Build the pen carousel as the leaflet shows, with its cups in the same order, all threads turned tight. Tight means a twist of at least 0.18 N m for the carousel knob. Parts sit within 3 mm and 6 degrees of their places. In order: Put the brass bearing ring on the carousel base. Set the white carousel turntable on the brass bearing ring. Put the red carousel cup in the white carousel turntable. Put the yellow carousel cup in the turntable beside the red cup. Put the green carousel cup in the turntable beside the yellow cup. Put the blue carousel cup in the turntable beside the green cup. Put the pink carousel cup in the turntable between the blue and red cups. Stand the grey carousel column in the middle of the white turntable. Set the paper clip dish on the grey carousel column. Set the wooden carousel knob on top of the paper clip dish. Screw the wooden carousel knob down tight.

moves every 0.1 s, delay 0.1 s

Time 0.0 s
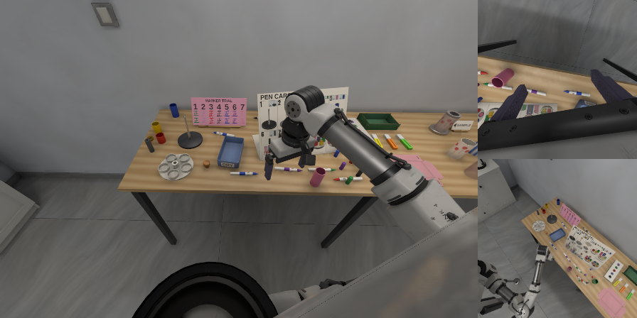C547 R537617340500600500408500461110e582579265 E477547

hold
B500501500
B502503499
B503506498
B505509496
B506512495
B508514494
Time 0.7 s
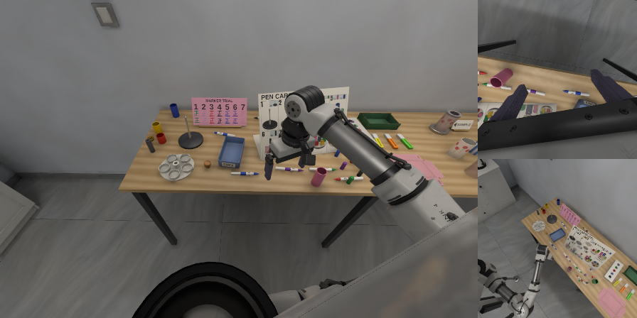C547 R537617340500600500408500461110e582579265 E477547

B510517494
B512520493
B513523491
B514526490
B515528489
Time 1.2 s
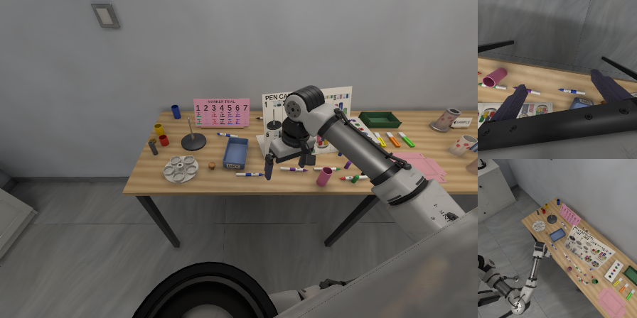C547 R537617340500600500408500461110e582579265 E477547

B517530489
B518532488
B519534487
B520536486
B522538485
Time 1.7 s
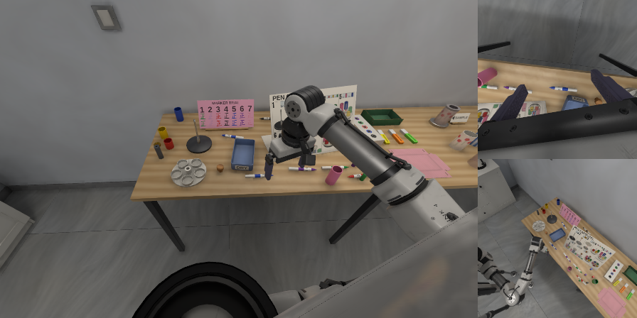C547 R537617340500600500408500461110e582579265 E477547

B523540484
B524542484
B524543484
B524544483
B525544483
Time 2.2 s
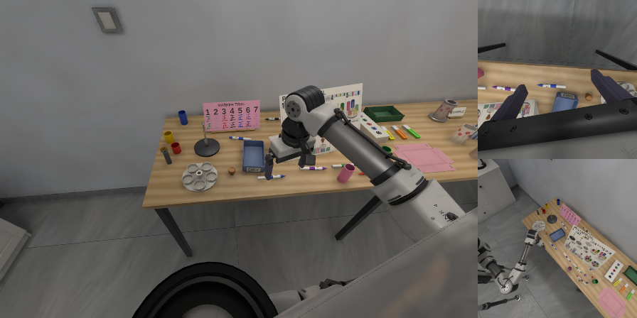C547 R537617340500600500408500461110e582579265 E477547

B526545483
B527546482
B527547482
B526547482
B526547482
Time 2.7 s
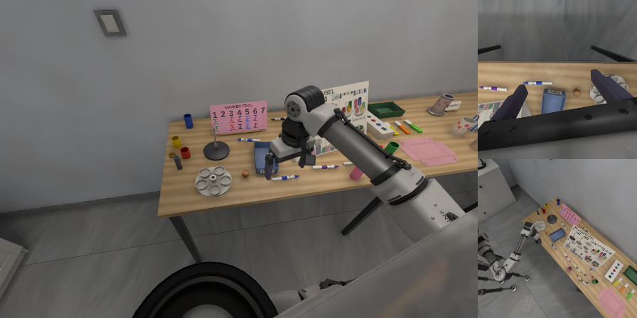C547 R537617340500600500408500461110e582579265 E477547

B526547482
B527546482
B526546482
B526545482
B525544483
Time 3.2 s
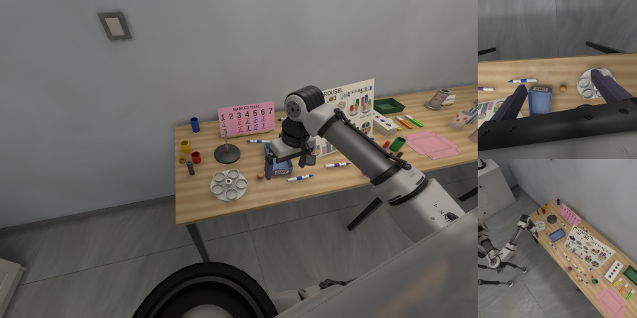C547 R537617340500600500408500461110e582579265 E477547

B525543484
B524542484
B523541484
B522540485
B521538486
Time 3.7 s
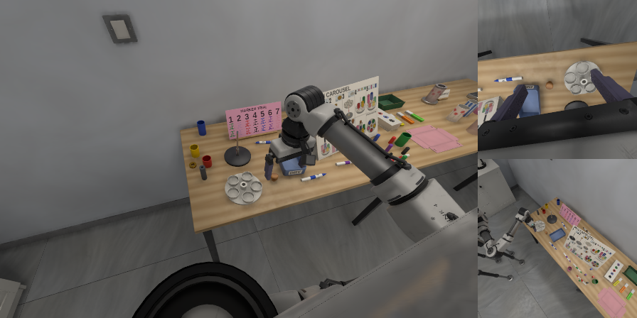C547 R537617340500600500408500461110e583579265 E477547

B520536486
B519533487
B518531488
B517529489
B515527489
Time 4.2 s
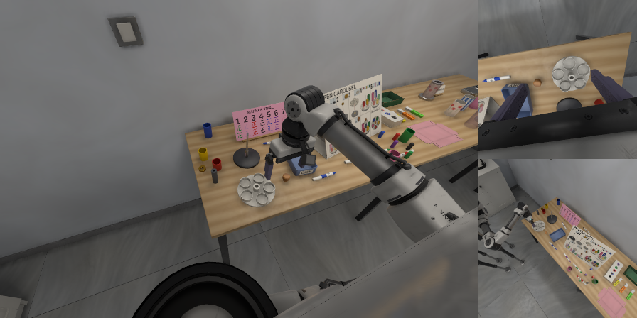C547 R537617340500600500408500461110e582579265 E477547

B513525490
B512522492
B511519493
B509516494
B507514494
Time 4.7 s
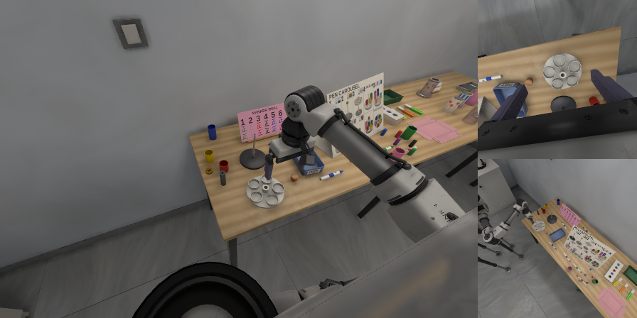C547 R537617340500600500408500461110e583579265 E477547

B506511496
B505508497
B503505498
hold
hold
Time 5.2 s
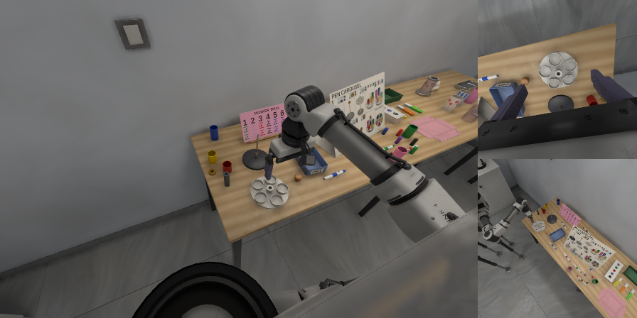C547 R537617340500600500408500461110e583579265 E477547

hold
hold
hold
hold
R491504505499496499460e497490510
R480510510497492498460e493481522
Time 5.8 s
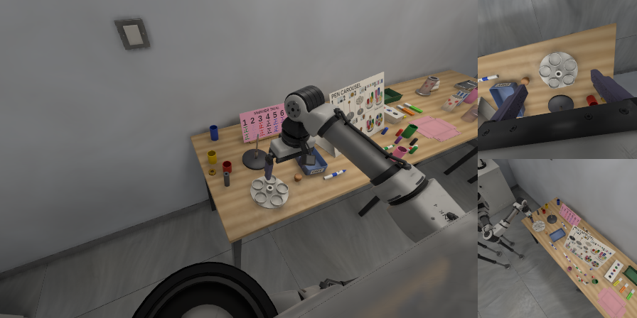C547 R537617340500600500408500461110e582579265 E477547

R469515516495488497460e488485537
R463518520494485497500e483495547
R460519521494483496500e478489550
R460520520494483496462e474485549
R462518519495483495500e471489547
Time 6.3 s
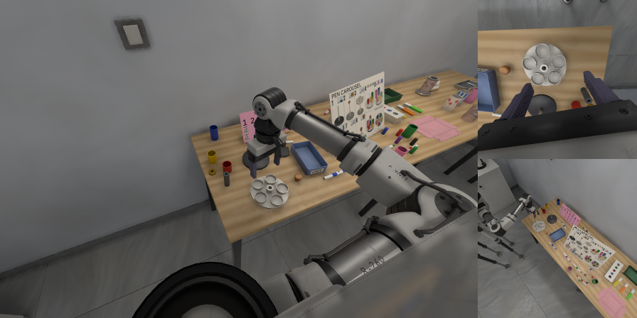C547 R521625348506599491419500441080e575572284 E477547

R464518518495483495500
R465518517495483494500
R466518516495483494500
R467517515496482494500
R469516515497482494500
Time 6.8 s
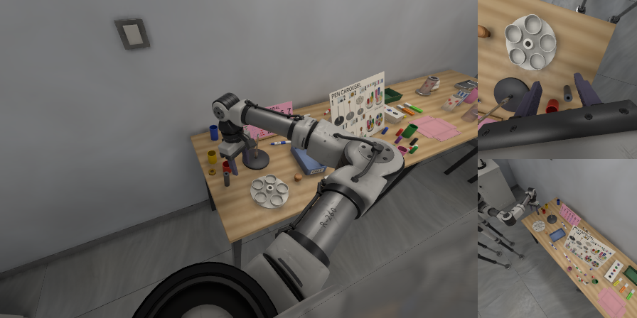C547 R502635357520597485441500419056e559571308 E477547

R472515514497483493500e463495529
R475513512497483493500e464485524
R478511511498483493500e465487521
R480510510498483493500
R482510509499483492500
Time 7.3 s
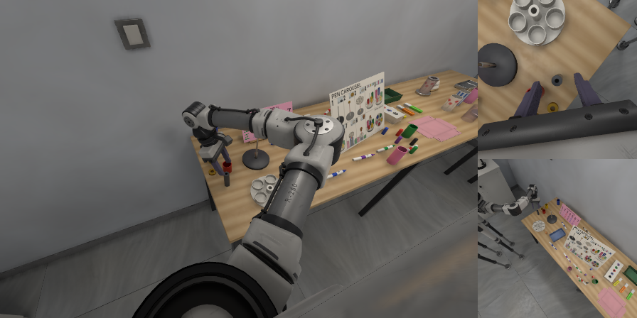C547 R488642364536592488469500405056e540569322 E477547

R484510508499483492500
R486508508500482492500
R487507508500482492500
R487507508500483493500
R488507507501483493500e479498507
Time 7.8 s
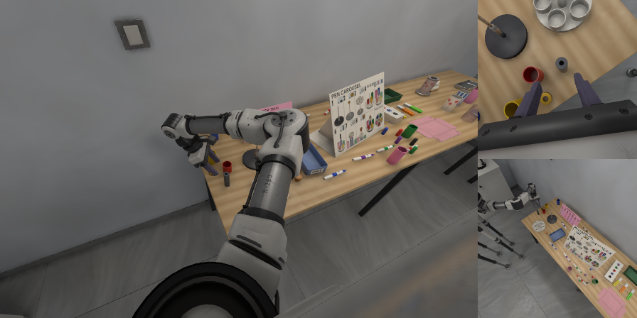C547 R480647369551586500501500400056e527570329 E477547

R489506507502483492500e482495505
R489505507502483492500e481496505
R489506506502483493500
R490506506503482493500
R490505506503482493500
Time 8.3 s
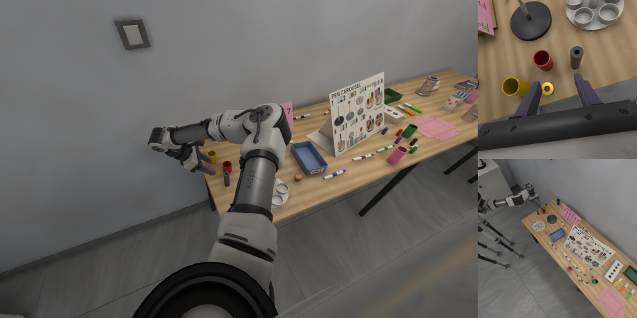C547 R474651373559578519531500405056e517569332 E477547

R490504506503483493500
R491504506504485494500
R492504505504487495500
R494503504503490496500
R496502503502493497500
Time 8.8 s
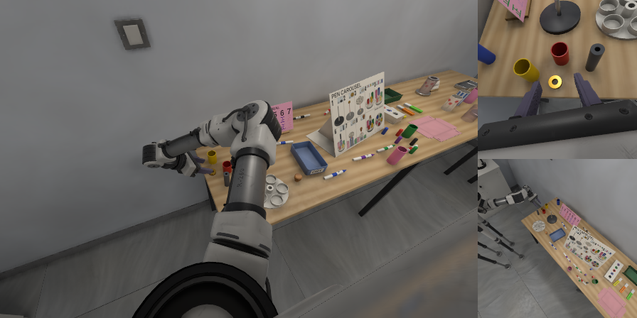C547 R469653376559569541557500418056e511568333 E477547

R498501501
R499500500500499500500
hold
hold
R503510504e497503501
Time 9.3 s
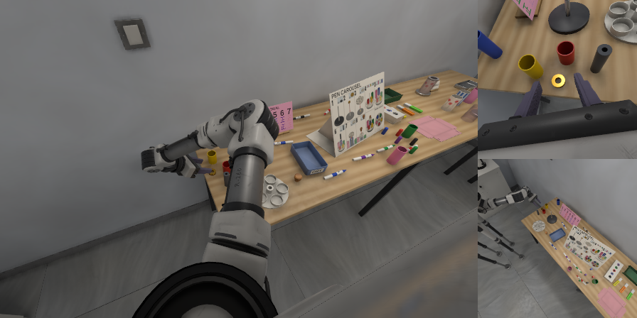C547 R468653376558567546563500422056e510568334 E477547

R506520508
R509527510
R510527510
R508523508
R506517506
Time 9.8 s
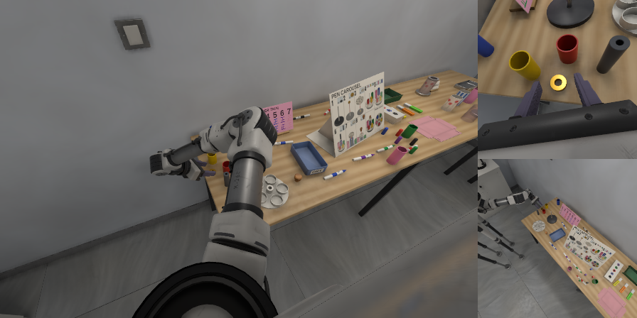C547 R471663380558567546562500422056e510573334 E477547

R503510503
hold
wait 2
R500500500500500500471
hold
hold
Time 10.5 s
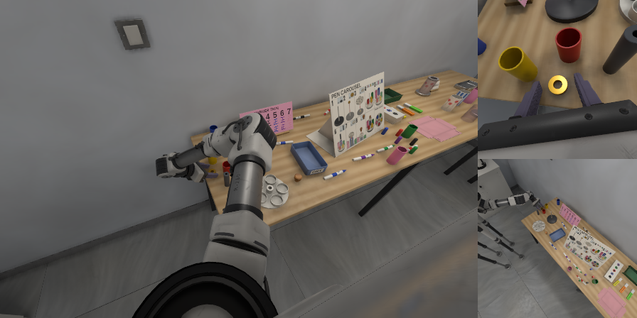C547 R473668382558567546562500422056e510577334 E477547

hold
hold
hold
hold
hold
R500493500
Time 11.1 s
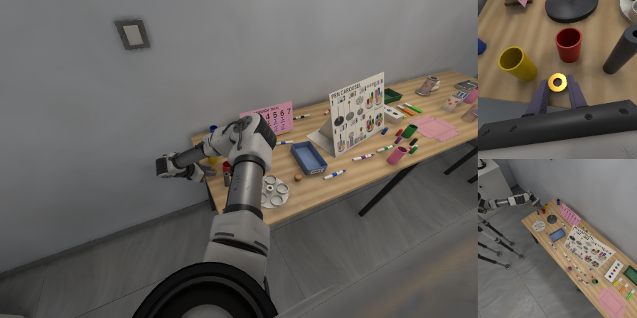C547 R473668382558567546563500422031e510577334 E477547

R501481499
R504467500500502500500e506477497
R508455500500505500500e508470495
R517452503500508500500e513471493
R528455509500510500500e518474491
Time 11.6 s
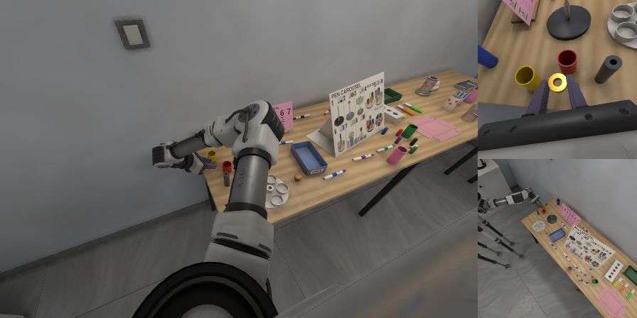C547 R475653382560567544559500419031e513568333 E477547

R537460515500512500500e520478490
R541463518500512500500e520480489
R543466519500511500500e519482489
R544468519500511500500e517485490
R542472519501510500500e515489491
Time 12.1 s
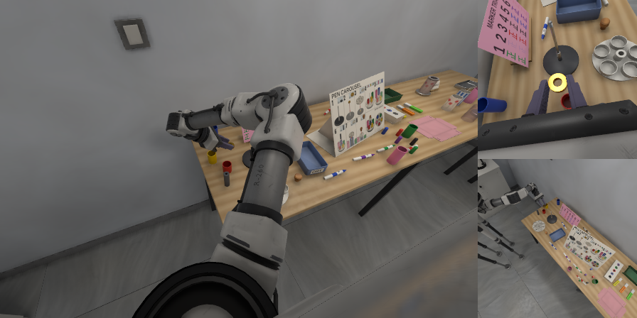C547 R496633390567567530541500409031e523556327 E477547

R539477518501509499500e511492493
R533483515500507499500e508495495
R525488512500505500500
R515493507500503500500
R506497503
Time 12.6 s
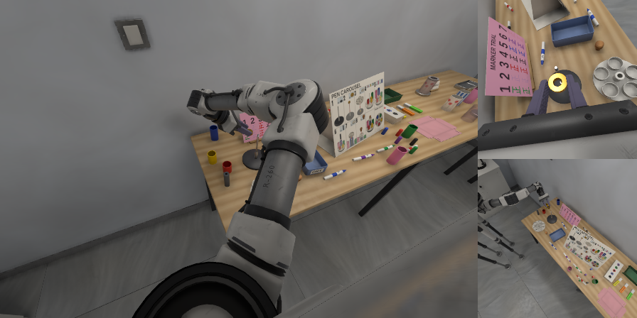C547 R513624398571567521529500404031e529552324 E477547

hold
hold
R510504503
R519507507
R522508508
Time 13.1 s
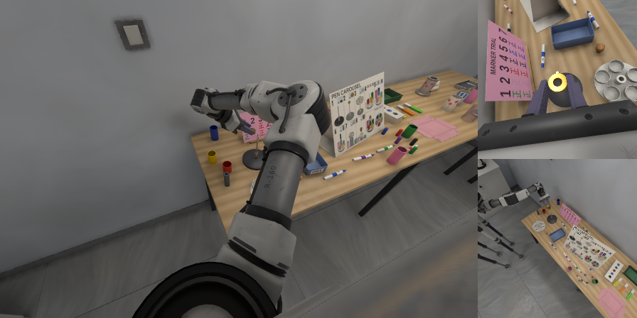C547 R516624399571567521528500404031e530553324 E477547

R518508506
R510511503
R503517501e499508503
R500527500e497512505
R500536500e496518507
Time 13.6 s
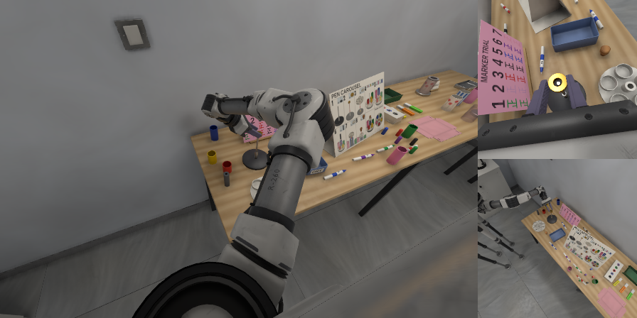C547 R522631401571567521528500404031e533556323 E477547

R500541500
R500540500
R499532500
R499523500
R500511500
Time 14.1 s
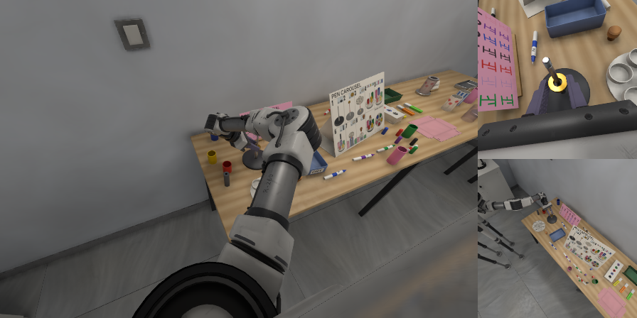C547 R522650401571567521528500404031e531567327 E477547

hold
hold
hold
R500500500
R500502500
R500505499
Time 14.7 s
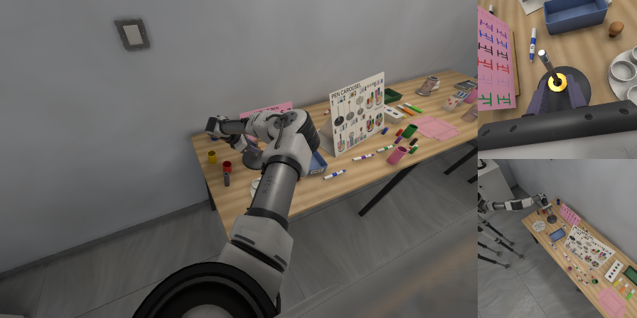C547 R522652401571567521528500404031e531569327 E477547

R500508499
R500512500
R500517500
R500522500e494512504
R500522500
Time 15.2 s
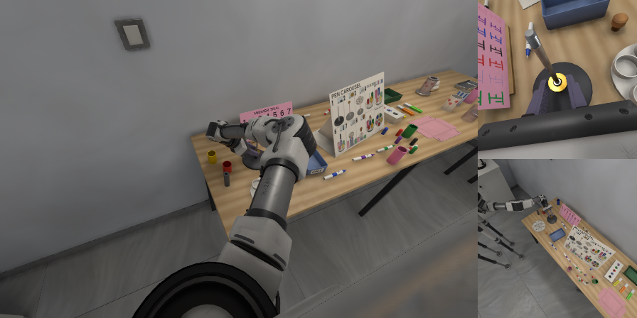C547 R522658400571567521528500404031e531573328 E477547

R500517500
R500511500
hold
hold
R500500500
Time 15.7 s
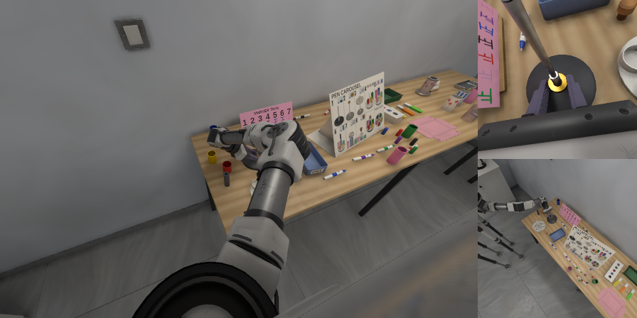C547 R522665401571567521528500404031e529578329 E477547

hold
R500500500500500500519
hold
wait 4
R497494498
R491484495500501500500
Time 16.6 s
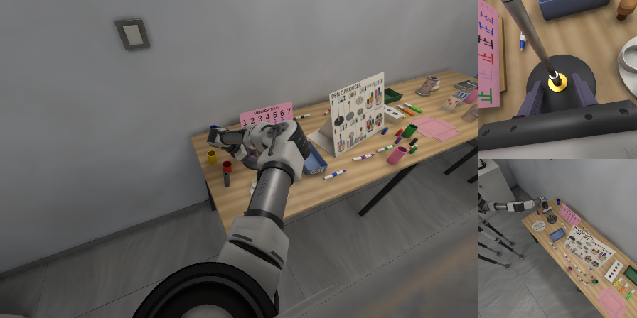C547 R522665401571567521528500404050e529578329 E477547

R484476486500503501500
R477474473499506502500e501481498
R482477460499510503500e508479494
R495482450499513504500e518480489
R510486445499514505500
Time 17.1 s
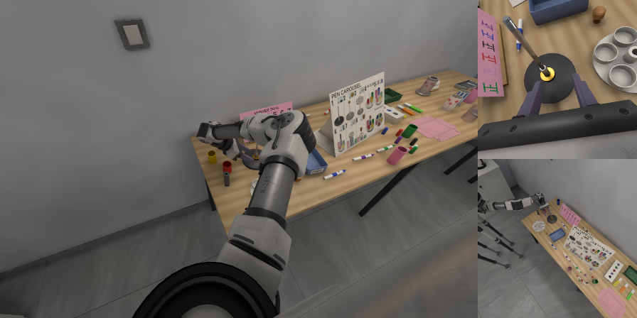C547 R514654390571569515520500402050e530570328 E477547

R519489444499515505500
R524492448499514505500
R525495455499513504500e533489475
R523496464499510503500
R519498474500508502500
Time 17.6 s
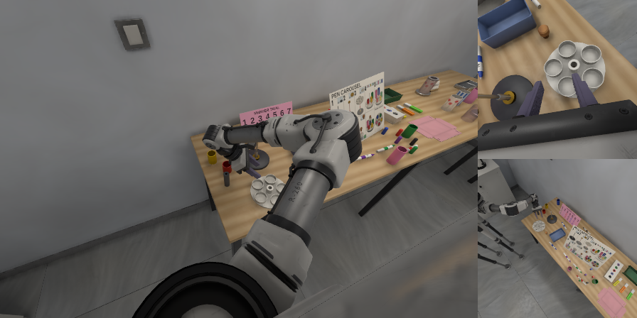C547 R522648363566575498497500400050e548562316 E477547

R513500484500505502500
hold
hold
hold
hold
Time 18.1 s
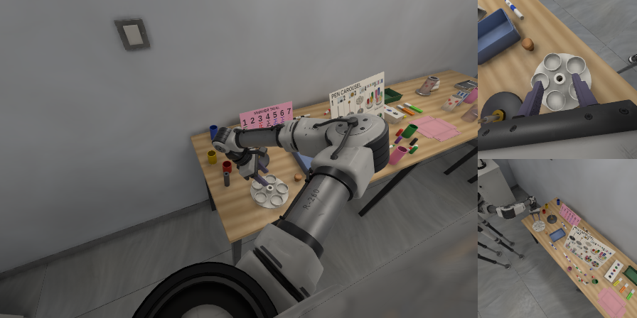C547 R528648356564577493489500401050e554561310 E477547

R504510499
R509521499
R512528499
R511528499e501514502
R509524498
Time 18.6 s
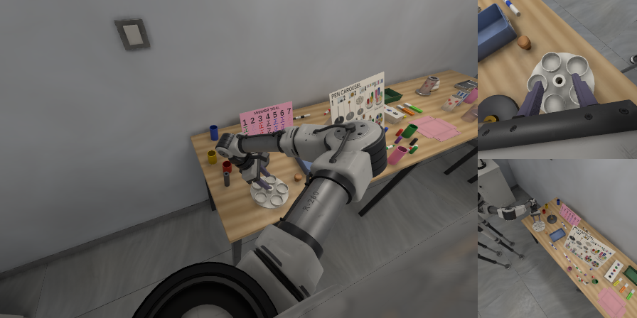C547 R531655356564577493489500401050e555565310 E477547

R507518499
R504510500
hold
R500500500
hold
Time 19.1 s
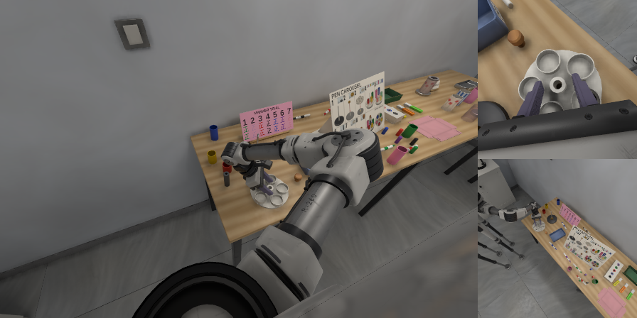C547 R534663355564577493489500401050e556569311 E477547

R500500500500500500472
R500500500
hold
hold
hold
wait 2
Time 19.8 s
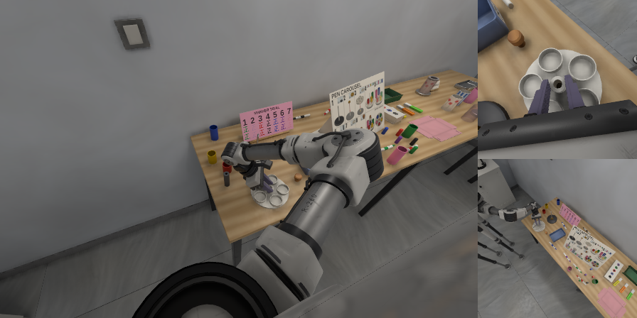C547 R534663355564577493489500401026e556569311 E477547

hold
R500498500500500500495
R500488501
R499475502500499500500
R498463506500498500500
R498455511500496499500e497471495
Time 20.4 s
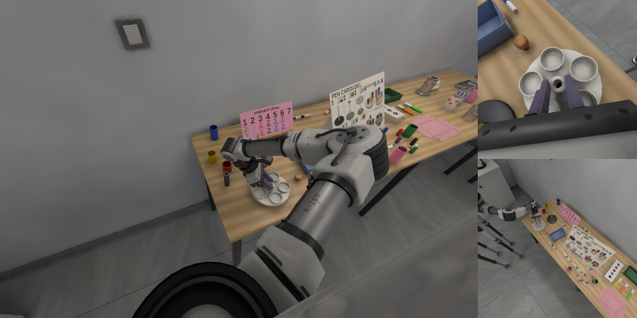C547 R534656356563577494490500400026e556566310 E477547

R496450517500495500500e495469495
R495448520500494500500e493469495
R495450524500493500500e491473497
R495452528500493499500e489476499
R493456533500493499500
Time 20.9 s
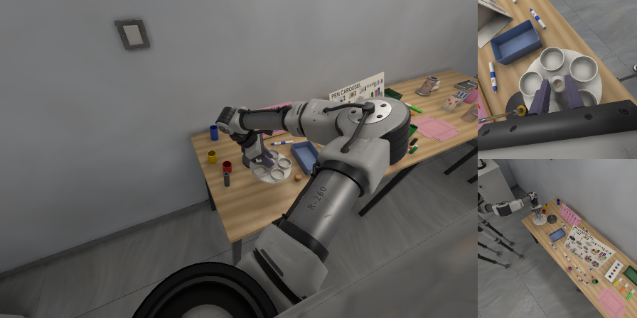C547 R532631366564577500501500400026e554551307 E477547

R492461538500493500500
R490472545500493500500
R488484549501494500500e475504522
R486497547501495499500e473510524
R487504541501496499500e474514523
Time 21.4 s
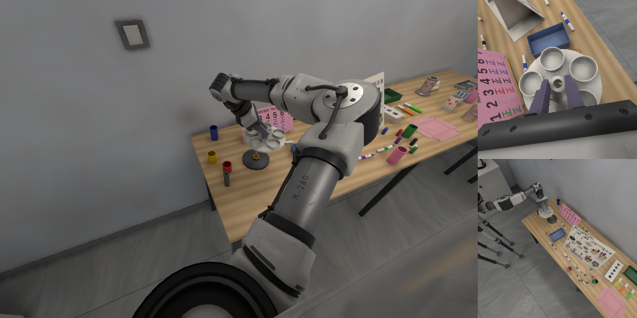C547 R527616388563577507512500401026e544548313 E477547

R490507531e480515518
R493507521500499500500e486511512
R497511511500499500500e493509507
R499517504e498509504
R500518500e500508502
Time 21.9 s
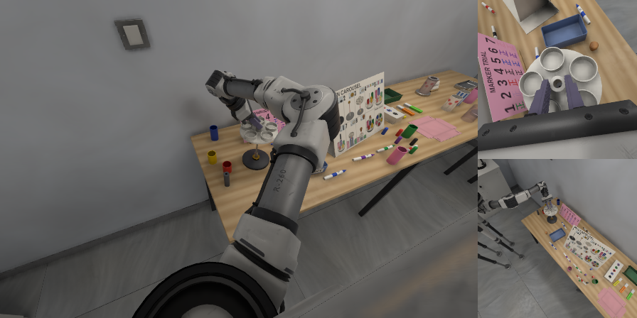C547 R523620400563577509515499401026e535554322 E477547

R500514500
R500508500
hold
hold
hold
R500508500
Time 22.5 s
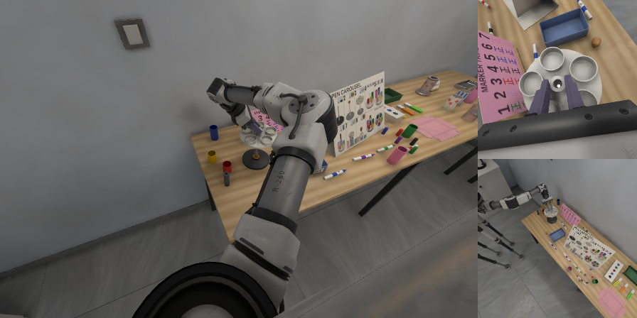C547 R523625400563577509515500401026e535557323 E477547

R499518500
R499528500
R499533500
R500533500e498517505
R500530500e497513504
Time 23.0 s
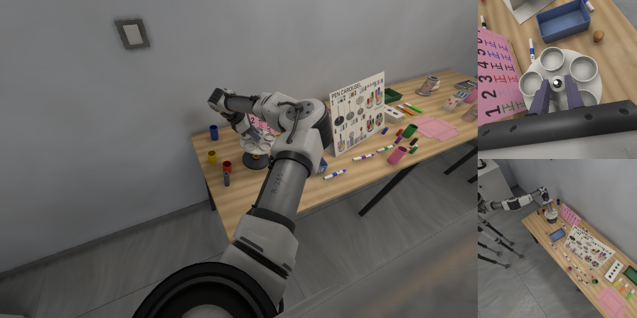C547 R523636400564577509515500401026e535563324 E477547

R499522500
R499516500
R499508500
hold
R500499500
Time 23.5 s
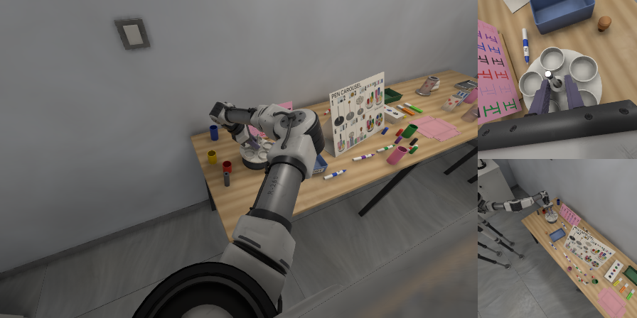C547 R523647400563577509515499401026e533569326 E477547

hold
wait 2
R500503500
R500508500
R500515501
R500519501
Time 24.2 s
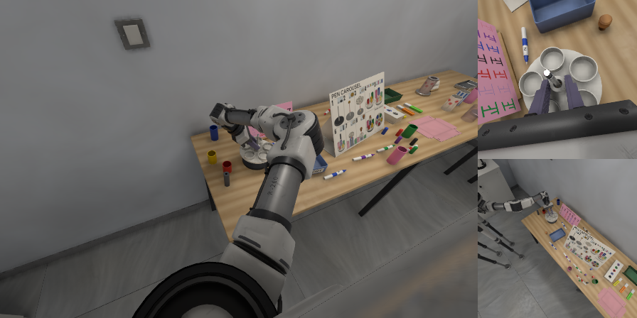C547 R523648401563577509515500401026e533570326 E477547

R501520500
R500517499
R500510499
hold
hold
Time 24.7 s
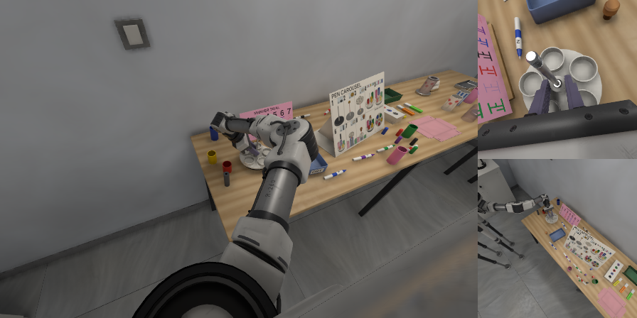C547 R523657401563577509515500401026e533575327 E477547

R500500500500500500537
hold
hold
hold
hold
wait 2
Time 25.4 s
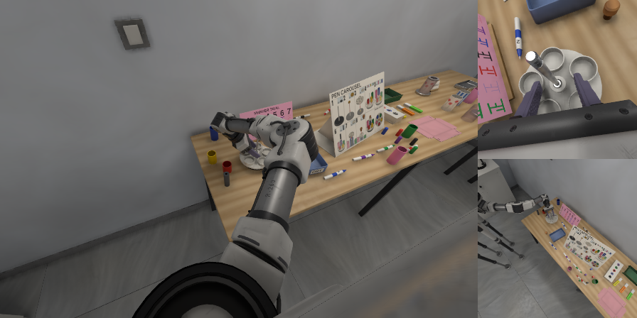C547 R523657401563577509515500401062e533575327 E477547

hold
R497494500
R491483498500501500500e498487499
R480475493500504502500e494483501
R466475487500509504500
R455482481500514506500
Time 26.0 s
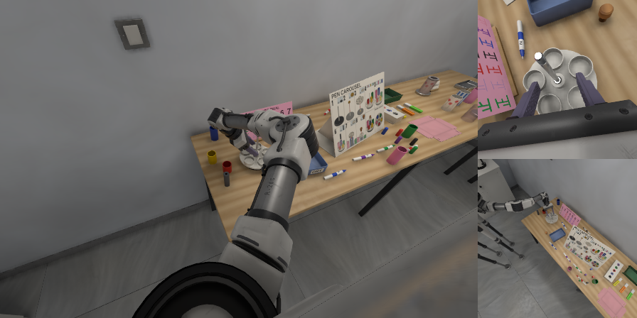C547 R519651399563577508513500401063e531571327 E477547

R449492476499517508500
R449500475499517508500e482504507
R453505478500516507500
R461506482501513505500
R472506486500509504500
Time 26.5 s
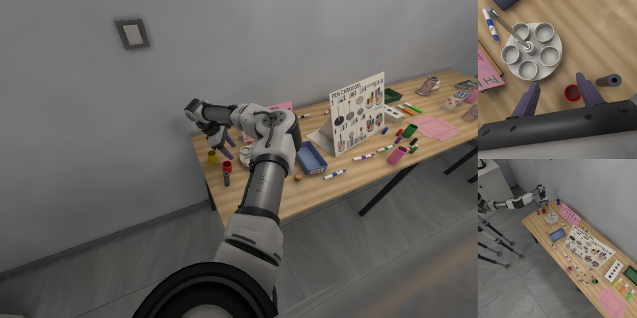C547 R494647388553584492486500401063e523572331 E477547

R483504492500505503500
R493502497
R498501499500501501500
hold
R500500500500500500500
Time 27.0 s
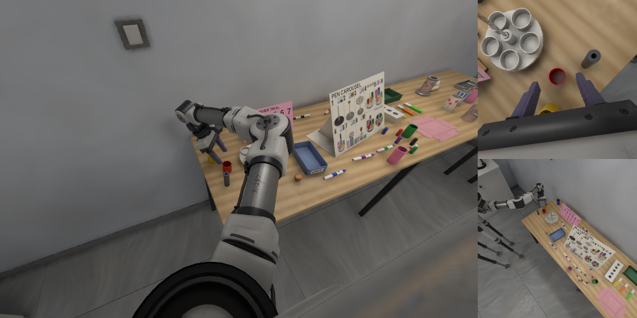C547 R486649384548587488477500403063e521575332 E477547

R502505500
R504515500
R507524500
R508527499e502511500
R508525499
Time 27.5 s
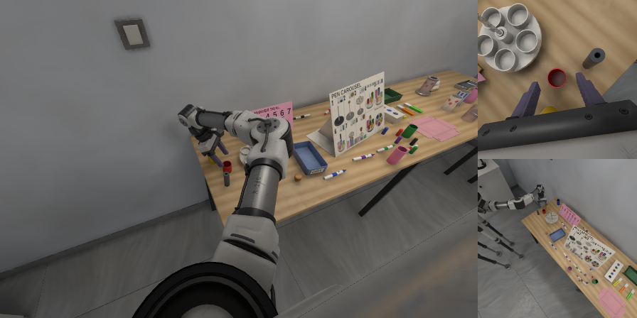C547 R487654384548587488476500403063e521578332 E477547

R506521499
R504514499
hold
hold
R500500500
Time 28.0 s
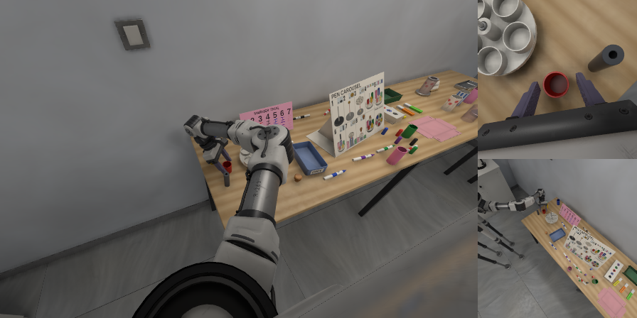C547 R490664384548587488476500403063e522582331 E477547

hold
R500500500500500500473
hold
hold
hold
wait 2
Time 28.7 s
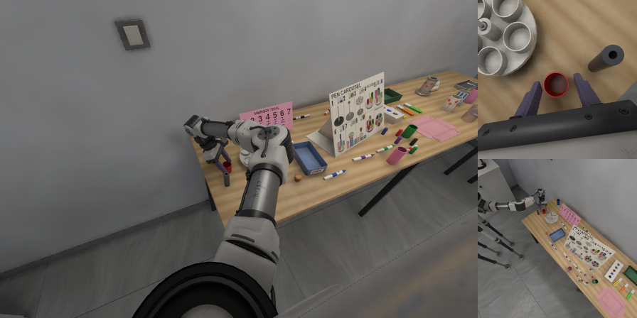C547 R490664384548587488476500403048e522582331 E477547

hold
hold
R500494501500500500494
R501483502
R504472507500498500500
R509464515500494500500e502478499
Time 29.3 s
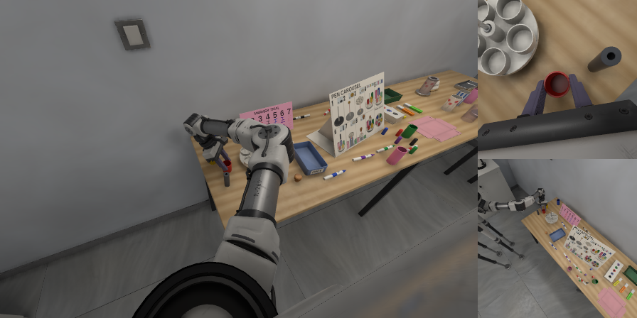C547 R490660384548587488477500403040e523581331 E477547

R516465526500491500500e501477498
R525473534500488500500
R530486536500488499500
R531496533500489499500
R526503526501491500500
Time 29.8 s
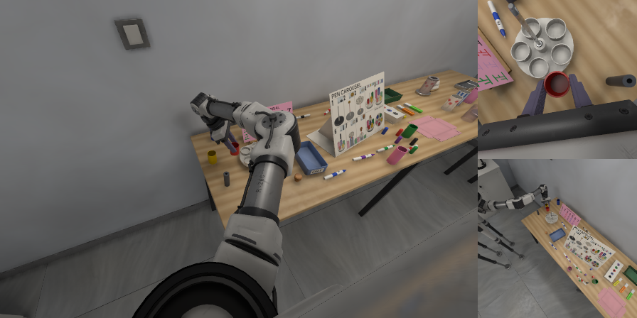C547 R500645398550587496493499400040e524572331 E477547

R520505518501494500500
R512504510
R505502505500499500500
R501500501500499500500
R500500500
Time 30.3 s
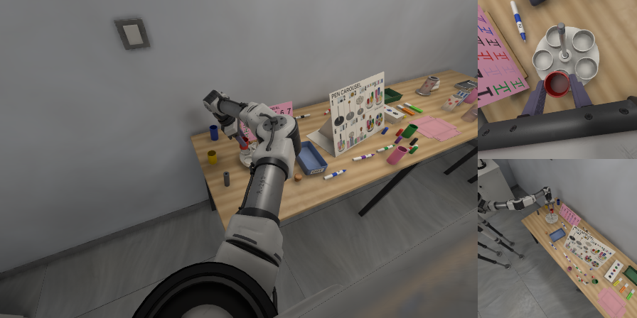C547 R509647406550587501502500400040e524575330 E477547

hold
R502503499e500497500
R505509498
R506513498
R504515499
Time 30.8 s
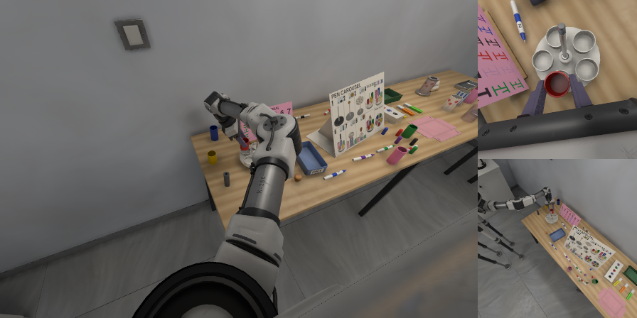C547 R510649406550587501502500400040e525575330 E477547

R501514500
R500513500
R500510500
hold
hold
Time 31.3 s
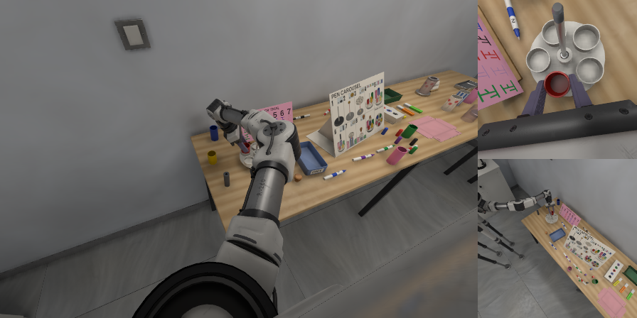C547 R511656406550587501502500400040e525579330 E477547

R500501500500500500523
hold
hold
hold
hold
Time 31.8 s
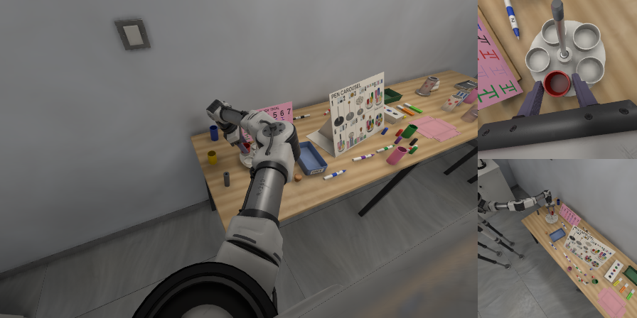C547 R511656406550587501502500400057e525579330 E477547

hold
R499498500
R495489500500499501500
R489479499500497501500
R481475498500492504500
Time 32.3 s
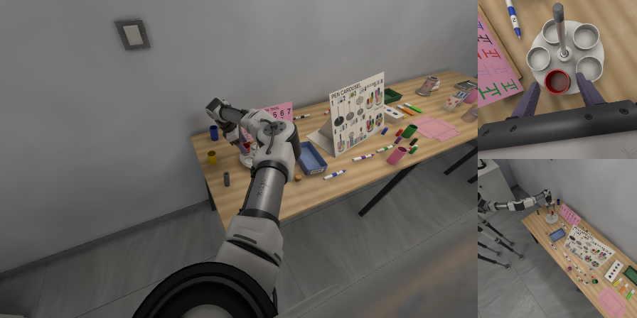C547 R509653406549587502503500400063e525578330 E477547

R474477496499487506500e507482496
R467483494498484508500e506484496
R461490492498483508500
R454497490498483509500
R450501489497483508500
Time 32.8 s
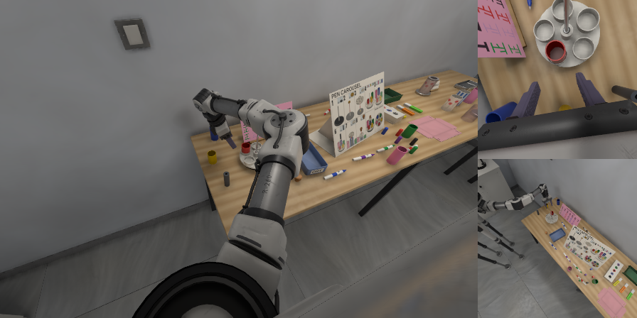C547 R493644403537592511528500404063e528570329 E477547

R451504488497485507500e492503503
R457506489497487506500e491502503
R466505492497490505500e491503503
R477505494498493503500
R488503497499496502500
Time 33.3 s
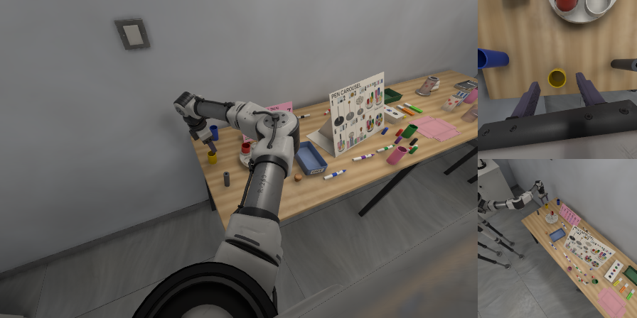C547 R471646398524596513550500413063e524572330 E477547

R496501499
hold
hold
R502510501
R504521502
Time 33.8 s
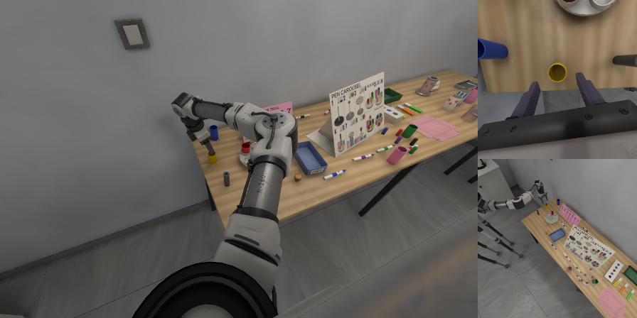C547 R469647397522597513552500415063e523573331 E477547

R505528503
R504527503
R503523502e498511501
R503518501e498506501
R502510501
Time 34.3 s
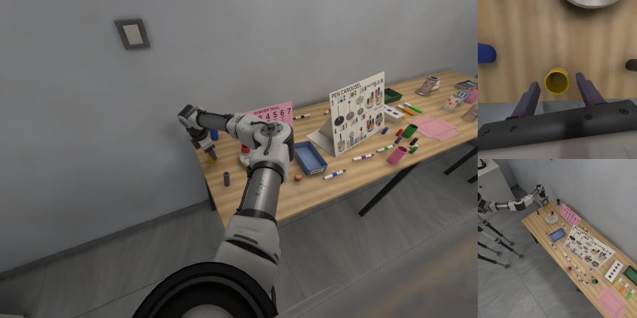C547 R471659398522597513552500415063e523579331 E477547

hold
R500500500
hold
R500500500500500500472
hold
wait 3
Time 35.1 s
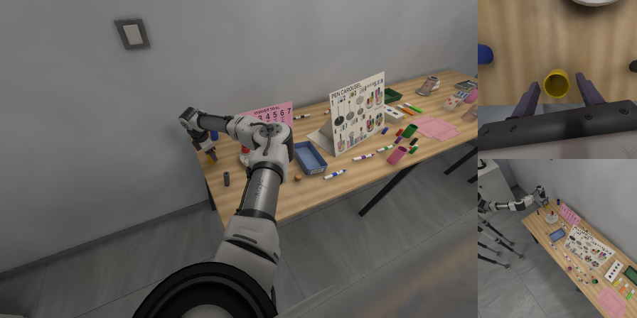C547 R472661399522597513552500415059e522580331 E477547

hold
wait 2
R500498500500500500494
R501489499
R504477498500498500500
R515468495500493500500
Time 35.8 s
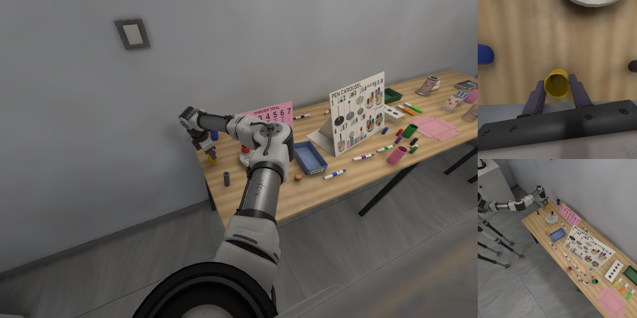C547 R472659398522597513552500415040e523579331 E477547

R527465492500488500500
R539471489500485500500e542477479
R545478488500482500500e544479475
R550487489499481500500
R551493490499482500500
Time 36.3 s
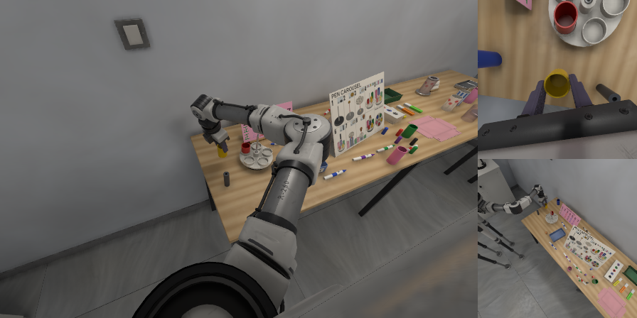C547 R487644394518597518570500428040e540569322 E477547

R547499491500484500500
R540504493500487499500e529500475
R531506495500490499500e519499482
R521506497500493500500
R511504499
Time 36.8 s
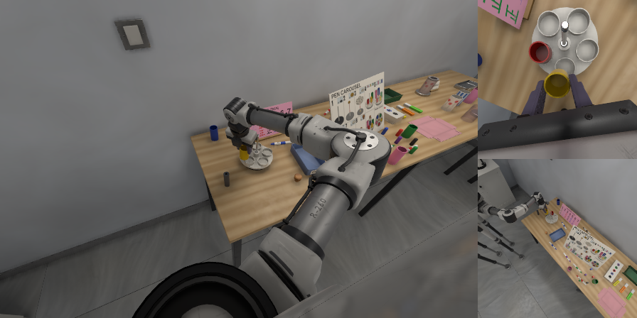C547 R509644390513597522586500449040e558568309 E477547

hold
hold
hold
R503505503
R506511505
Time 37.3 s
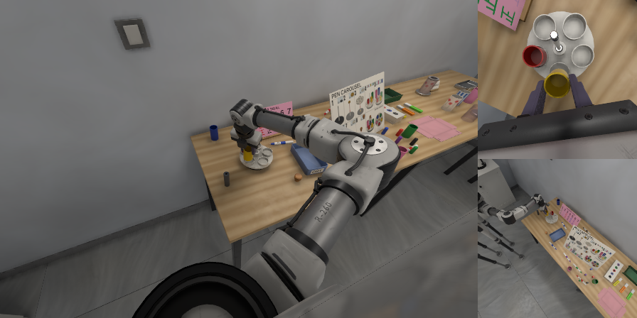C547 R512645389512597523588500452040e559568307 E477547

R505515504
R502514502
R500514500
R500512499
R500507500
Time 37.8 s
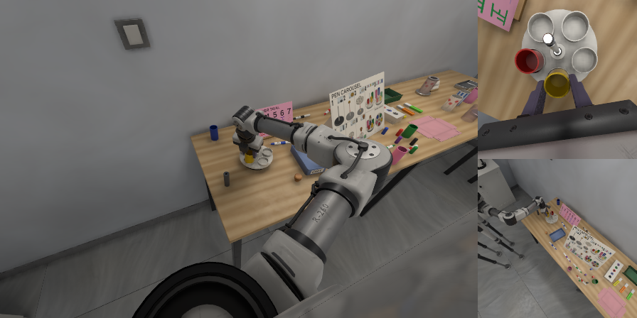C547 R514652391512597523588500452040e559573308 E477547

hold
hold
R500502500500500500523
hold
hold
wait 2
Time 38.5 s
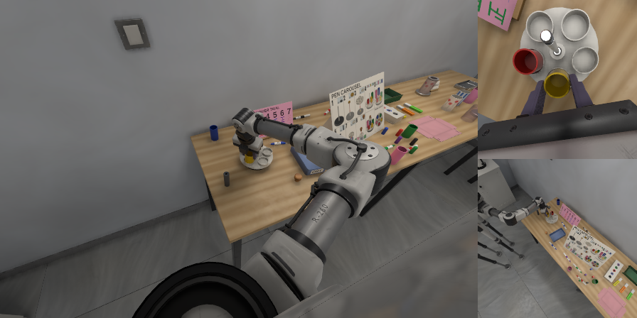C547 R514653391512597523588500452048e559574308 E477547

hold
R500493499
R500483497e501486497
R504471494e504480493
R511462491501501499500
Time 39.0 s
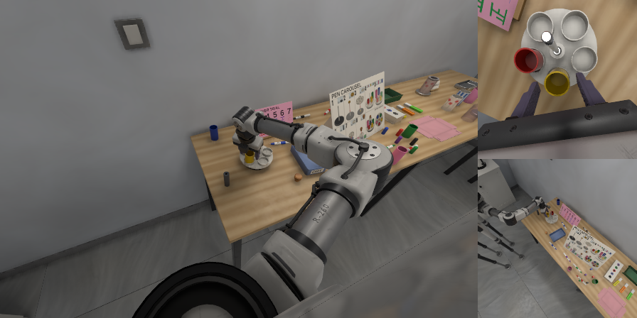C547 R514651390512597523588500452063e560572307 E477547

R519459488501503499500
R524458486502504499500
R526461486503505498500e513475474
R525466487503505498500e511476475
R520473489
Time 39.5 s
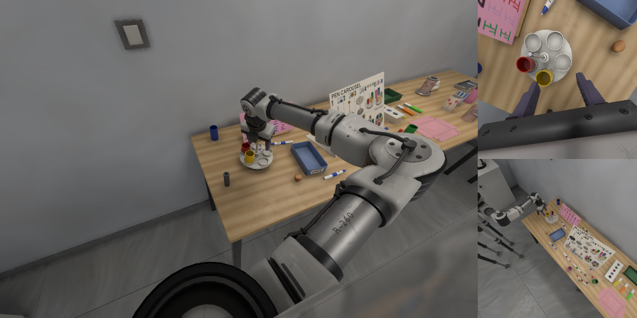C547 R523630384516595526585500447063e566560296 E477547

R516480492501502499500
R510489495
hold
hold
hold
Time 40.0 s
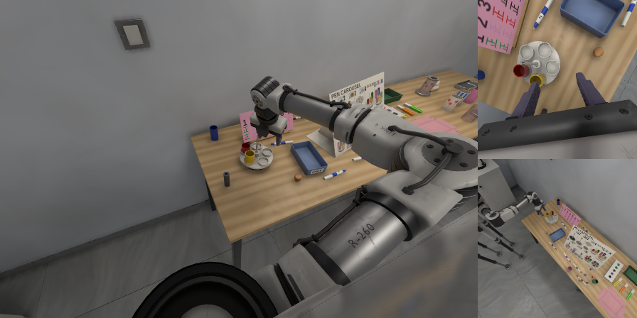C547 R530621380518595527583500444063e569555289 E477547

R500500500
hold
B500498499
B500495498
B501490497
B501486495
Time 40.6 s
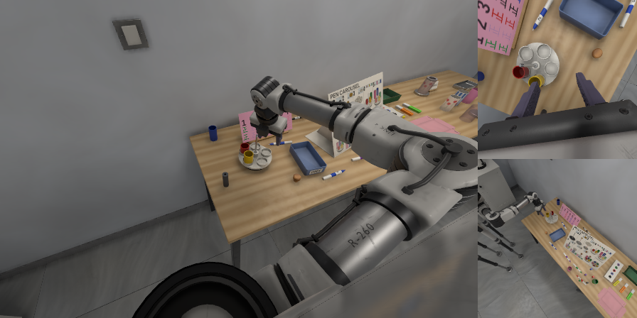C547 R530621380518595527583500444063e568555289 E477547

B502482494
B502479492
B502476491
B502473490
B503469489
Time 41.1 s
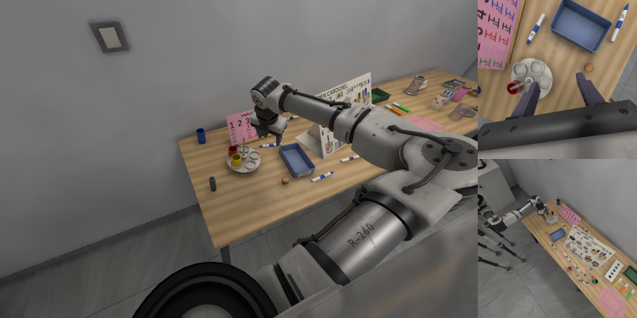C547 R530621380518595527583500444063e567554289 E477547

B503466488
B503464487
B503462486
B503459485
B503457484
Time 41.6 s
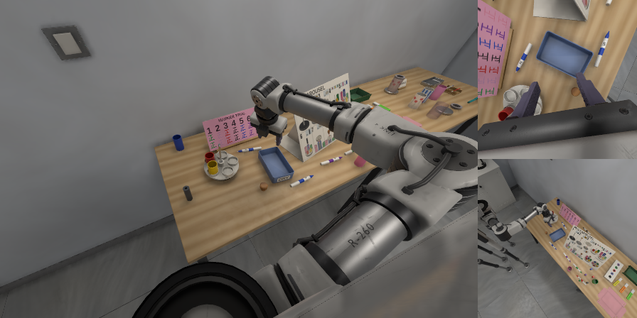C547 R530621380518595527583500444063e566555289 E477547

B503456484
B504455484
B504454484
B504454483
B503454483
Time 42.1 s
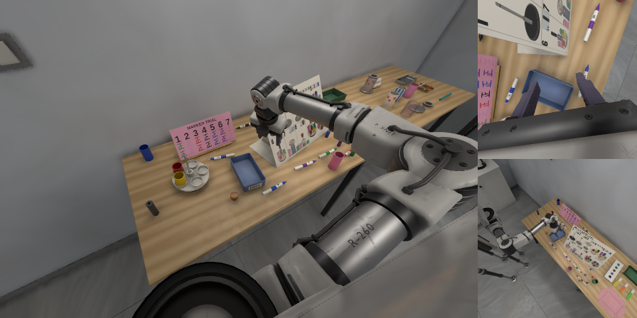C547 R530621380518595527583500444063e566555289 E477547

B503454483
B504455483
B504456484
B503457485
B503459485
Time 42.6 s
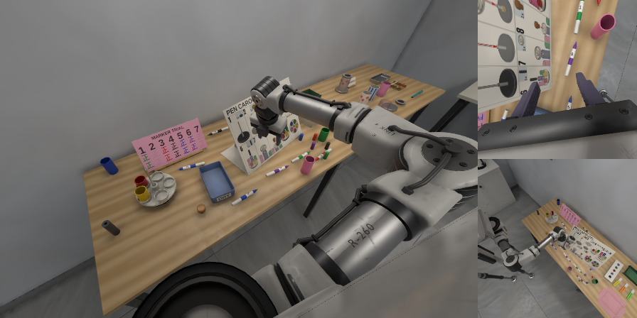C547 R530621380518595527583500444063e566554289 E477547

B503461485
B503463486
B503466488
B503469489
B502472490
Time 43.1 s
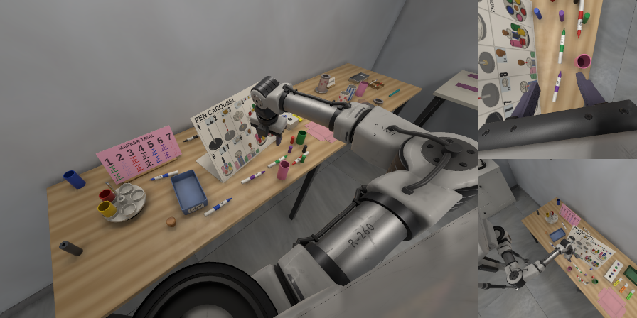C547 R530621380518595527583500444063e567555289 E477547

B502474491
B502478492
B502482493
B501486494
B501489496
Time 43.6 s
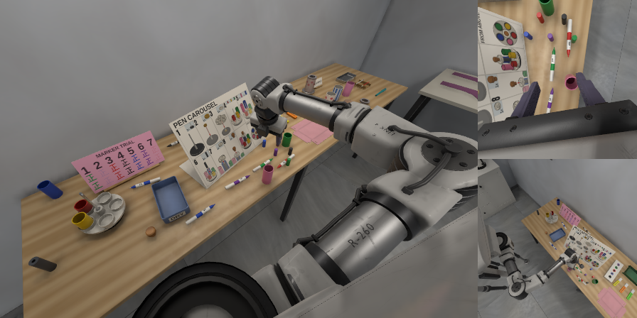C547 R530621380518595527583500444063e568555289 E477547

B501493498
hold
hold
hold
hold
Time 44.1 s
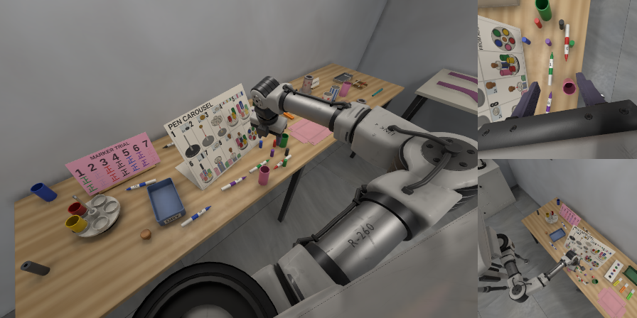C547 R530621380518595527583500444063e569555290 E477547

hold
R505505510501502499500
R512511521502503499500
R518517532503505498500
R522521539504506497500
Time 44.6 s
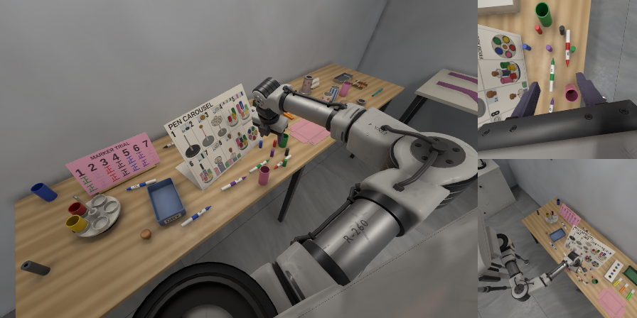C547 R534624386520594528581500442063e568556292 E477547

R524522543504508497500e486516525
R526523544504508497500e483517527
R526523544505508496500e481519528
R525523543505509496500
R523521540505509496500
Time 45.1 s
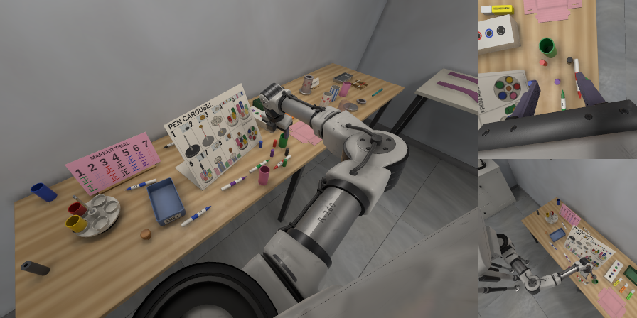C547 R547636408529591531572500431063e560566305 E477547

R520518535504508496500
R515513526504506496500
R511509518503504497500
R506505509502502498500
R502501504
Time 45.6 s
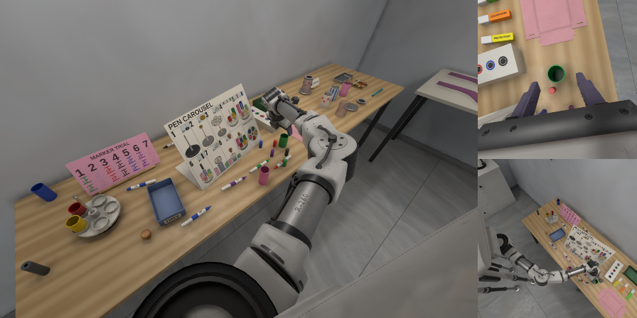C547 R555644422538587531564500423063e550576316 E477547

hold
hold
R503510503
R506520507
R507527508
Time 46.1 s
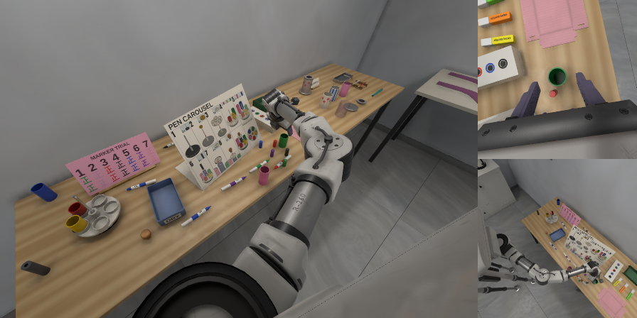C547 R556647424539587532564500423063e549577317 E477547

R506526507e490515508
R505523504e492512506
R504517503
R503510502
R501503501
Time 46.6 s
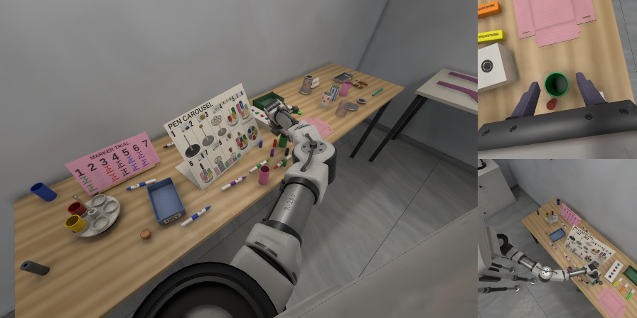C547 R559658426538587532564500423063e545584320 E477547

hold
hold
R500500500500500500472
hold
hold
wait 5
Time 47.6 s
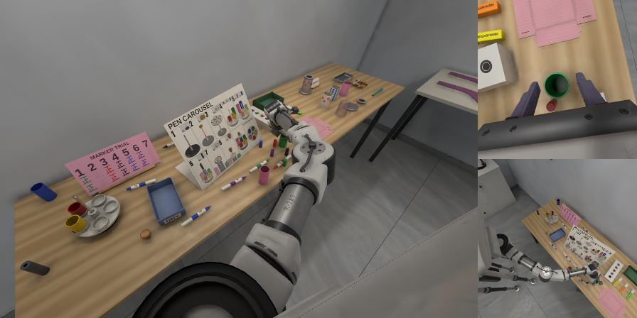C547 R559658427538587532564500423059e544585321 E477547

hold
hold
R500498500
R500488499500500500494
R500475498500499500500
R501462493500496500500
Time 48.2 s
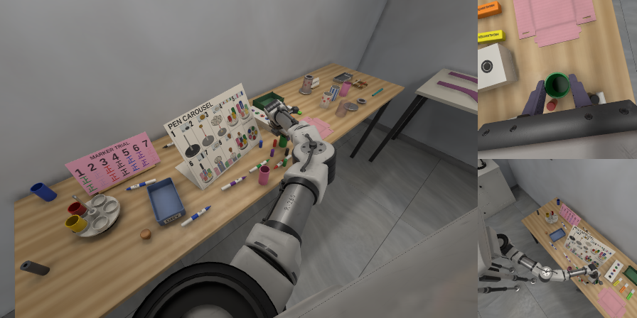C547 R559656426538587532564500423040e545584320 E477547

R501455487500492500500e524469482
R502451483500489500500e528465474
R501449480500487501500e528468472
R498449478499486501500e525469470
R494451476499484500500e522470470
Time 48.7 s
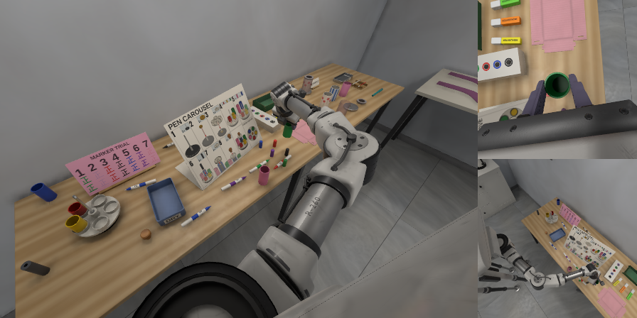C547 R559633420533586538575500434039e557569310 E477547

R483457473500482500500e521474468
R473465470500481500500e519478468
R464473469499481500500e515482471
R459480469499481500500e512486474
R455486469499480501500e510489477
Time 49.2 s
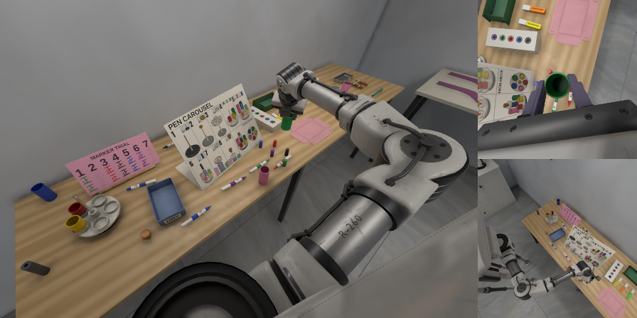C547 R549612405520586546592499460039e567556293 E477547

R452490469500480501500e508491481
R450493469500481501500e507495485
R449496469499482501500e505497489
R449498470499482500500e503499493
R448500471500482500500e501500497
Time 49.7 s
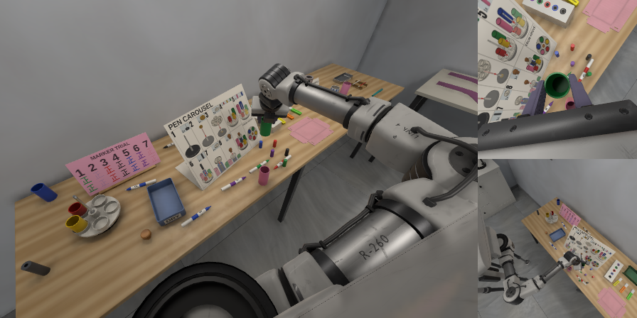C547 R524607389503587550600500493039e571552284 E477547

R447501471500482501500
R448502471499483501500e499500503
R448503472499483500500e496498507
R448504472500483500500e495500510
R448506472500483500500e494503513
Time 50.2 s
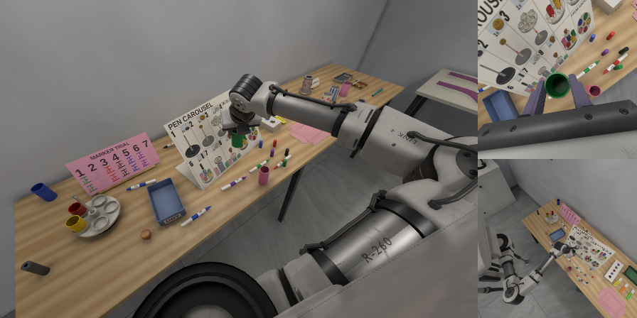C547 R497607374488587548597500525039e570551284 E477547

R449506472500483501500e491503516
R448507472499483501500e490503519
R448508472499483500500e487502522
R449510472500484500500e484503525
R449511473500484500500e481504527
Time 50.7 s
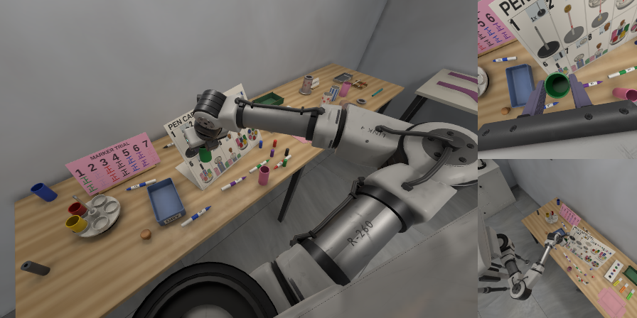C547 R470611359474587542585500553039e565552293 E477547

R449512474500484501500e477504529
R449513474500484500500e474505531
R450513474500484500500e471505531
R449514474500484500500e468508532
R450516475500485501500e464509531
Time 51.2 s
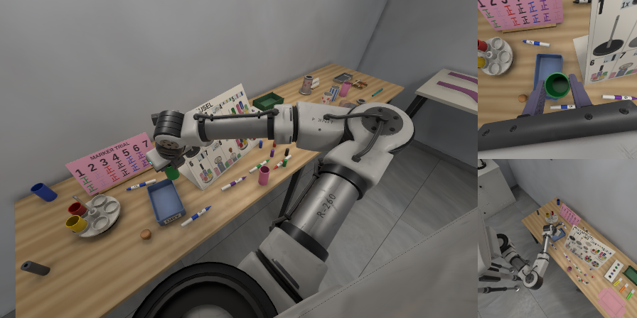C547 R443617345463587533566500575039e553554309 E477547

R450517475500485501500e461510530
R451518476500485500500e459512529
R451519476500485500500e456513527
R451520477500486500500e455512524
R451521477500486500500e453516522
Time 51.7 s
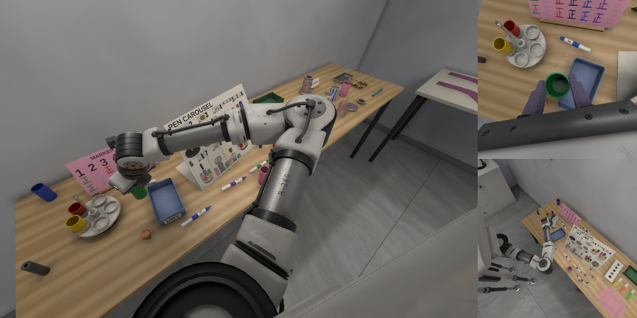C547 R417627333455587521543500590039e532560325 E477547

R452522477500486500500e454517519
R453522478500486501500e452517514
R457521480500487501500
R463518483500489500500
R472513487500491500500
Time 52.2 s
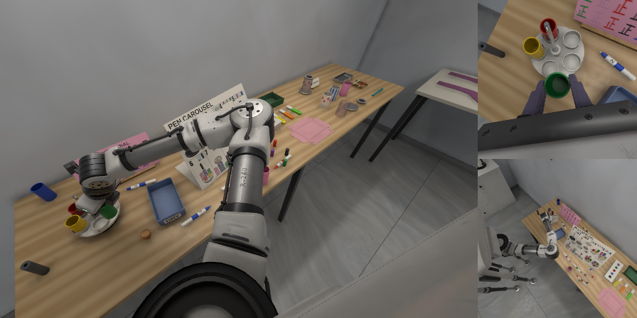C547 R392638321451587509519500598039e507568334 E477547

R481509491500494500500
R490504495
hold
hold
hold
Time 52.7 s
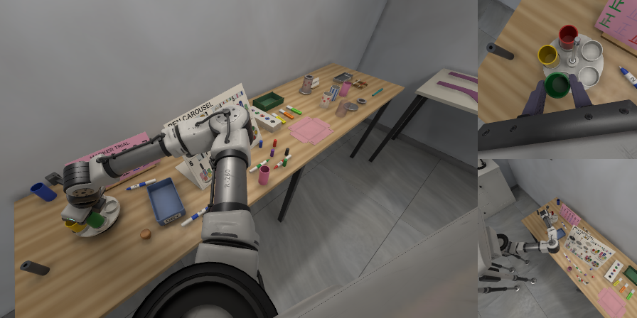C547 R383642317451587505510500600039e498572335 E477547

R497504503
R495509506
R496513505
R499514502
R500514500e497504500
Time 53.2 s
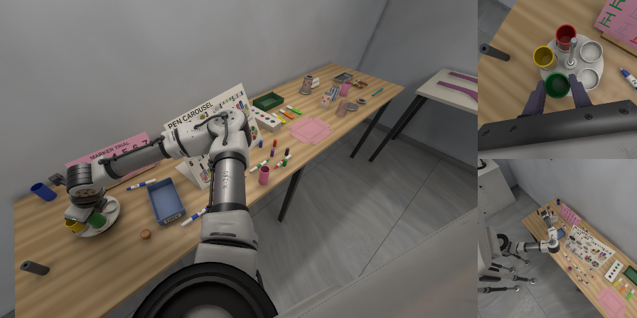C547 R382646319451587505510500600039e497574336 E477547

R500512500e497504500
R500507500
hold
hold
R500502500500499500524
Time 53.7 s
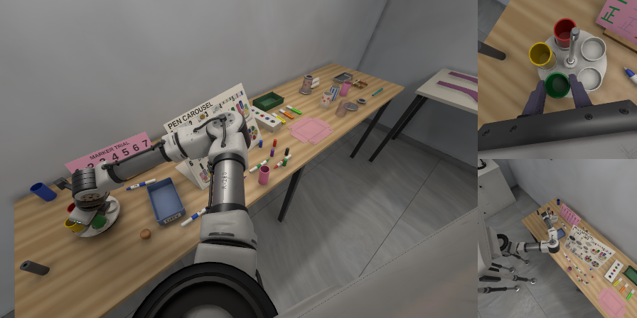C547 R382649319450587505510500600039e496576336 E477547

hold
hold
hold
hold
hold
R501498500
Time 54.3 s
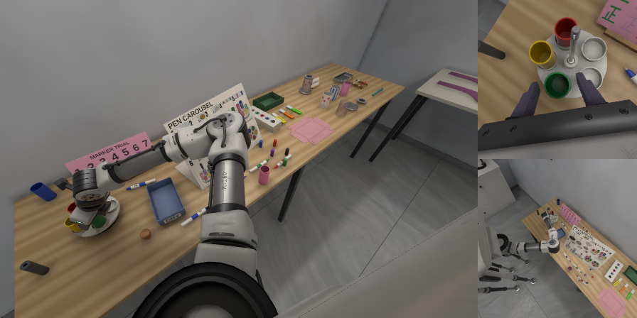C547 R382650319450587505509500600063e496576336 E477547

R503488501500501500500
R504476502500502500500
R500465508500505502500
R494459515500509504500
R484458521501513505500e495480498
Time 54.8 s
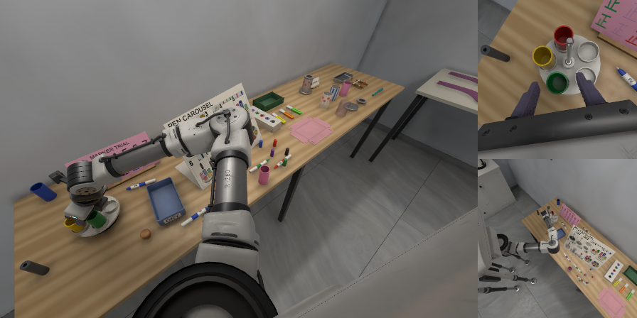C547 R382641320449586507513500599063e498571335 E477547

R474460524501516506500e483482498
R464466524502517507500e472487498
R458474523503517507500
R454482522503516506500
R451489520503515506500
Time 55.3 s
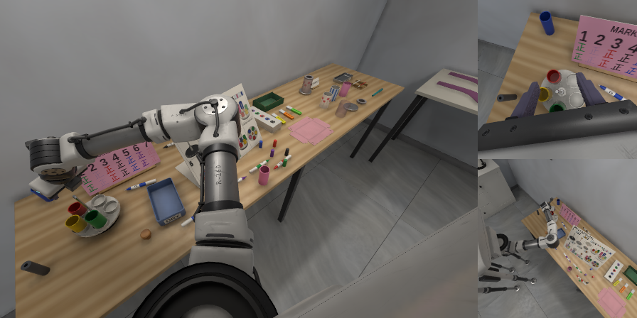C547 R368623332445580524539500592063e489565334 E477547

R449500518503514505500
R449510516503512504500
R451519514503510503500e451516486
R453525512502508503500e451518483
R454527510502506503500
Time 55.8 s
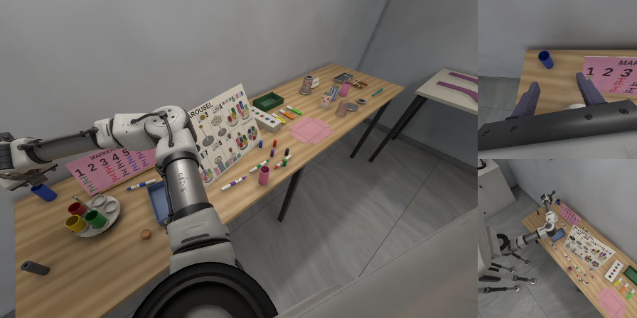C547 R342624342446574540560500580063e463570330 E477547

R457530508502505502500
R462529507502504501500
R467526505502503501500
R475520504501502501500
R483515503501502501500
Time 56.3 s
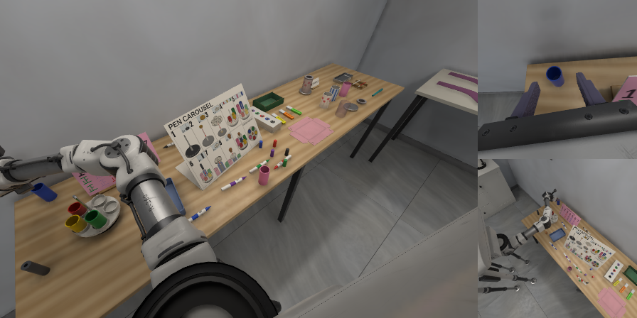C547 R321638346448572547567500574063e440581318 E477547

R492508502
R497503500
hold
hold
R497510504
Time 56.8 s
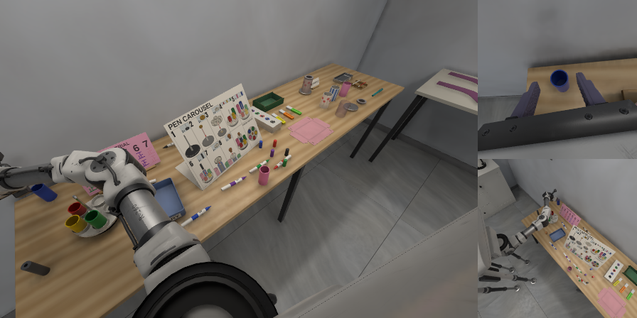C547 R316642347449571548568500573063e435584314 E477547

R494520507
R491527508
R491526508
R493523507
R495517506
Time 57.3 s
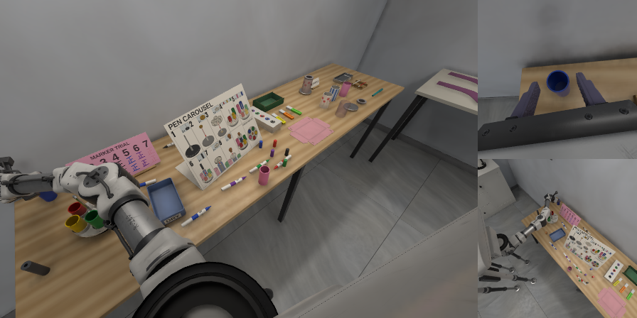C547 R313652350449571548568500573063e431591309 E477547

R496509503
hold
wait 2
R500500500500500500472
hold
R500500500
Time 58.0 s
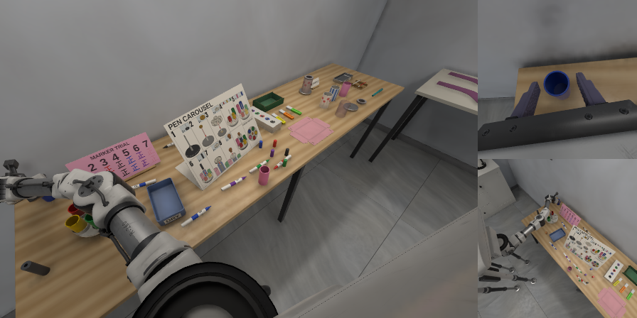C547 R311656352448571548568500573063e428594305 E477547

hold
hold
hold
R501498500
R502488500500500500494
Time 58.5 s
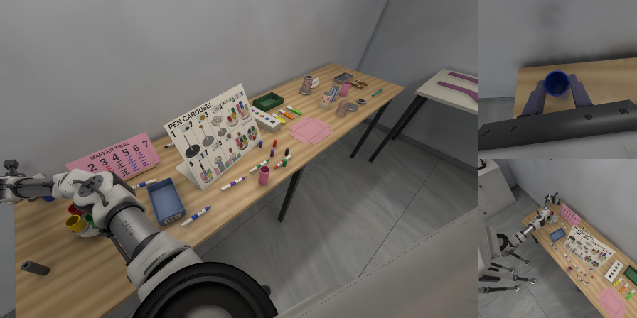C547 R311656352448571548568500573040e428594305 E477547

R504476499e507482511
R513466497
R524462494
R533461492500501500500
R537461491
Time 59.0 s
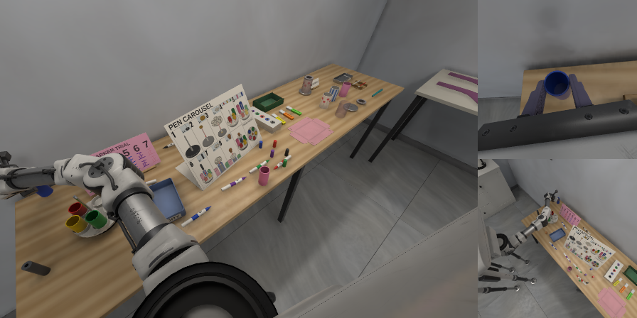C547 R317644350448571548568500573040e436586314 E477547

R541464491499502500500e540472526
R545469492e542472523
R549476493500502499500e544475520
R552482495500502499500e546480518
R554489497e548485516
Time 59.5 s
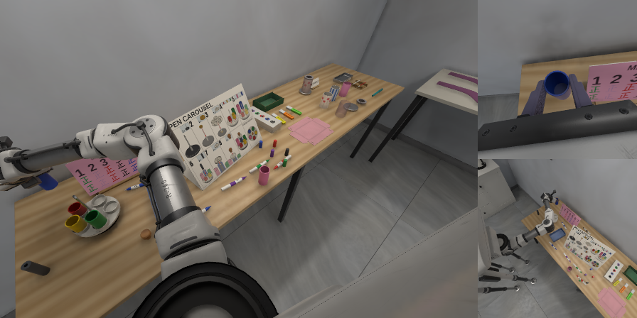C547 R339626346449570550570500571040e457571327 E477547

R556495499499502500500e550490514
R556502500e549493511
R555507499500503499500
R554514496500503499500
R550521492500503500500
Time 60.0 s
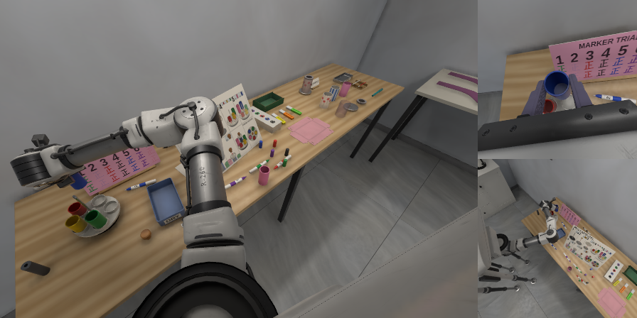C547 R368624344451571551573500569040e483566334 E477547

R538528488500504500500
R525531485500504500500
R513527486499503500500
R507519490
R503510495500501499500
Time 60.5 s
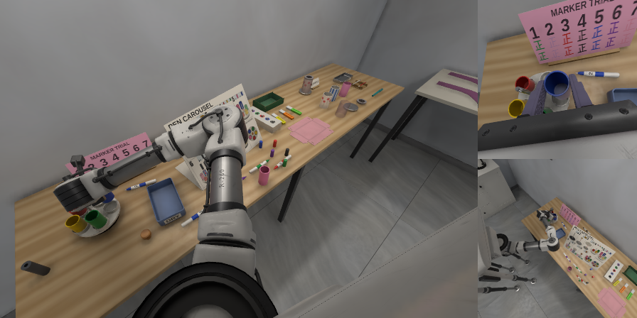C547 R385637338454570554577500564040e494572335 E477547

hold
R500501500
hold
hold
R498503498
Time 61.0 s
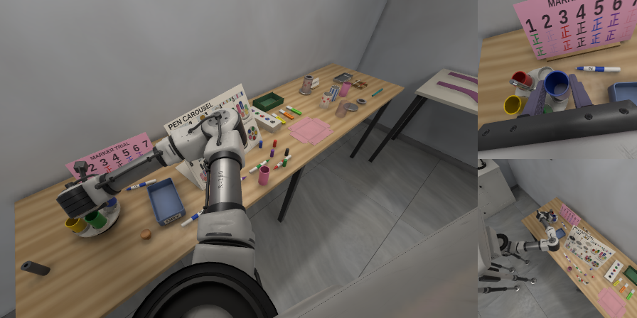C547 R386639337455571555577500564040e493574336 E477547

R496506497
R495508497
R496507497
R498509498
R499512499
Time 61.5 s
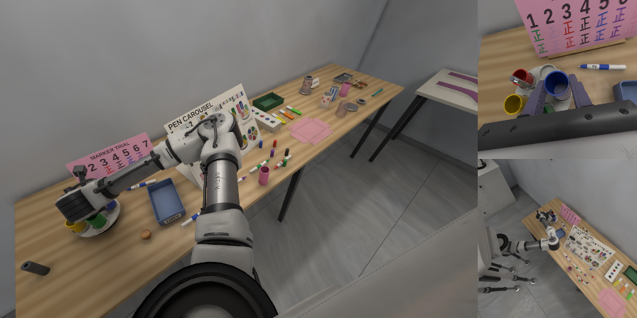C547 R384643335455571554577500564040e491576336 E477547

R500514500
R500512500
R500507500
hold
hold
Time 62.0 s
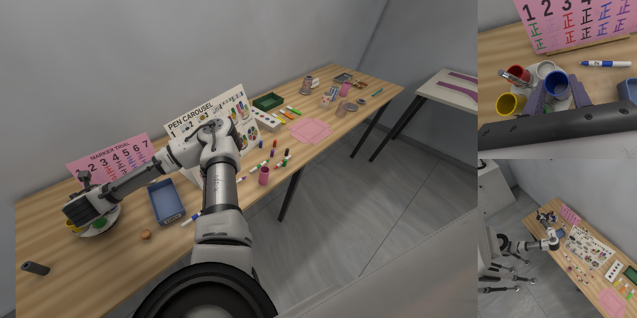C547 R384648335455570555577500564040e490580336 E477547

R500502500499500500523
hold
hold
hold
hold
hold
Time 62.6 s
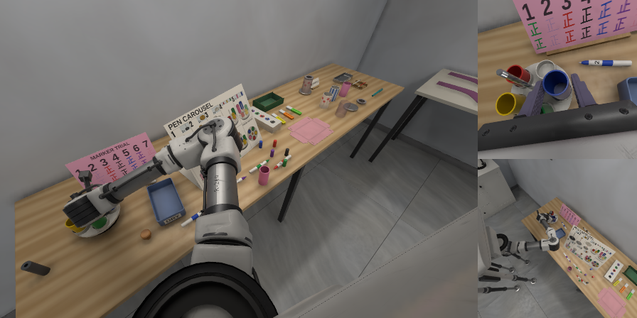C547 R384648335455571554577501564054e491580336 E477547

hold
hold
R503494499
R508484496500501499500
R519477498499505499500e513480500
R534476503498510498500
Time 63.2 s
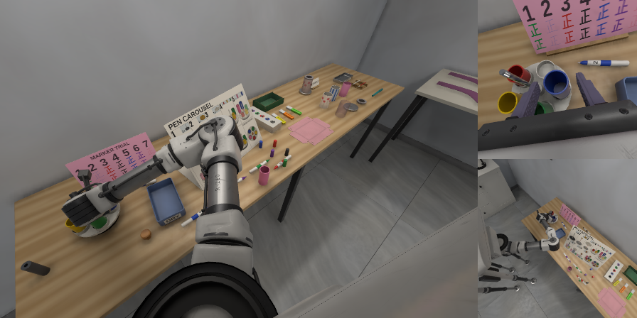C547 R385645334455571554577500563063e492578336 E477547

R545479509496514497500
R551482513495517497500
R555485516494518497500
R557489516494519497500
R557493516494519498500
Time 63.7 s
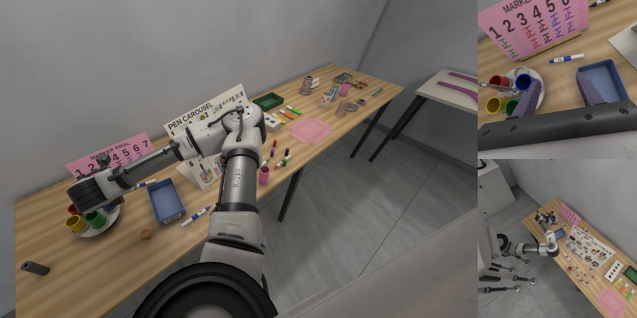C547 R408634339473577558591500542063e507569334 E477547

R557497516494519498500e541493489
R558499516494519498500e540492486
R558501515494518498500
R557502515494518499500
R556503514494518500500
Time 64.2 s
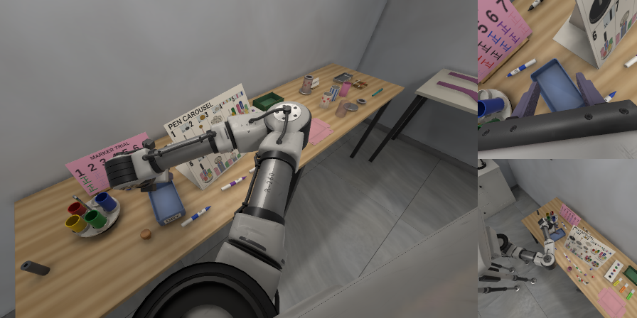C547 R438632347494583555600500510063e529565327 E477547

R556504514494518500500
R557505514494518500500
R557505514494518500500e535500475
R556505514494518501500e532499474
R556505514495518502500
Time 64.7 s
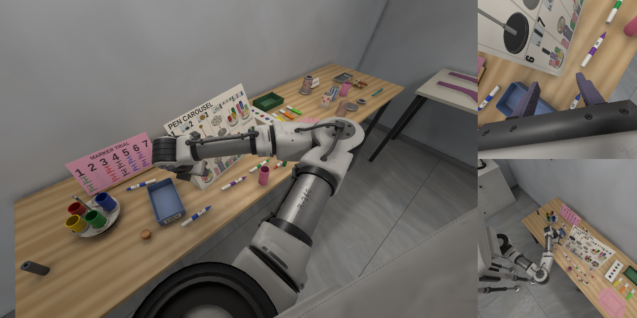C547 R468635354510589544597500477063e550567315 E477547

R555505513495517502500
R555504513495517502500
R555504513495518502500
R555504513495518503500e520502475
R554504512495517503500e517501477
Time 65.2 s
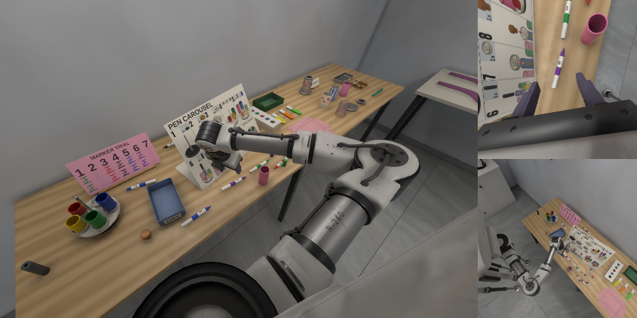C547 R497637361519593531585500448063e565569301 E477547

R552503511496516503500e514502479
R547503510497515503500
R538502509497512503500
R527501506498509502500
R516501504499505501500
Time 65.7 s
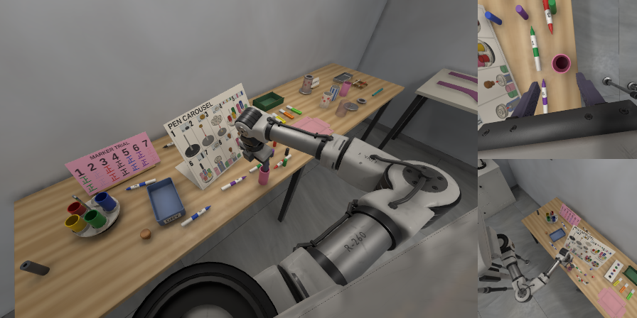C547 R522638366520596518568500426063e572571290 E477547

R507501502500502500500
hold
hold
hold
R501510501
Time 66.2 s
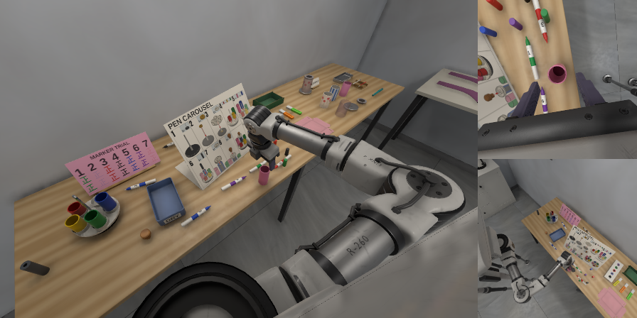C547 R527639367520597517564500423063e573571289 E477547

R502520502
R503527503e498511505
R503528503
R502524502500500500500
R502519502
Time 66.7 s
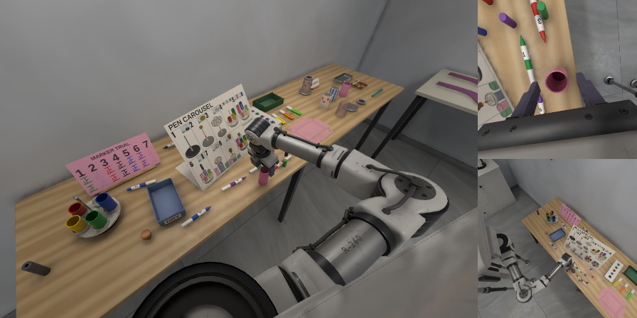C547 R528651368520597516564500423063e573577290 E477547

R501509502
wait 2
R500500499
hold
R500500500500500500472
hold
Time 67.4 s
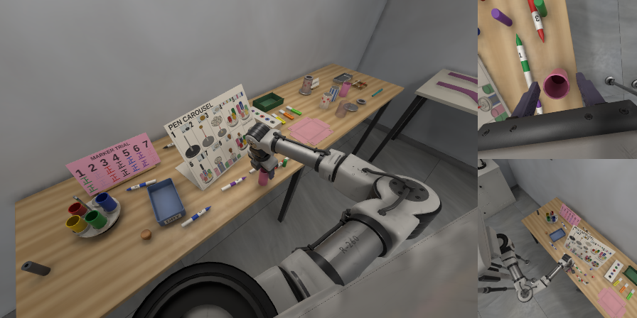C547 R528654369520597516564500423063e573580290 E477547

hold
hold
hold
hold
R499494499
R496482498500501500494
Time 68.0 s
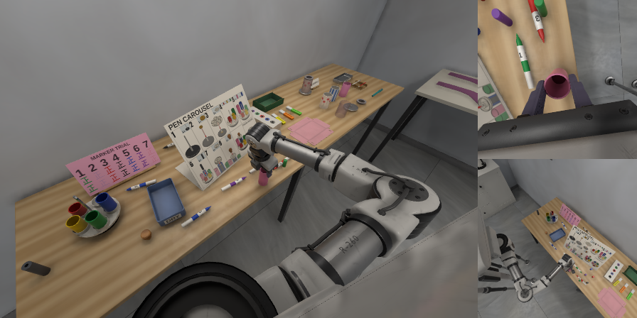C547 R528654369520597516564500423040e572580291 E477547

R488472495500505500500
R475468489500510500500e492482511
R463468484500514500500e488480516
R457470480500516500500
R454472479499517500500
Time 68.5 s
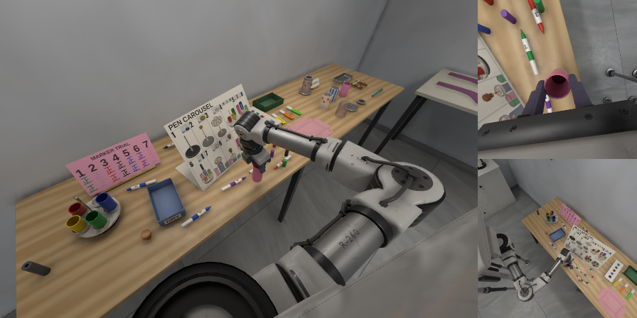C547 R519641365522597514554500416040e570572294 E477547

R453472479499517500500
R451474481500517501500e475487527
R450477483500518501500e472487528
R448480485500519500500e464478530
R446484488500519500500e458472529
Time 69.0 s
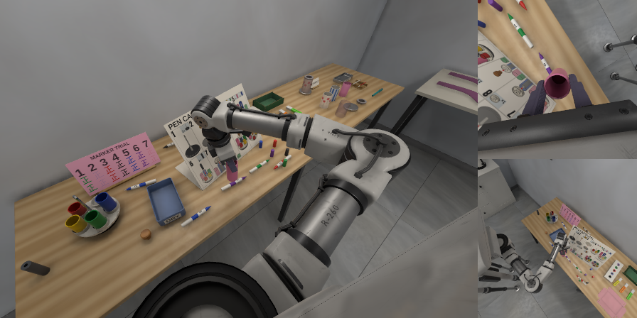C547 R494627354525597507525500403040e558565307 E477547

R444487490500519500500e455478529
R443491493500520501500e453491529
R442494496500520501500e453497527
R442497498500519501500e450500525
R442498499500519501500e448501522
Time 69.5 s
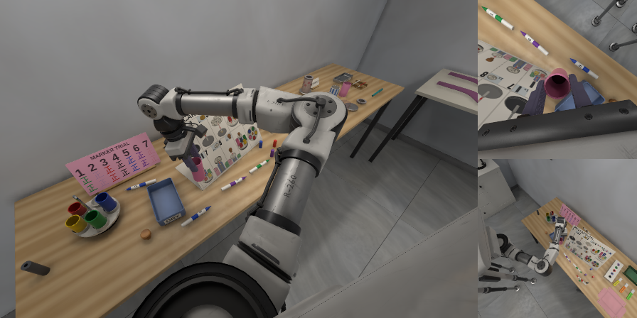C547 R465620350526597497490500401040e535557323 E477547

R442501500500519501500e448502518
R442503502500519501500
R442504503500519500500
R442505504500519500500
R442507504500518501500e447508505
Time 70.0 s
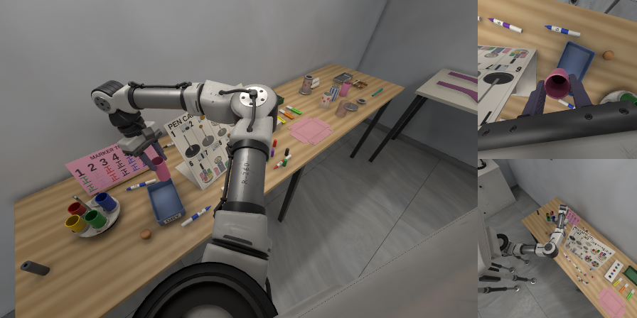C547 R434621351524596488456500410040e507559332 E477547

R443508503501518501500e446508502
R443508502501518501500e446510499
R442510500500517501500e446512495
R442511499500516501500e445513491
R444513495501515500500e445515488
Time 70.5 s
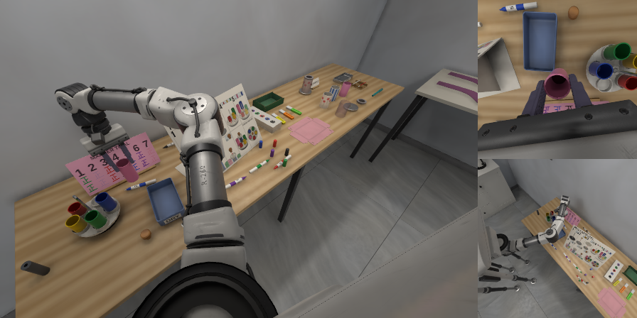C547 R404625352518596481429499429040e478564333 E477547

R445516491501514500500e447516484
R451518487501511501500e454516484
R460520482501506501500e465514485
R471519481500503501500e476512489
R480515483e485508492
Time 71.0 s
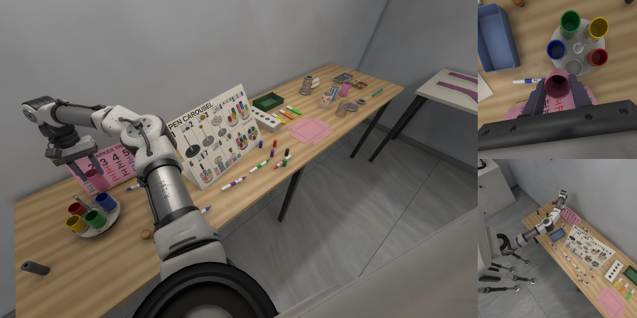C547 R377633346514597478416500446040e452572325 E477547

R489509490
R496504495
hold
hold
hold
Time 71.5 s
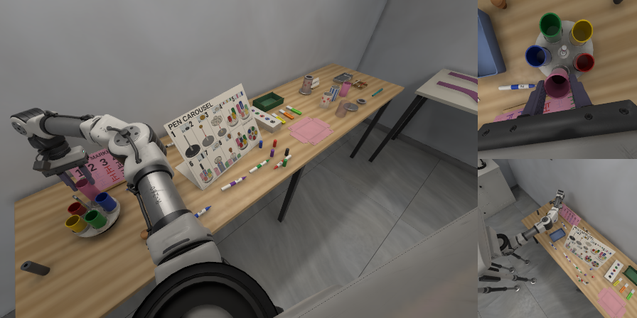C547 R371638341513597478415500447040e448575323 E477547

R499505498
R499511497
R499514497
R500514499
R500513500
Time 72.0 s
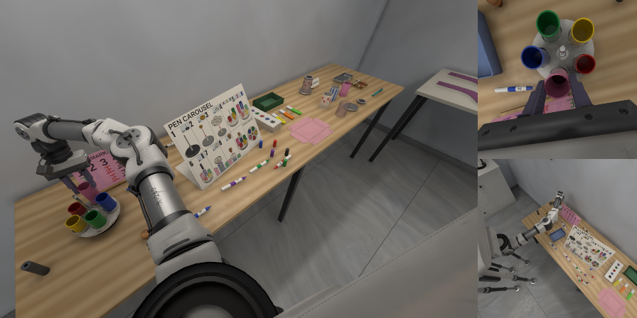C547 R371642340513597478415499447040e448577323 E477547

R500512500
R500507500
R500503500
hold
hold
R500500500501500500515
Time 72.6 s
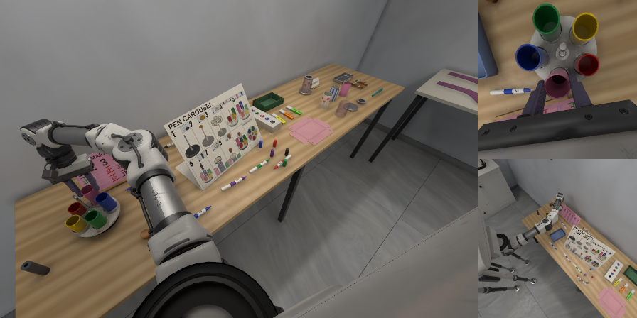C547 R371646340513597478415499447040e447579323 E477547

hold
R500500500500500500500
hold
hold
hold
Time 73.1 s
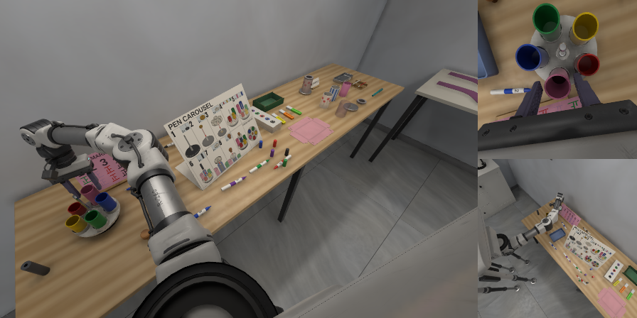C547 R371646340513597478415500447055e448579323 E477547

R500494500
R499483500
R497471496498502499500
R495462488496505497500e493482493
R492459478494507496500e488482491
R490460469492509496500e489484491
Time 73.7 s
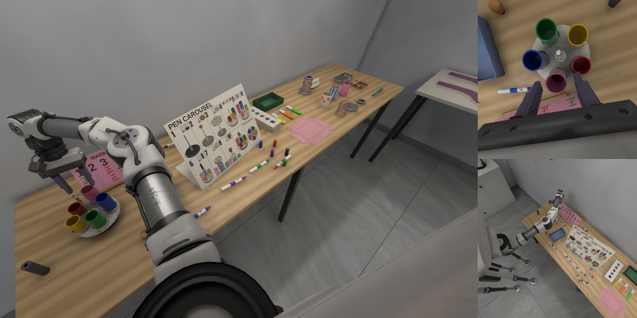C547 R370635338514596475414500450055e446574322 E477547

R488470460489511495500
R485484454488513495500
R482500450488513495500
R482511449487513496500
R482518451487513497500
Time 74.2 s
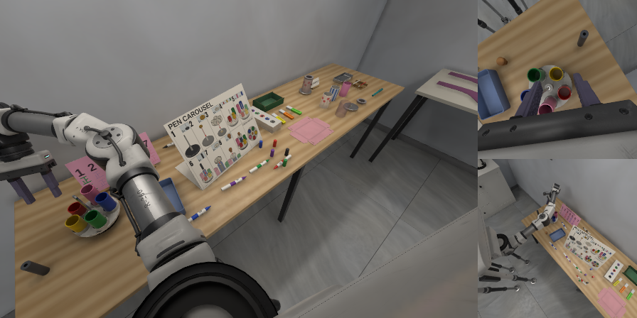C547 R363623317515588455405500468055e440572318 E477547

R483525454487513497500e496523499
R484527459487512498500
R486527465489511499500
R489523473491509499500
R493518481493506499500
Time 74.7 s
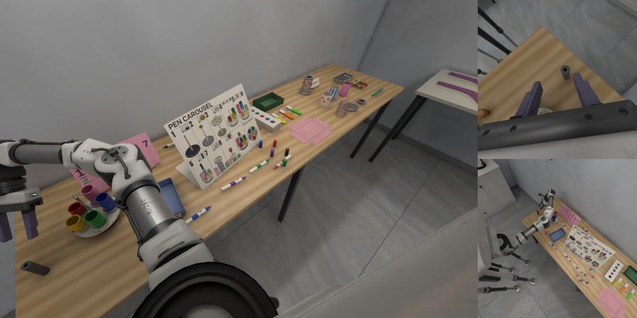C547 R354635294507575435401500490055e439585317 E477547

R496511489496504500500
R498504495
hold
hold
hold
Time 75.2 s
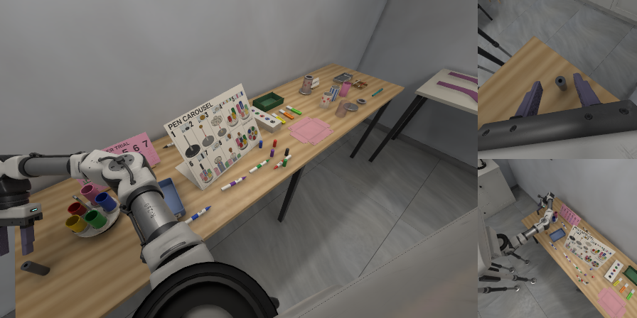C547 R352640289503571430400500496055e439590316 E477547

R500510498
R500520494
R500526491e501510498
R501526490
R501522491
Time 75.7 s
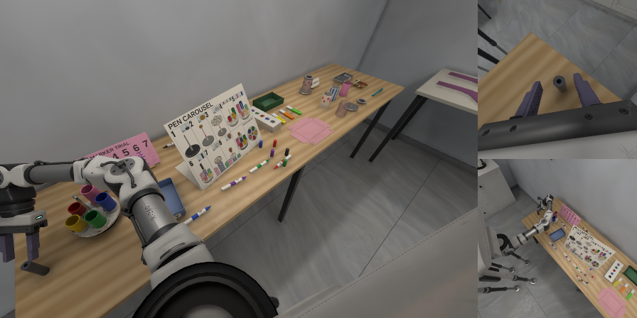C547 R352648286503571430400500496055e439593316 E477547

R500516493
R500509496
hold
hold
hold
R500500500500500500463
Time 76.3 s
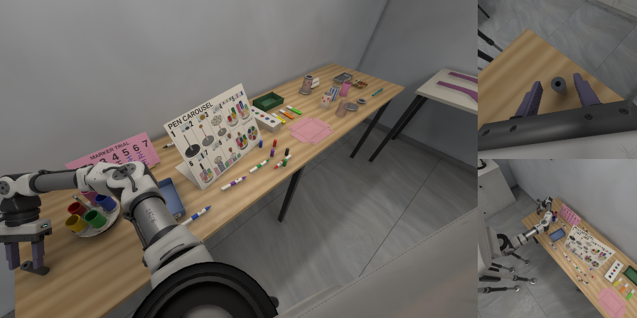C547 R352654283503571430400500496055e439597315 E477547

hold
hold
hold
hold
hold
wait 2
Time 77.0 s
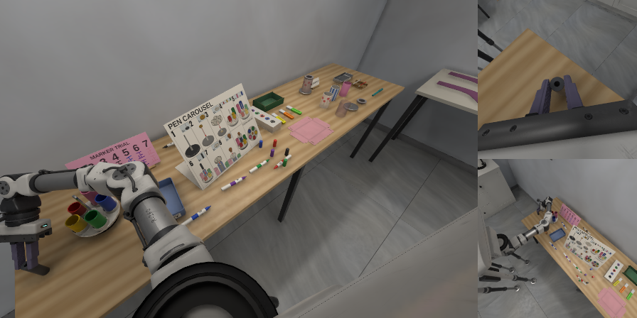C547 R352654283503571430400500496023e439597315 E477547

R501493501500501500493
R502482502500501500504
R507471506500504500500
R514464513500509500500e531480524
R522461520499513500500e544478530
R527461524499516500500
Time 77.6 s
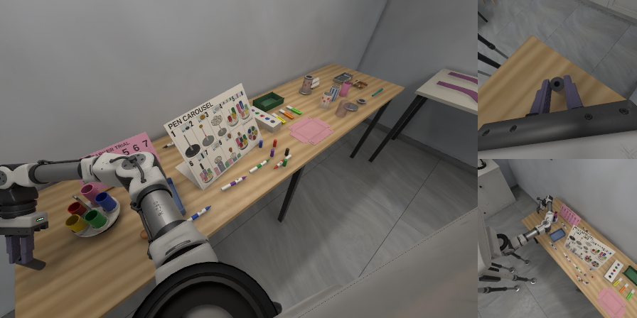C547 R355643286498571430400500503023e446591321 E477547

R529463526499518500500
R531464528499518500500
R532465528499518500500e555481517
R532466528500518500500e555477512
R530468527500516500500
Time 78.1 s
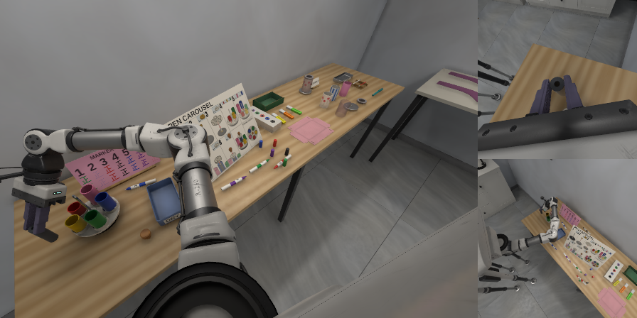C547 R370624300476571434406500534023e475582334 E477547

R527472525500515500500
R521476521499512500500
R516483516500509500500
R510489509500505500500
R504495504
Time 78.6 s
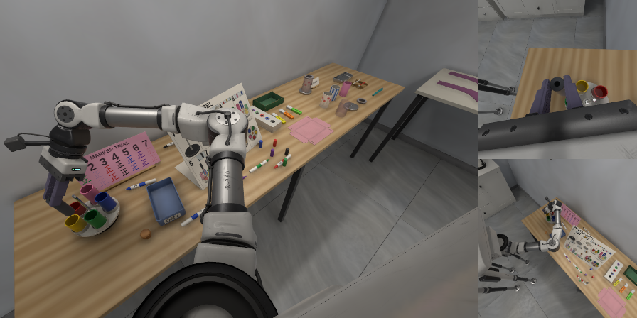C547 R383610311460571442417500556023e496573336 E477547

hold
hold
hold
R494502507
R489503514e488499500
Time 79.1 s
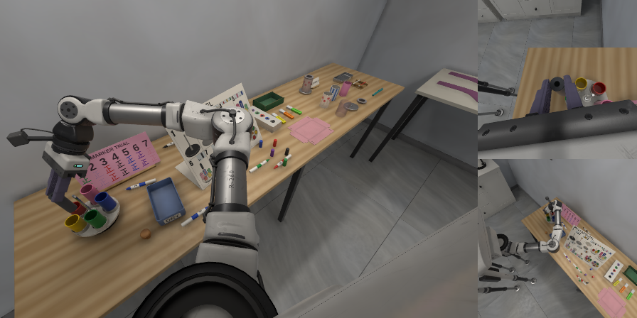C547 R384608312459571442418500558023e498572335 E477547

R485505518
R483504519
R483504520
R484504520
R486504517
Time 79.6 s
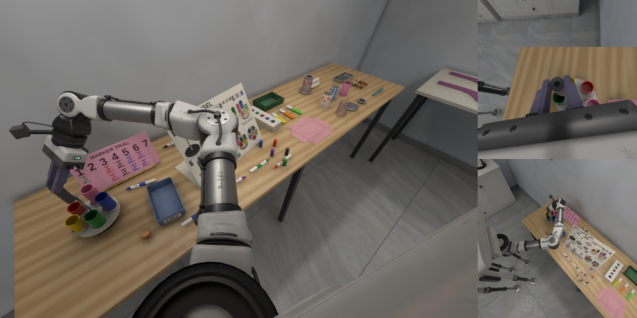C547 R377610321459571442418500557023e489574335 E477547

R489504513
R494505507
R498507502
R500508500
R500508500e502501500
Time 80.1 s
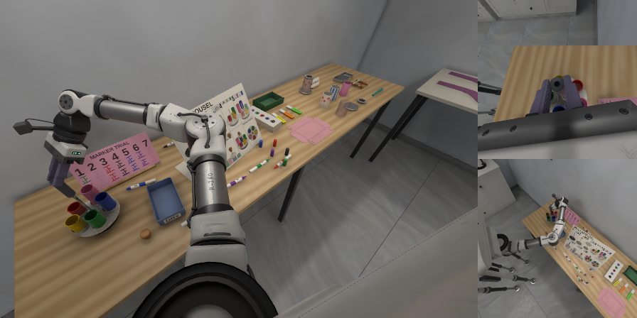C547 R372613327459571442418500558023e483576335 E477547

R500510500
R500513500
hold
hold
R500507500
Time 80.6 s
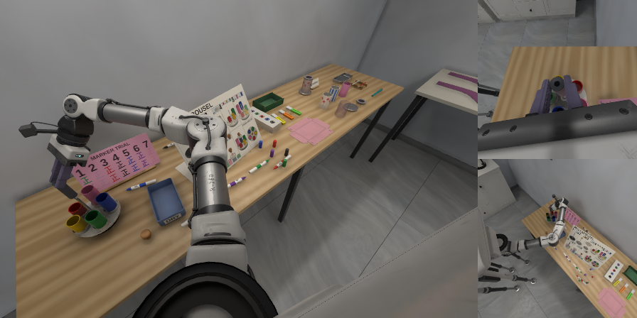C547 R372615327458570442418499558023e483578336 E477547

R500502500
R499501498
R499501497
R501501497
R502501498
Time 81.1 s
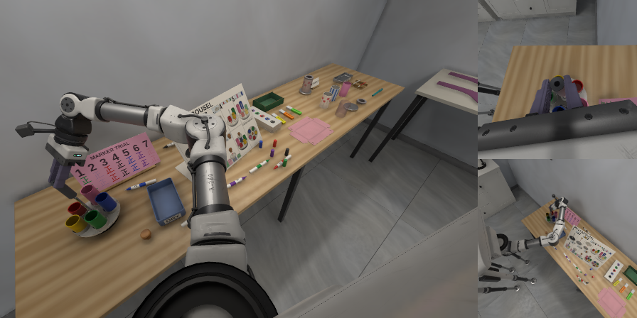C547 R372614327459571442418500558023e482577335 E477547

R503501500
R503501502
R502501504
R501501504
R499501503
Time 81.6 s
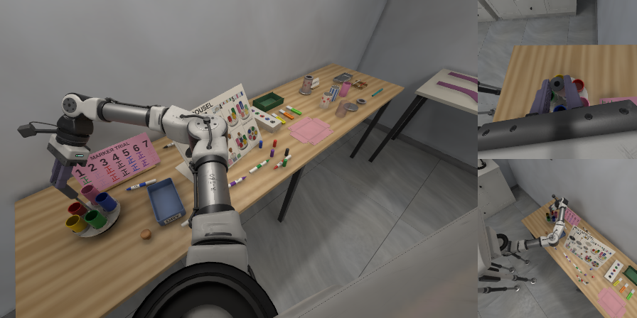C547 R373615327459570442418500558023e484577335 E477547

R497501502
R496501501
R496501500
R496501498
R497501497
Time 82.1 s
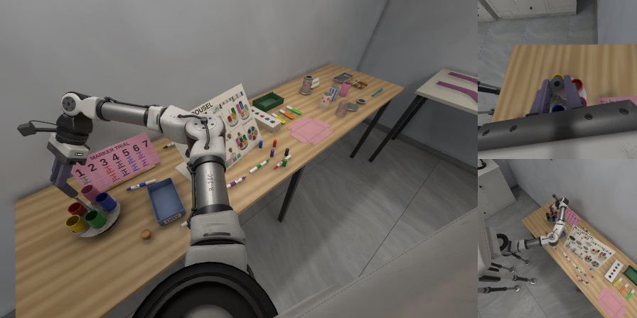C547 R372615328459571442418500558023e482577335 E477547

R499501496
R501501496
R502502499
R502503502
R502508502
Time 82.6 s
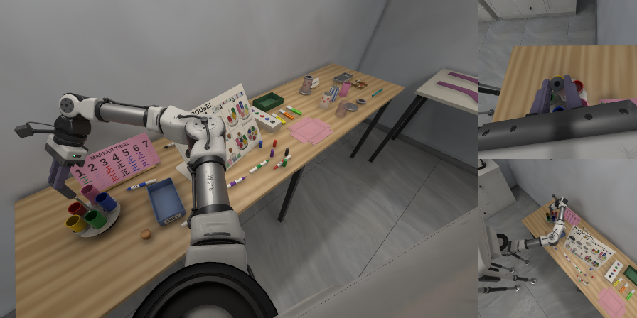C547 R372615326459571442418499558023e482577335 E477547

R502512502e502500500
R501513502
hold
hold
hold
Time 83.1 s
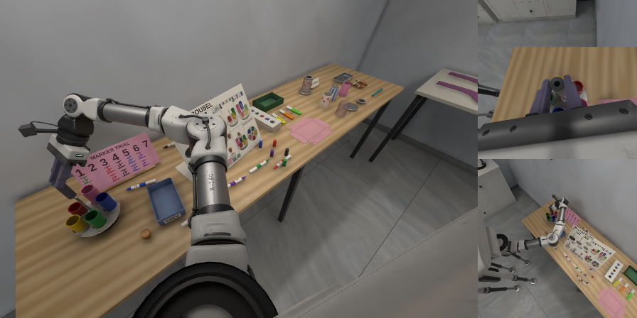C547 R372614327458569442418499558023e483577336 E477547

R501504501
R501498501
R500496501
hold
hold
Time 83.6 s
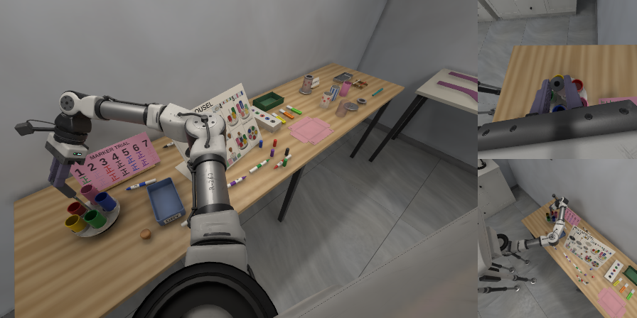C547 R372613327459571442418500558023e483576335 E477547

hold
hold
R500501500
R501502500
R501506500
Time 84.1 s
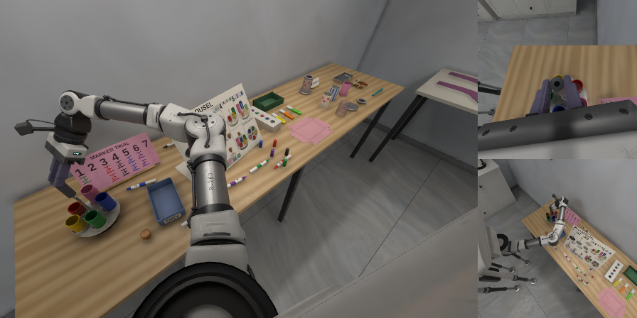C547 R372613327459571442418500558023e483576335 E477547

R500508500
R500509500
R500508500
R500506500
hold
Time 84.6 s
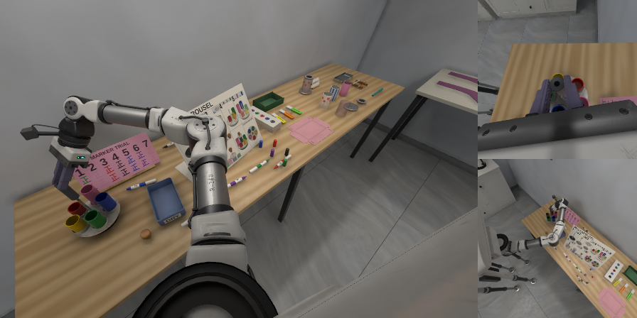C547 R372617327459571442418500558023e483578335 E477547

hold
R501501499
R503501498
R503501498
R501501499
R498501501
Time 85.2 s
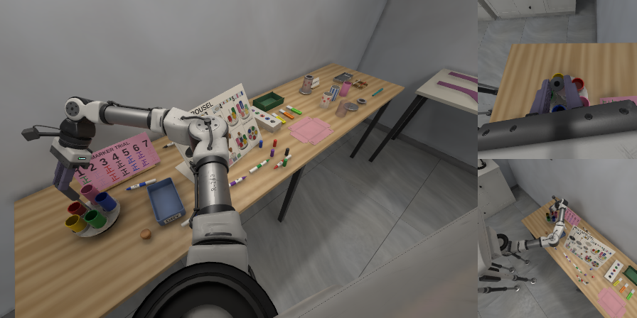C547 R373617327458571443419499558023e484578335 E477547

R495501503
R495500503
hold
R500501501
R501502499
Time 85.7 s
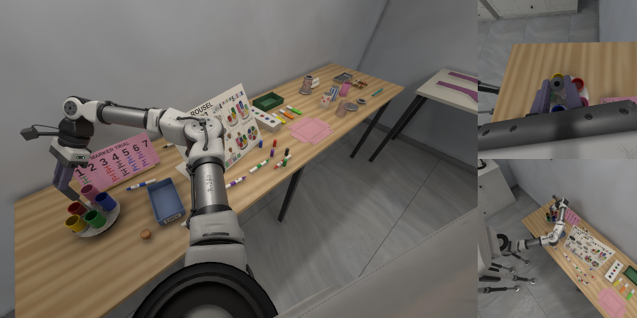C547 R372618327460571442418501557023e481578335 E477547

R501502499
R501501500
hold
hold
R500510500
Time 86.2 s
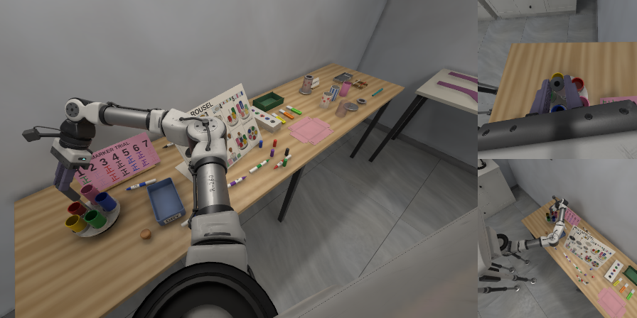C547 R372618327459571442418500558023e483579335 E477547

R500521500e501507500
R500529500
R500531500
R500532500
R500530500
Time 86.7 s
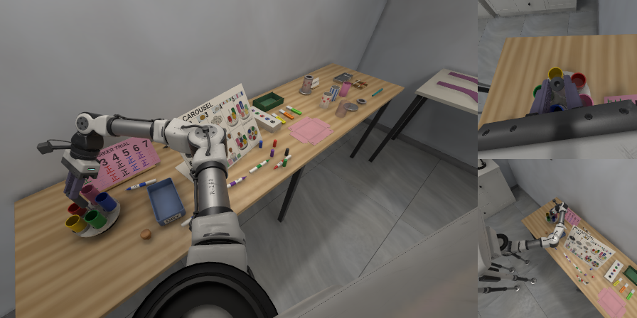C547 R372631327459571442418500558023e483584335 E477547

R500524500
R500517500
R500509501
hold
hold
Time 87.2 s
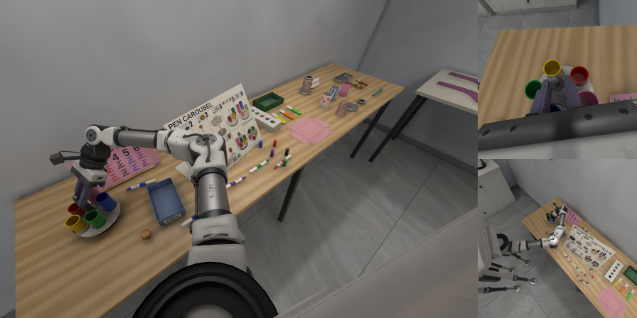C547 R372640327459570442418500558023e482591335 E477547

R500501500500500499540
R500501500500500499540e500495500
R500501500500500500540
R500501500500500500540
R500501500500500500540
R500500500500500500539
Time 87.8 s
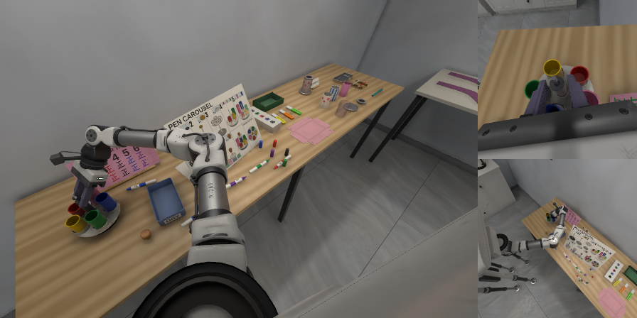C547 R372640327459570442418500558041e482590335 E477547

hold
hold
hold
hold
R502494502501501500500
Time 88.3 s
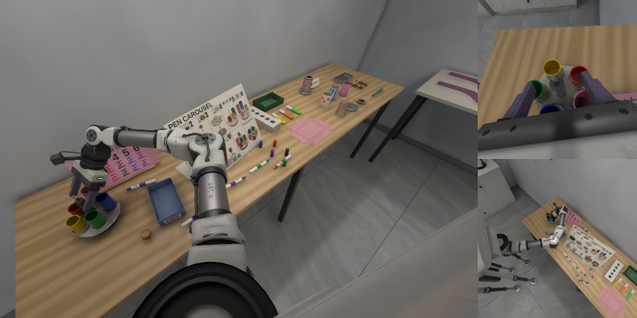C547 R372640327459570442418500558080e482590335 E477547

R506484507
R513475514500504499500
R520471521500508499500
R526470527501512499500e534479503
R531471530502514499500e539477501
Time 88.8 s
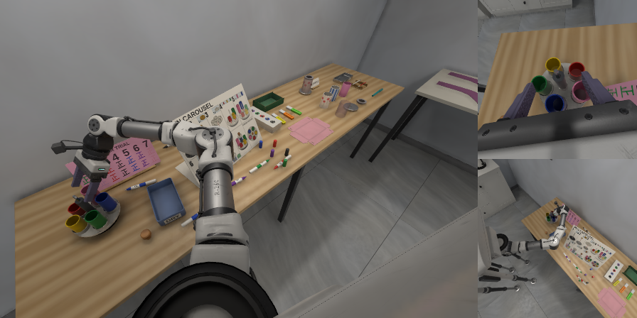C547 R377632332456571445422500563080e489585336 E477547

R534471531501516499500e541476499
R535472532501517499500
R537474532501517498500
R537474532501517498500
R538475531501518498500e537476489
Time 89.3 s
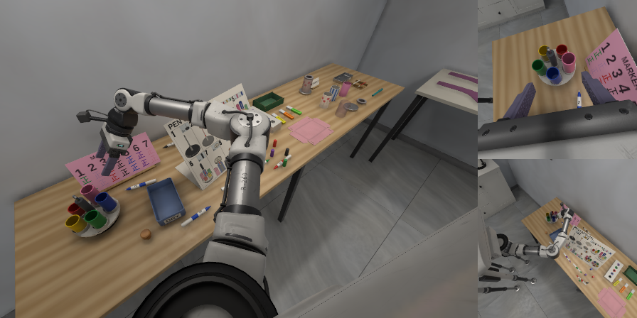C547 R395617349444574462443500582080e510573334 E477547

R539475531501518498500
R540476530501518497500
R541476529501518497500
R542476528501518498500e530476482
R543475527500518498500e528475480
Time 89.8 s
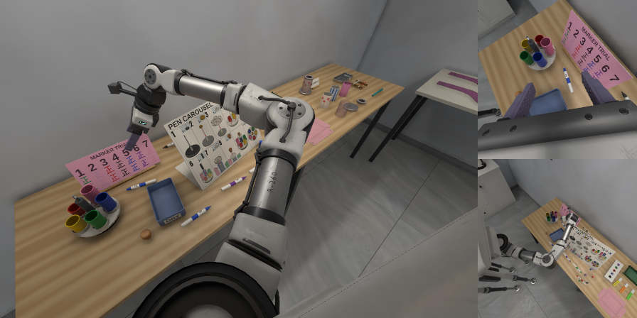C547 R416604364439577483473500596080e528562327 E477547

R543475526500518498500e525475479
R543476526500519497500e522477479
R540477524500518497500e518480481
R537479521500515498500
R530483517500512498500e513495489
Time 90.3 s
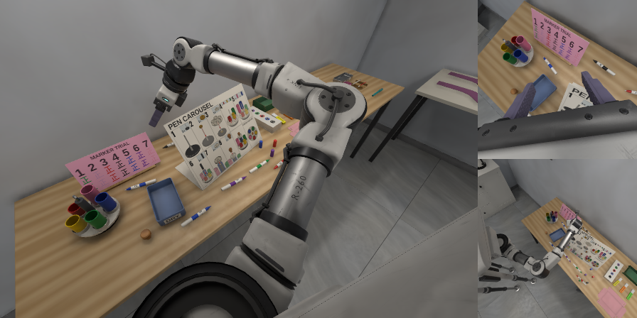C547 R438591378440580504507500600080e541550316 E477547

R522488512500509499500e509501494
R513493508500506499500e505500496
hold
R501499501
hold
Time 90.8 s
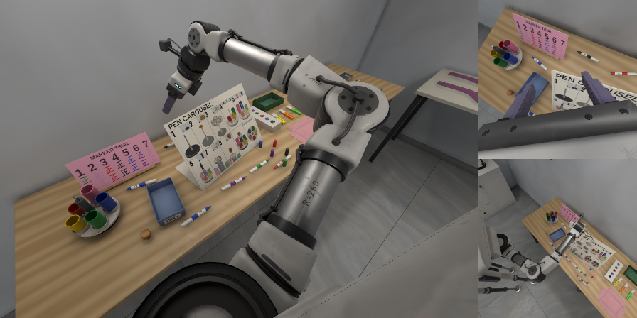C547 R449585384443581512521500598080e545548313 E477547

hold
B501499500
B502496501
B504491501
B507486502
B510482502
B513477503
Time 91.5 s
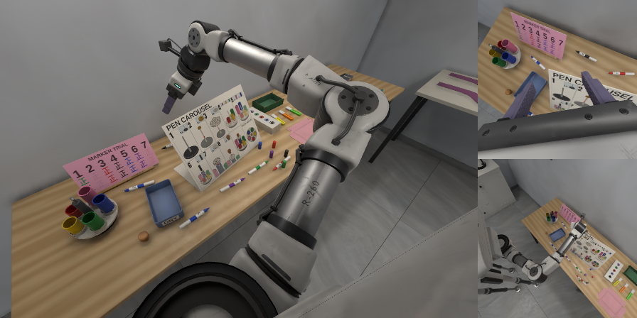C547 R449585384443581512521500598080e545548313 E477547

B515473503
B517469504
B518466504
B519463505
B521461505
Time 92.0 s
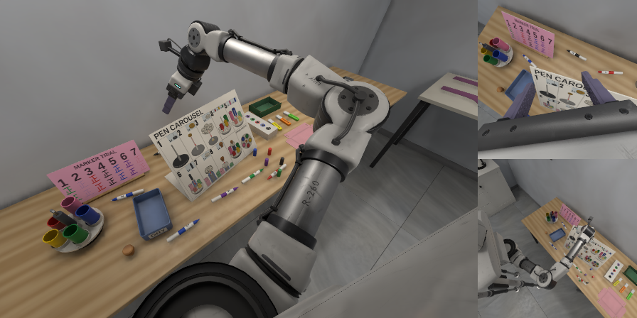C547 R449585384443581512521500598080e545548313 E477547

B523458506
B524457506
B524456506
B524455505
B524455505
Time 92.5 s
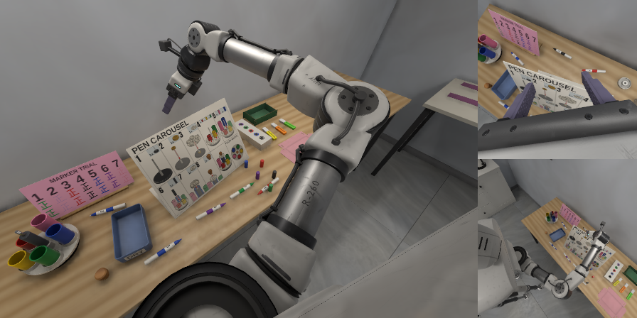C547 R449585384443581512521500598080e545548313 E477547

B523456506
B523457506
B522458506
B521460505
B520463505
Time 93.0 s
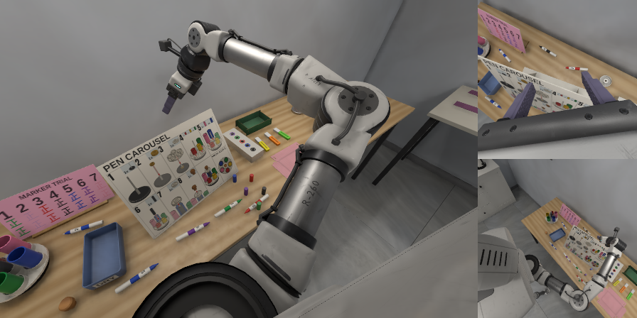C547 R449585384443581512521500598080e545548313 E477547

B519466504
B517469504
B514473503
B512477503
B510482502
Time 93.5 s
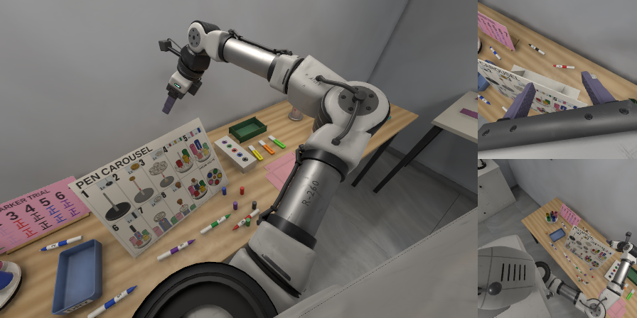C547 R448585384443581512521500598080e545548312 E477547

B508486502
B505491501
B502495501
hold
hold
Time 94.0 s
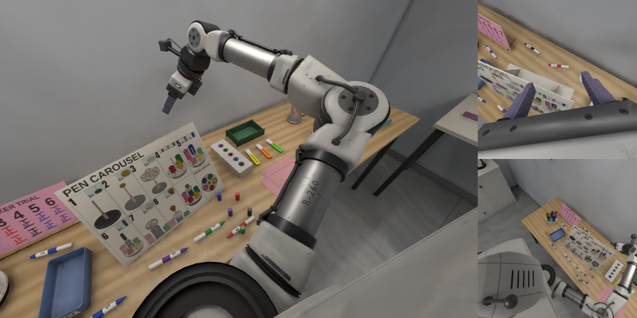C547 R448585384443581512521500598080e545548312 E477547

hold
hold
R510504505
R520509511
R531515518500499499500
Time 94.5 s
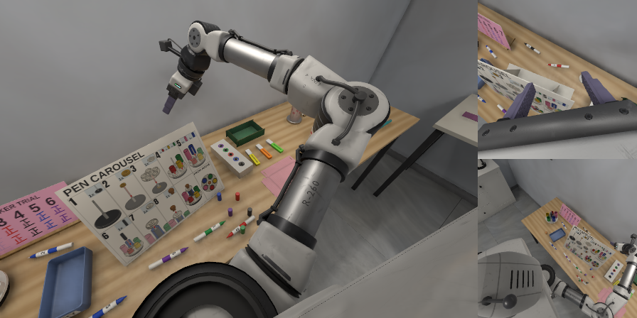C547 R450586384443581512521500598080e546549313 E477547

R538519521e508516501
R541522524500498499500e507517501
R540525524500498499500e505519503
R533533524499497498500e499522508
R524540523499497498500e495522510
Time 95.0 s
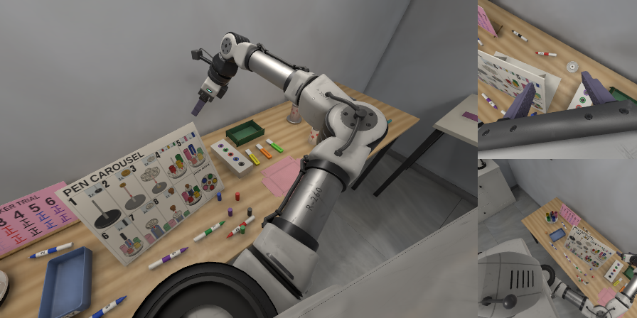C547 R469596395443582511518500598080e550558313 E477547

R511546520500497497500
R501549517500496497500
R491550515500496497500
R485550513500496497500
R479548511500497498500e477521516
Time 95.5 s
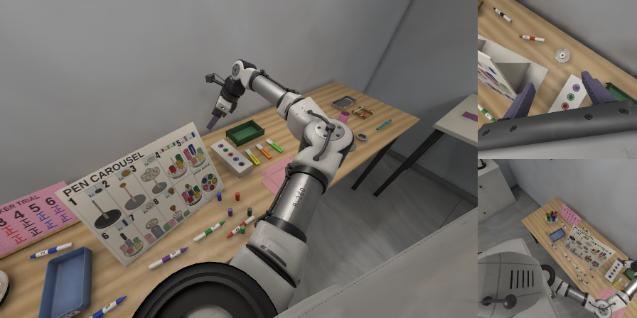C547 R474619405446584506511500599080e544571320 E477547

R475546509500497498500e475520515
R471543508501497498500e473519515
R469540508501498498500
R470535506500498498500
R472529505
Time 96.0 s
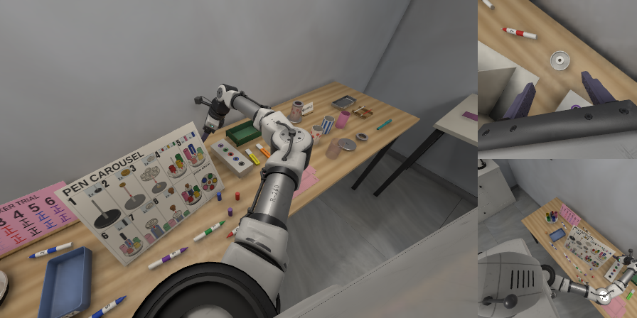C547 R460643410449586503505500600080e530582328 E477547

R479522503
R485515502
R493508501
hold
R500500501500499500500
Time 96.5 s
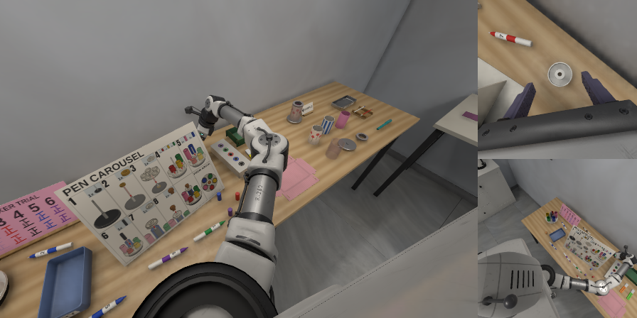C547 R450653412450587502504500600080e521588331 E477547

hold
hold
R497509501
R493519502
R490526502e486511501
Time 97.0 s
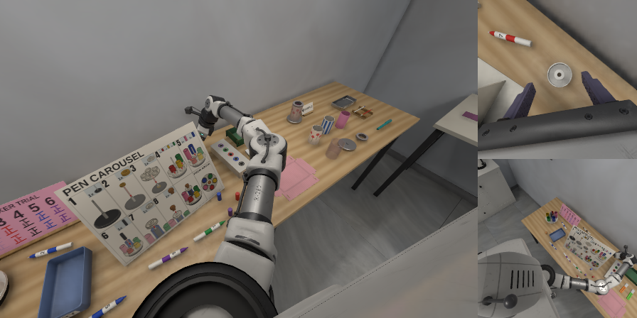C547 R450655412450586501503500600080e519589332 E477547

R491527501
R493522501
R495518500
R497509501
hold
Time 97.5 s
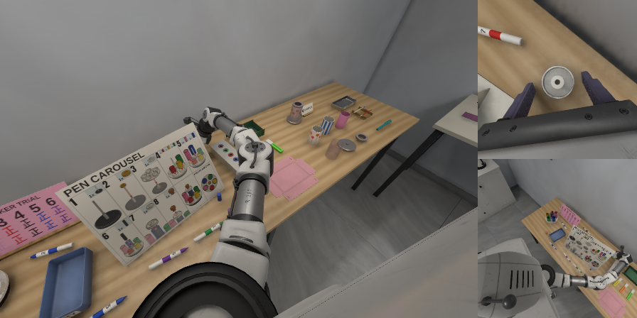C547 R445667413450586501503501600080e513596332 E477547

hold
hold
E502500
E517500
E546500
E581500
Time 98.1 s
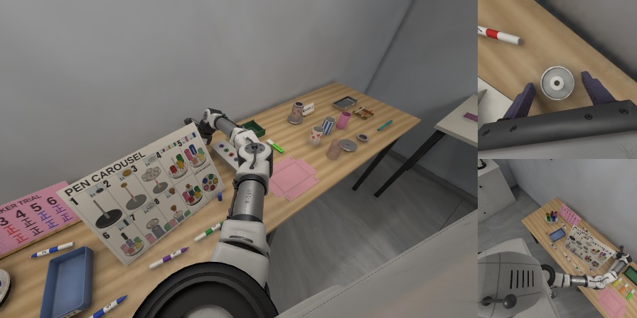C547 R448668414450586502505500600080e514597332 E478547

E612500
E631500
E635500
E623500
E596500
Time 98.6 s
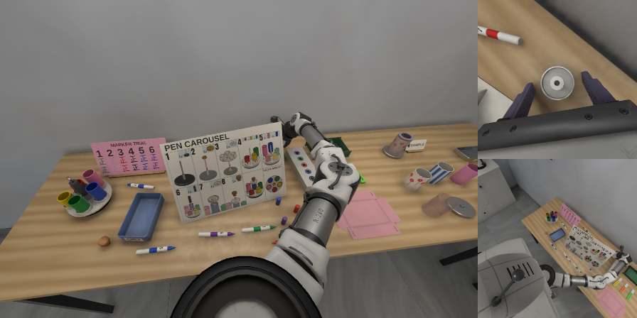C547 R551668414458586528556500583080e565597311 E509547

E559500
hold
hold
hold
hold
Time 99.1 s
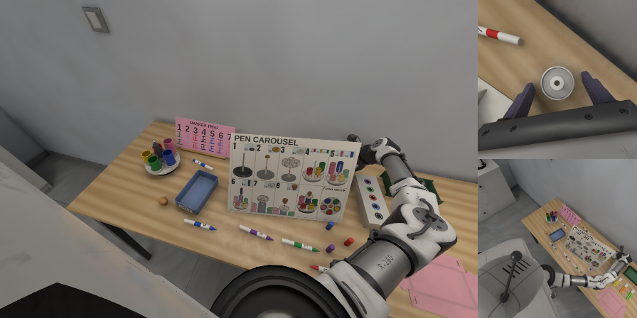C547 R610668387470586540580500560080e589597285 E528547

hold
hold
R500500500500500499472
hold
hold
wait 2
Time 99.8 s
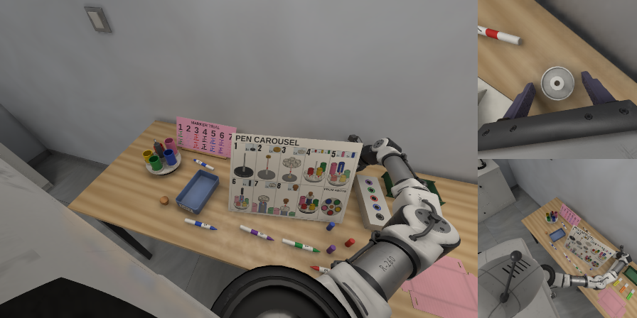C547 R610668387471587540580500559076e589597284 E529547

hold
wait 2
R500498500500500500495
R500488500
R500475500500498500500
R501463499500494500500
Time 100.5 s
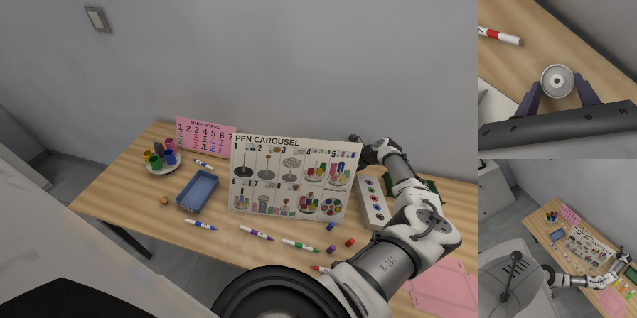C547 R610666387471587540581500559056e589596284 E529547

R502454499500490501500e499477505
R502449498500487501500e497474511
R501445498500484500500e493474516
R498445498500482500500
R493446499500482500500
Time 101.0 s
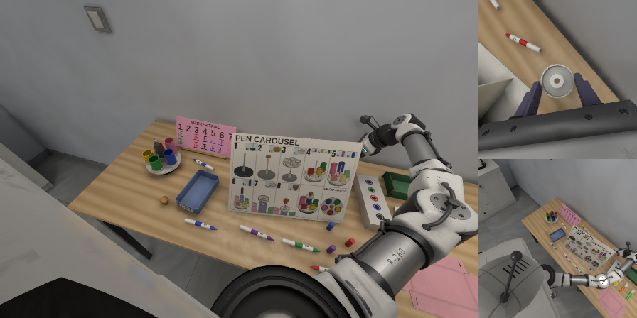C547 R611643386463587534568500573056e589584287 E529547

R480453500499483500500
R467459501499483500500
R456467502500484500500e499480498
R450474502500486501500
R448482502500488501500
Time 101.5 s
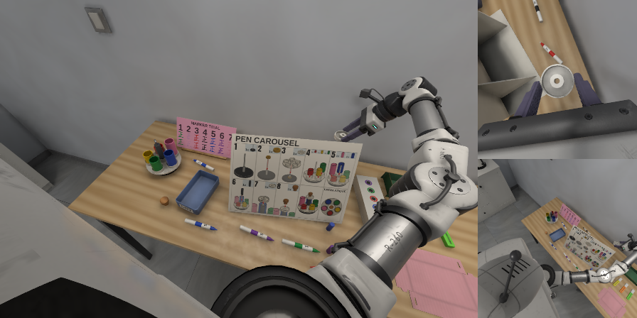C547 R599619386455587521542500591056e585573293 E529547

R446486503500488500500
R445490503500489500500e498491501
R444491503500491501500
R444493503500491501500
R444495504500492500500
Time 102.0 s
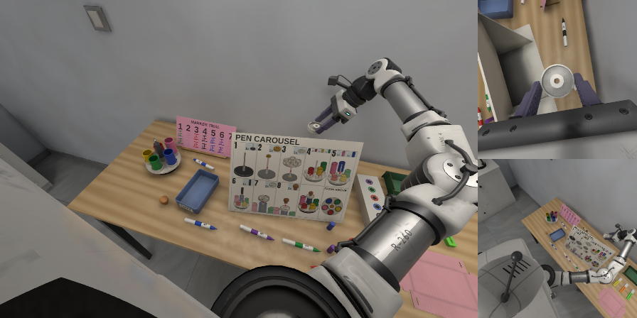C547 R570611388452587511523500597056e585567292 E529547

R444496504500492500500e492495511
R445497503500492500500e490493514
R445498503500492501500e489496515
R445499503500493501500e488499516
R444499504500493500500e485499518
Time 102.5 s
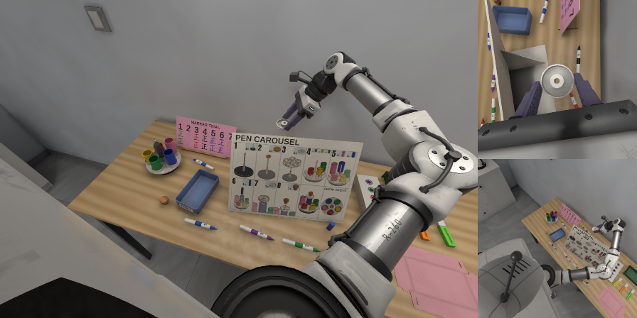C547 R541609390451587504508500600056e581565298 E529547

R444500504500493500500e483500519
R444500503500493500500e481498520
R445501503500493500500e479499521
R444501502500493500500e477500522
R444502502500493501500e476501521
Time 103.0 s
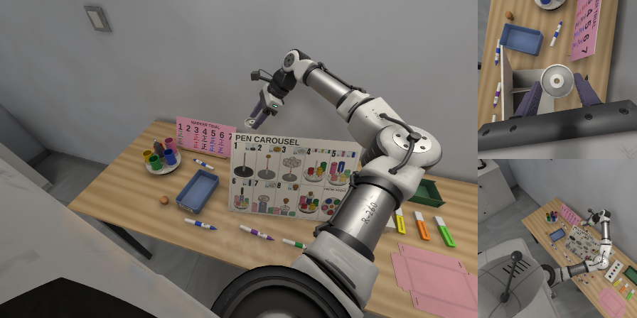C547 R512609391451587497495500600056e571565308 E529547

R445503502500493501500e474501521
R445503502500494500500e471503522
R444504501500494500500e469502521
R444505501501493500500e467502520
R445507501501494500500e466503519
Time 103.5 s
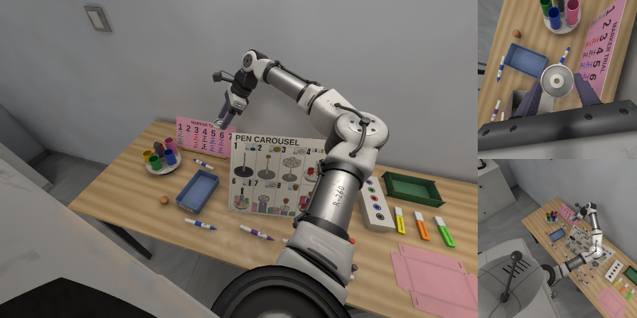C547 R483611393451587491483501598056e557566320 E529547

R445508500500494500500e464506518
R446510500500494500500e461505517
R446512499500494500500e460506515
R446513498500495501500e460507513
R448514498500495501500
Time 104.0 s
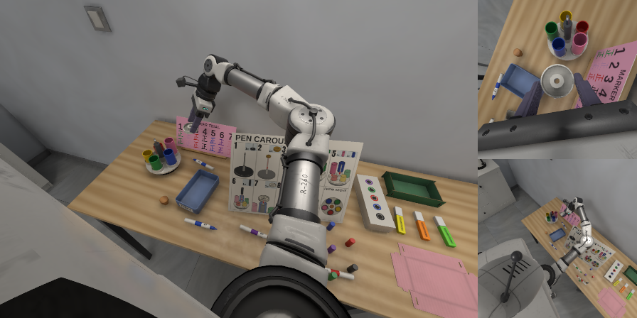C547 R454616393453587485471501596056e537568330 E529547

R453514498501496500500
R459513498501497500500
R469510498500498500500
R478507499500498500500
R489504499
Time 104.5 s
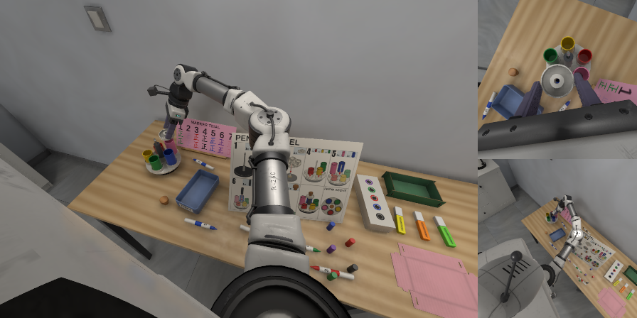C547 R431622392453587482465500594056e518573334 E529547

hold
R500499500
hold
R498500500
R493502502
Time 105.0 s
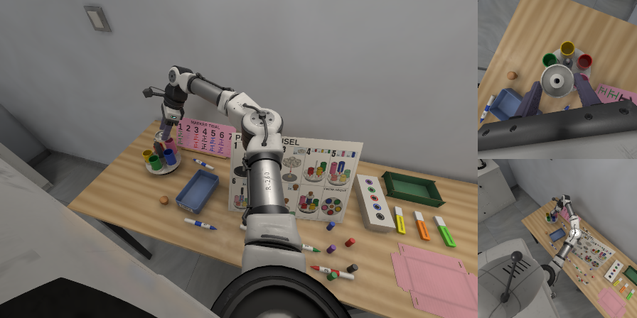C547 R428623392454587482464500593056e515573335 E529547

R486504503
R480505505
R478505505
R481505504
R487505503
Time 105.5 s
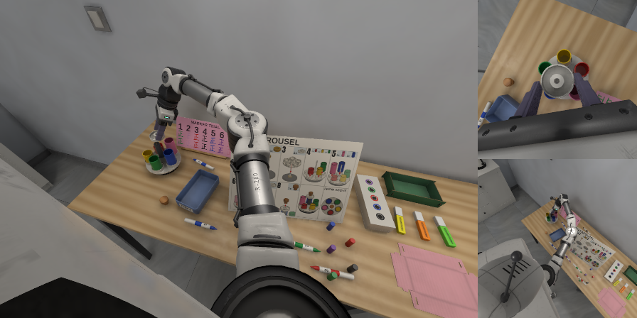C547 R420625394454587482464500593056e505575335 E529547

R493506502
R497507501e497500499
R500508500
R500508500
R500509500
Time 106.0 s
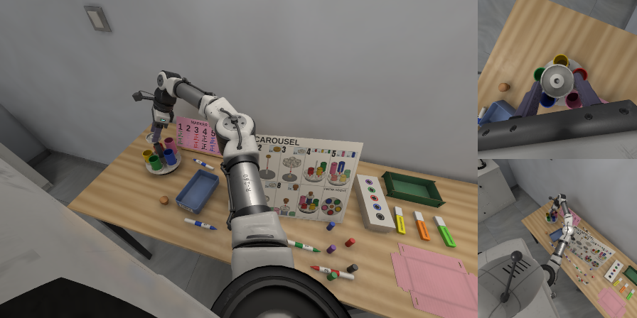C547 R417629394454587482464500593056e500576334 E529547

R500508500
hold
hold
hold
R500507500
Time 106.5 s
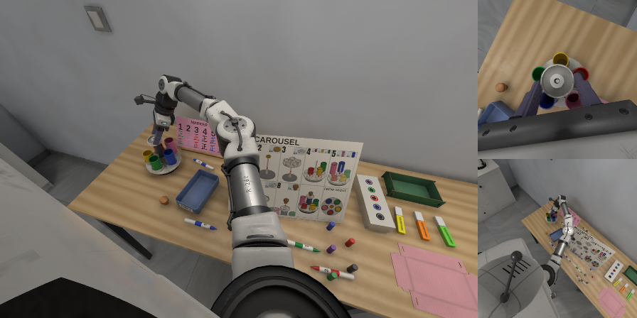C547 R417632394454587482464500593056e500578335 E529547

R500512500
R500510500
hold
hold
R500500500500500500516
hold
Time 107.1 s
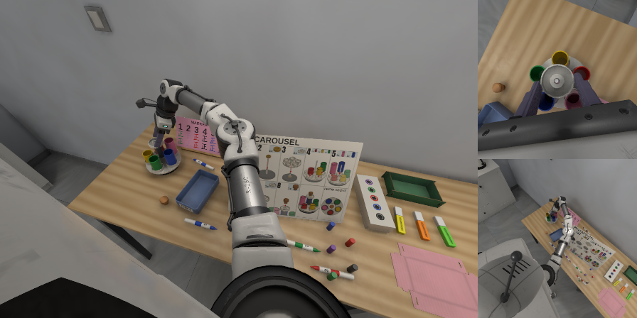C547 R417635394454587482464500593056e500580335 E529547

hold
hold
hold
hold
R501498500
R504489500500500499500
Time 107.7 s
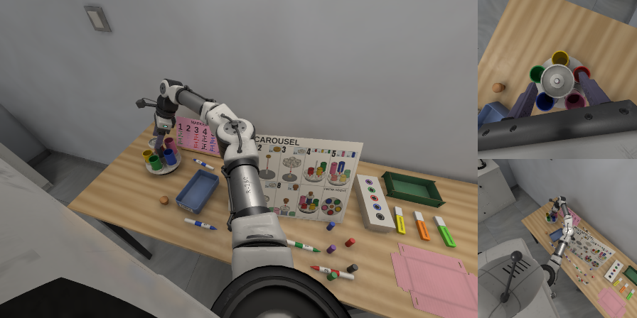C547 R417635394454587482464500593072e500580335 E529547

R509478498501500498500
R516471488503500493500
R522472477505500488500e532463498
R524479465506500485500
R523490458506500484500
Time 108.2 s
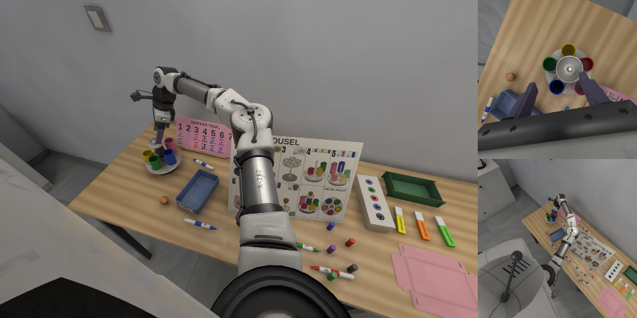C547 R424623388465593487464500593072e509570334 E529547

R518506453505500486500
R512518452504500488500e516479494
R506527453503499490500e507486496
R503532457502499491500e500493498
R500537460502500492500e494498500
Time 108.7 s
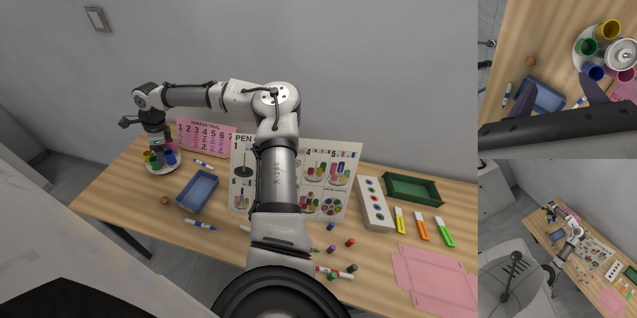C547 R431630364486599495464500593072e521557331 E529547

R499539464503500493500e489500501
R497537468502500494500e486503502
R497533474502500494500
R498525481
R498518487501500497500
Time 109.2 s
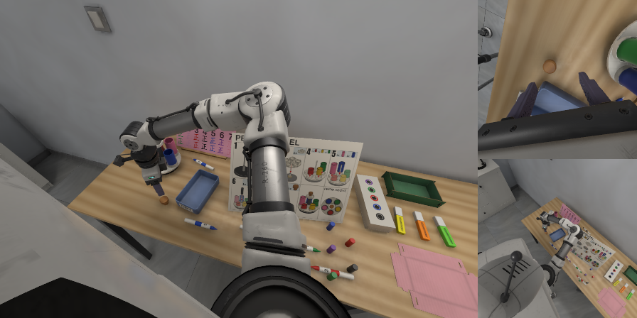C547 R430649347498600500464500593072e515557332 E529547

R499509493
hold
hold
hold
R501510498
R501521496
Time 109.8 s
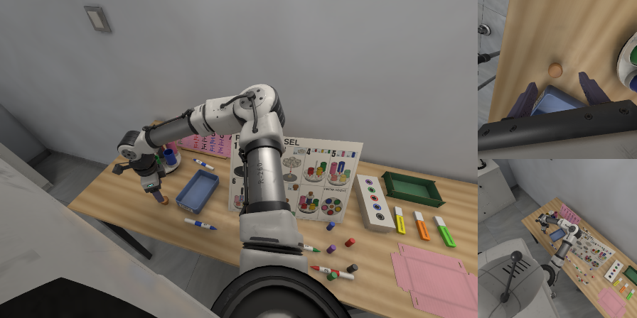C547 R430652344500600500464500593072e512559332 E529547

R501528497e495513503
R500527499e494513503
R500524500e495511502
R500518500
R500510500
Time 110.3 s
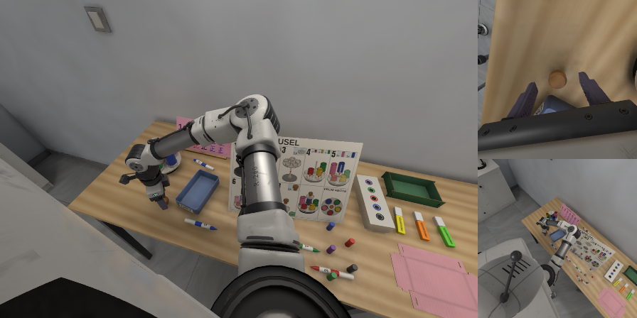C547 R430665343500600500464500593072e510565334 E529547

hold
hold
hold
R501500500500500500460
R501500500500500500460
R500500500500500500460
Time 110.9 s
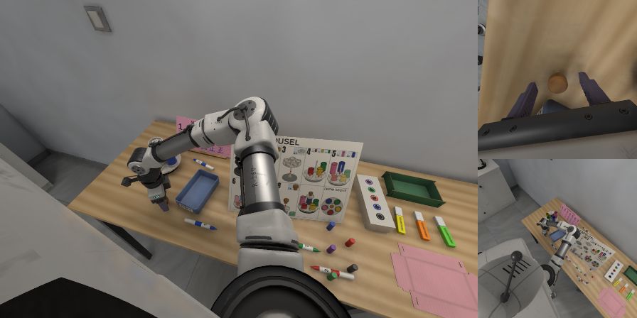C547 R430667343500600500464500593072e510566334 E529547

R499500500500500500460
R500500500500500500473
hold
hold
hold
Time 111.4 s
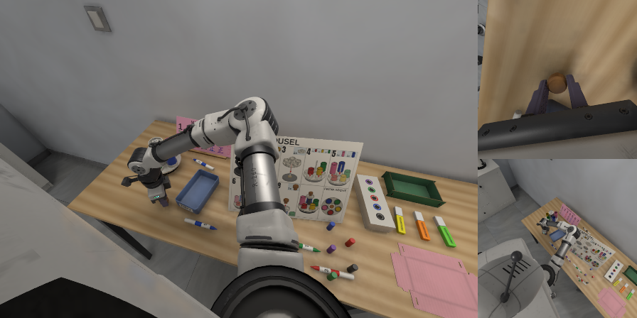C547 R430667343500600500464500593031e510566334 E529547

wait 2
R499493500500499500493
R499482502
R499471508500496500500
R497464516500491500500e503484497
R495460524500486500500e500485497
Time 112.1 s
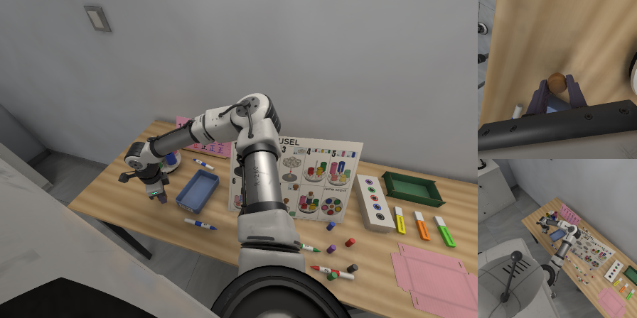C547 R430660345500600500461500592031e511564333 E529547

R494459531500484500500e498490498
R493461535500483500500e496493498
R492462538500482500500e490495499
R492463539500482499500e486498499
R492465541501483499500e482499499
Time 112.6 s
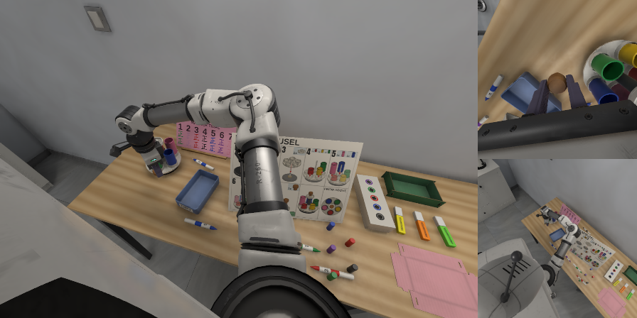C547 R427640361500600500437500577031e509558332 E529547

R492468543501483500500e478502499
R492471545501482500500e472505499
R493479545500482500500e467509498
R494488543501484500500e464512497
R496495536501487500500e466512495
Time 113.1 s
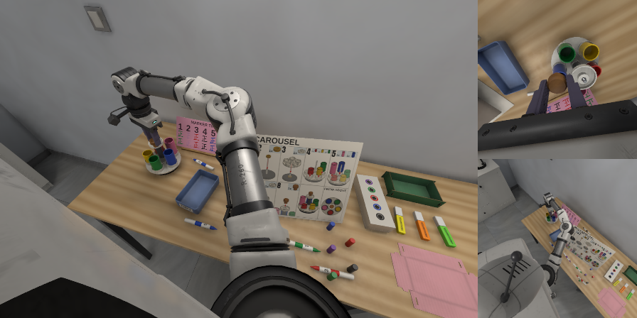C547 R423624384500600499416501554031e496560332 E529547

R498499527501491500500
R499500517501494500500
R500501508
hold
hold
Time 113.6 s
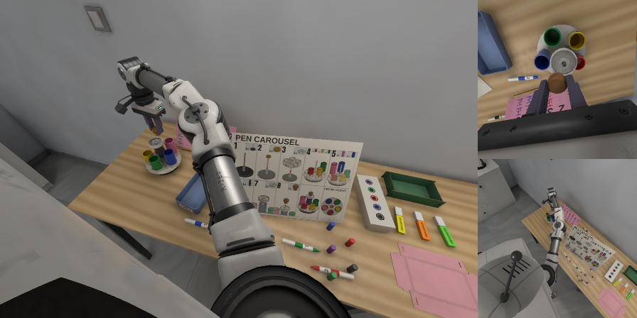C547 R422622396500600500408500540031e484565330 E529547

hold
R494504499
R488508497
R486509496
R489508497
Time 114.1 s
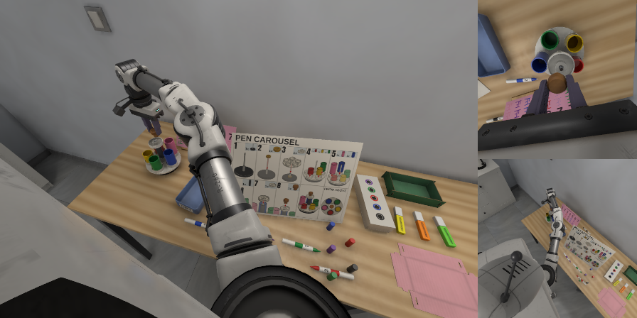C547 R419625395500600500408500540031e481567329 E529547

R494508498
R497509499
R500509501
R500509501
R500506500
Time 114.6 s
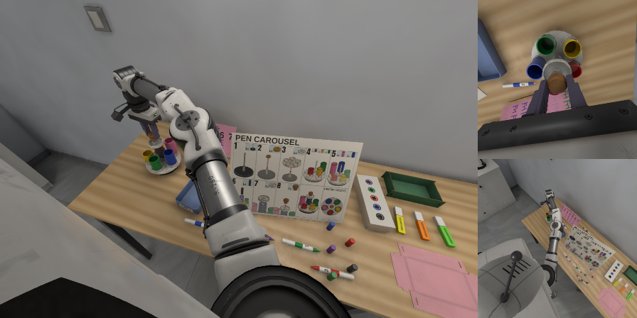C547 R416629395500600500409500540031e479569329 E529547

hold
hold
R501503499500519500500
R501503499499538500500
R501503499499546500500e500498499
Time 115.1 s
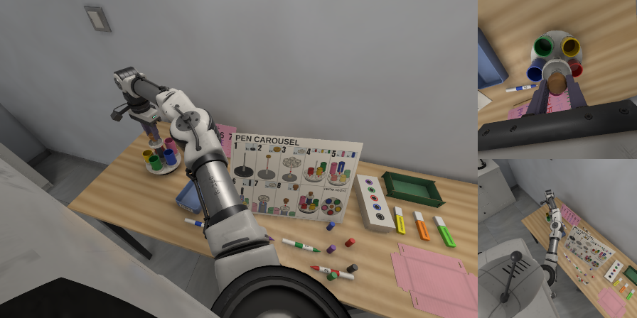C547 R416629395500600501417500556031e479570329 E529547

R501503499499547500500
R501503499499548500500
R500502499500548501500
R500502499500547501500
R500502499499547501500e500497500
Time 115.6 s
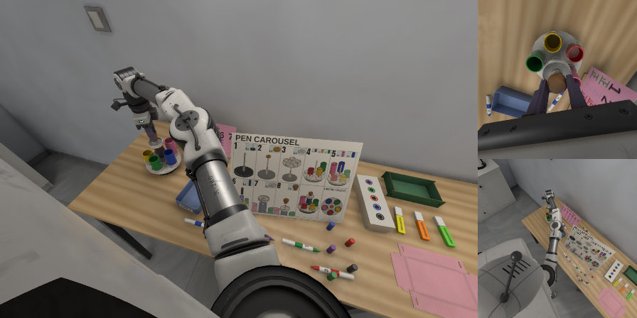C547 R417629395500600500486500599031e479569329 E529547

R500502499499548500500
R500502499499545500500
R500502499500529500500
hold
hold
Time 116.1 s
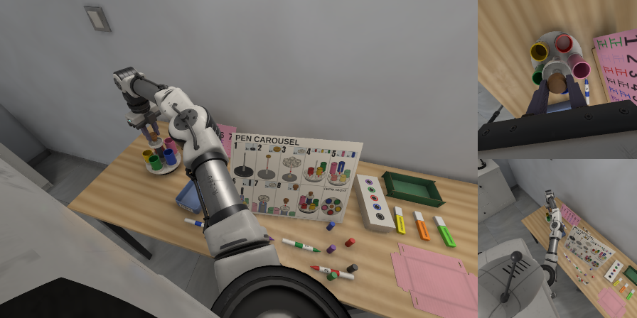C547 R417629394500600500551500586031e479568329 E529547

hold
R500502500499500500512
hold
hold
hold
hold
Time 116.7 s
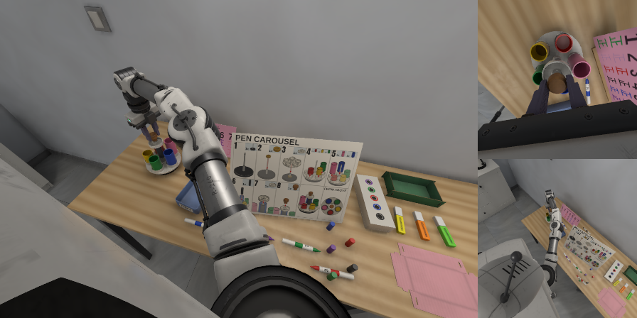C547 R416629394500600500552500586031e478568329 E529547

hold
R500499500500489500500
R500499500500467500500
R500500500501451500500e503497501
R500500500500446500500
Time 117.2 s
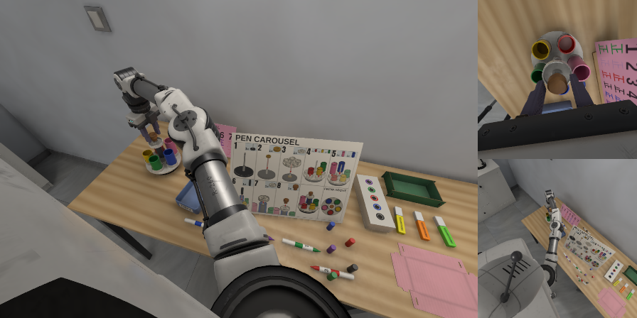C547 R416629394500600500533500594043e478569329 E529547

R501500500500446500500
R500500500500445500500
R500500500501445499500e501500501
R499500499500445499500
R500500500500445500500
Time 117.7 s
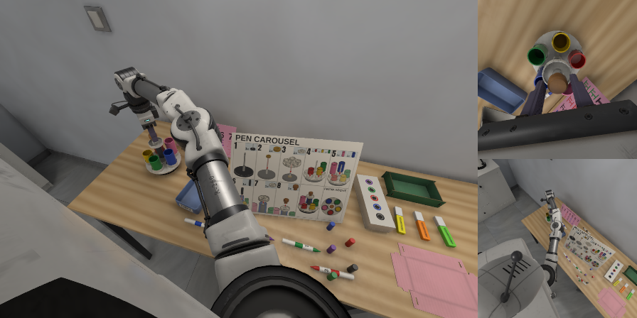C547 R417630394500600500439500580043e479569329 E529547

R500501500500446500500e502500500
R501500501501446500500
R499499500501445499500
R500500500500445499500
R500500500500445499500
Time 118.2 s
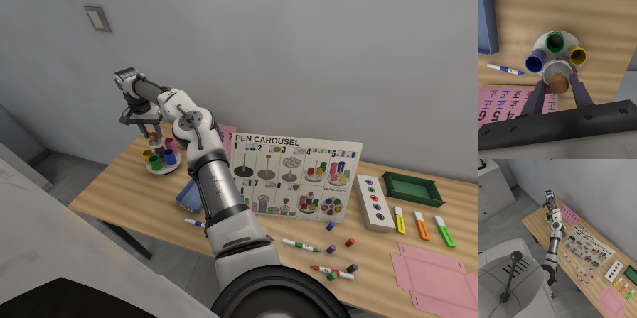C547 R417630395500600501400500493043e480570329 E529547

R500500500500445500500e500499500
R500500500500445500500
R500500500500446500500
R500500500500446499500
R500500500501445499500e501500500
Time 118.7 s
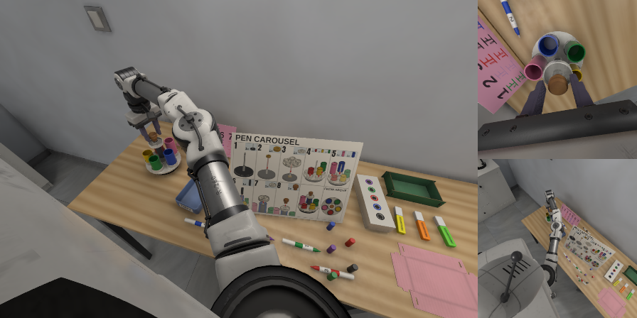C547 R417629394499600500451500413043e480571329 E529547

R500500500501445500500
R501500500500445500500
R500501500500445499500e498501499
R499500500500445499500
R499499500501445500500
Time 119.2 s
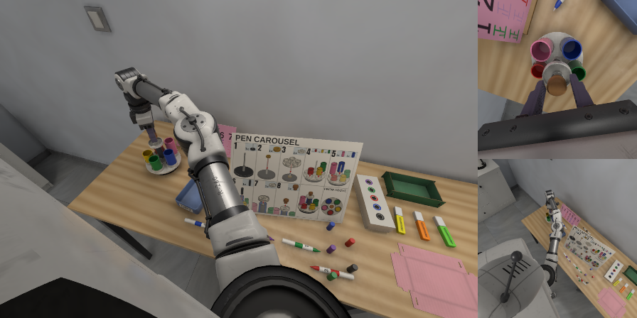C547 R417630394500600500547500412043e479572329 E529547

R500500500500446500500
R501500501500446500500e500498499
R500500500500445500500
R500499500501445500500
R500500500501445500500
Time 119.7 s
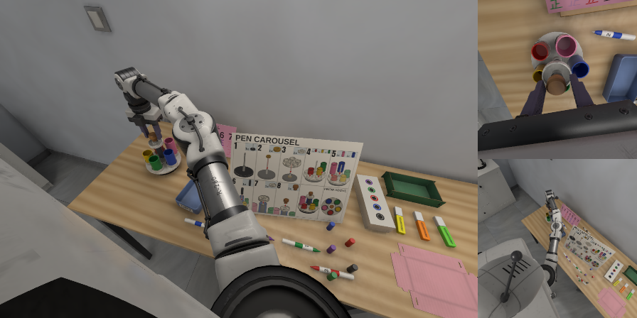C547 R417629395500600500600500491043e479572329 E529547

R500500501501445499500
R500500500500457499500
R500500500500478500500e499498500
R500500500
R500500500500500500500
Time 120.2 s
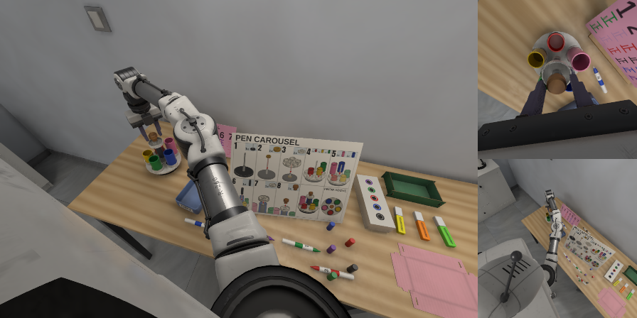C547 R417629395500600500577500564043e479573329 E529547

hold
hold
R500500500500500500477
hold
hold
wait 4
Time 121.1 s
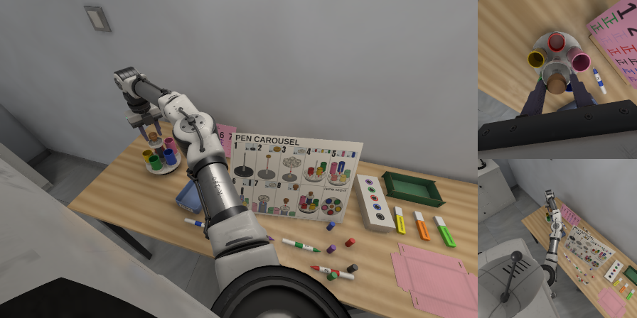C547 R416629395500600500577500564043e479572329 E529547

hold
hold
hold
R501500501500512500500
R501500501500533500500
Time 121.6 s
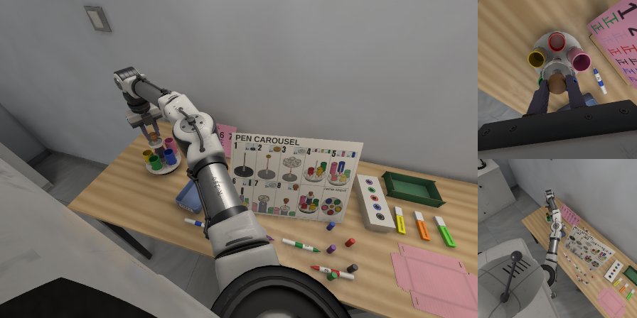C547 R416629394500600500578500563029e479572329 E529547

R501500501500549500500
R501500501500555500500e501497499
R501500501500556501500
R501500501500556501500
R501501501500556501500
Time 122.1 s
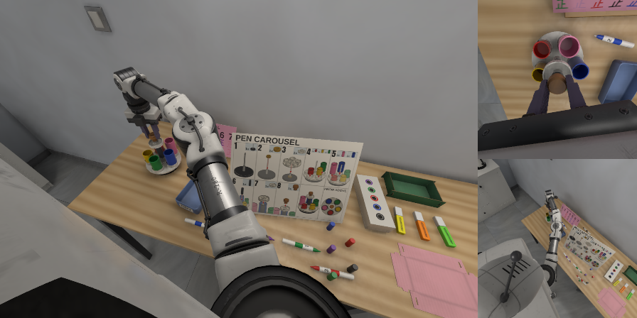C547 R416629394500600500598500480029e479572329 E529547

R501501501500555501500e501498501
R501501501500555501500
R502501501500556501500
R502501501500556501500e503499502
R502501501500556501500
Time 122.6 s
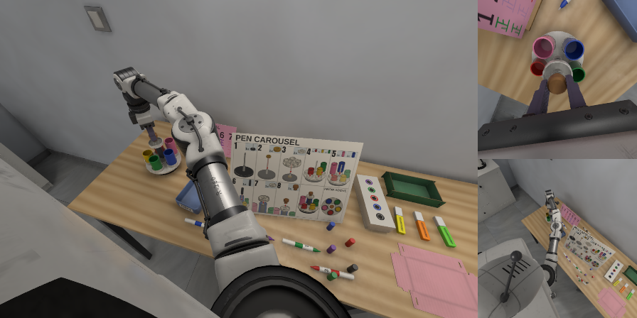C547 R416629394500600500537500407029e479572329 E529547

R502501501500556500500
R502501501500555500500e500498500
R502501500500555500500
R502501500500556501500
R502501500500556501500e503497501
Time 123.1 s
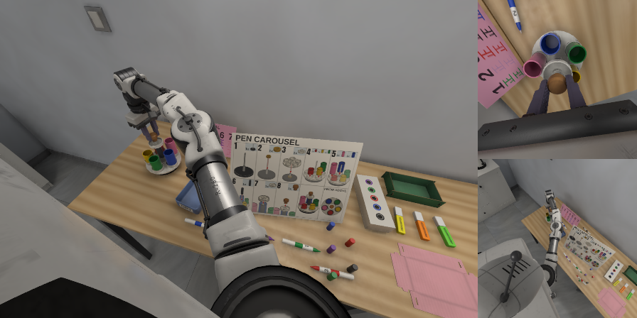C547 R416630395500600500443500418029e479571329 E529547

R502501500499556500500
R502501500499555500500
R502501500499555501500
R502501500499556501500e501497501
R501501500499556501500
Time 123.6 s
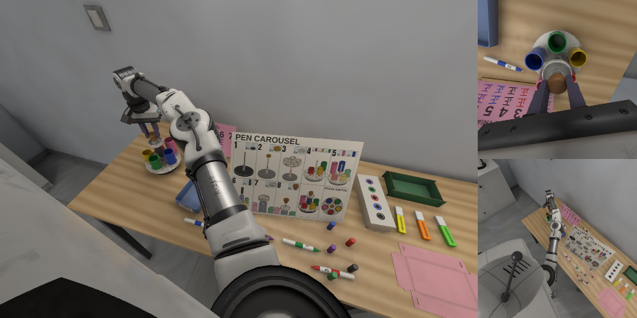C547 R416629395500600500400500503029e479570329 E529547

R501501500500556501500
R501501500500555501500
R501501500500555501500e501497501
R501501500500556501500
R501501500500556501500
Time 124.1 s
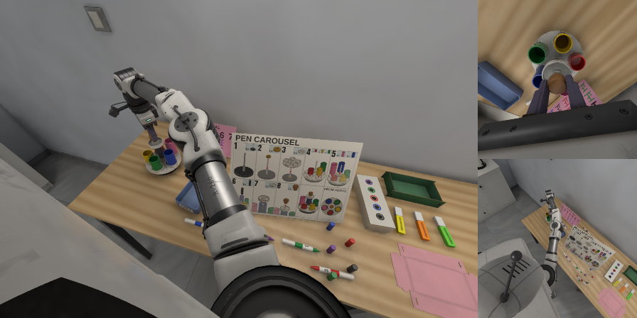C547 R416630395501600500448500585029e478570329 E529547

R501501500500555501500
R501501500500555501500e502497501
R500501500500555501500
R500501501500544501500
R501501501500523500500
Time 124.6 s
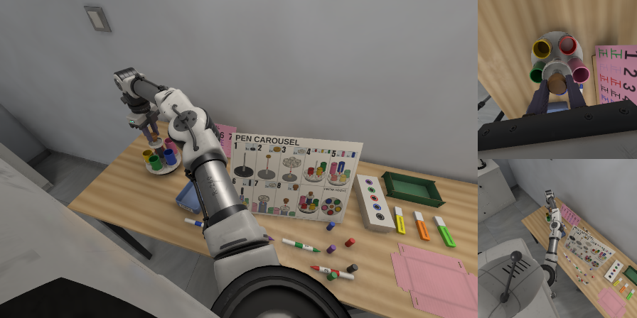C547 R416630394500600500542500591029e478569329 E529547

hold
hold
R501501501500500500514
hold
hold
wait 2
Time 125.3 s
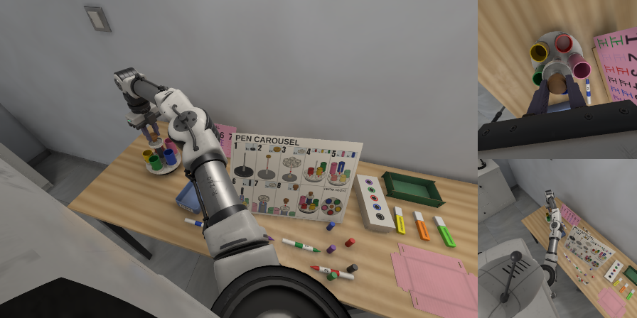C547 R416630395500600500552500585030e478569329 E529547

hold
R499500499500496500500
R499500499500477500500e502498499
R500500500500458500500
R500500501500448500500
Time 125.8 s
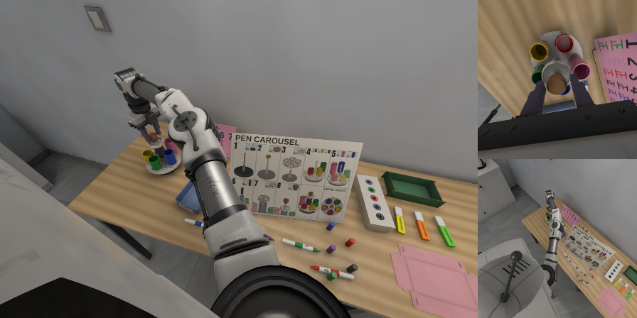C547 R416630394500600500541500591043e478569329 E529547

R500500500500445500500e501501500
R500500500501445500500
R501499500501445499500
R500500500500445499500
R499500500500445499500e498501499
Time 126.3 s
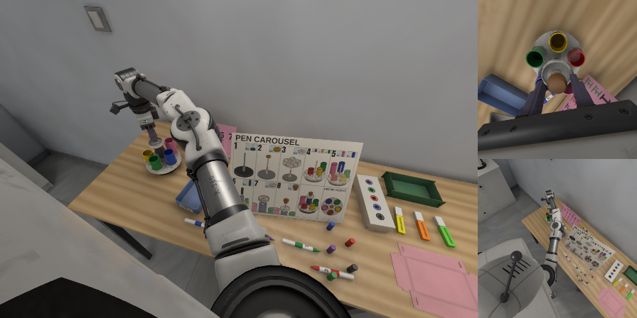C547 R417630395500600500448500585043e479570329 E529547

R500500500500446500500
R500500500500446500500
R500500500500445500500e501501500
R500501500500445499500
R500500500501445499500
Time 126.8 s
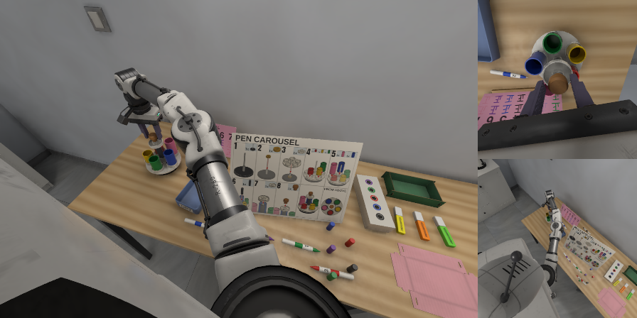C547 R416630395500600500400500503043e479571329 E529547

R500500499500445500500e501501501
R500500500500445500500
R500500500500445500500
R500500500501446499500e501498500
R500500500501446499500
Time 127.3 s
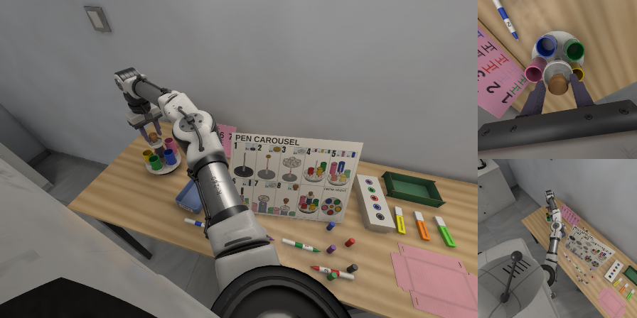C547 R416630395500600500443500418043e479572329 E529547

R500499500500445500500
R500501500500445500500
R500500500500445500500e499500500
R500500500500445499500
R500499500501445499500
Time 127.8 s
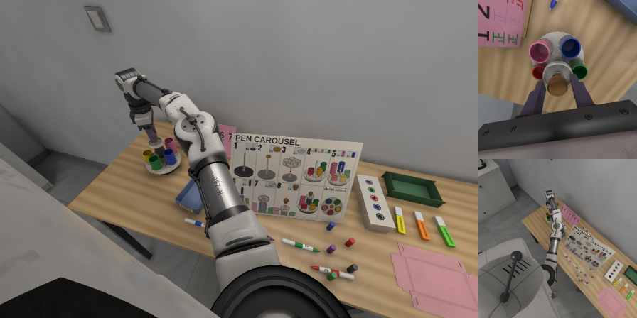C547 R417630395499600500538500407043e480572329 E529547

R500500500501445500500
R500500500500446500500e500499500
R500500500500446499500
R499499500501445500500
R500500500500445500500
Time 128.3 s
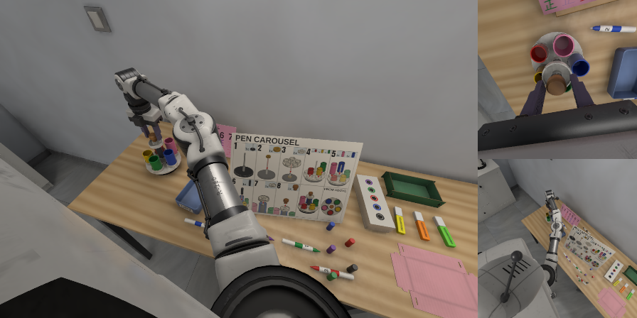C547 R417630395500600500598500480043e479572329 E529547

R501500500500445500500e499501501
R500501500500449499500
R500500500501467500500
hold
R501500501500498500500
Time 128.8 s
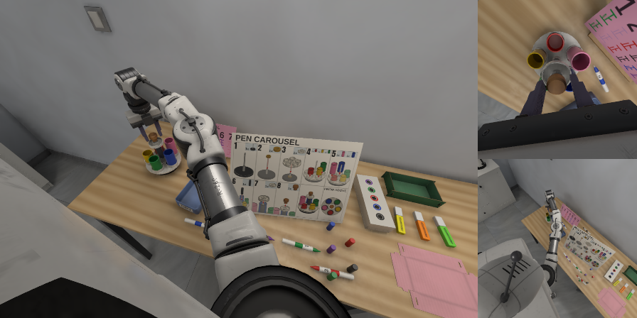C547 R416630394500600500578500563043e479573330 E529547

hold
hold
R500500499500500500477
hold
hold
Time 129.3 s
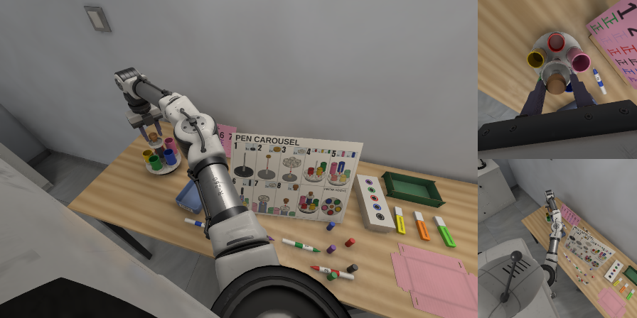C547 R417630395500600500577500564043e479573330 E529547

hold
hold
hold
R500500501500504500500
R500500501500523500500
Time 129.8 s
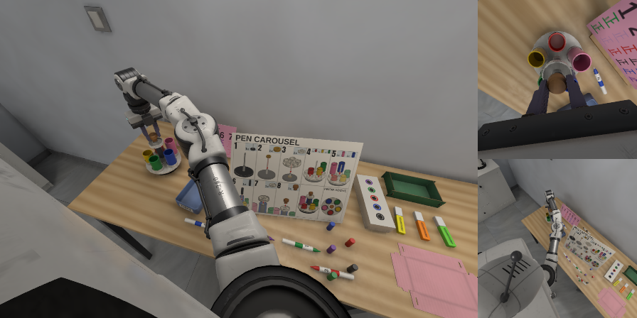C547 R416630394500600500577500564030e480573330 E529547

R500500501500543500500e499497499
R501500501500553500500
R501500501500555501500
R501500502500555501500e501497500
R501501502500556501500
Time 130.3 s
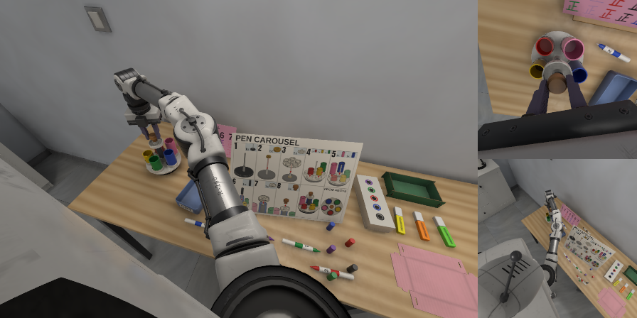C547 R416630394500600500600500500030e480573330 E529547

R501501502500556501500
R501501502500556501500
R502501501500556501500
R502501501500556501500e504496501
R502501501500556501500
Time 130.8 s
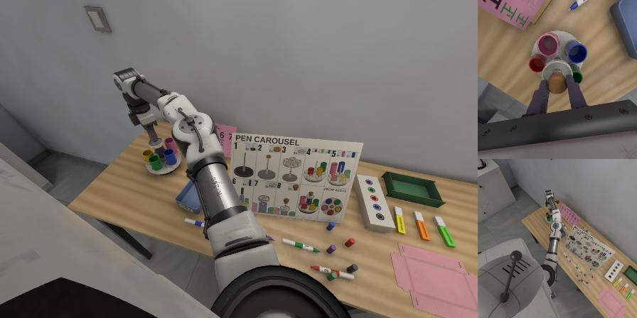C547 R416630394500600500555500416030e479573329 E529547

R502501501500555500500
R502501501500555500500
R502501501500556500500e501499500
R502501500500556500500
R502501500500556500500
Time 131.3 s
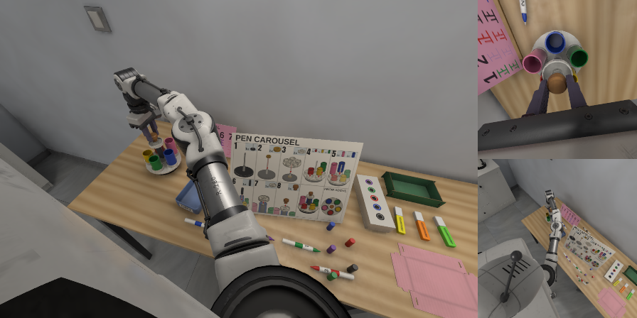C547 R416630395500600500460500408030e479572329 E529547

R502501500500556500500e501498500
R502501500499556501500
R502501500499555501500
R501501499500555501500e502497501
R501501499500556501500
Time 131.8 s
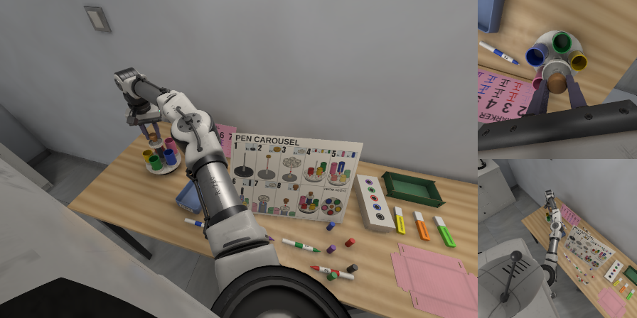C547 R416630395500600500401500483030e479571329 E529547

R501501499499556501500
R501501499499555501500e501498501
R500501499499555501500
R500501499500556501500
R500501499500556501500e501497501
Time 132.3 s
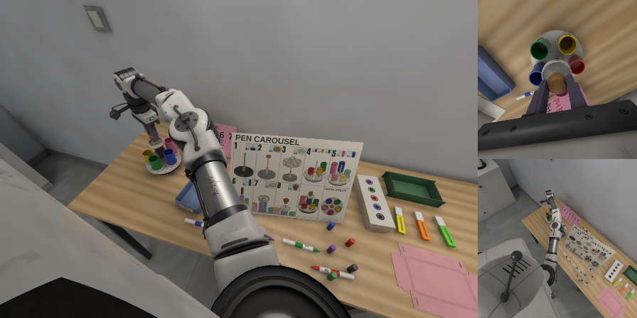C547 R417630395501600500432500573030e478570329 E529547

R500501500500555501500
R500501500500555501500
R500501500500555501500
R500501500500551501500e502497501
R500501501500533501500
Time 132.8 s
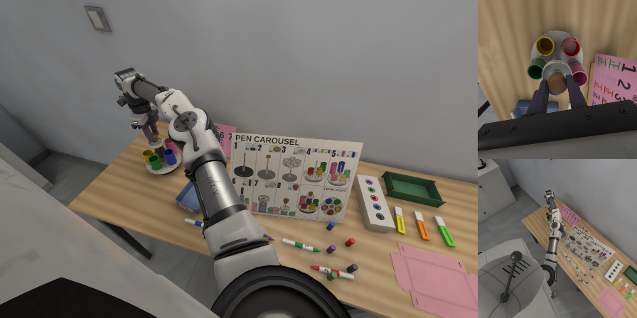C547 R417630394500600500525500597030e478570329 E529547

R500501501500513500500
hold
hold
R500501501500500500513
hold
hold
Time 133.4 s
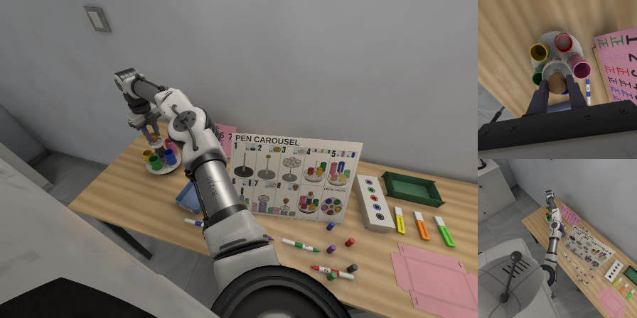C547 R417630394500600500552500585030e478569329 E529547

hold
R500500500500496500500
R500500500500478500500
R500500500500458500500
R500500500500447500500e502500500
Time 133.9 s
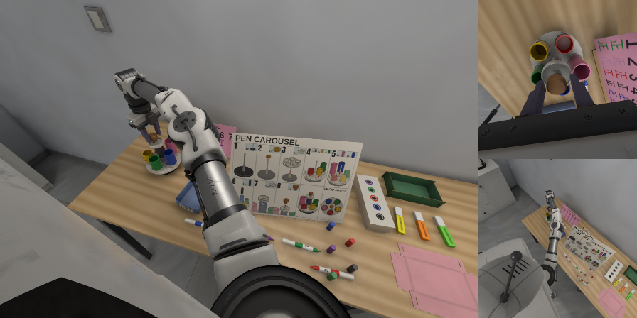C547 R417630395500600500541500591043e478569329 E529547

R500500500501445500500
R500499500501445500500
R500500500500446499500
R500500500500446499500e498500499
R500500499500445500500
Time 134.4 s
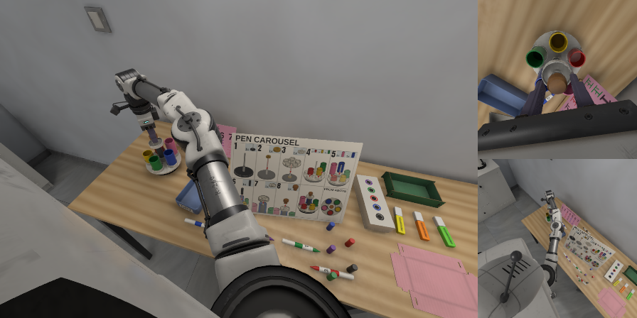C547 R417631395500600500448500585043e479571329 E529547

R500499500500445500500
R500500500500445499500
R499501500500445499500e498500499
R500500500500445500500
R500500500501446500500
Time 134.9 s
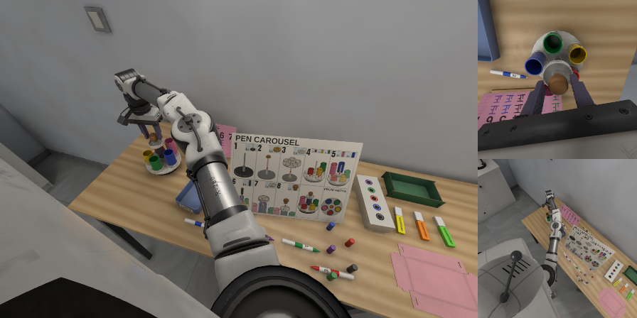C547 R417631394500600500400500503043e479572329 E529547

R501501500501446500500
R500500500500445500500e500500499
R500499500500445499500
R500499500501445499500
R499500500500445500500
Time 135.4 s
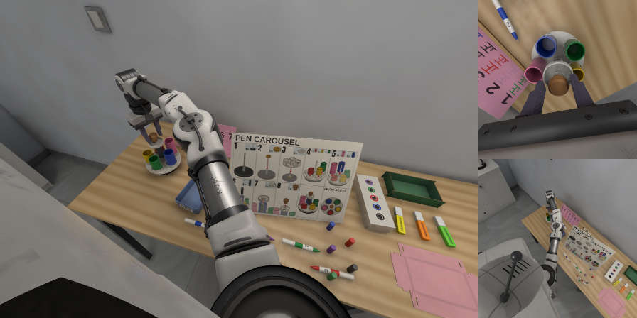C547 R417630395500600500443500418043e479571329 E529547

R500501500500445500500e498500501
R500500500500445499500
R500499500501446499500
R500500499500446500500
R501500500500445500500
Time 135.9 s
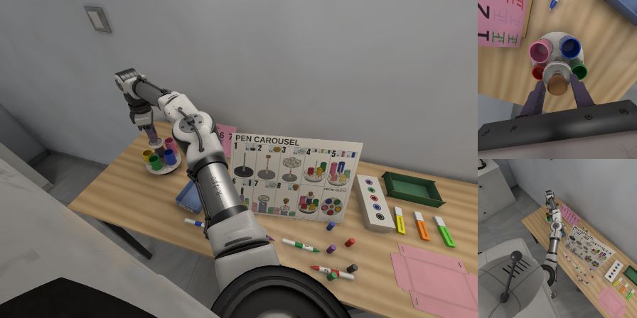C547 R416630395500600500538500407043e479572329 E529547

R500500500500445500500e500499499
R499500500501445500500
R500500500501445500500
R500500500500445499500
R500500501500446499500e496499498
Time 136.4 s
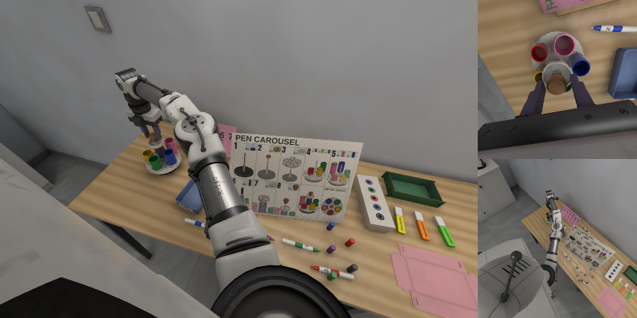C547 R417630394499600500598501481043e480573330 E529547

R499500500501446500500
R501500500501449500500
R501501500500467500500
R500500500500487500500
hold
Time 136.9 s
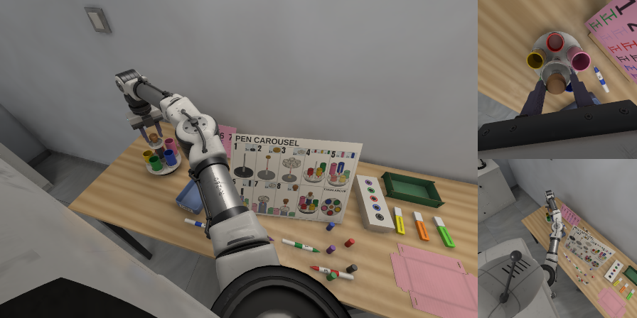C547 R417631395500600500578500562043e480574330 E529547

hold
R500500501500500500477
hold
hold
hold
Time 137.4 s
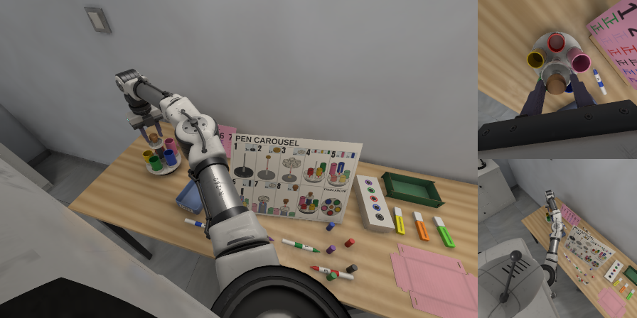C547 R417631395500600500577500564043e479574330 E529547

hold
hold
R501500500500504500500
R501500500500523500500
R501500500500543500500e499498500
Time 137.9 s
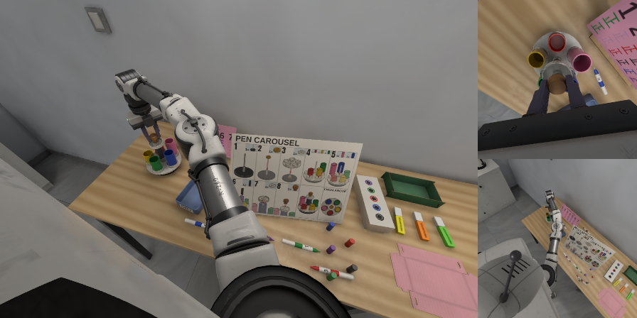C547 R416631394500600500578500563029e480574330 E529547

R501500501499553500500
R501500501499555500500
R501500501500555501500e502498502
R501500501500555501500
R501500501500555501500
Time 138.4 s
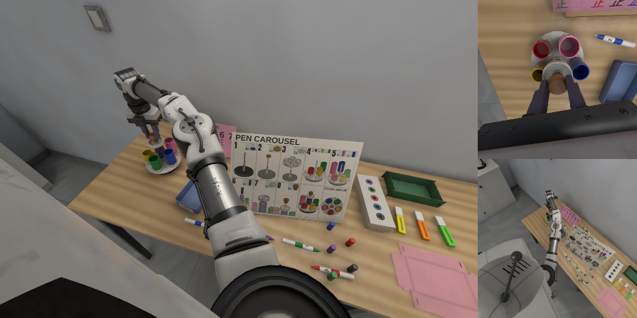C547 R416630394500600500598500480029e479573329 E529547

R501500501500556500500e501497499
R501500501500556501500
R502500501500556501500
R502500501500555500500
R502500500500555500500e500497501
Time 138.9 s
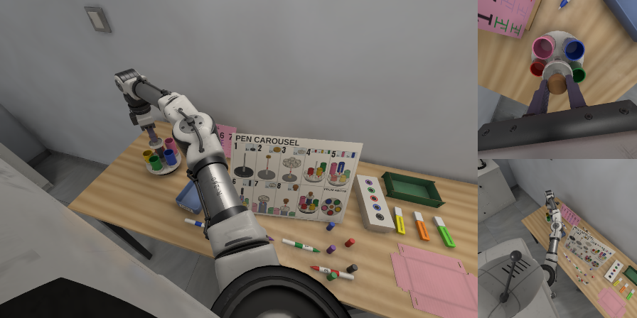C547 R416631394500600500537500407029e479573329 E529547

R502500500500556500500
R502500500500556500500
R502501500500555500500e501498500
R501501500500555501500
R501501500500555501500
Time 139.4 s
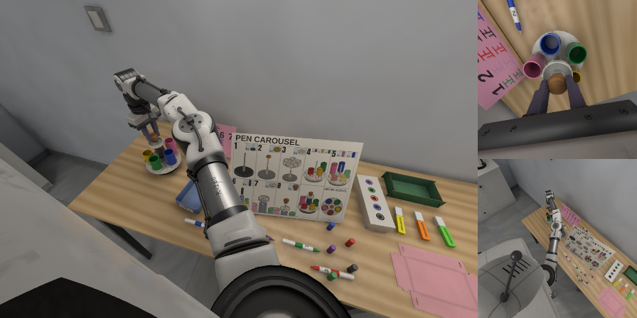C547 R416630395500600500443500418029e479571329 E529547

R501501500499555501500e500498500
R502501500499556501500
R501501500499556501500
R501501500499555501500
R501501500499555501500e501498499
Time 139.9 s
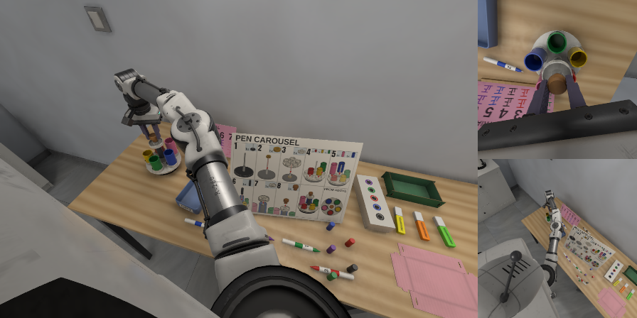C547 R416631395500600501400500503029e479571329 E529547

R501501500500555501500
R501501500500555501500
R501501500500555501500
R501501500500555501500e501496501
R501501500500555501500
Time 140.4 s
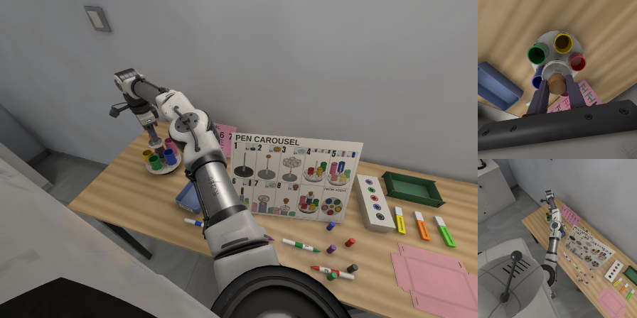C547 R416630395501600500448500585029e478571329 E529547

R501501500500555501500
R500501500500555501500
R500501500500552501500
R501501500500533500500e500497500
R501501501500513500500
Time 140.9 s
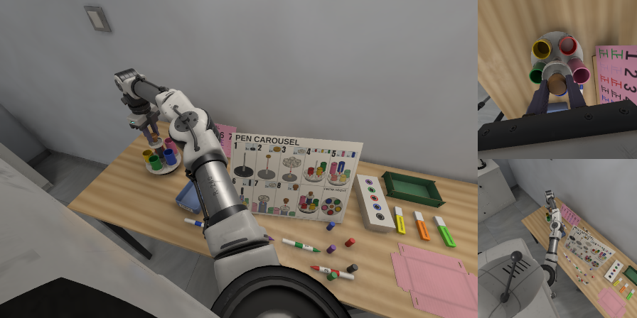C547 R416631394500600500542500591029e478570329 E529547

hold
hold
R501501500500500500514
hold
hold
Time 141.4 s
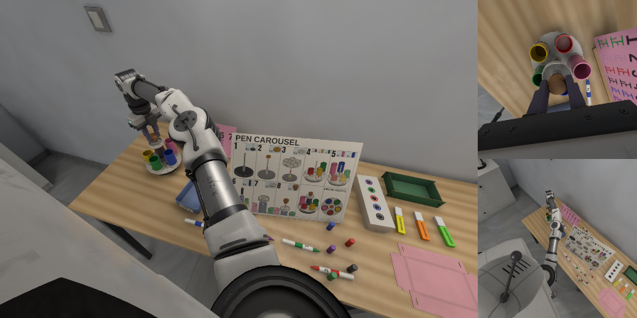C547 R417631394500600500552500585030e478569329 E529547

hold
R499500500500496500500
R499500500500477500500
R500500500500457500500
R500500500500448500500
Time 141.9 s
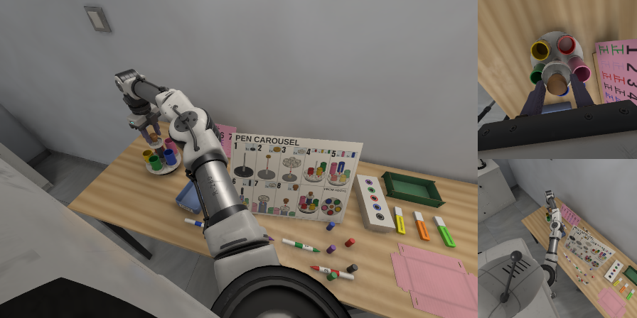C547 R417631394500600500533500595043e478569329 E529547

R500500500500446500500e499500500
R500499500500445499500
R500499500501445499500
R500500500500445500500
R500500501500445500500e501499499
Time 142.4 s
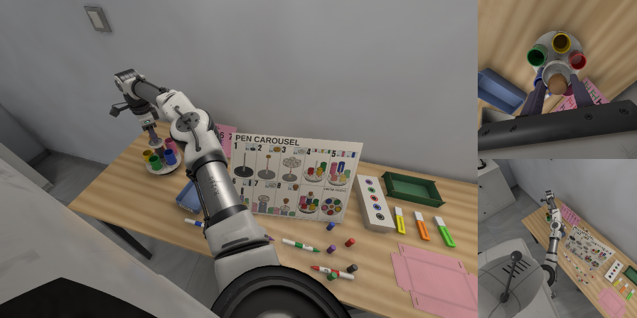C547 R417631395500600500439500580043e479570329 E529547

R500500500500445500500
R500500500501445499500
R500500500500446499500
R500500500500446500500
R500500499500445500500e502500501
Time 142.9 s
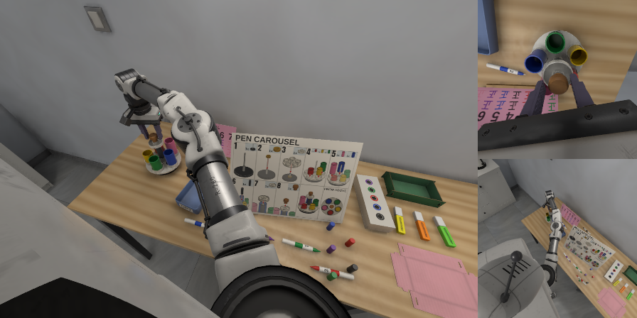C547 R416631395500600500400500493043e479571329 E529547

R500500500501445500500
R499500500500445499500
R500500500500445499500e499500499
R500501500500445500500
R501499500501446500500
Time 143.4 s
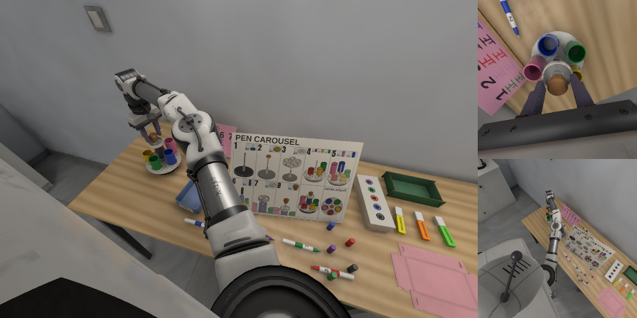C547 R417631394500600500452500412043e479572329 E529547

R500501500500446499500
R499500500500445499500e497500498
R499500500500445500500
R500499500501445500500
R501500500501445500500
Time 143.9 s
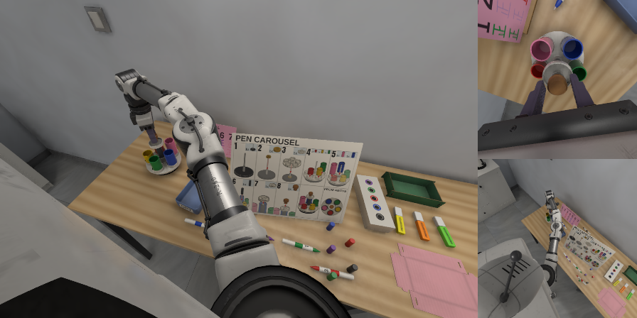C547 R416631395500600500547500411043e479572329 E529547

R500500500500445499500e499499499
R500500500500446499500
R500500500500446500500
R501501500500445500500
R500500500500445500500
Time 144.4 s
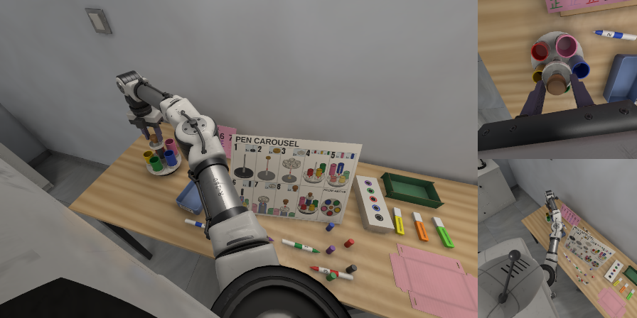C547 R417632395500600499600500490043e479574330 E529547

R499500500501445500500e499499500
R499500500501449500500
R501499500500467500500
R500499500500487500500
hold
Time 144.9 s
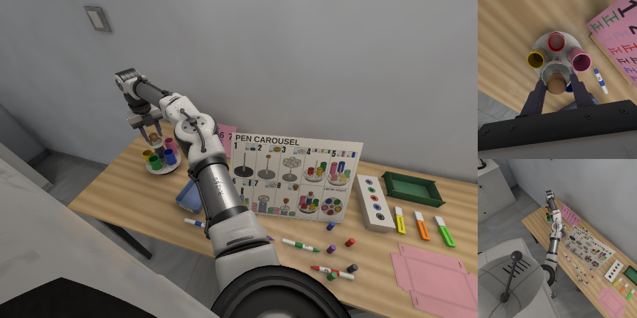C547 R417630394500600500577501564043e479573330 E529547

hold
R500500500500501500477
hold
hold
hold
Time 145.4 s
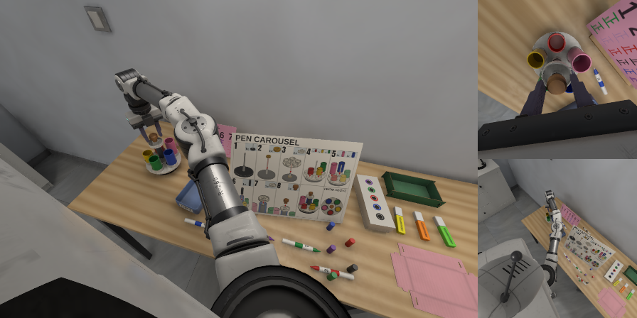C547 R416630395500600500577500564043e479573330 E529547

hold
hold
R501500501500503500500
R501500501500521500500
R501500500500541500500e500498501
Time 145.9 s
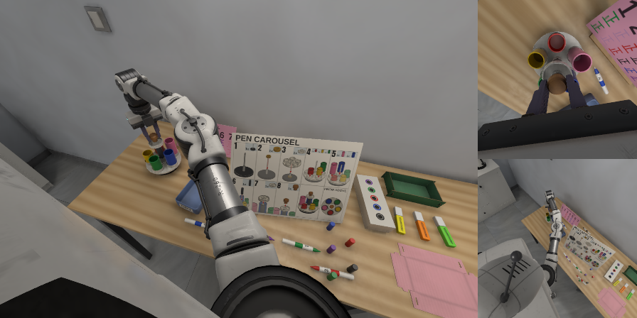C547 R416630395500600500580500560030e479573330 E529547

R501501501500552500500
R501501501499554500500
R501501501499555500500e499498499
R501501501500555501500
R501501501500554501500
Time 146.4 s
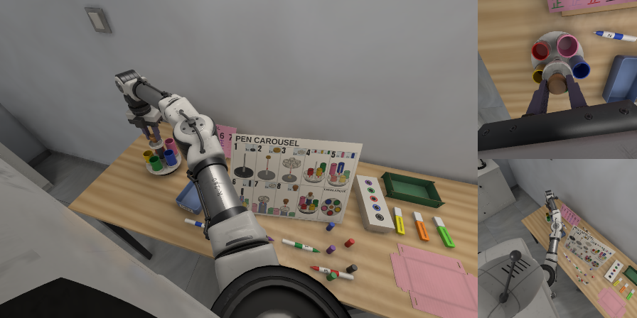C547 R416632394500600500596500473030e479575329 E529547

R501501501500554501500
R501501501500555501500e501498500
R501501501500555501500
R502501501500554501500
R502501501500554500500
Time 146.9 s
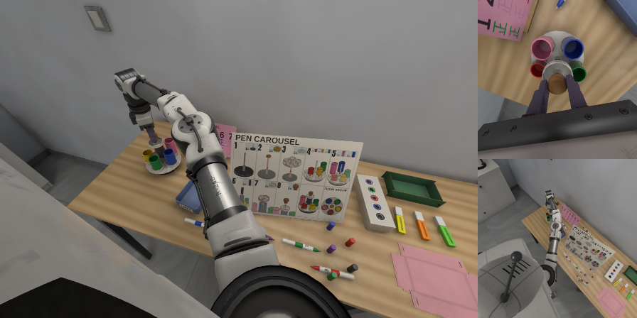C547 R416630395500600500532500405030e479572329 E529547

R502502500500555500500e501498501
R502502500500555500500
R502502500500554500500
R502502500500554501500e503498501
R502502500500554501500
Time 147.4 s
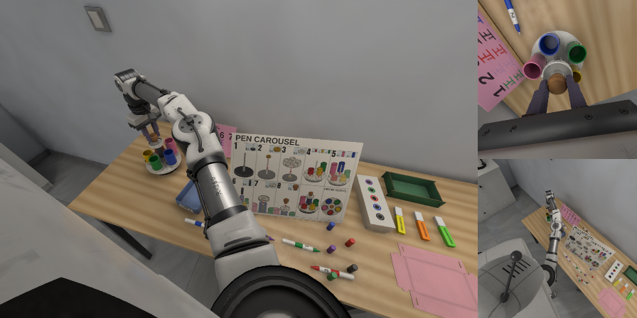C547 R416631395500600500440500420030e479572329 E529547

R502502500499555500500
R501502500499555500500e500498499
R501502500499554501500
R501502500499554501500
R501502500499554501500
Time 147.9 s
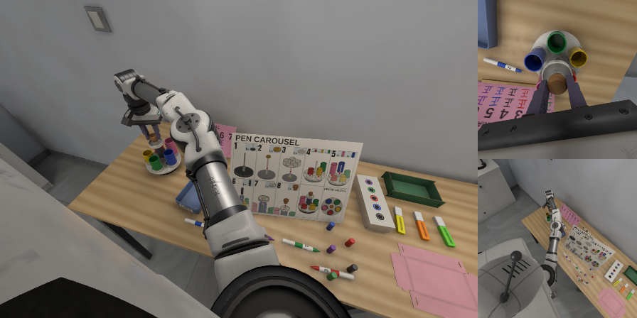C547 R416631395501600501400501504030e478571329 E529547

R501502500499554501500e502498500
R501502500500555501500
R501503500500555501500
R501503500500554501500e503500500
R501503500500554501500
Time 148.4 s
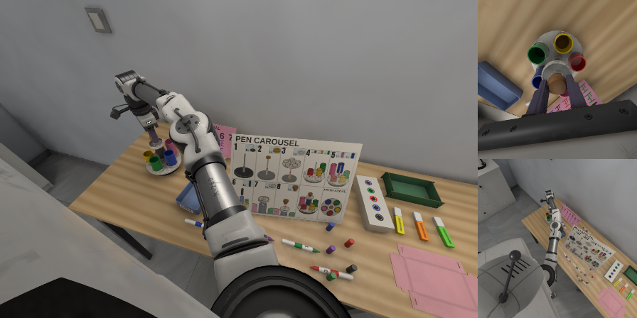C547 R416632395501600500447501585030e478572329 E529547

R500503500500554501500
R500503500500554501500e503497501
R500503500500551501500
R501503500500533500500
R501503500500514500500
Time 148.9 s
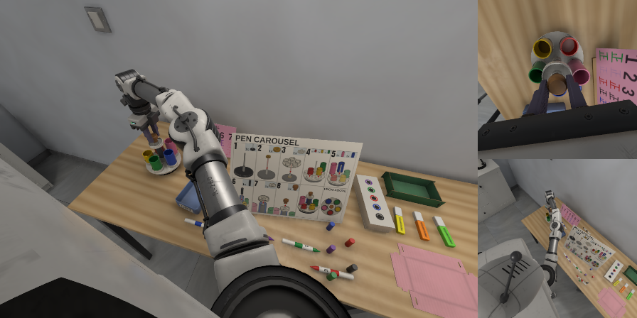C547 R416631395500600500535500594030e478570329 E529547

hold
hold
R500503501500509500500
R500503501500516500500
R500503501500513500500
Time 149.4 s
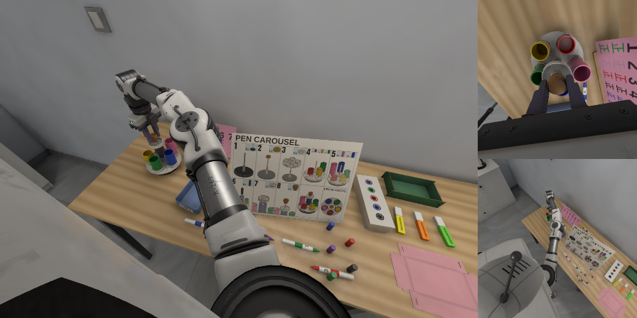C547 R416631395500600500546500589030e479570329 E529547

hold
hold
R501502501500500500514
hold
hold
hold
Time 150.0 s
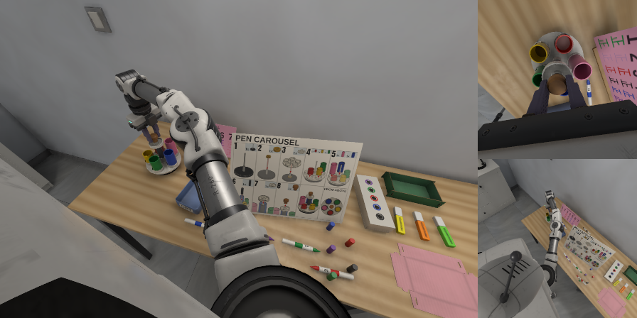C547 R416631395500600500553500585030e479570329 E529547

R500500500500498500500
R499499499500486500500
R499499499500472500500
R500499500500465499500e497498498
R501499500500466499500
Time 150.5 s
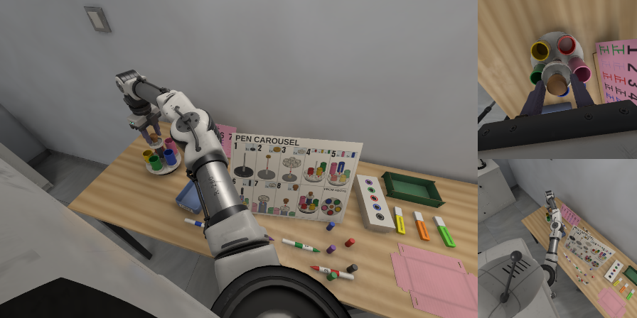C547 R416632394500600500535500594043e479570329 E529547

R500498500500479500500
R500500500500492500500
hold
hold
R500500500500500500477
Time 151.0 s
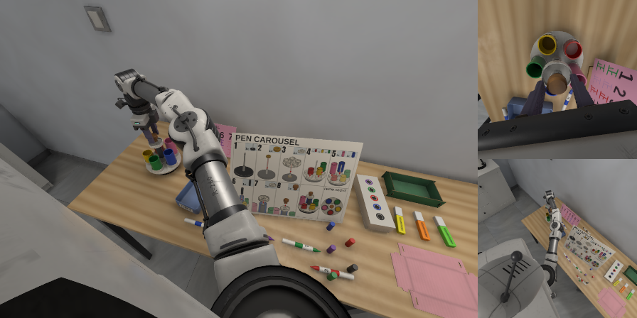C547 R417631395501600500503500600043e478570329 E529547

hold
hold
hold
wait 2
R500500500500501500500
R500501500500506500500
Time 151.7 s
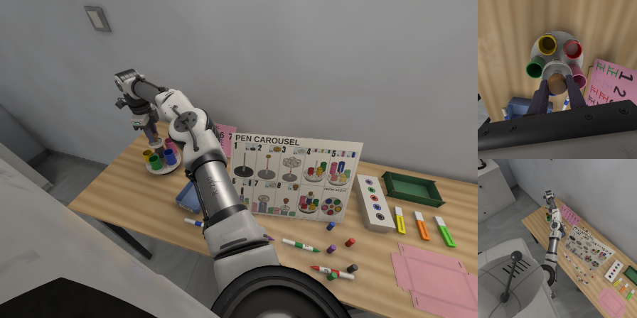C547 R417631395501600500503500600029e478570329 E529547

R500502500500511500500
R500503500500514501500
R500503500500514501500
hold
R500504500500505500500
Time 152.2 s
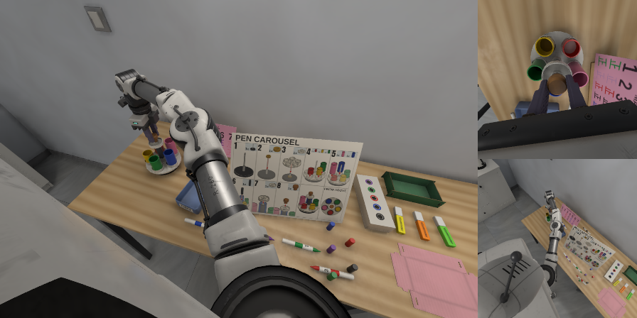C547 R417631395500600500518500598029e479570329 E529547

hold
hold
R500504500500502500531
hold
hold
hold
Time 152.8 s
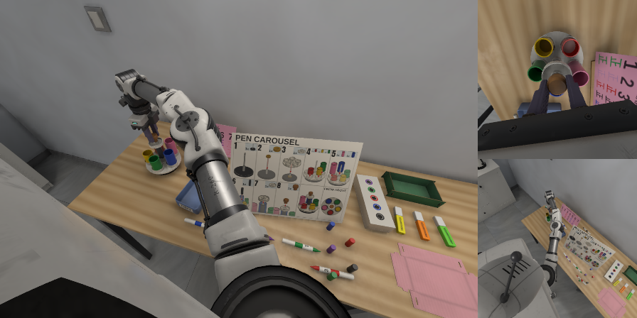C547 R417631395500600500521500598035e479570329 E529547

hold
R500499500
R500497500
R500490500
R500481500
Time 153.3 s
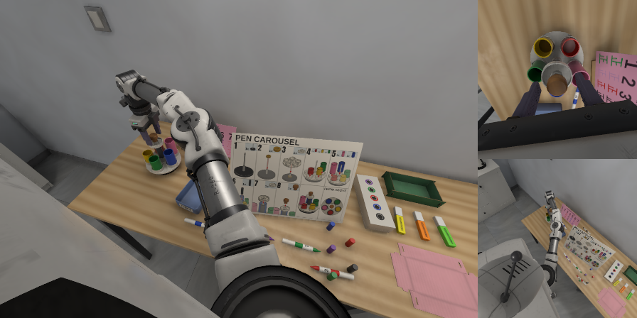C547 R417631394500600500522500598060e479570329 E529547

R502472496
R505467491e513476501
R510469486
R512477483
R510485484
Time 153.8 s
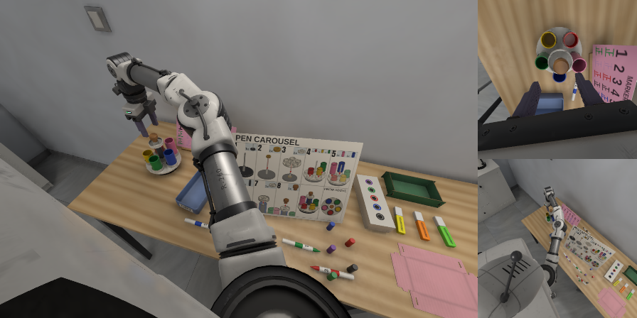C547 R419617390500600501522499597060e485561329 E529547

R507490488
R503495494
R501498498
hold
hold
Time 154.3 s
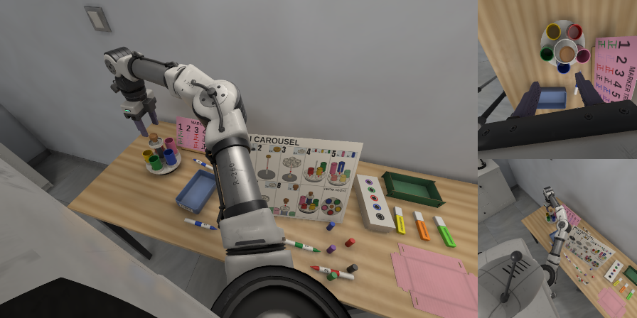C547 R422613386500600500522500597060e493555330 E529547

hold
hold
hold
hold
hold
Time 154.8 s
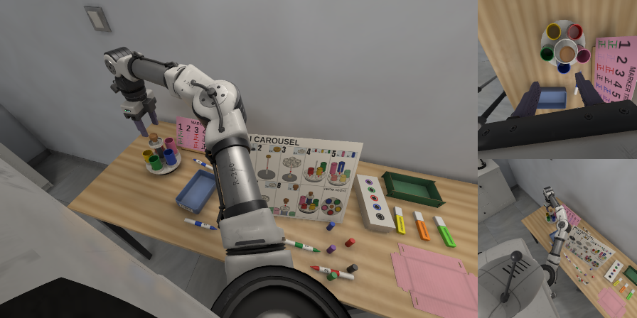C547 R422613386500600500522500597060e493555330 E529547

hold
hold
hold
hold
hold
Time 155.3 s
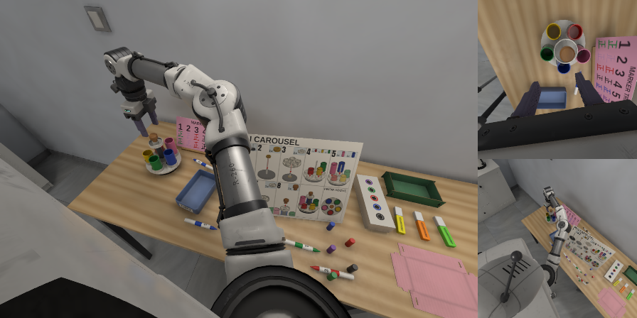C547 R422613386500600500522500597060e493555330 E529547

done
